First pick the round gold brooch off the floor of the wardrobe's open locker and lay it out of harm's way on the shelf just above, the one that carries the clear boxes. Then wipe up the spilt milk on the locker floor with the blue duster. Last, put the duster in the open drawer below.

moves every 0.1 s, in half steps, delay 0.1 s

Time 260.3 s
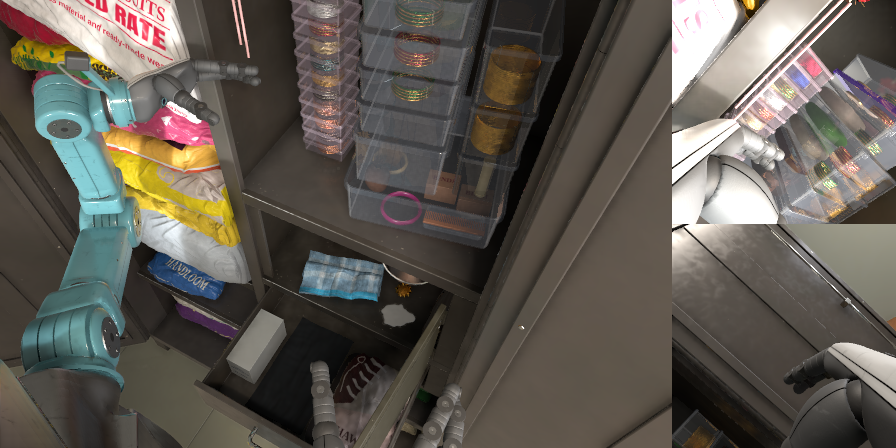C552 R506617294521496598598499479096t515488623i521606624m504606625e507630193 L460617397594505466467489406096t515512623i521394624m504394625e395684394

hold
R500506500e509522509 L502506500e512508501
R502522500e524558521 L502522500e528522505
R504538502e529582529 L504536500e540538506
R504540502e527582529 L504540502e540542506
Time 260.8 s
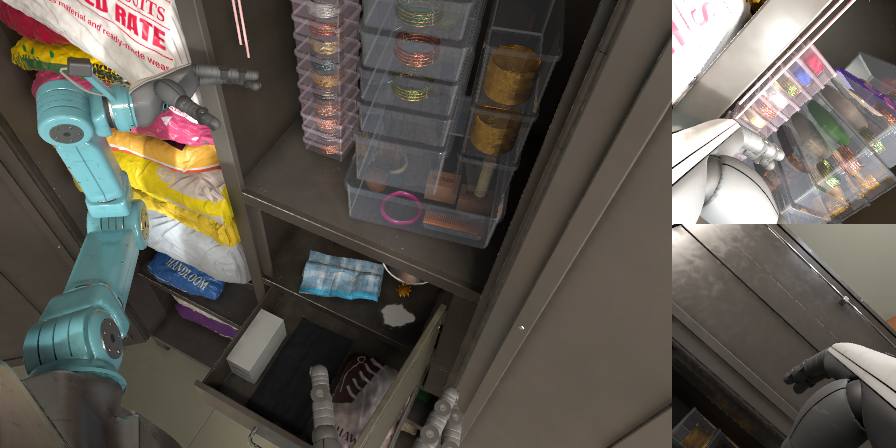C552 R506620294521496598598499479096t515488623i521606624m504606625e509636195 L460620397594505466467489406096t515512623i521394624m504394625e398687395

R500532500e519566526 L500532500e536532506
R496516498e512544519 L494518497e530518505
Re507520511 Le518504502
hold
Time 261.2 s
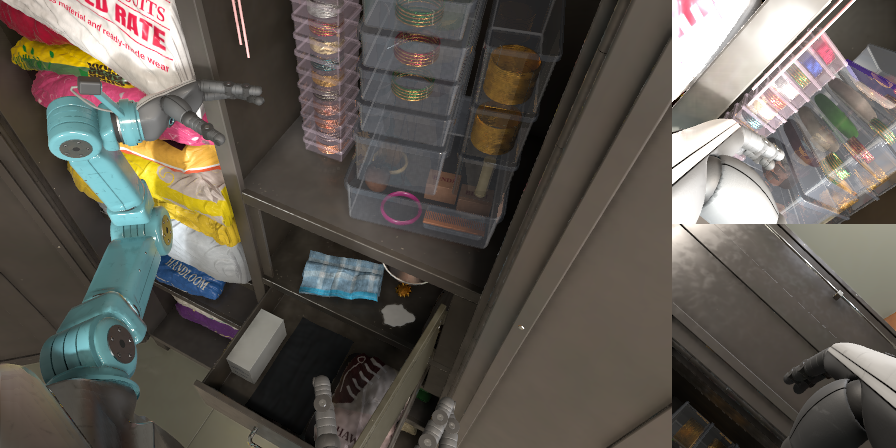C552 R506625294521496598598499479096t515488623i521606624m504606625e513650201 L460626397594505466467489406096t515512623i521394624m504394625e406694396

L500500500
hold
hold
Lm500503500
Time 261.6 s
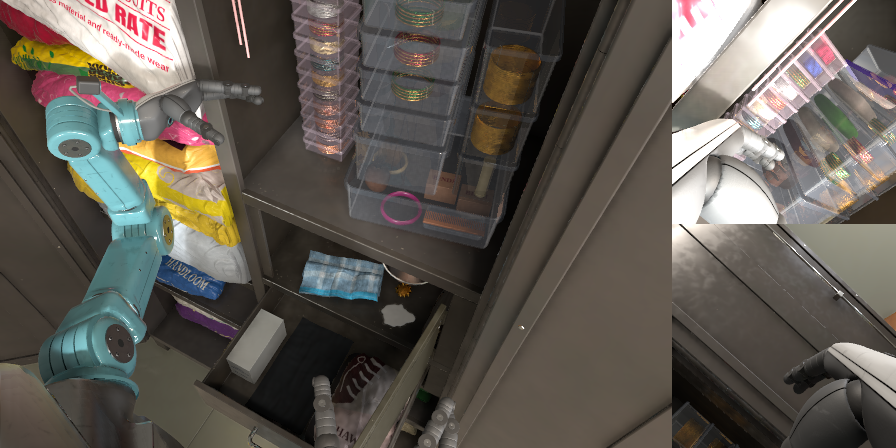C552 R506625294521496598598499479096t515488623i521606624m504606625e513651201 L460626397594505466467489406096t515512623i521394624m504394625e406693396

Li498500500m500520498
Li496500500m500547483
Li495500500m502557459
Li496500500m502542453
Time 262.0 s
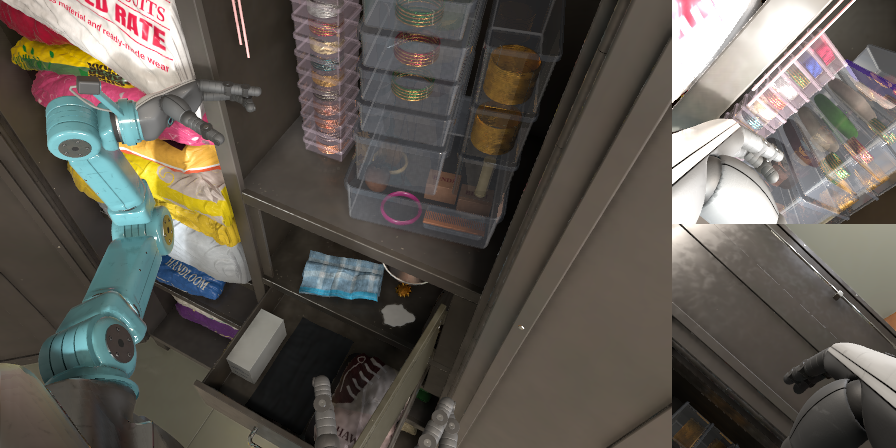C552 R506625294521496598598499479096t515488623i521606624m504606625e513651201 L460626397594505466467489406086t515512623i519395624m504427618e406693396

Lm502518465
hold
hold
L507510493498504500500t500499500i499505501
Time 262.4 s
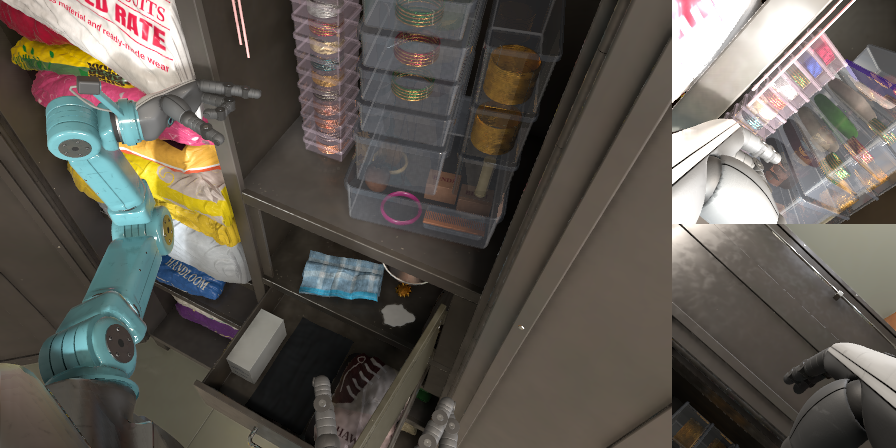C552 R506625294521496598598499479096t515488623i521606624m504606625e513651201 L460626397594505466467489406072t515512623i516395624m506457575e406693396

L514522483496508502500t500494501i500511501m500500499
L523540470492516503500t500488501i500516499
L532554461489522505500t500486501i500514495
L542572450487528507500t500487496i500513487
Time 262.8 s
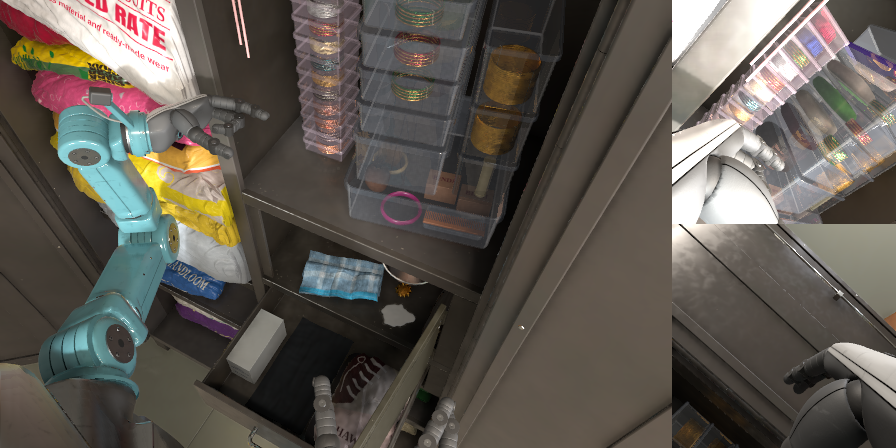C552 R506625294521496598598499479096t515488623i521606624m504606625e513651201 L464633390590505456457483411053t515502624i515411623m506457574e409700393

L549586441487532511500t500488489i501512484
L551594437489532513500t500487483i500505491
L551596439490532515500i500503494
R498500500 L553600443492528519500i500501498
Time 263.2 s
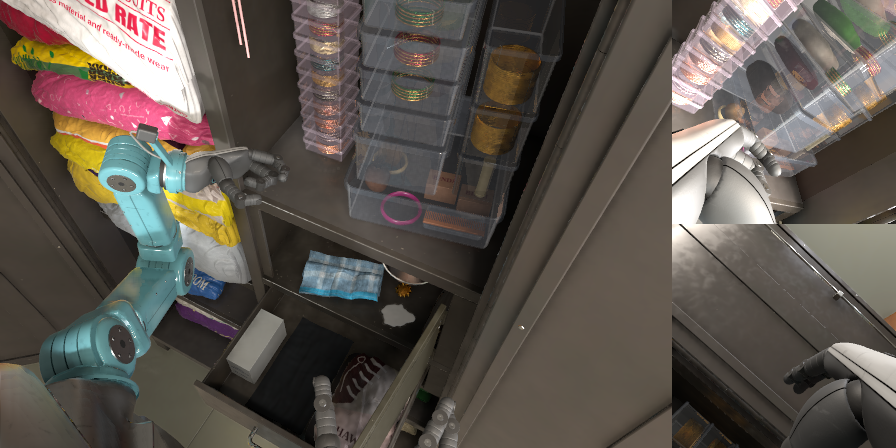C552 R506625294521496598598499479096t515488623i521606624m504606625e513651201 L473650378578507438442473423033t516487612i516422610m506457574e413711387

L554602450496524522500t499499500i500501499
L555602456497518526500t500495500i501505498m500500498
L559602460501514528500t500499499i500500499m500500501
L558604466505506531500t501499498m500500501e494518481
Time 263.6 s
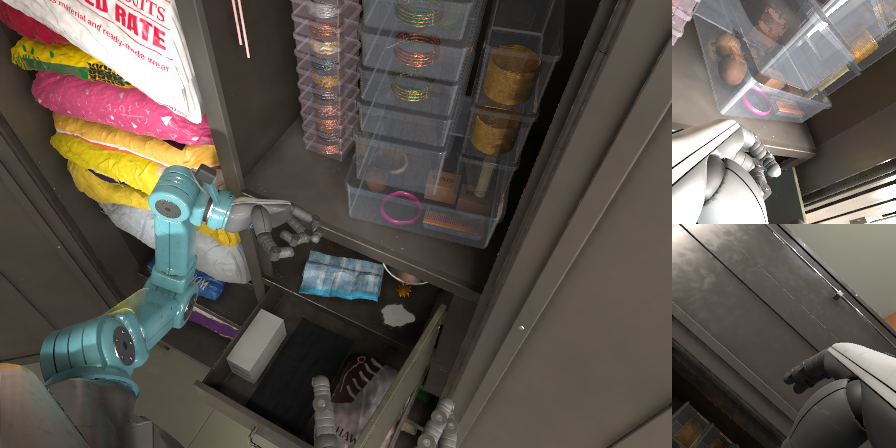C552 R505625294521496598598499479096t515488623i521606624m504606625e513651201 L485672367565516426436460435027t515483609i516425607m506456573e413723378

L557606474508498533500m500500501e495510487
L557608480514490536500e494502497
L552610486520484536500i500500501e496498502
L543612493527478533500
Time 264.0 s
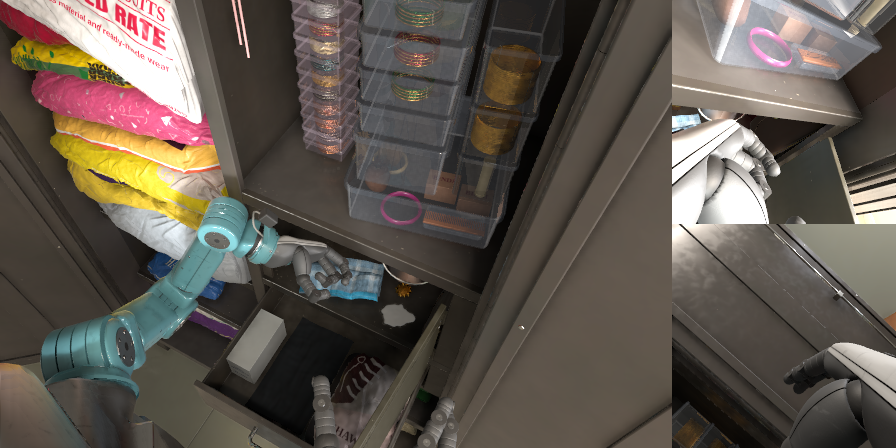C552 R505625294521496598598499479096t515488623i521606624m504606625e513650201 L497696362560537429449450430028t516483607i516423607m506457574e412725375

L536614500533472530500
L523616515538468522500
L509614529542464517500
L489604545544462507500
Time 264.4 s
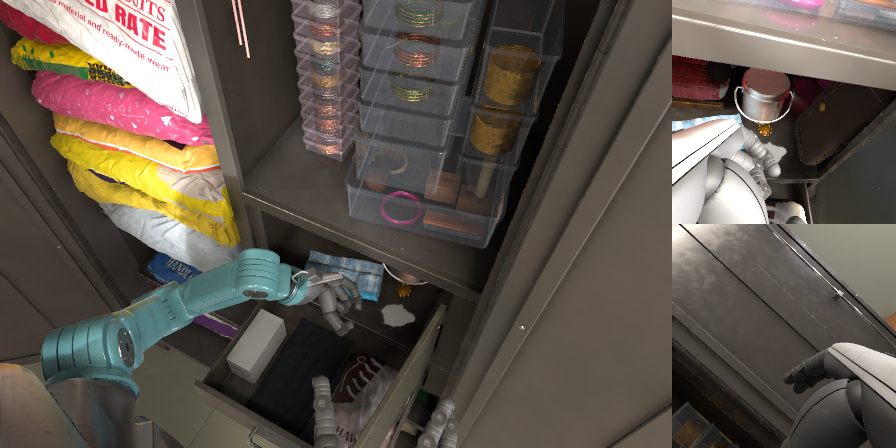C552 R506625294521496598598499479096t515488623i521606624m504606625e513650201 L503722364562564454474462411028t516483607i516423608m506457574e410726373

L475590558542462501500e439516473
L467572561539468496500e438508475
L468552557533474494500e446506476
L473532541525482495500e460504479
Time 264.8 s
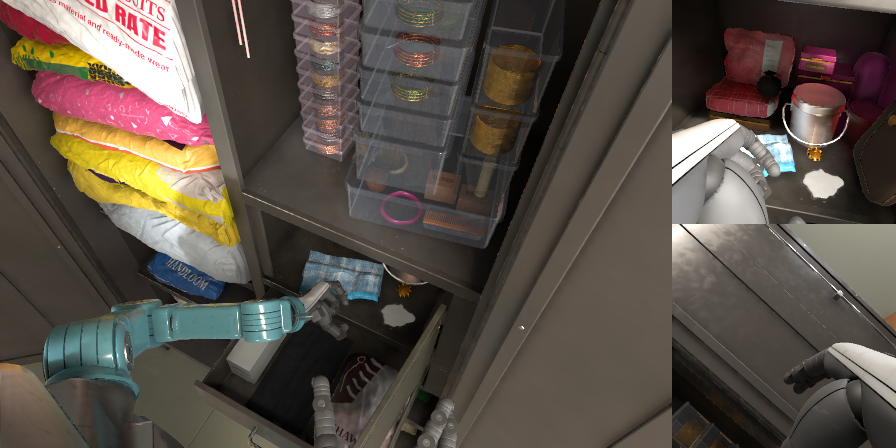C552 R505625294521496598598499479096t515488623i521606624m504606625e513651201 L499740377569572491498489401028t516483607i516423608m506457574e399730368

L481518526516488498500e475502487
L491508513508494499500
hold
hold
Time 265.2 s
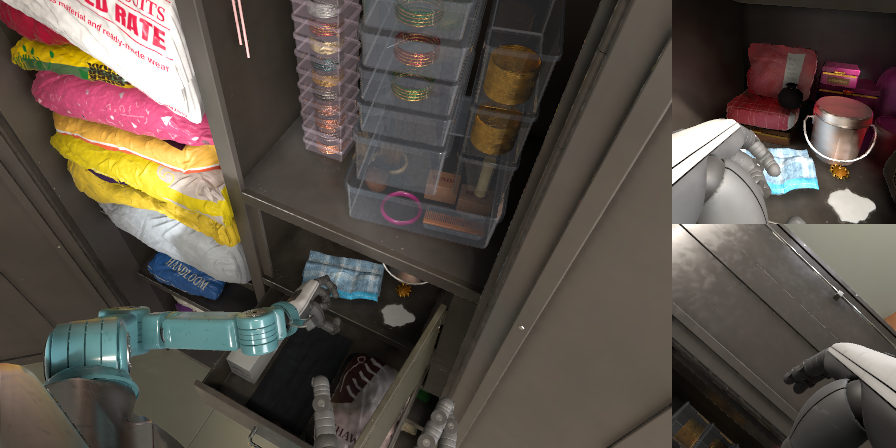C552 R505625294521496598598499479096t515488623i521606624m504606625e513651201 L495744382571571503505499400028t516483607i516423608m506457574e393730365

hold
L507506507500494500500
L519512514500488502500
L532520524500482504500
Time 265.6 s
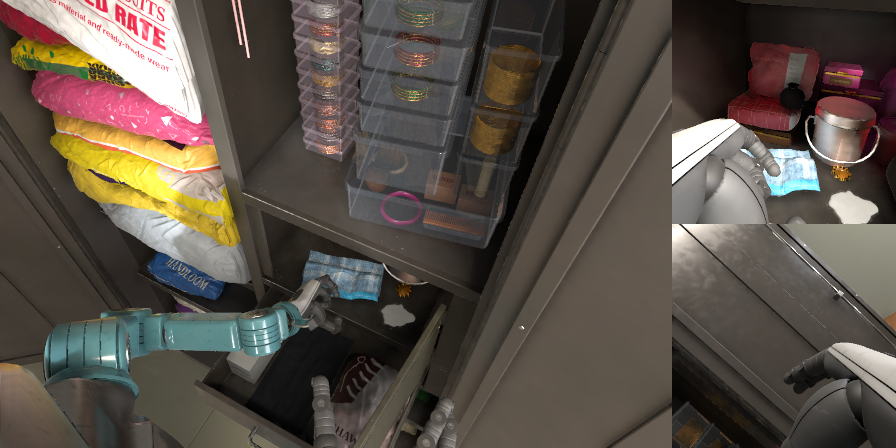C552 R505625294521496598598499479096t515488623i521606624m504606625e513651201 L496745383570571505508500400028t516483607i516423608m506457574e394731364

L545526531500476504500
L552532536498470504500
L556534538497466506500e595514480
L558534541499466506500
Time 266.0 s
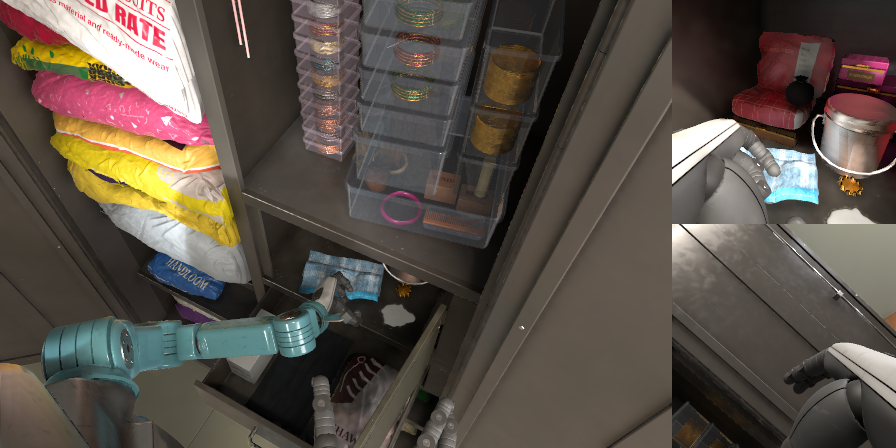C552 R505625294521496598598499479096t515488623i521606624m504606625e513651201 L506751391566573517526499404028t516483607i516423608m506457574e408735360

L558534543499468506500
L554532538500470504500
L549528534500472504500
L536522524498478504500
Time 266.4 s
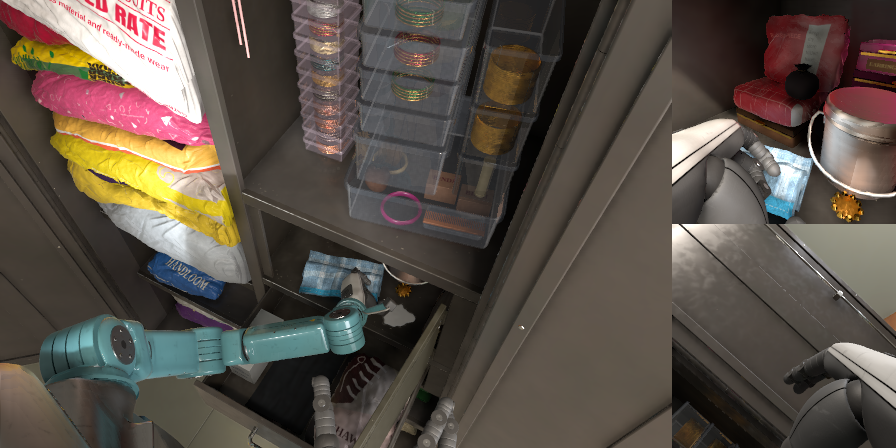C552 R505625294521496598598499479096t515488623i521606624m504606625e513650201 L518758400557576531548500412028t516483607i516423608m506457574e429735356

L522516517498486502500
L511508507500494500500
hold
hold
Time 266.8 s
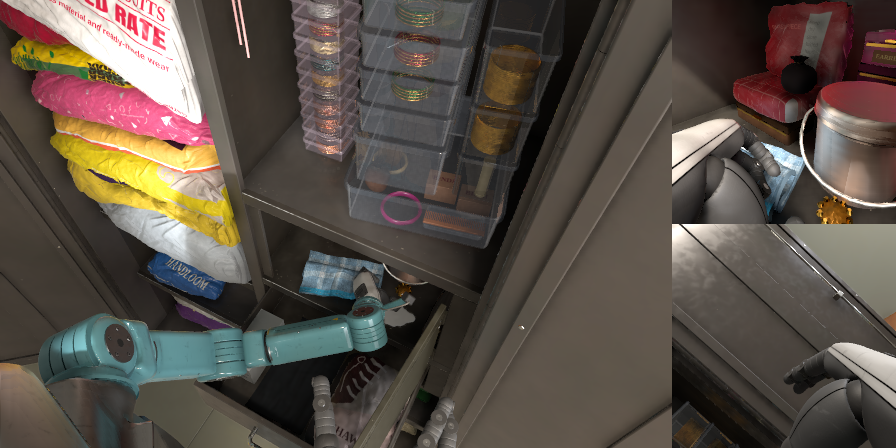C552 R505625294521496598598499479096t515488623i521606624m504606625e513651201 L522761403553577536556500417028t516483607i516423608m506457574e439733353

hold
L509508505502494498500
L521516510502488496500
L537526514505482494500
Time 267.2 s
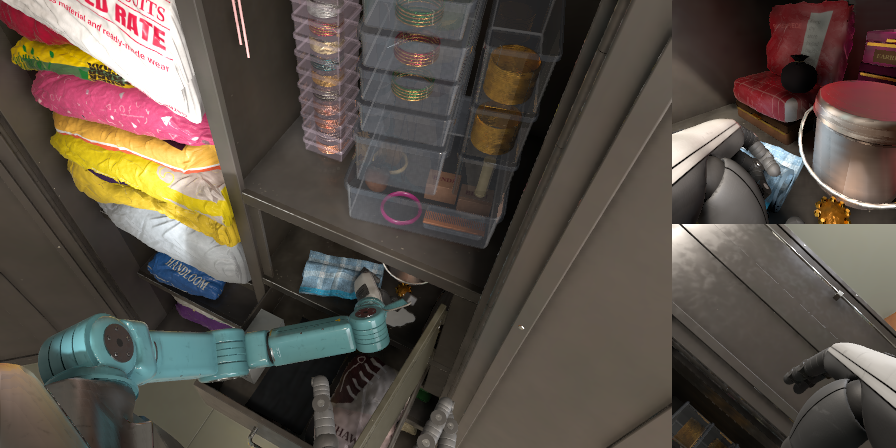C552 R505625294521496598598499479096t515488623i521606624m504606625e513651201 L523762404553576538558500419028t516483607i516423608m506457574e440733353

L544532517505480494500
L538532516505482494500
L527528515502488496500
L517526514
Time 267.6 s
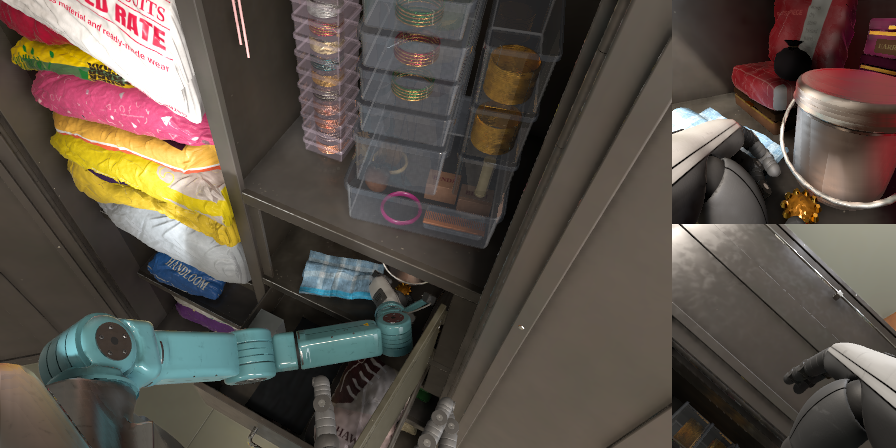C552 R506625294521496598598499479096t515488623i521606624m504606625e513651201 L531768408550572547569500427028t516483607i516423608m506457574e454726349

L511522513
L505518511500500500500
L501514506
L502508502
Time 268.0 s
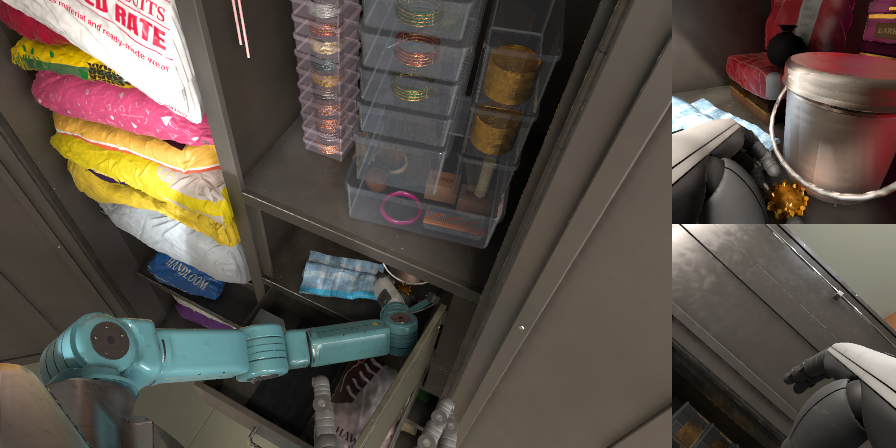C552 R505625294521496598598499479096t515488623i521606624m504606625e513651201 L533772410550572548569500428028t516483607i516423608m506457574e460721349

hold
hold
hold
L500504500500500500500t500497500i500503500
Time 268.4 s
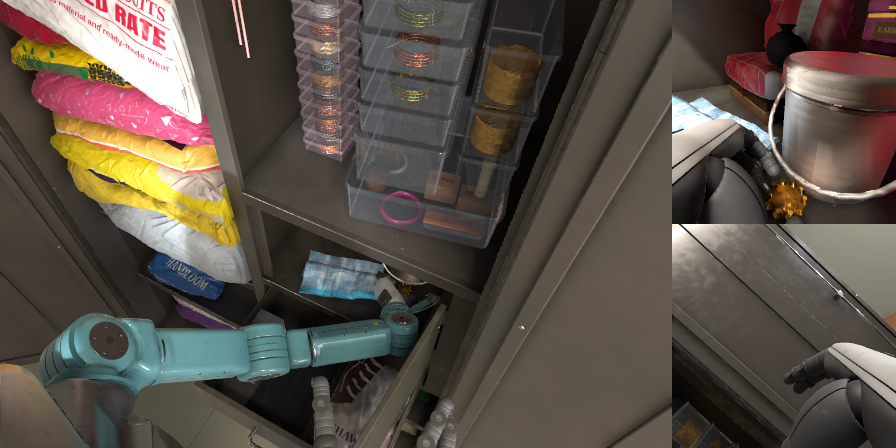C552 R505625294521496598598499479096t515488623i521606624m504606625e513651201 L533772410550572548569500428028t516483607i516424607m506457574e460721349

Lt500495500i500505500
hold
Lt500496500i500505501
Li501505501
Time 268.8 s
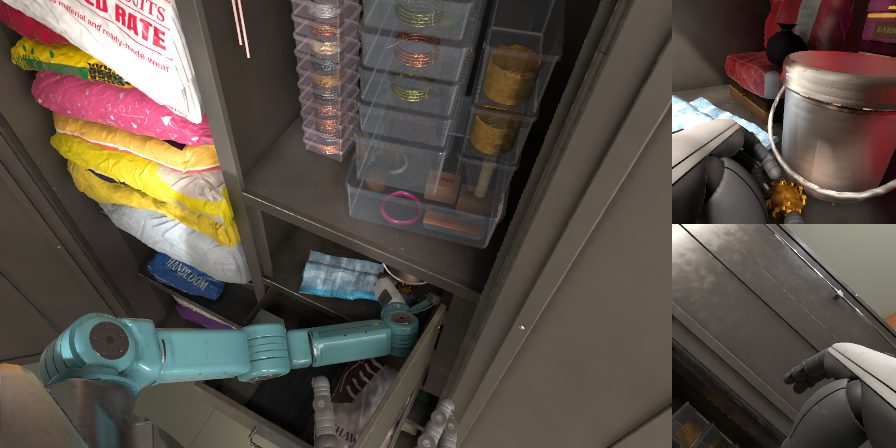C552 R505625294521496598598499479096t515488623i521606624m504606625e513651201 L534772410550572548569500428022t517479607i517428607m506457574e461721349

Li501505500
Lt499504500i500505500
Li500505500
Li500505500
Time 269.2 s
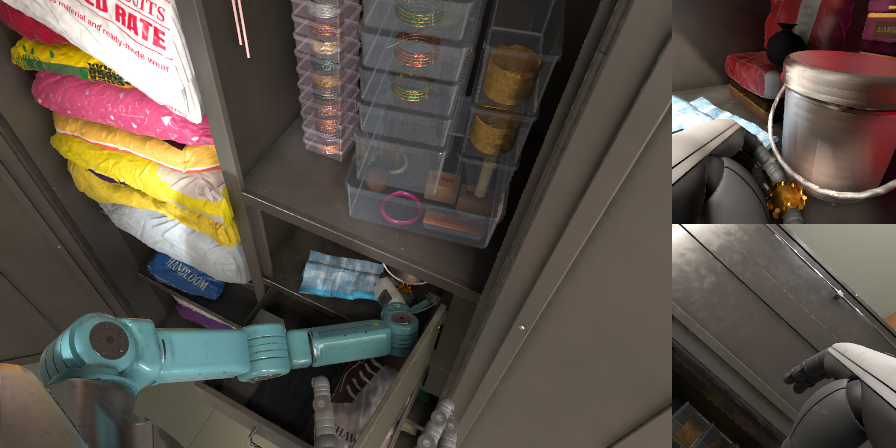C552 R505625294521496598598499479096t515488623i521606624m504606625e513651201 L534772410550572548569500428019t517478606i517433608m506457574e461721349

Li500505500
Li501505500
Lt499499500i500501499
Lt500496499i501503498m500500498
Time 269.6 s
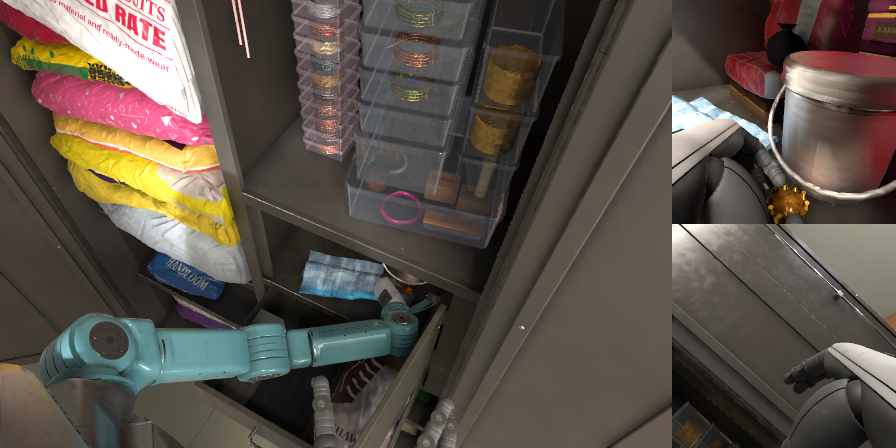C552 R505625294521496598598499479096t515488623i521606624m504606625e513651201 L534772411550572548569500428020t517482607i518438608m506457574e460721349

Lt500494499i501503498m500500497
L498502500m500500497
L496496500m500500497
L494490497i500506497m500500497
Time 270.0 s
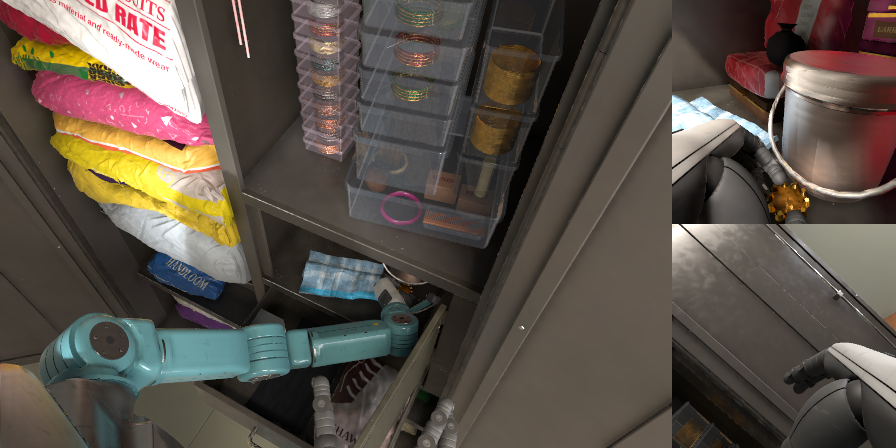C552 R505625294521496598598499479096t515488623i521606624m504606625e513651201 L534772410550572548569500428018t518479607i518435609m506457571e460721349

L491486493i500506498m500500497
L485484486t499498499m500500497
L480480482
L478472479
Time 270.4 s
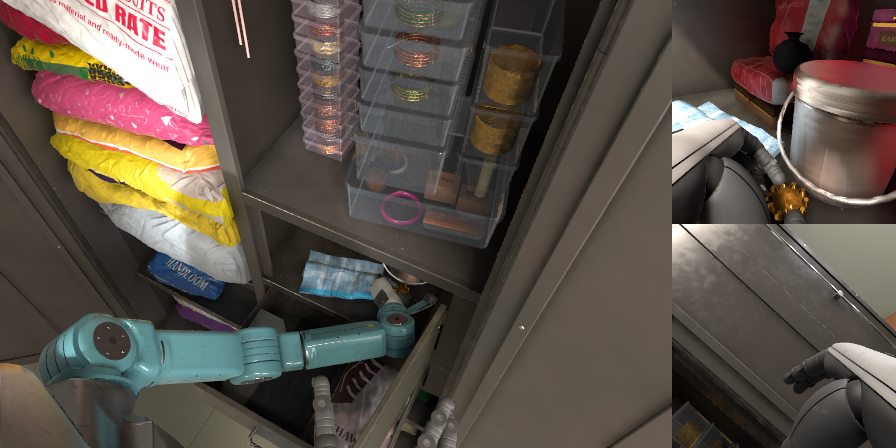C552 R505625294521496598598499479096t515488623i521606624m504606625e513651201 L531769408550572548569500428018t517478607i517435609m506456568e456724349

L482472484
L487480489e483510506
L494490495
hold
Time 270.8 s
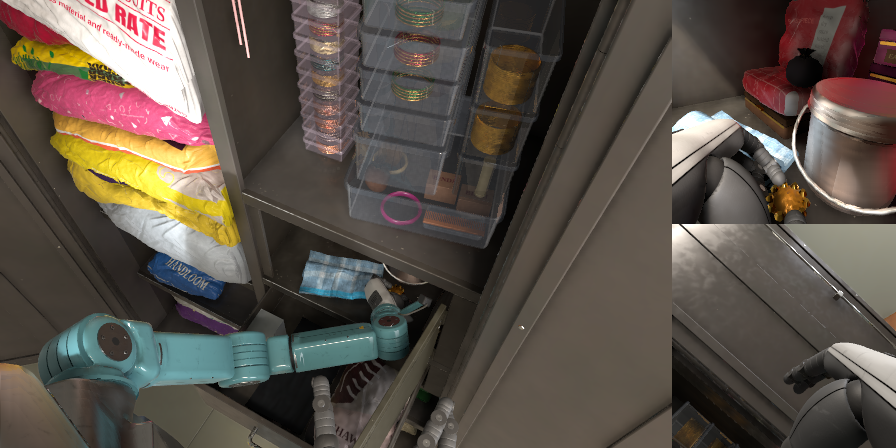C552 R505625294521496598598499479096t515488623i521606624m504606625e513651201 L528764405550572548569500428018t517478608i517435609m506457567e451728349

L500500500
hold
L498498500
L490492499504500498500
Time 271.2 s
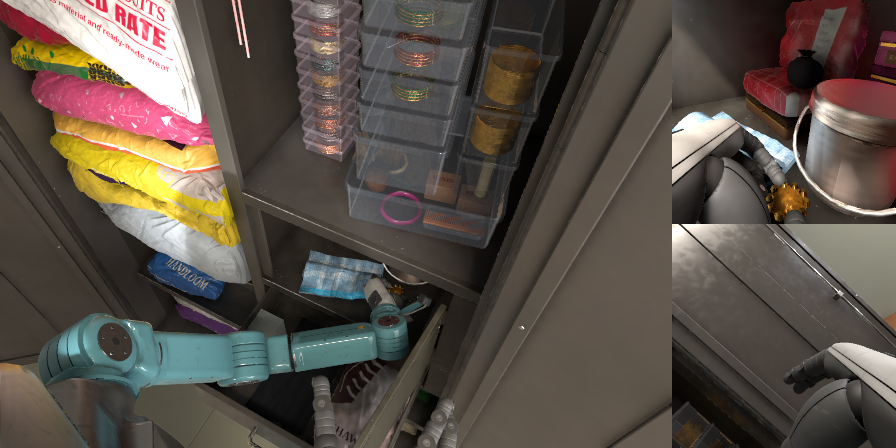C552 R505625294521496598598499479096t515488623i521606624m504606625e513651201 L527764405550572548569500428018t517478608i517435609m506457567e450728349

L478482500508500497500
R500500500 L458468499515502496500
L442456500521502494500
L428444498525504491500
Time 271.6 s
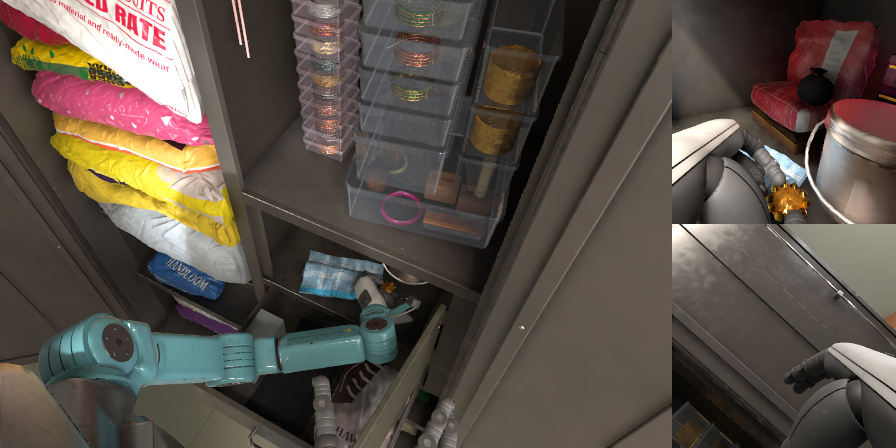C552 R506625294521496598598499479096t515488623i521606624m504606625e513651201 L521759405552567553569504428018t517478608i517435609m506457567e444732350

L422434493529506491500
L419430489531506491500m500500501e404514528
L421428483529508489500t499497498i501507497e406504530
L426428478529512489500m500499499e408498528
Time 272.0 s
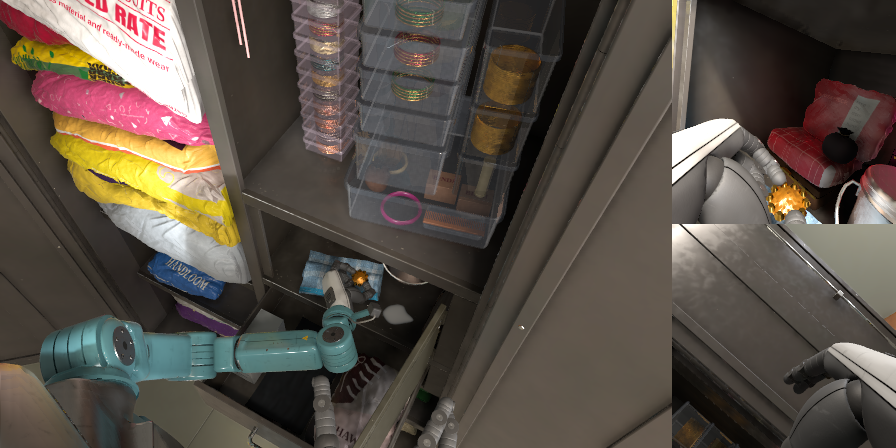C552 R506625294521496598598499479096t515488623i521606624m504606625e513651201 L505744403559551563566515426018t517478608i517435609m506457567e425737354

L429426472529512491500e415492525
L435422467529512491500t500496498m500499498e423486524
L442420461529514489500m500500498e431480525
L451418456527514489500e439488507
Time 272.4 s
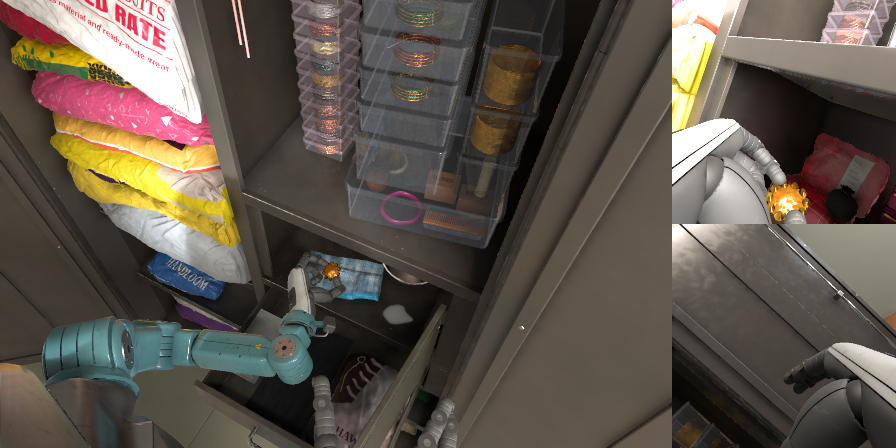C552 R506625294521496598598499479096t515488623i521606624m504606625e513651201 L490727397568533565560526424018t517478608i517435609m506455566e406735360

L459416455528514487500e451496492
L468410458530510485500e470496497
L478406465532504483500e493494509
L490406485530496481500e519496512
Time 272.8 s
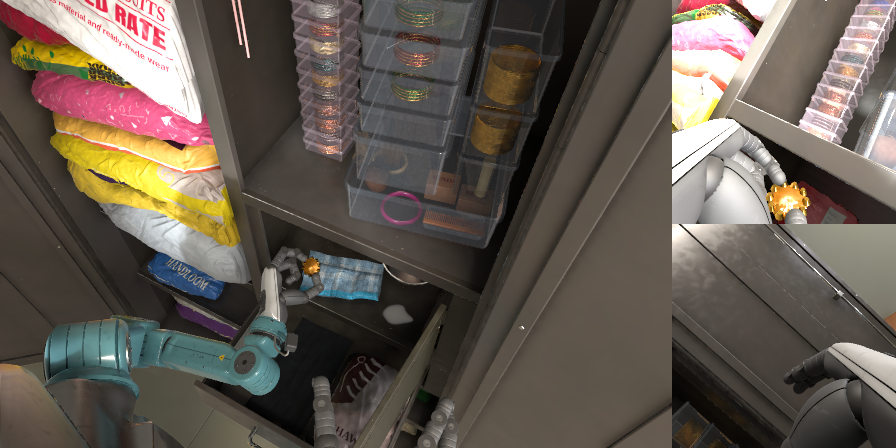C552 R505625294521496598598499479096t515488623i521606624m504606625e513651201 L482708387576513563556536425018t518478608i517435609m506456565e395733361

L497408506526488481500e539498514
L502416536520480484500e550496522
L505426563513478489500t498498498i501507497e551490528
L505444579500482500500m500500501e539484532
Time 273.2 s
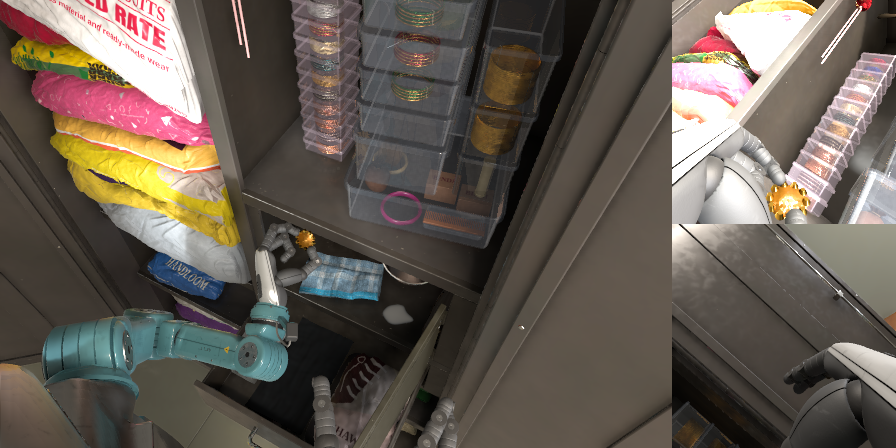C552 R506625294521496598598499479096t515488623i521606624m504606625e513651201 L481688391569492572568540438018t518478608i517435609m506456565e402732364

L503460583487490509500m500500502e525478533
L502476575476500515500t499498498e513476532
L501488561472506519500t500498498m500500502e503478528
L503496549472512521500m500500501
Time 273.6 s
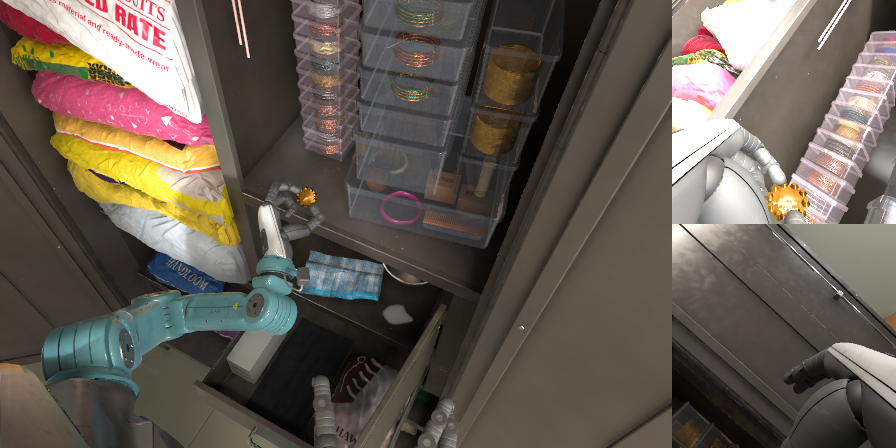C552 R505625294521496598598499479096t515488623i521606624m504606625e513651201 L482681408566505575568538438018t517478608i517435609m506456567e408728371

L504500539472514521500t500497498m500500499
L503504530472516521500i502508496
L503504527472518519500m500500498
L504506523474518519500t499498498i501507497
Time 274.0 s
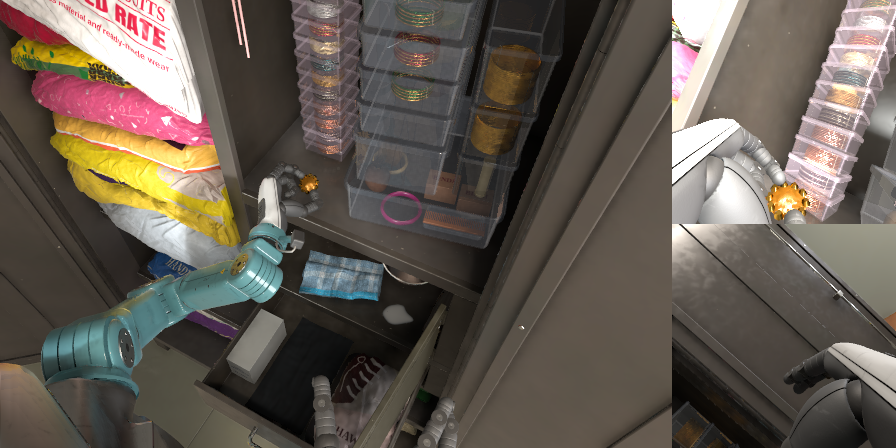C552 R506625294521496598598499479096t515488623i521606624m504606625e513651201 L483682416570530564555533424018t517478607i518435609m506456566e408724376

L504508521474518519500i501506497m500500501
L504508519472518519500e506478523
L506508517472520517500t500498499m500500502e508476523
L506510515472520517500e503474525
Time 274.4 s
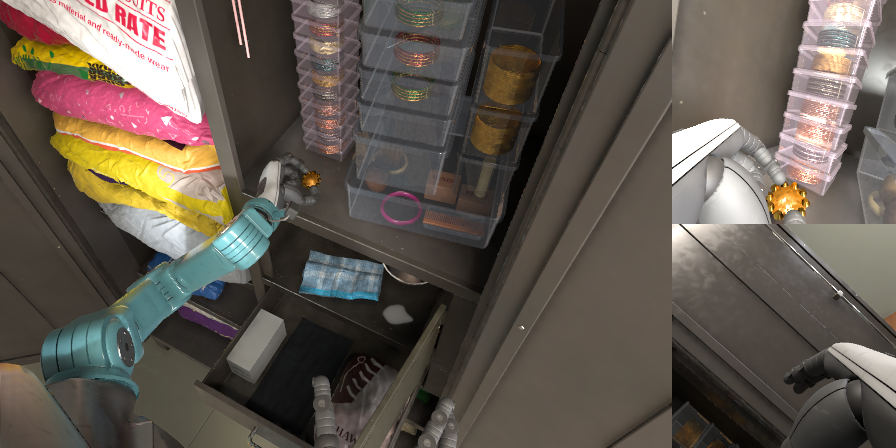C552 R506625294521496598598499479096t515488623i521606624m504606625e513651201 L484685420573553543538521410018t517478607i518435609m506456567e409719381

L507510513474520517500e501470524
L507510511474522517500e506472523
L505510511474522515500
L505512509478516514500
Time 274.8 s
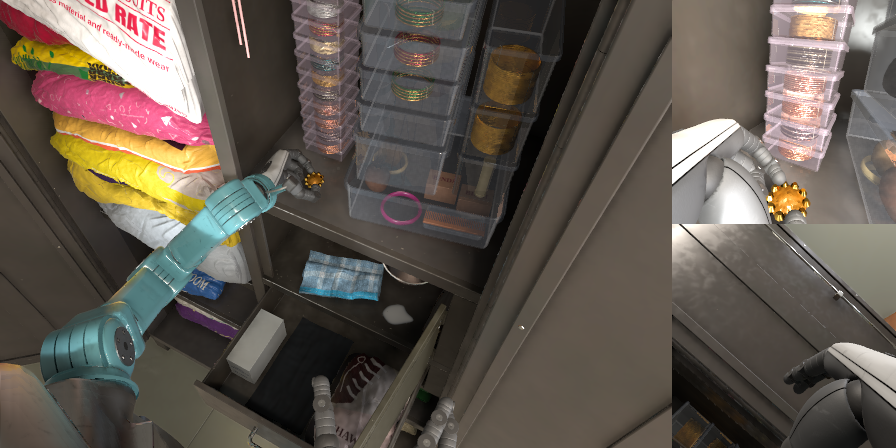C552 R505625294521496598598499479096t515488623i521606624m504606625e513651201 L485687421570567523523509403018t517478608i518435609m506456567e410715385

L505514507483512510500
L502520504
L500524502498502502500
L500522500
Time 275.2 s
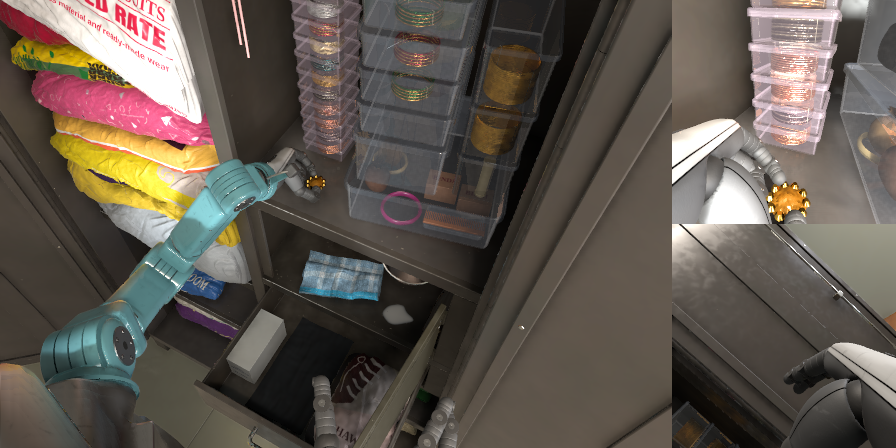C552 R506625294521496598598499479096t515488623i521606624m504606625e513651201 L486691422568573511516500401018t517478608i518435609m506456567e411713386

L500514500
hold
hold
hold
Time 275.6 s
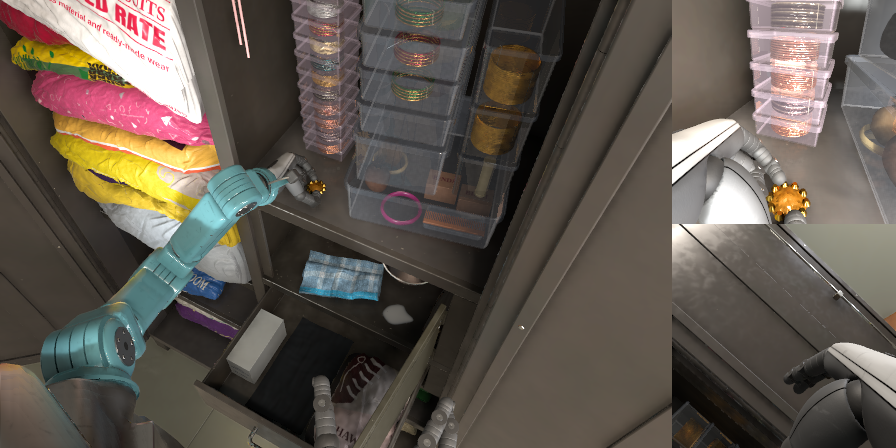C552 R506625294521496598598499479096t515488623i521606624m504606625e513651201 L486694422567573511516500401018t517478608i518435609m506456567e410715385

Lt500499499i500503499
Lt500499500i500501500
Lt500501500i500499500
Lt500502500i500498500
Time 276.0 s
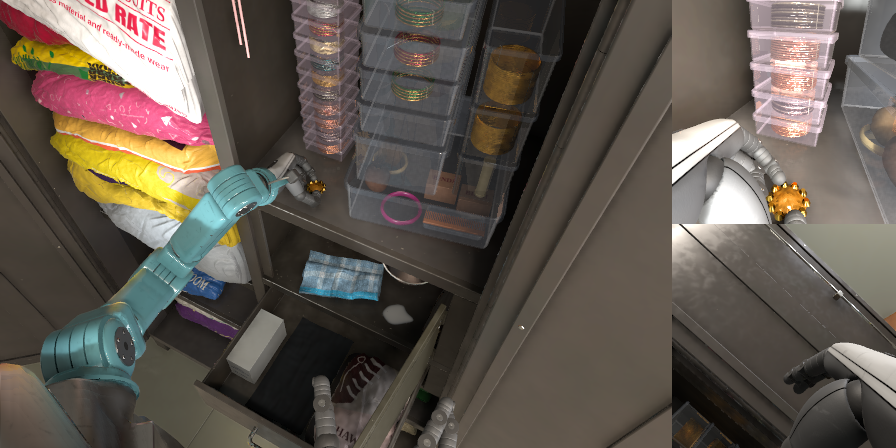C552 R506625294521496598598499479096t515488623i521606624m504606625e513651201 L486694422567573511516500401018t517478608i518435609m506456567e410715385

Lt500503500i500497500
Lt499505499i499492499m500500502
Li499491499m500501504
Lt499501499i499494499m500501505
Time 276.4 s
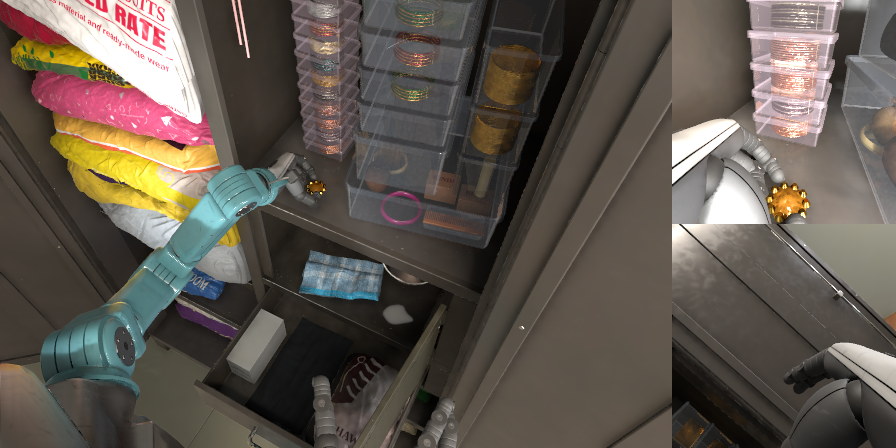C552 R506625294521496598598499479096t515488623i521606624m504606625e513651201 L486694422567573511516500401024t517482607i517430609m506456568e410715385

Lt500498499m500500504
Lm500500503
L500494500t500501500i500497499
L500480500i499497499
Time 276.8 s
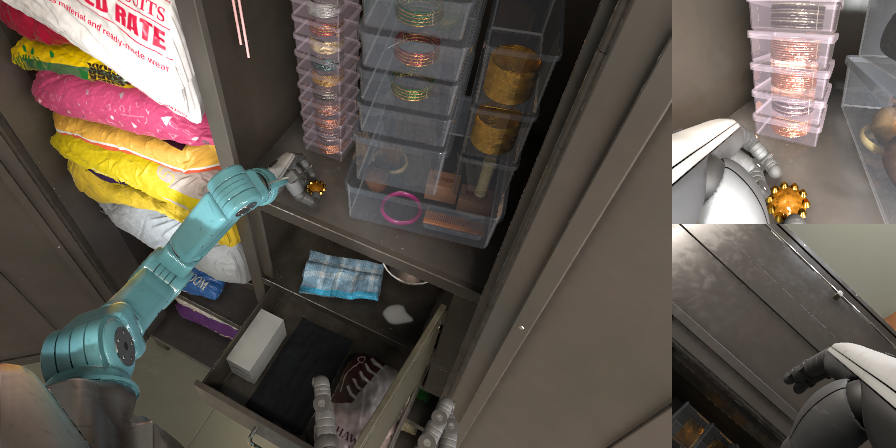C552 R506625294521496598598499479096t515488623i521606624m504606625e513651201 L486693422567573511516500401025t517481606i517426608m506457573e410715385

L495466491500506498500m500500501
L486458478501512492500
L474458461501520488500
L464462444499528488500e477508493
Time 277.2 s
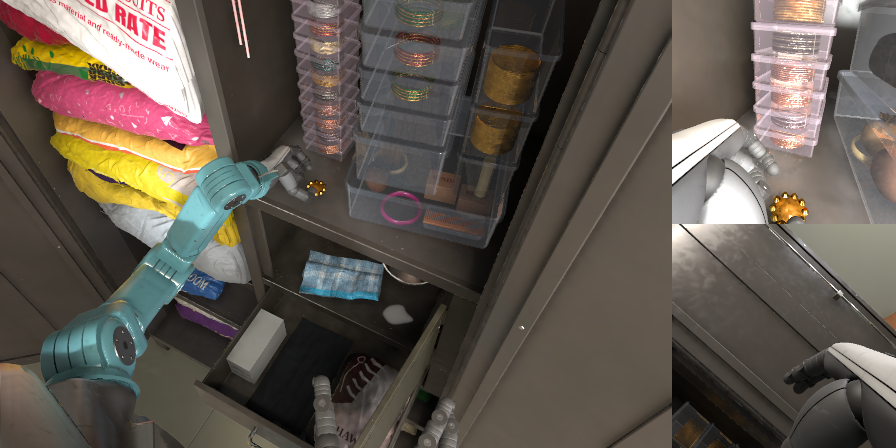C552 R506625294521496598598499479096t515488623i521606624m504606625e513651201 L483685417572569506508500400029t516483607i516423607m506457574e411714386

L455472431495534491500e452500497
L450482424491536495500e440494499
L448500422484534500500e438494495
L452518424479532506500e437496491
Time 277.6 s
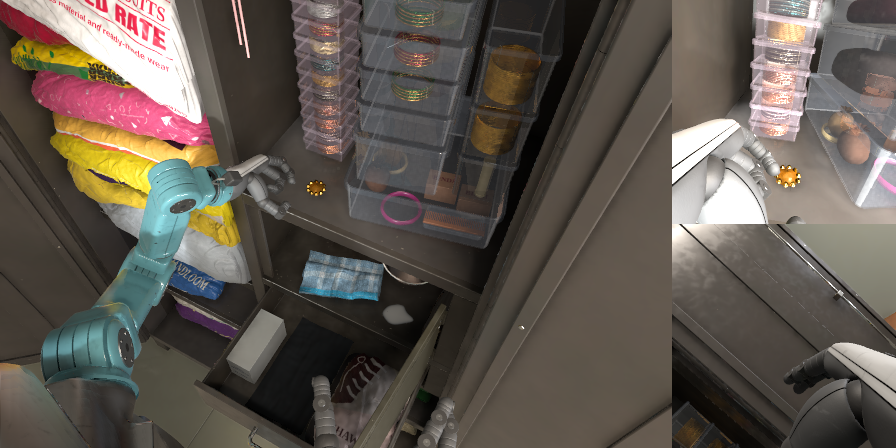C552 R505625294521496598598499479096t515488623i521606624m504606625e513651201 L474681403574566487486496401029t516483607i516423607m506457574e403714385

L460536429475528509500e434500483
L469556434473526511500e429506472
L484576446473520511500e422508461
L498592460477514511500e433514452
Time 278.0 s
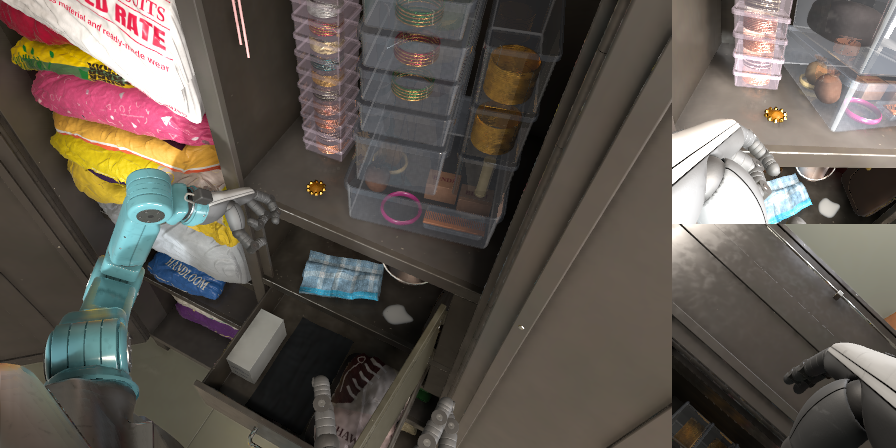C552 R505625294521496598598499479096t515488623i521606624m504606625e513651201 L466690387565565461468477408029t516483607i516423607m506457574e389714381

L515600477483508508500e459526451
L531602495490502503500e481534452
L545598511498496500500
L552592522504494498500
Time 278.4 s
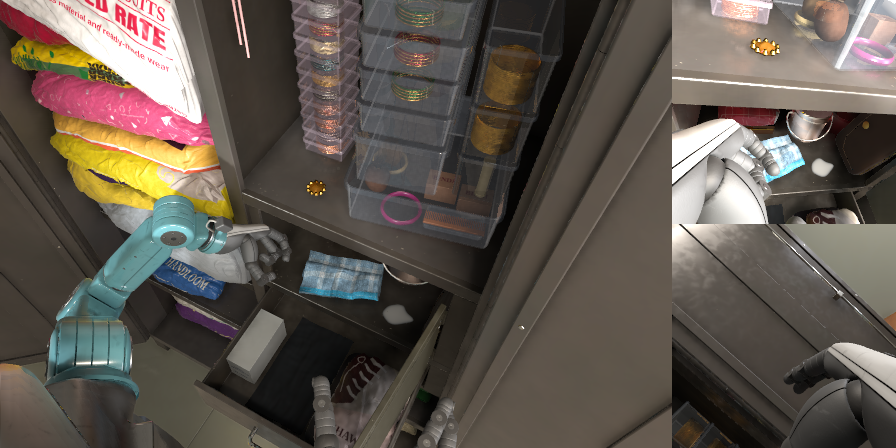C552 R506625294521496598598499479096t515488623i521606624m504606625e513651201 L470711383560563451465466413029t516483607i516423607m506457574e379719371

L557586528510492497500
L560580537515492496500
L564576541519492494500
L565572547521490494500
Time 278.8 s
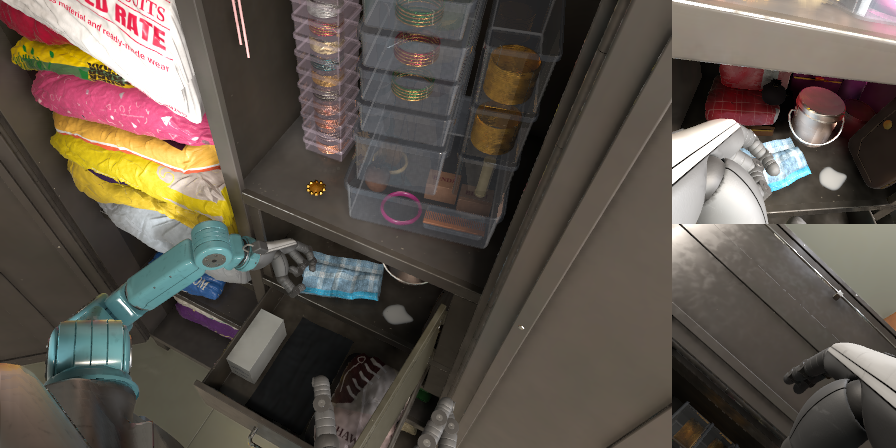C552 R506625294521496598598499479096t515488623i521606624m504606625e513651201 L483729390564565459469473409029t516483607i516423607m506457574e382725365

L565568551524490499500
L564566553528492501500
L561560553528494503500
L553552550528496505500
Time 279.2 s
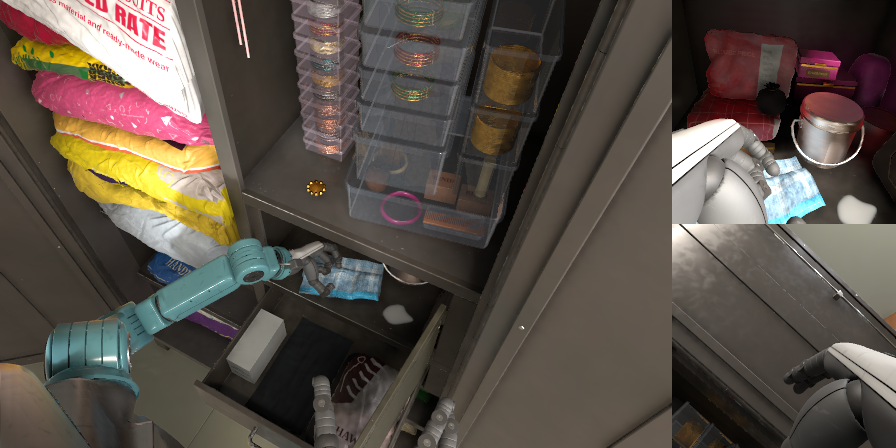C552 R506625294521496598598499479096t515488623i521606624m504606625e513651201 L496744401566571474473489404029t516483607i516423607m506457574e391730364

L540540541523496507500
L527528529517496506500
L516514520510498503500
hold
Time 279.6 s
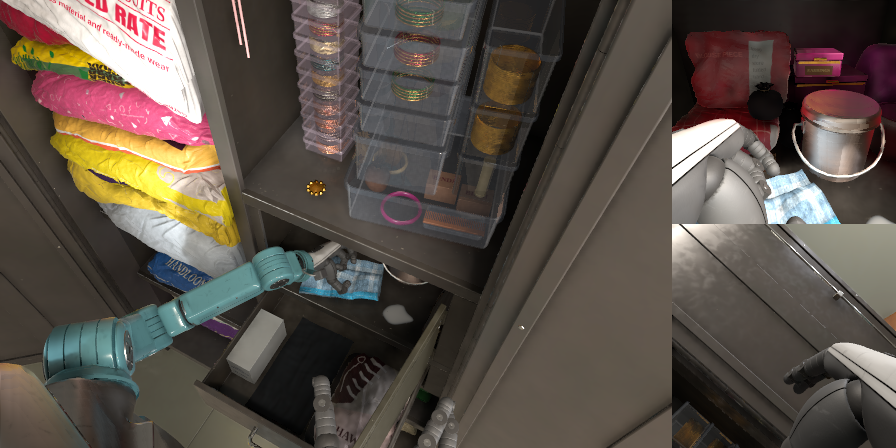C552 R506625294521496598598499479096t515488623i521606624m504606625e513651201 L504753409563576486475502403029t516483607i516423607m506457574e400732364

L502500504
hold
hold
Lt500501501i500499502
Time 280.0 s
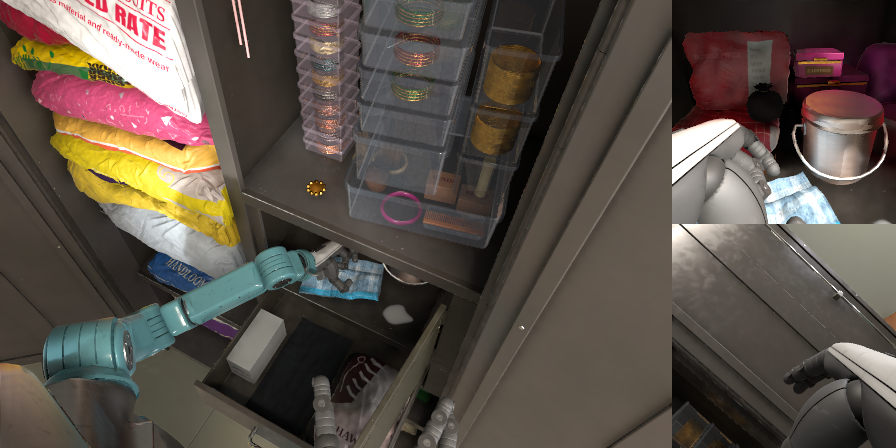C552 R506625294521496598598499479096t515488623i521606624m504606625e513651201 L504753410563577486475503403029t516483607i516423607m506457574e401732364

Lt501505508i500493510m500499511
Lt502513515i502483517m498486535
Lt499523515i503478514m498463547
Lt498523509i504483507m498442539
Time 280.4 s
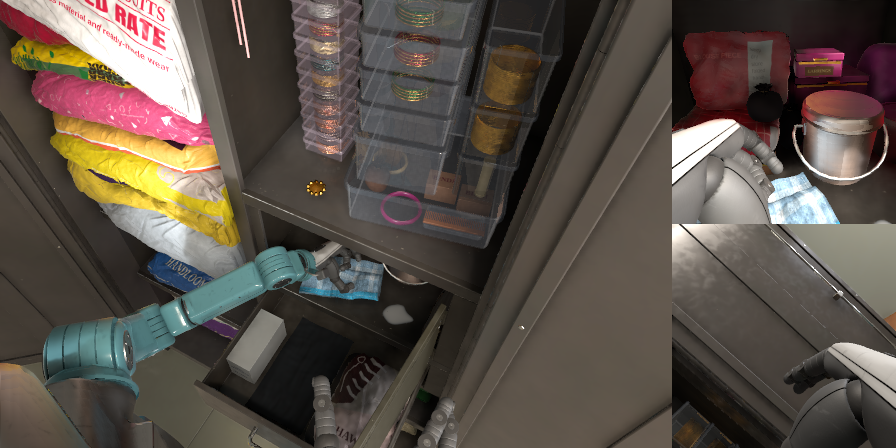C552 R506625294521496598598499479096t515488623i521606624m504606625e513651201 L504753410563577486475503403045t518491618i516410621m505453597e401732364

Lt499515503i504492502m500456520
Lt499507499i503497500m500473503
Lt499503499i502497499m500486499
Lm500491499
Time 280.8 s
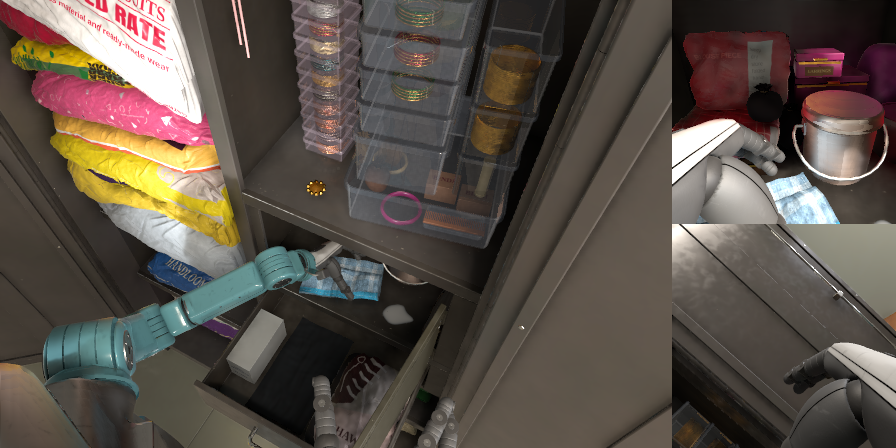C552 R506625294521496598598499479096t515488623i521606624m504606625e513651201 L504753410563577486475503403096t516511623i521397625m504401626e401732364

hold
Li500499500
hold
hold
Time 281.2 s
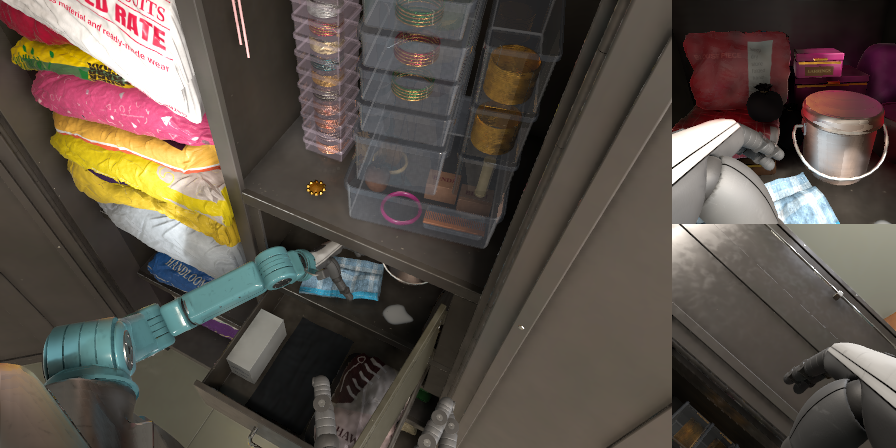C552 R506625294521496598598499479096t515488623i521606624m504606625e513651201 L504753410563577486475503403096t515512623i521394624m504394625e401732364

hold
hold
hold
hold
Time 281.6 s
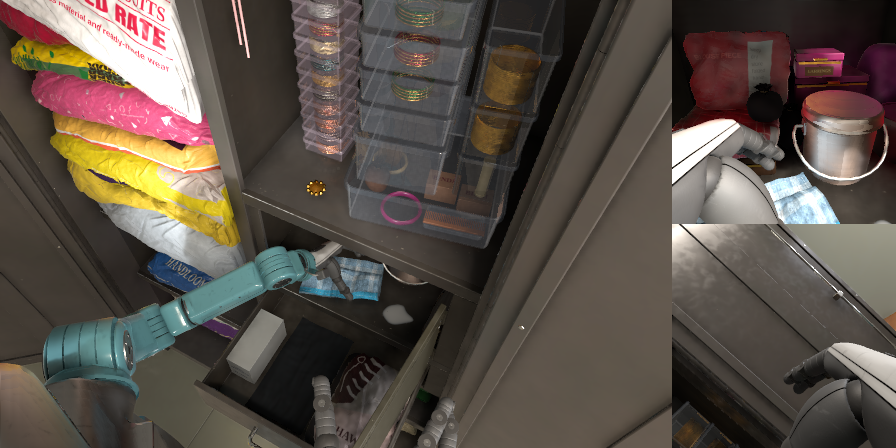C552 R506625294521496598598499479096t515488623i521606624m504606625e513651201 L504753410563577486475503403096t515512623i521394624m504394625e401732364

hold
hold
hold
hold
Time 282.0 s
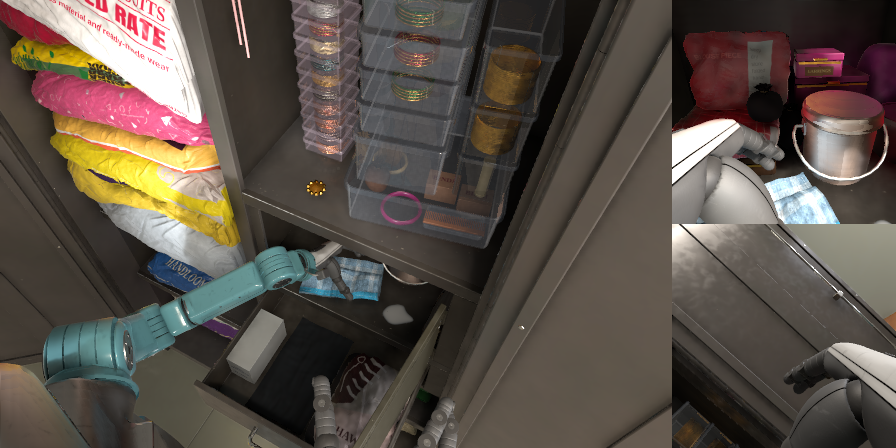C552 R506625294521496598598499479096t515488623i521606624m504606625e513651201 L504753410563577486475503403096t515512623i521394624m504394625e401732364

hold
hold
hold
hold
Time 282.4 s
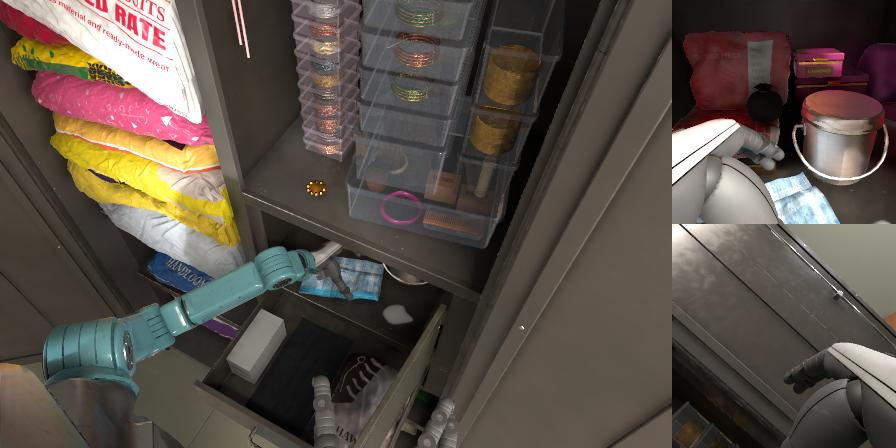C552 R506625294521496598598499479096t515488623i521606624m504606625e513651201 L504753410563577486475503403096t515512623i521394624m504394625e401732364

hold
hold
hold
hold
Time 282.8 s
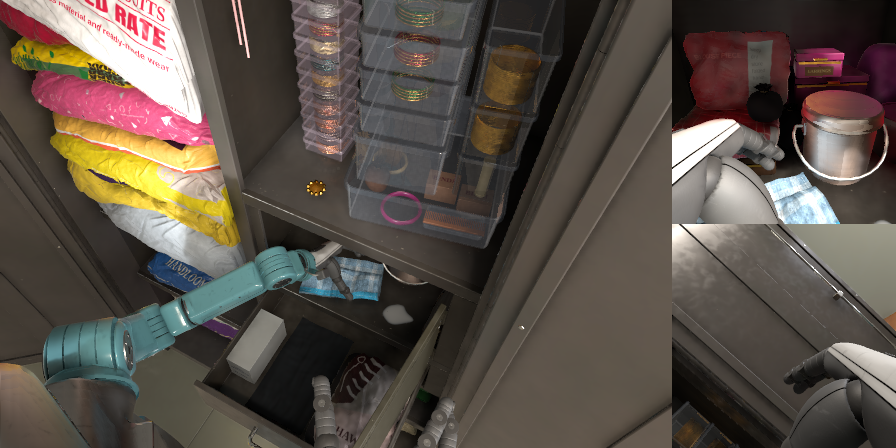C552 R506625294521496598598499479096t515488623i521606624m504606625e513651201 L504753410563577486475503403096t515512623i521394624m504394625e401732364

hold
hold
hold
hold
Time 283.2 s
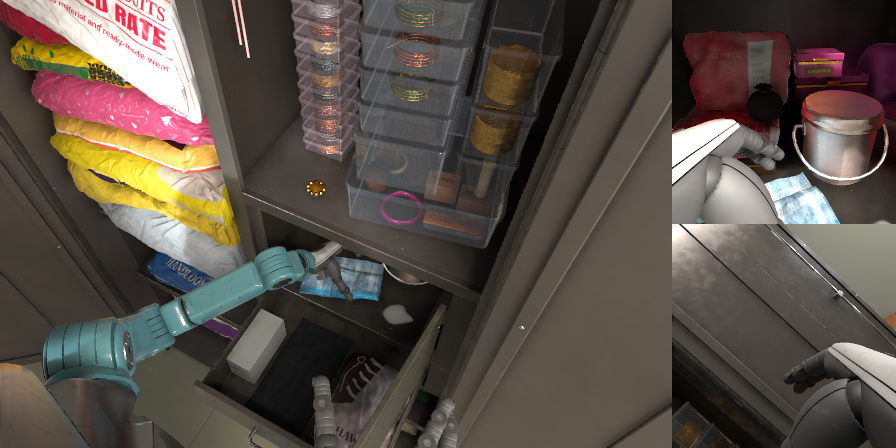C552 R506625294521496598598499479096t515488623i521606624m504606625e513651201 L504753410563577486475503403096t515512623i521394624m504394625e401732364

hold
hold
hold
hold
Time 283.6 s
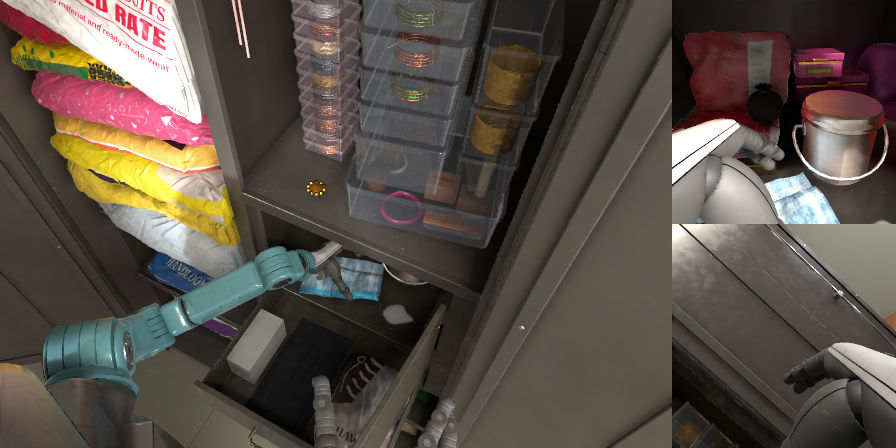C552 R506625294521496598598499479096t515488623i521606624m504606625e513651201 L504753410563577486475503403096t515512623i521394624m504394625e401732364

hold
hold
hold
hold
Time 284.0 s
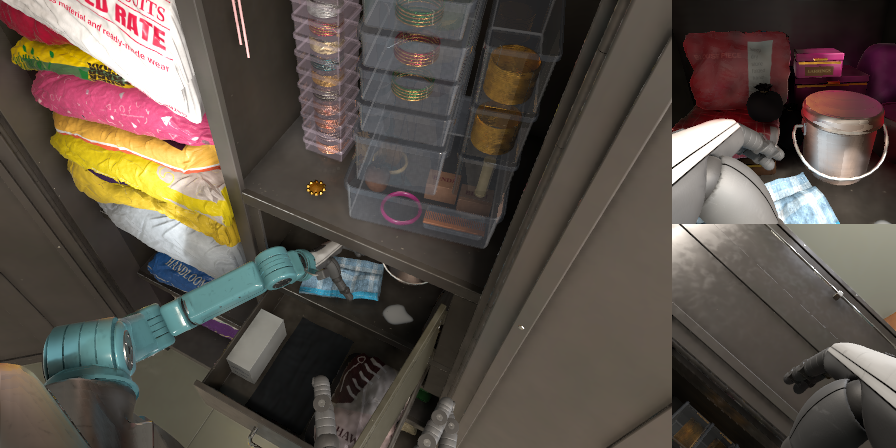C552 R506625294521496598598499479096t515488623i521606624m504606625e513651201 L504753410563577486475503403096t515512623i521394624m504394625e401732364

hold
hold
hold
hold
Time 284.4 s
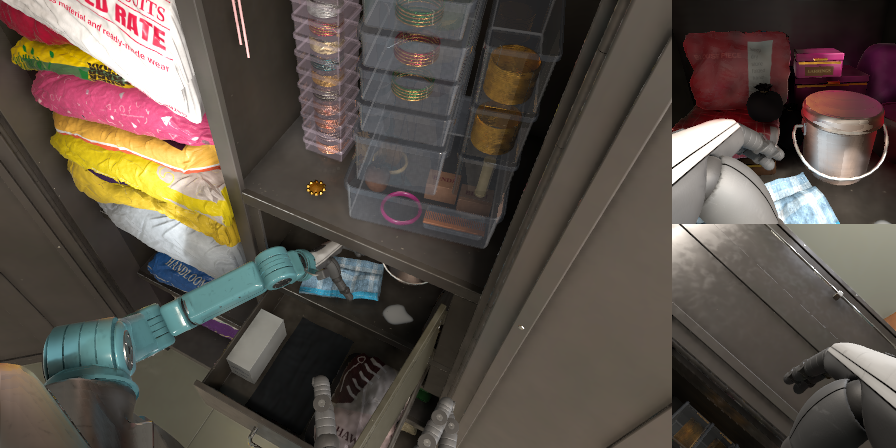C552 R506625294521496598598499479096t515488623i521606624m504606625e513651201 L504753410563577486475503403096t515512623i521394624m504394625e401732364

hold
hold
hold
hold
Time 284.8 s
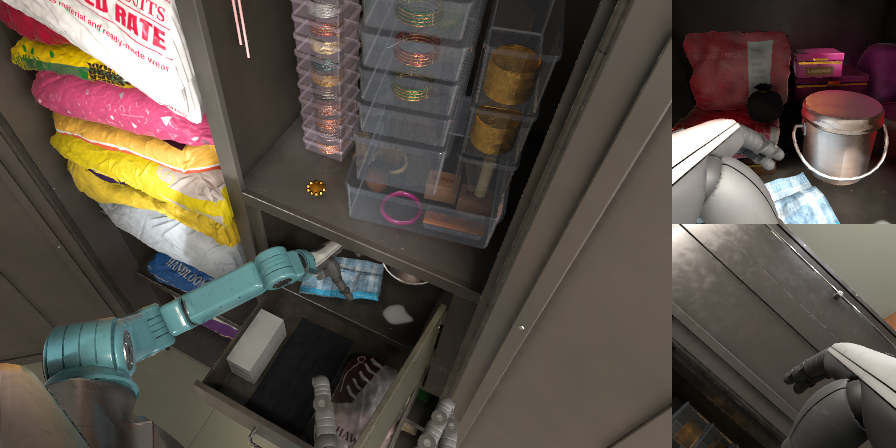C552 R506625294521496598598499479096t515488623i521606624m504606625e513651201 L504753410563577486475503403096t515512623i521394624m504394625e401732364

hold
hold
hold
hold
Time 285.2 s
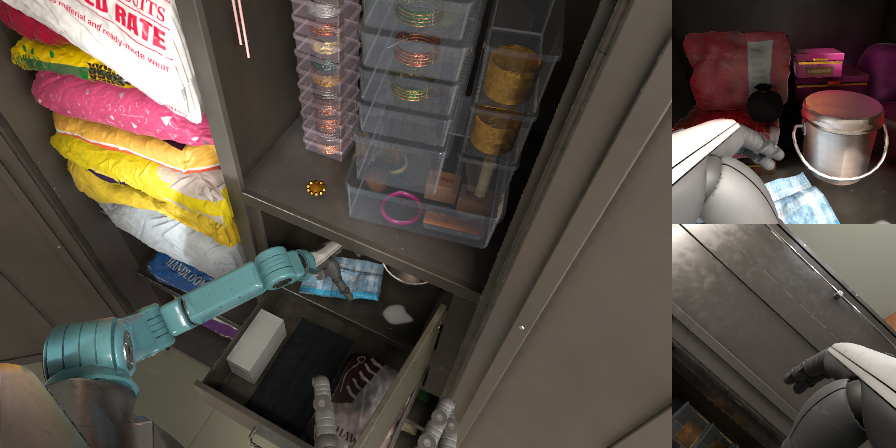C552 R506625294521496598598499479096t515488623i521606624m504606625e513651201 L504753410563577486475503403096t515512623i521394624m504394625e401732364

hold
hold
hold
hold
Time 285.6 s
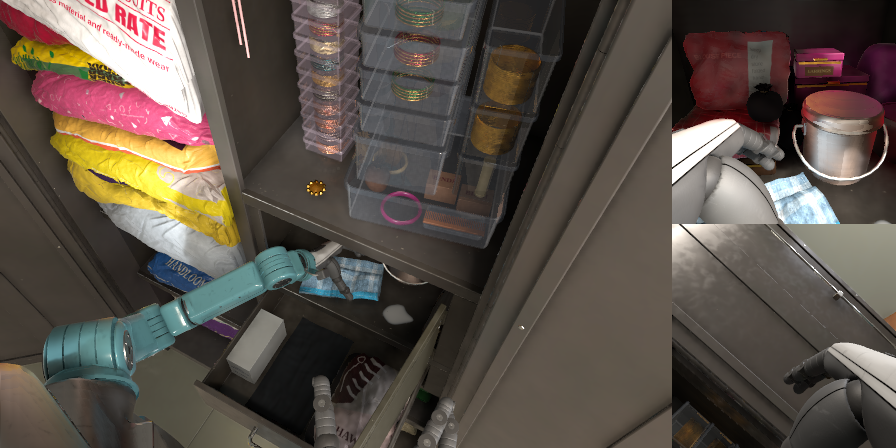C552 R506625294521496598598499479096t515488623i521606624m504606625e513651201 L504753410563577486475503403096t515512623i521394624m504394625e401732364

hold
L504510504t500492502i500506502m500502500
L507520509t500486502i500512502m500508500
L509528513t500483502i500516501m500512500
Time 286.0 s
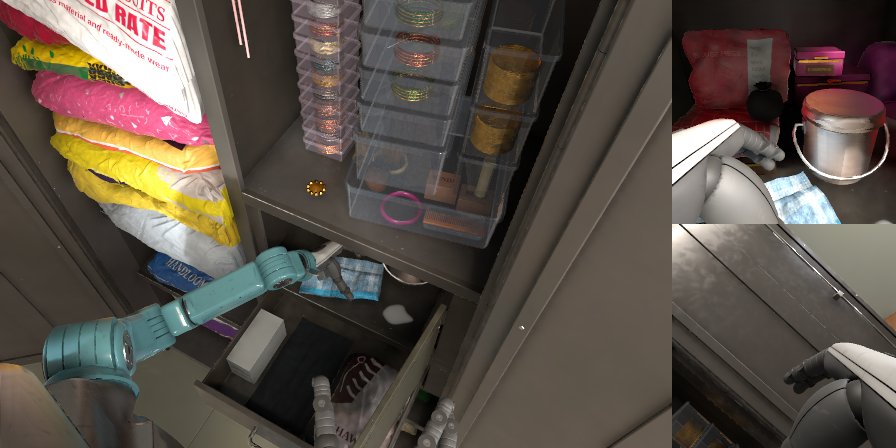C552 R505625294521496598598499479096t515488623i521606624m504606625e513651201 L505754410563577486475503403096t515509623i521397625m504395625e402732364

L508532515t500487500m500512500
L509532513t500490500i500509499m500512500
L507528509t500496500i500504500m500512500
L505520507t500494500i500505500m500510500
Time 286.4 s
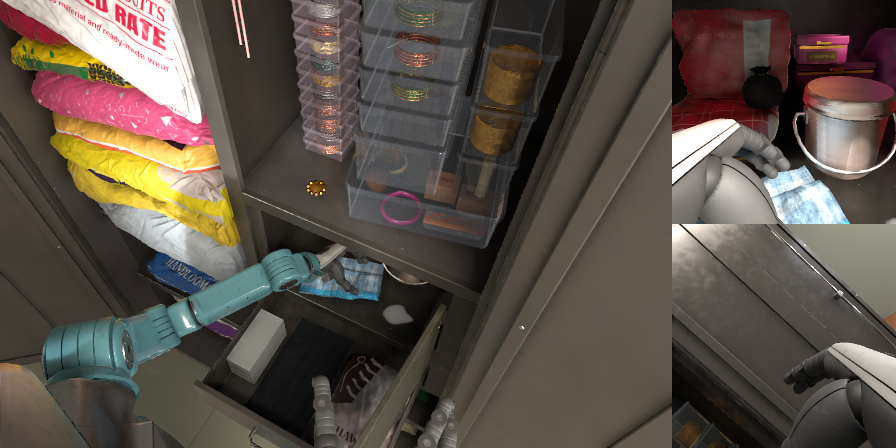C552 R506625294521496598598499479096t515488623i521606624m504606625e513651201 L507761413563577486475503403065t515492625i521413625m504412625e404733364

L503516506t500496500i500505500m500505500
L504514504t500498500i500502500m500500499
L502516504t501488499i500509499m500504499
L502516504t500499500i500502500m500501500
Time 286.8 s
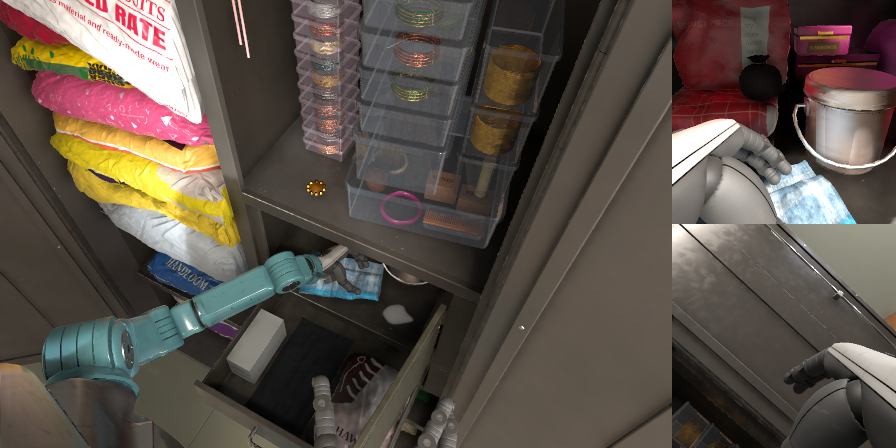C552 R506625294521496598598499479096t515488623i521606624m504606625e513651201 L507764414563577486475503403058t515489625i521417625m504416625e405733364

L502514504t501491499i500507500m500505500
Lt500505500i500497500m500500501
L500502500i500497500
hold
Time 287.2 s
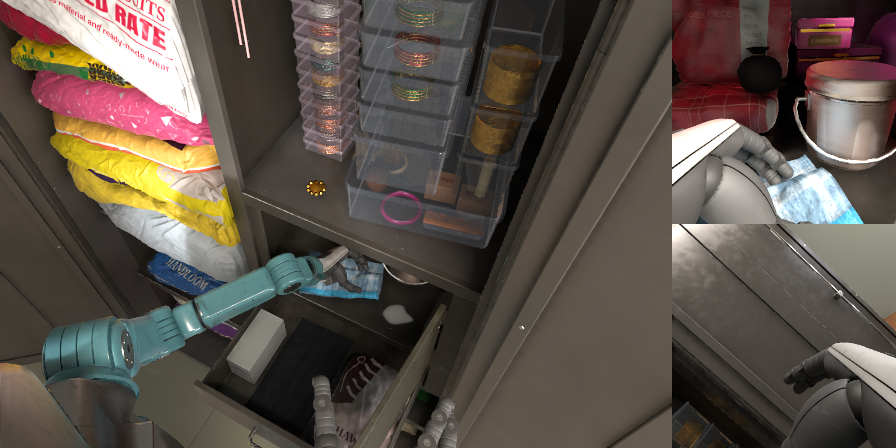C552 R506625294521496598598499479096t515488623i521606624m504606625e513651201 L507767415563577486475503403049t516484624i521421625m504419625e406733364

Lt500495500i500505500m500505500
Lt500495500i500505500
Lt500495500i500505500m500505500
Lt500496500i500505500m500505500
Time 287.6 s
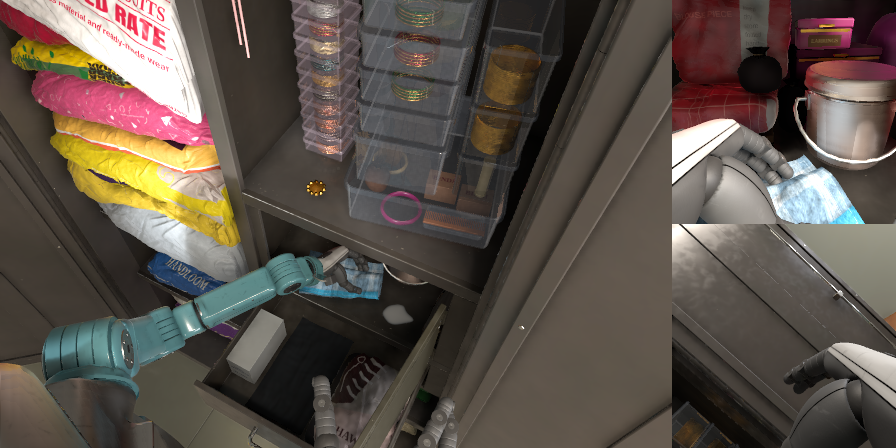C552 R506625294521496598598499479096t515488623i521606624m504606625e513651201 L507767415563577486475503403045t516483624i521423625m504423626e406733364

Lt500496500m500505500
Li500504500m500505500
Lt499496500i500504500m500506500
Lt499496500i500504500m500506500
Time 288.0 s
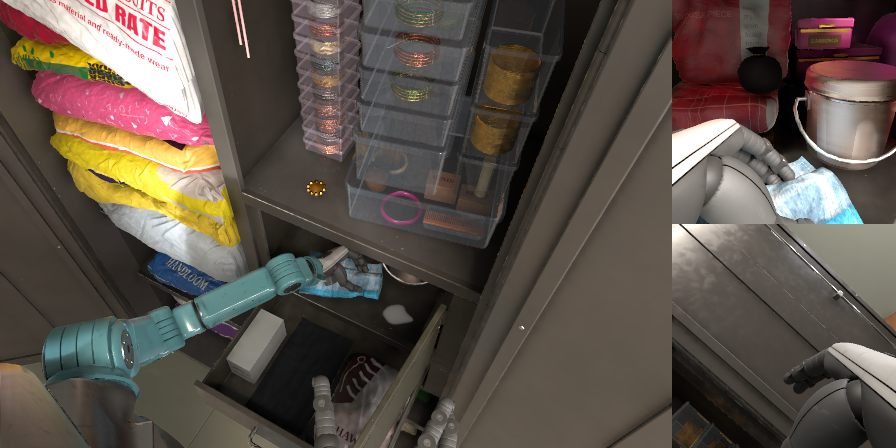C552 R506625294521496598598499479096t515488623i521606624m504606625e513651201 L507767415563577486475503403037t516480624i521428625m504428626e406733364

Lt500496500i500504500m500506500
Lt500495500i500504500m500506500
Lt500495500i500504500m500506500
Lt500495500i500504500m500506500
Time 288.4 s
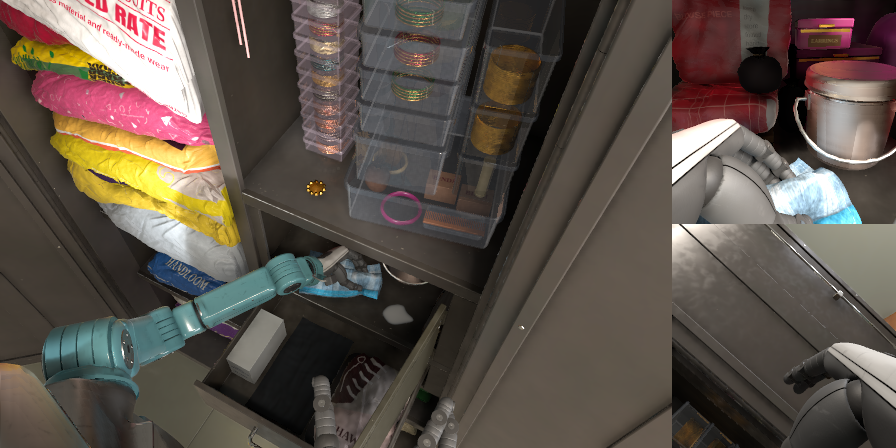C552 R506625294521496598598499479096t515488623i521606624m504606625e513651201 L507767415563577486475503403027t515475625i521433625m504435626e406733364

Lt500495500i500504500m500506500
Lt500495500i500504500m500506499
Lt500495500i500505500m500506499
Lt500495500i500505500m500506500
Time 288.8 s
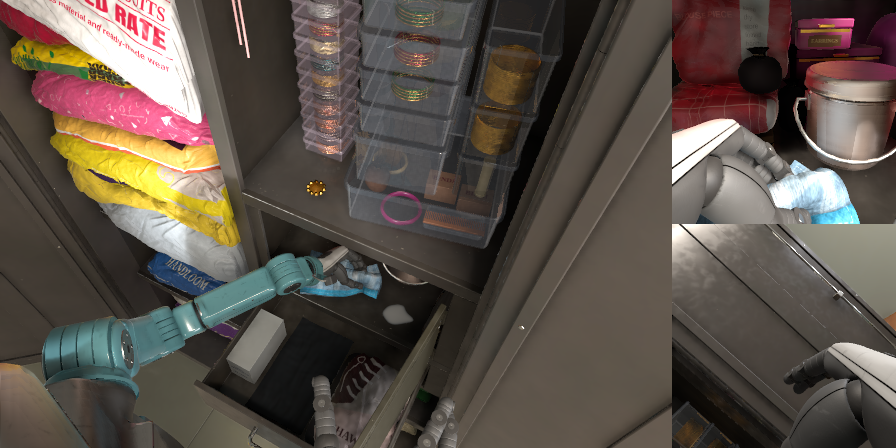C552 R506625294521496598598499479096t515488623i521606624m504606625e513651201 L507767415563577486475503403016t516470625i521437625m504441626e406733364

Lt500494500i500505500m500505500
Lt499494500i500505500m500506500
Lt499492499i500506500m500507499
Lt500496499i500507500m500507499
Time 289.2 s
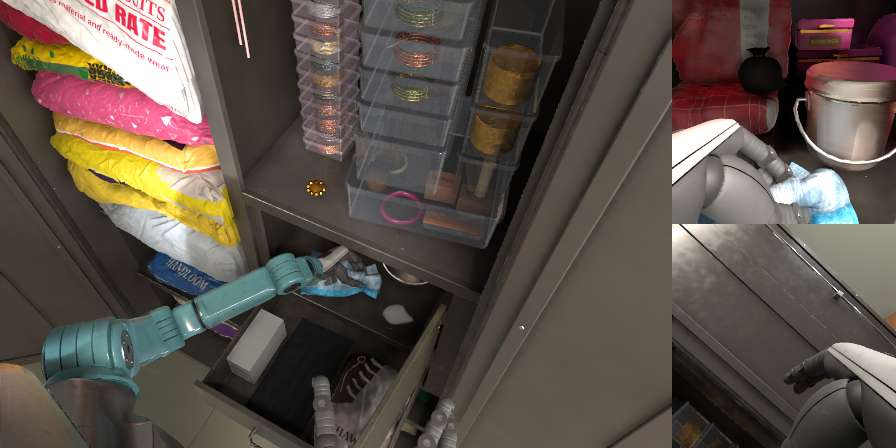C552 R505625294521496598598499479096t515488623i521606624m504606625e513651201 L507766415563576486475503403010t515468626i521442626m504446627e406733364

Li500508499m500502498
Li500509498m500501498
Lt500493499i499508498m500503499
Lt501480494i498512495m500508497
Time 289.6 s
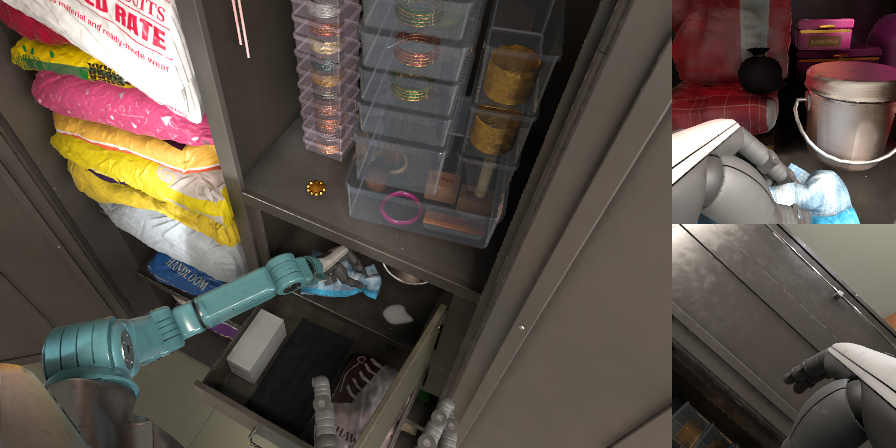C552 R506625294521496598598499479096t515488623i521606624m504606625e513651201 L507766415563577486475503403009t515470626i522445627m504447626e406733364

Lt503468488i497520491m500512495
Lt505459480i497526486m501515492
Lt505461481i497525487
Li496524488
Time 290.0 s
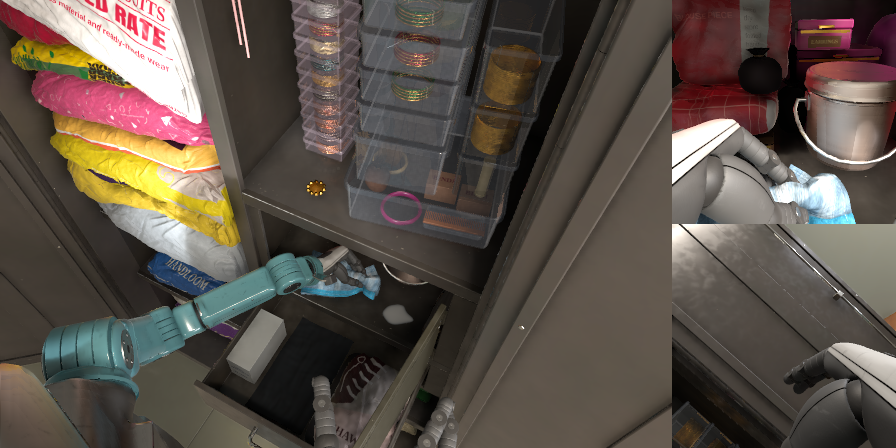C552 R506625294521496598598499479096t515488623i521606624m504606625e513651201 L507766415563576486475503403003t515467625i522448626m503449626e406733364

hold
hold
L502490498t505462482
L502476496i497525487
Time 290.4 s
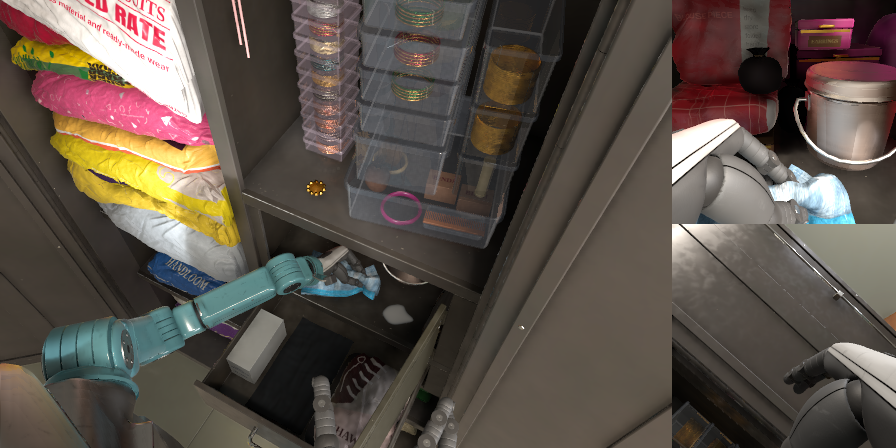C552 R506625294521496598598499479096t515488623i521606624m504606625e513651201 L507766415563577486475503403003t515466625i522447626m504449626e406733364

L508464483500496498500e500502496
L514462465498490496500
L522470448494486495500
L525480442494486495500
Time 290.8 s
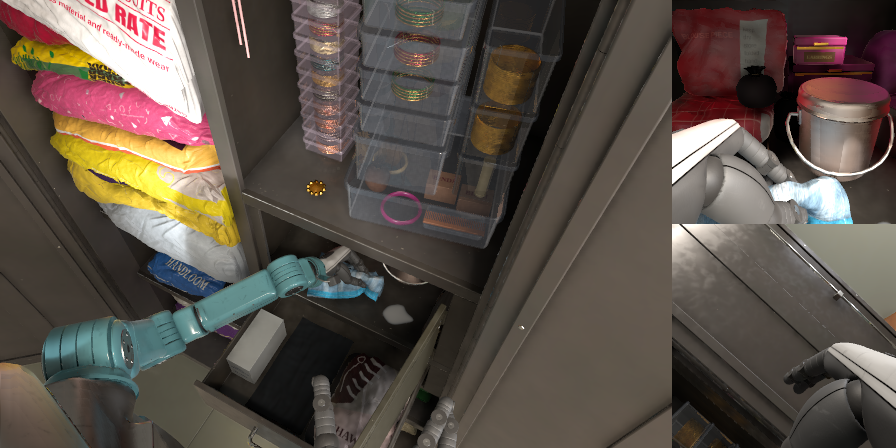C552 R505625294521496598598499479096t515488623i521606624m504606625e513651201 L510759410565575489480502402003t514466625i521447626m504449626e407734362

L519488452496488496500
L514492467496492496500
L508494483
hold
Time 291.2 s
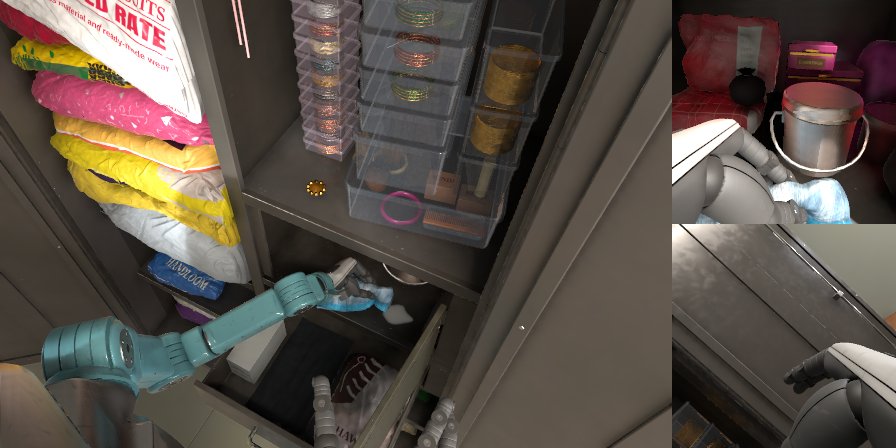C552 R505625294521496598598499479096t515488623i521606624m504606625e513651201 L513757401568573491488500401003t514466625i521447626m504449626e412739352

hold
hold
hold
L511502493
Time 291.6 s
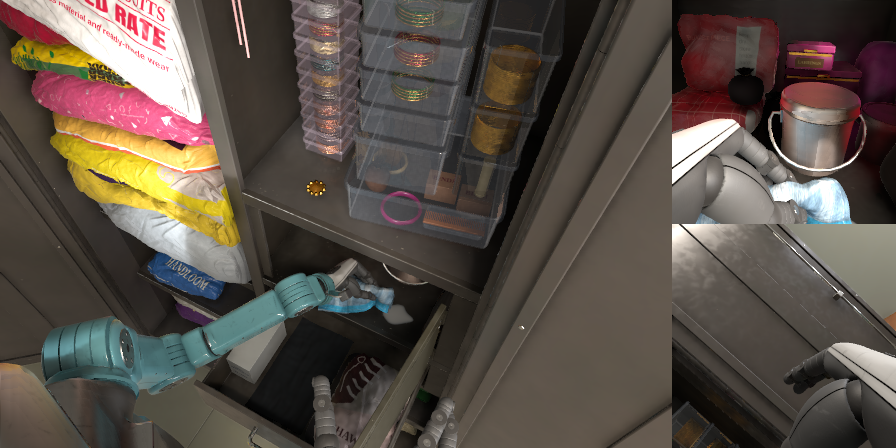C552 R506625294521496598598499479096t515488623i521606624m504606625e513651201 L514756400568573491487500401003t514466625i521447626m504449626e412739352

L526504485
L547506473
L562506465
L567506461
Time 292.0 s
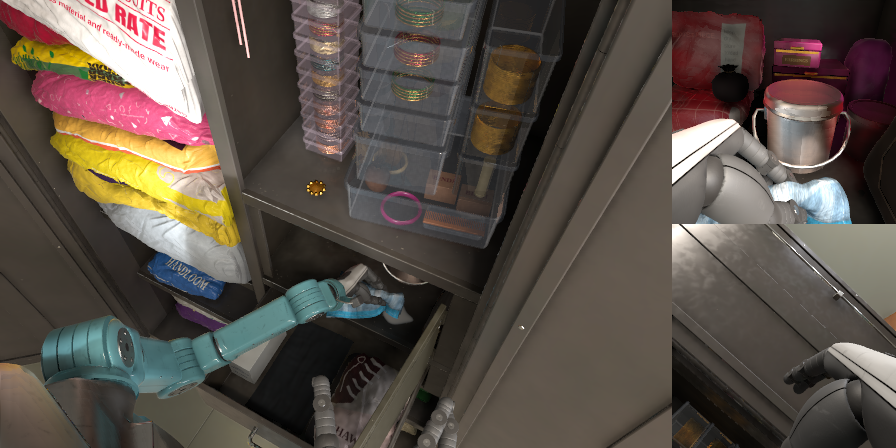C552 R505625294521496598598499479096t515488623i521606624m504606625e513651201 L521757396568573491487500401003t514466625i521447626m504449626e417740350

L562508465e554496482
L547514473e538496488
L528522483e518496500
L513528491e506498503
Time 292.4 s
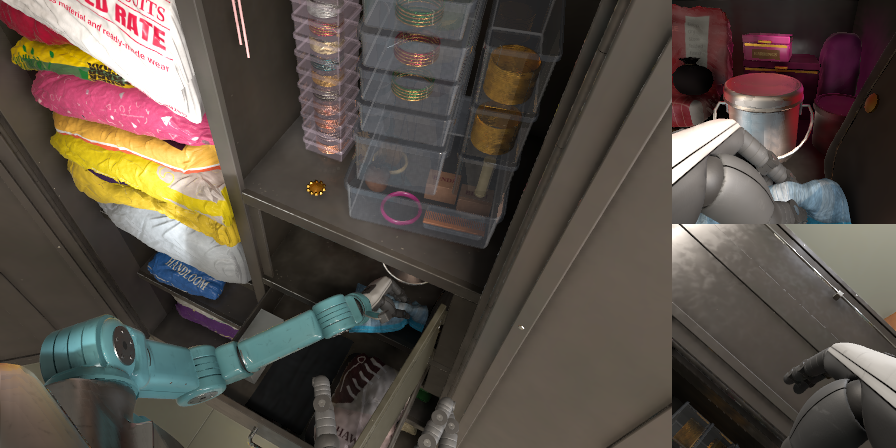C552 R506625294521496598598499479096t515488623i521606624m504606625e513651201 L532760390568573491488500401003t514466625i521447626m504449626e428739346

L504528498
L496526504
L487520513
L475512521
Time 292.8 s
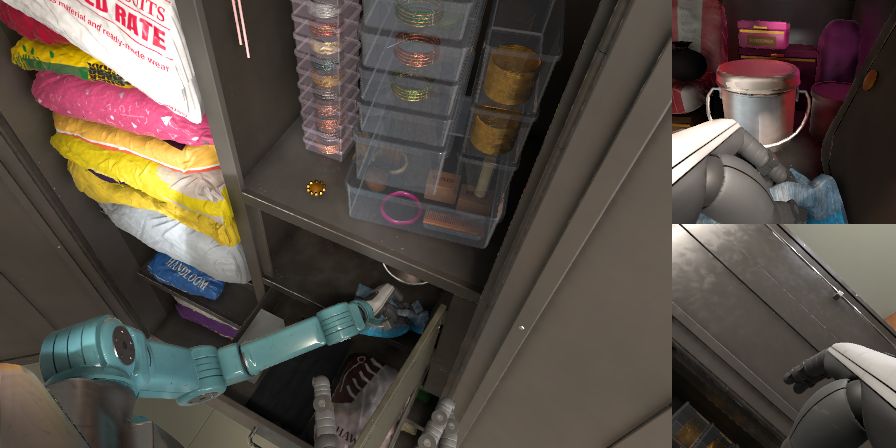C552 R506625294521496598598499479096t515488623i521606624m504606625e513651201 L533765390568573491487500401003t514466625i521447626m504449626e428739346

L467504528
L464502532
L462502532
L462502532
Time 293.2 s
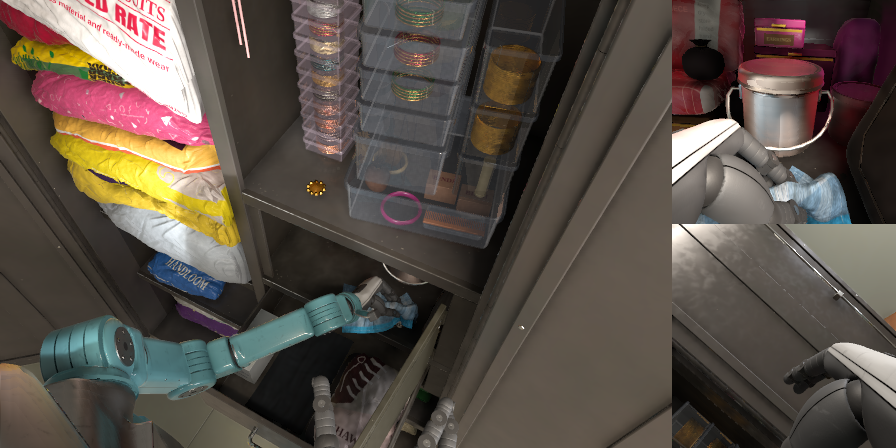C552 R505625294521496598598499479096t515488623i521606624m504606625e513651201 L526766396568573491487500401003t514466625i521447626m504449626e423739349

L462502530
L458502511
L459502491
L475502467e472508483
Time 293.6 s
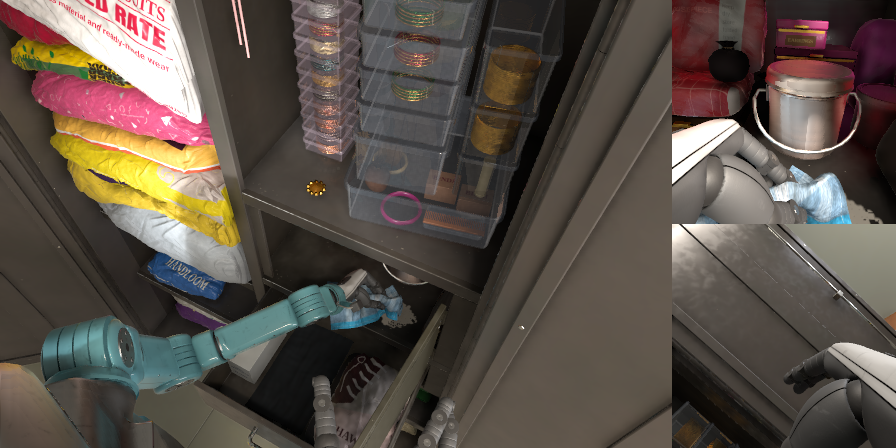C552 R506625294521496598598499479096t515488623i521606624m504606625e513651201 L518766400568573491487500401003t514466625i521447626m504449626e416739352

L499502452e493510473
L527502453e521510470
L547502461e543506475
L556502464e550500485
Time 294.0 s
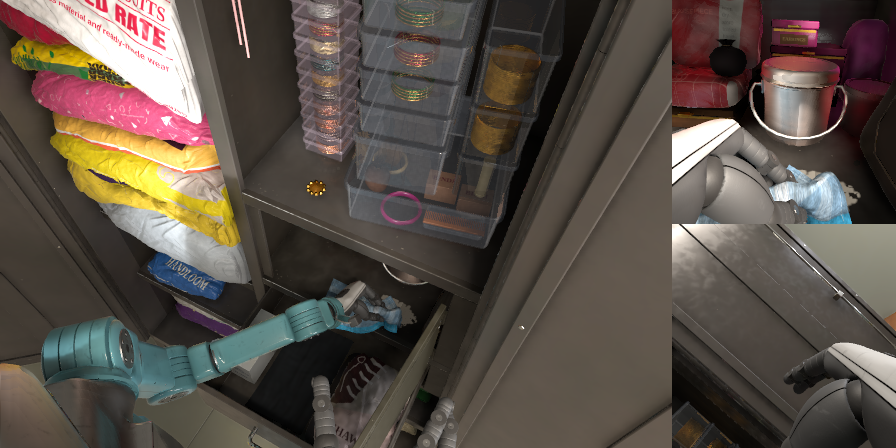C552 R505625294521496598598499479096t515488623i521606624m504606625e513651201 L519766391568573491488500401003t514466625i521447626m504449626e414741347

L558502468e549496493
L552502486e546494499
L542502503e542492505
L532502520e533490512
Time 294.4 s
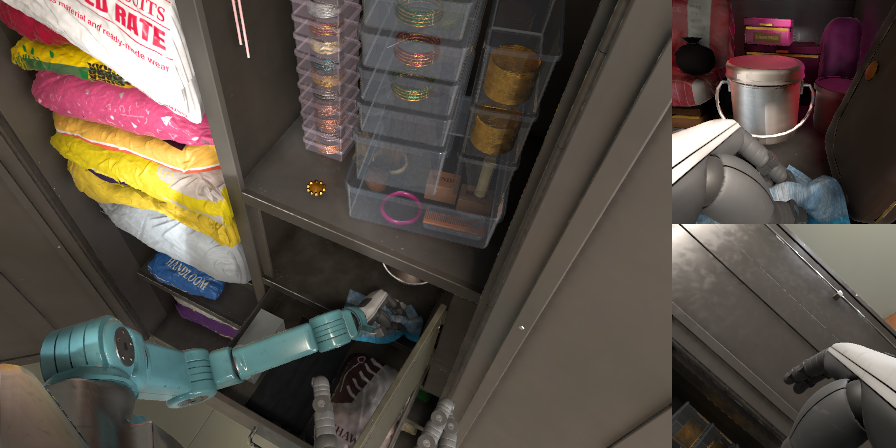C552 R505625294521496598598499479096t515488623i521606624m504606625e513651201 L531766387568573491488500401003t514466625i521447626m504449626e424740345

L523502533
L510502539
L494502540e503494512
L472502537e481500512
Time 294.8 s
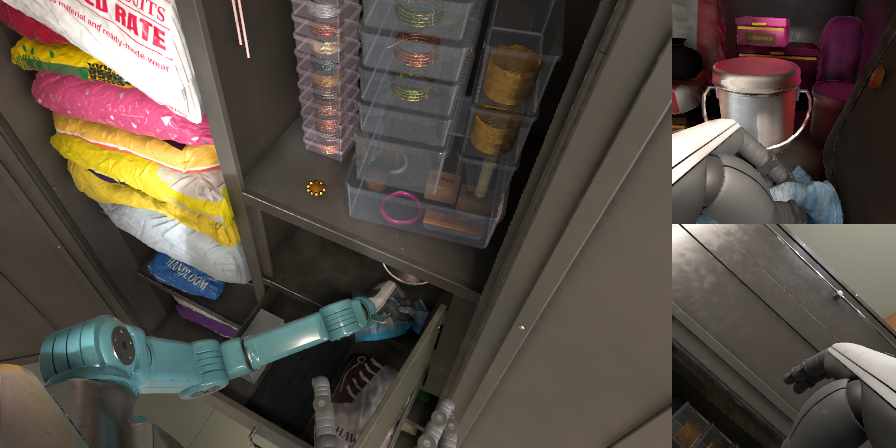C552 R506625294521496598598499479096t515488623i521606624m504606625e513651201 L534766393568573491487500401003t514466625i521447626m504449626e429738349

L452502535e460504518
L444502534e449504521
L442500530e445500520
L437496521500504500500
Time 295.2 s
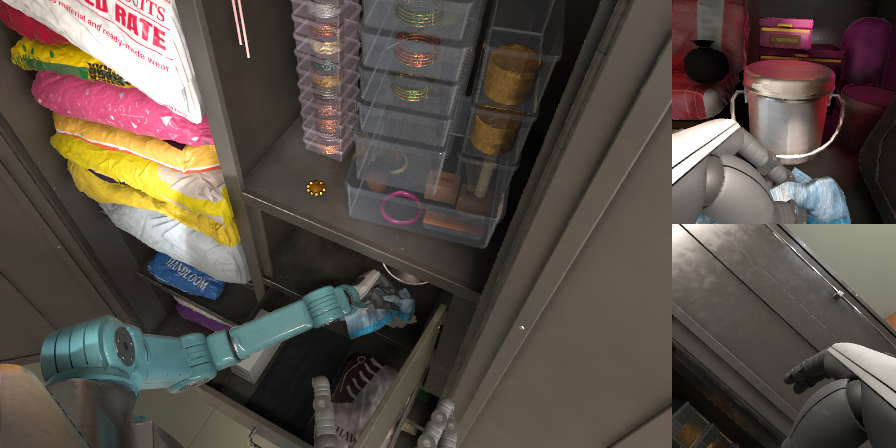C552 R505625294521496598598499479096t515488623i521606624m504606625e513651201 L525766400568573491487500401003t514466625i521447626m504449626e423738352

L433492509500510502500
L426484492502516502500
L422476475502524500500
L423474469500526500500
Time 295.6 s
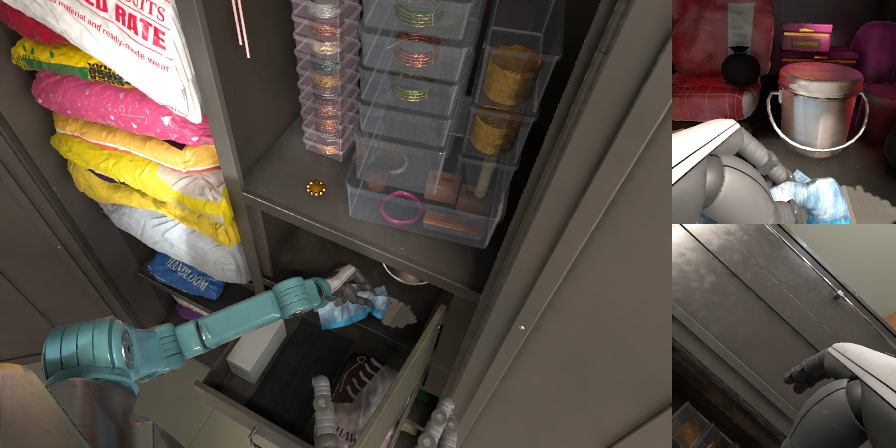C552 R506625294521496598598499479096t515488623i521606624m504606625e513651201 L510764400566574486479500402003t514466625i521447626m504449626e407737357

L433476470500524502500
L450482476500518502500
L468488484500512500500e456472519
L485494492498506500500e476482513
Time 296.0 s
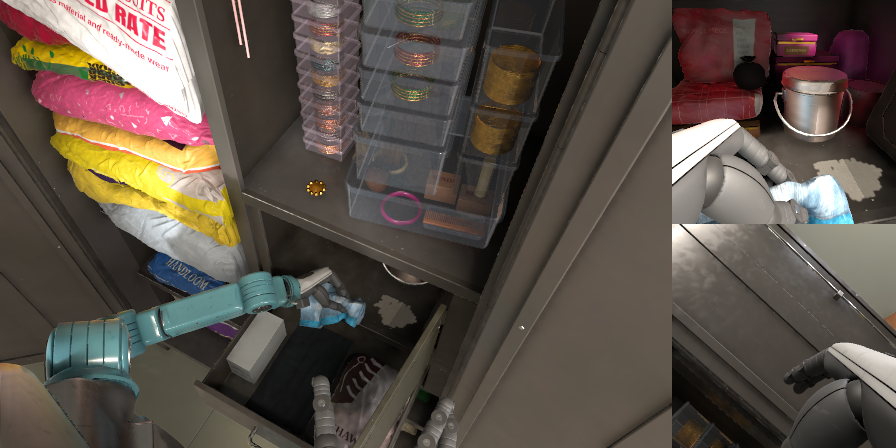C552 R506625294521496598598499479096t515488623i521606624m504606625e513651201 L497760394563574476464501407003t515466625i521447626m504449626e389731361

hold
hold
hold
L500500500
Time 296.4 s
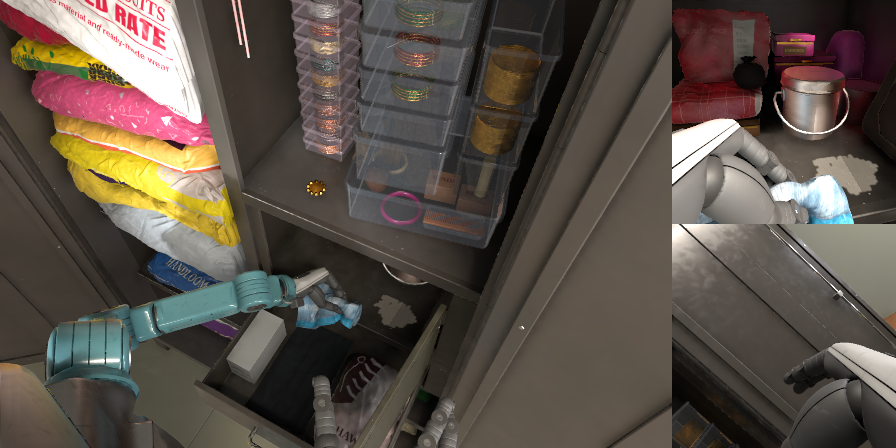C552 R506625294521496598598499479096t515488623i521606624m504606625e513651201 L496759394562574475463500407003t515466625i521447626m504450626e386729363

hold
L496500496
L489500487500498502500
L477502471
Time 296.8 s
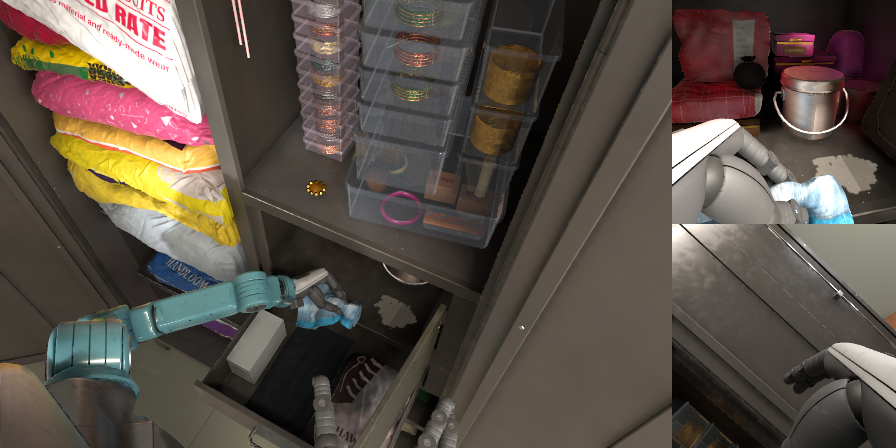C552 R506625294521496598598499479096t515488623i521606624m504606625e513651201 L495759393562574475463500407003t515466625i521447626m504450626e386729363

L467502454502496502500
L458506441502492504500
L451516434502490504500
L455536439502490504500
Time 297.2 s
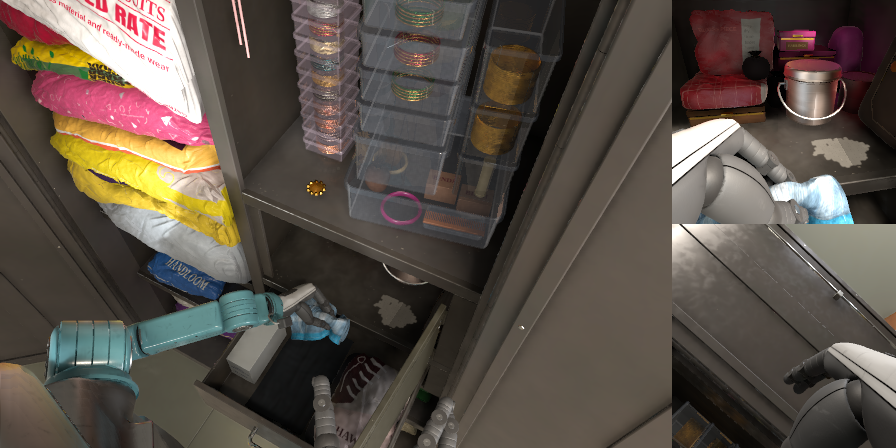C552 R506625294521496598598499479096t515488623i521606624m504606625e513651201 L486761381561576479468500405003t515466625i521447626m504449626e378732349

L465560452502488504500
L477578471499488506500e495514433
L489588487499490506500e506510464
L496588498502492504500e514510483
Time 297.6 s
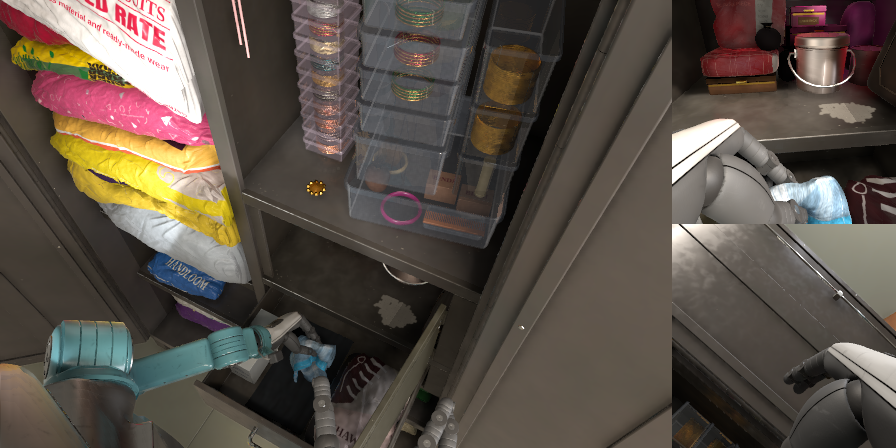C552 R506625294521496598598499479096t515488623i521606624m504606625e513651201 L481774374560578484475499403003t514466625i521447626m504449626e376734336

L498582500502492504500e517510492
L500572498e516508502
L500558498500496502500e513506508
L502546500e513506506
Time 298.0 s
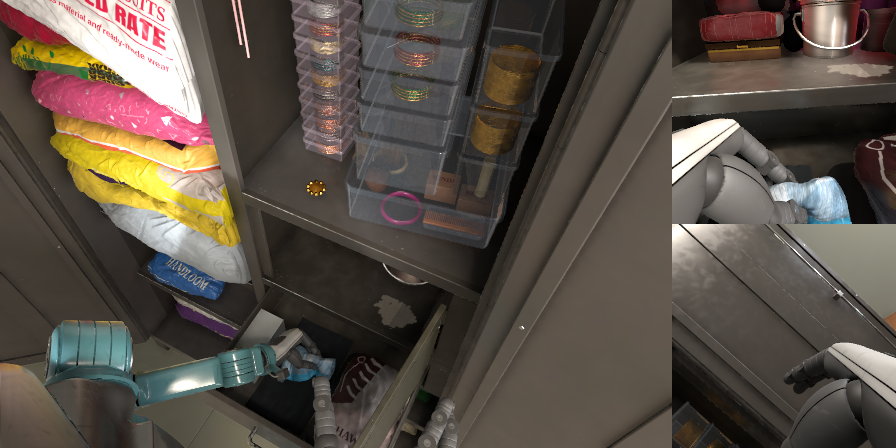C552 R506625294521496598598499479096t515488623i521606624m504606625e513651201 L481790374559580487480500402003t514466625i521447626m504449626e379736334

L502542500e514506502
L502538500t505465484i498522489m501511493e514506502
L502532498t503482493i499507496m501499497e512506497
L502522498t502502499i500490500m501487500e509504495
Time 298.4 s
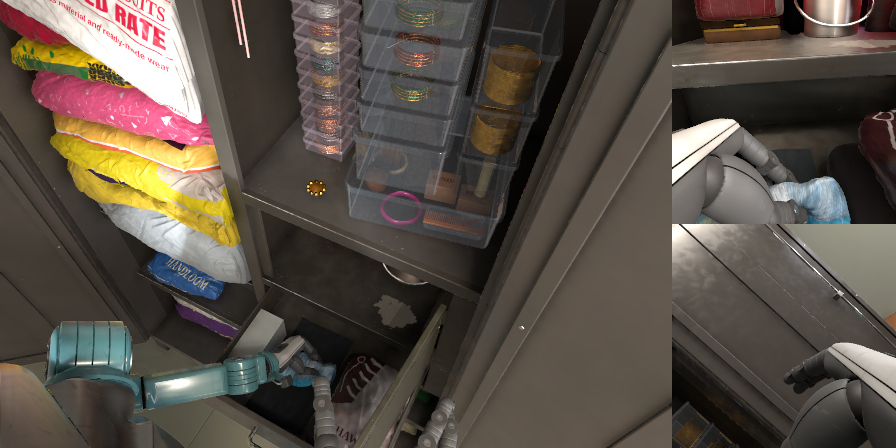C552 R506625294521496598598499479096t515488623i521606624m504606625e513651201 L481799374559580488481500402003t514466625i521447626m502449626e382737335

Lt501510499i500483500m502482500e504502496
Lt501512500i500484499m501484500
Lt501512500i500488498
Lt500505500i500497499m500497499
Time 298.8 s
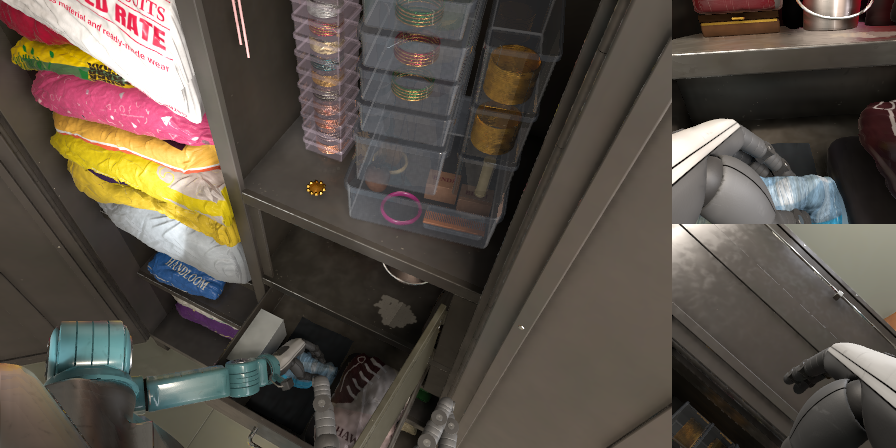C552 R505625294521496598598499479096t515488623i521606624m504606625e513651201 L481801374559580488481500402028t515474624i521431626m504431625e383738334

Lt500501500i500501500m500501500
Lt500498500
hold
Lt500498500i500499500
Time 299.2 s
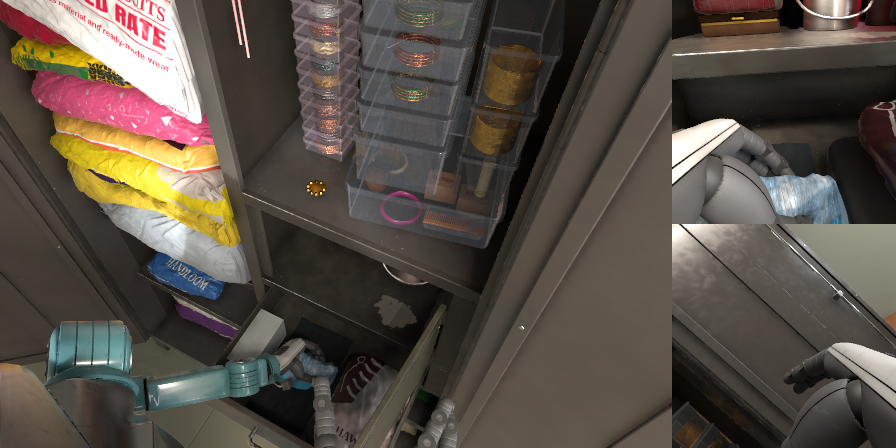C552 R506625294521496598598499479096t515488623i521606624m504606625e513651201 L481801374559580488481500402031t515477624i521430625m504431625e383738334

Lt500499500m500499500
Lt500502500i500497500m500497500
Lt500505500i500496500m500496500
Lm500496500
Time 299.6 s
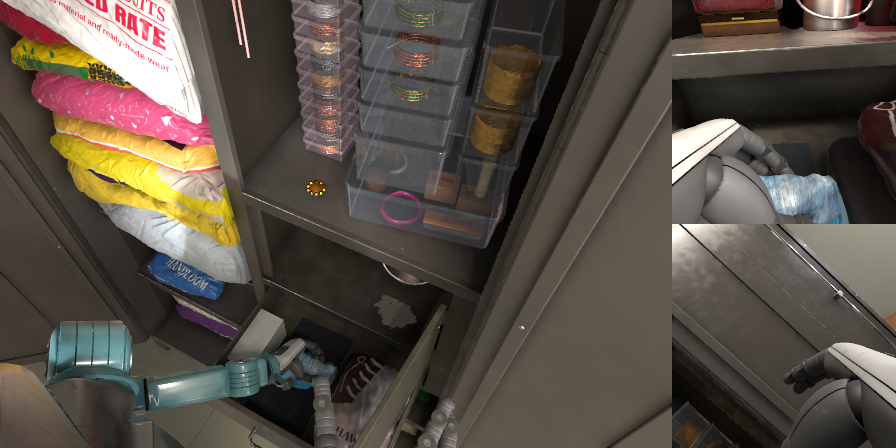C552 R506625294521496598598499479096t515488623i521606624m504606625e513651201 L481801374559580488481500402033t515476624i521429625m504429625e383738334

hold
Lm500499500
L500492500t500506500i500495500m500494500
L500480500t500511500i500490500m500490500
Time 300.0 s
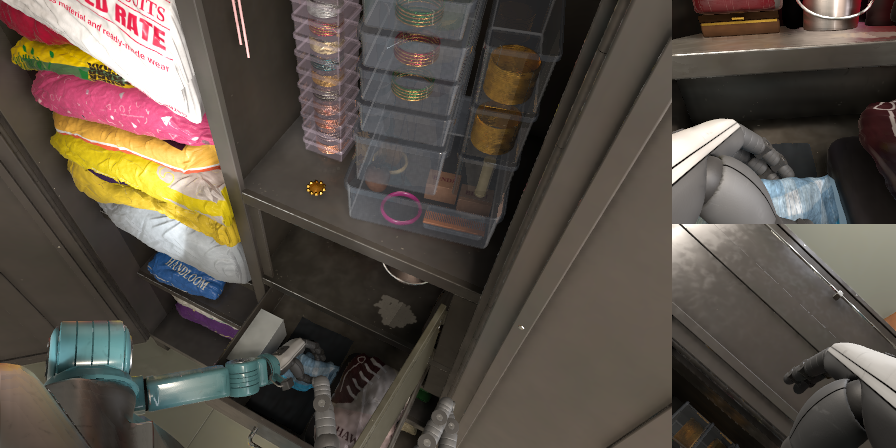C552 R506625294521496598598499479096t515488623i521606624m504606625e513651201 L481800374559580488481500402041t515481624i521425625m504425625e383738334

L498464500
L500450500m500494500
L502442500e482488520
L504438502t500499500i500501500m500501500e483488524
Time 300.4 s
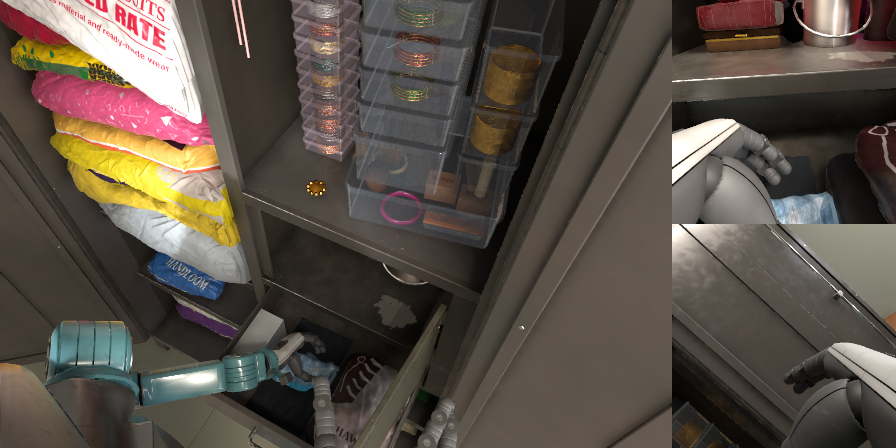C552 R505625294521496598598499479096t515488623i521606624m504606625e513651201 L481792374559580488481500402059t515490624i521416625m504416625e380737336

L506432505500498498500t500504500i500496500m500496500e488490521
L509426507500496496500t500510500i500490500m500490500e494492517
L513418508499494494500e500496518
L519410512499494494500i500493500
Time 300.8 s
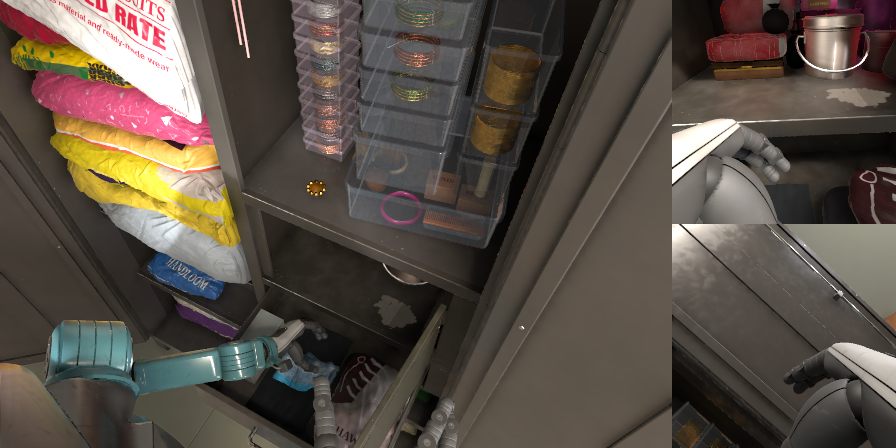C552 R505625294521496598598499479096t515488623i521606624m504606625e513651201 L483777375561579489483500402071t515496624i521410625m504410626e378734340

L521412512499494494500
L519422510501496494500
L513442508500496496500
L509460507
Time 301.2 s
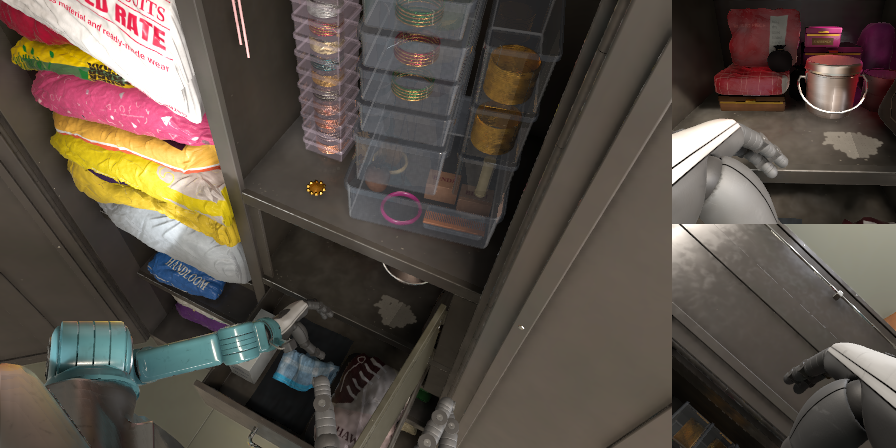C552 R506625294521496598598499479096t515488623i521606624m504606625e513651201 L487759377564576491486500401080t515501624i521406625m504406625e380735344

L506478503
Le501496508
hold
hold
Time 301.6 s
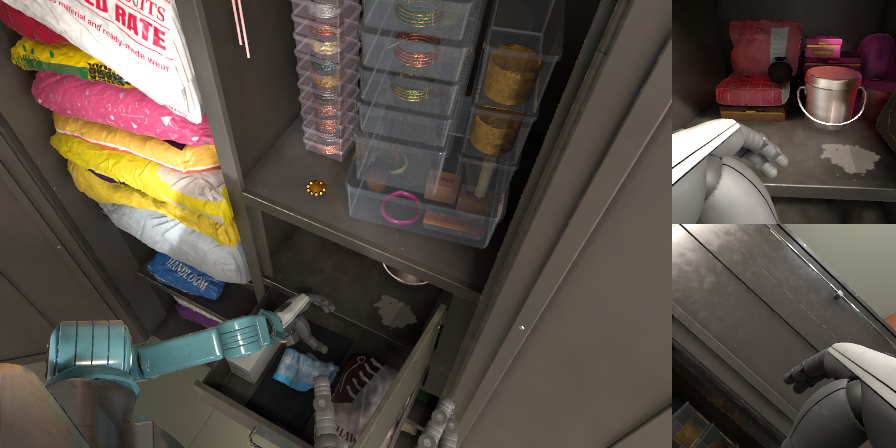C552 R506625294521496598598499479096t515488623i521606624m504606625e513651201 L488755378565576492487500401080t515501624i521406625m504406625e382735346

hold
hold
hold
hold
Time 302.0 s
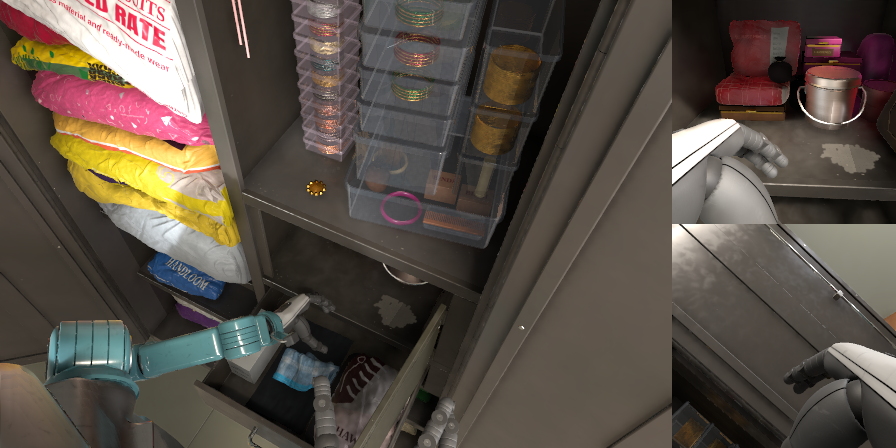C552 R506625294521496598598499479096t515488623i521606624m504606625e513651201 L488755378565576492487500401080t515501624i521406625m504406625e382735346

hold
hold
hold
hold
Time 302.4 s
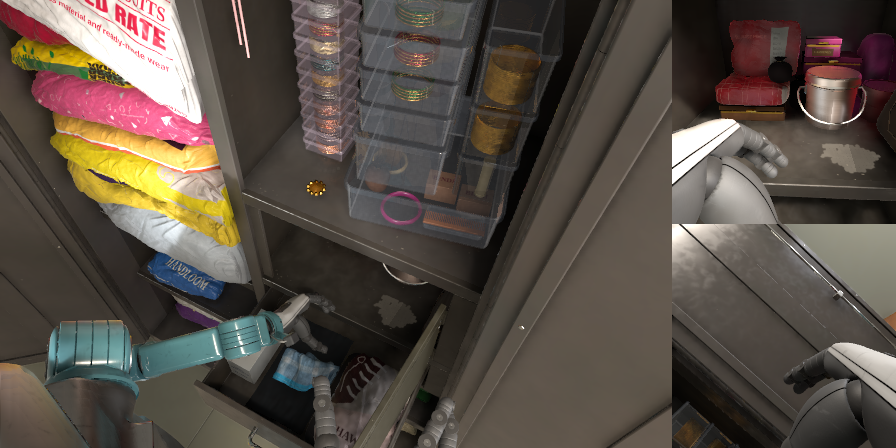C552 R506625294521496598598499479096t515488623i521606624m504606625e513651201 L488755378565576492487500401080t515501624i521406625m504406625e382735346

hold
hold
hold
hold
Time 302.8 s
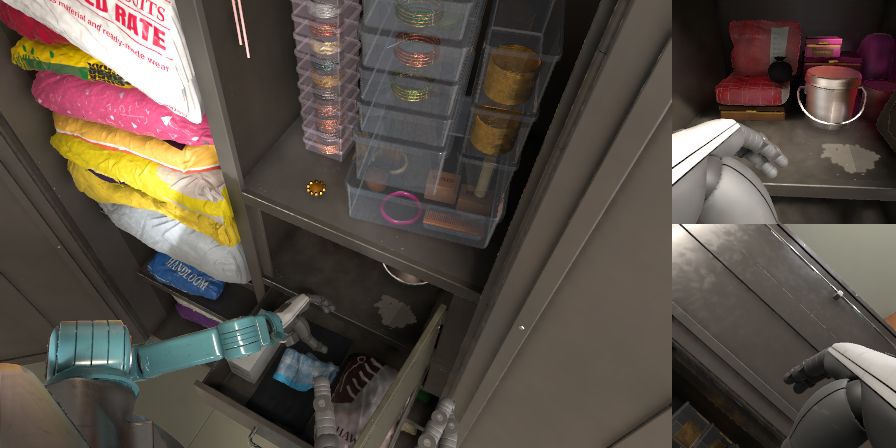C552 R506625294521496598598499479096t515488623i521606624m504606625e513651201 L488755378565576492487500401080t515501624i521406625m504406625e382735346

hold
hold
hold
hold
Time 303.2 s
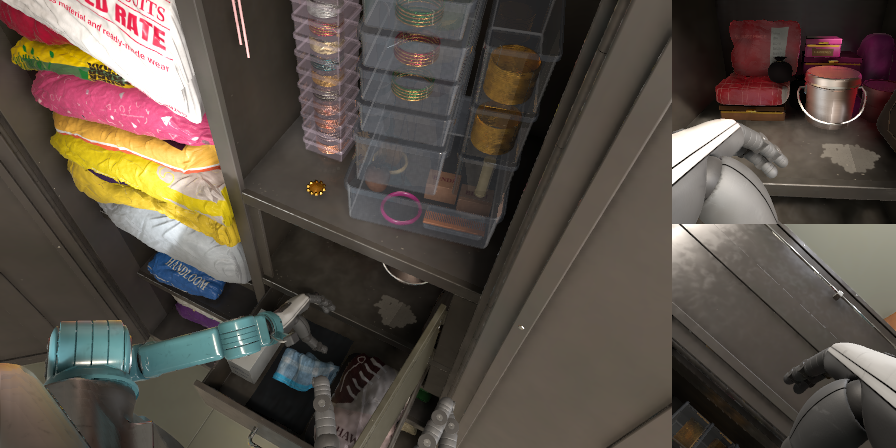C552 R506625294521496598598499479096t515488623i521606624m504606625e513651201 L488755378565576492487500401080t515501624i521406625m504406625e382735346

done
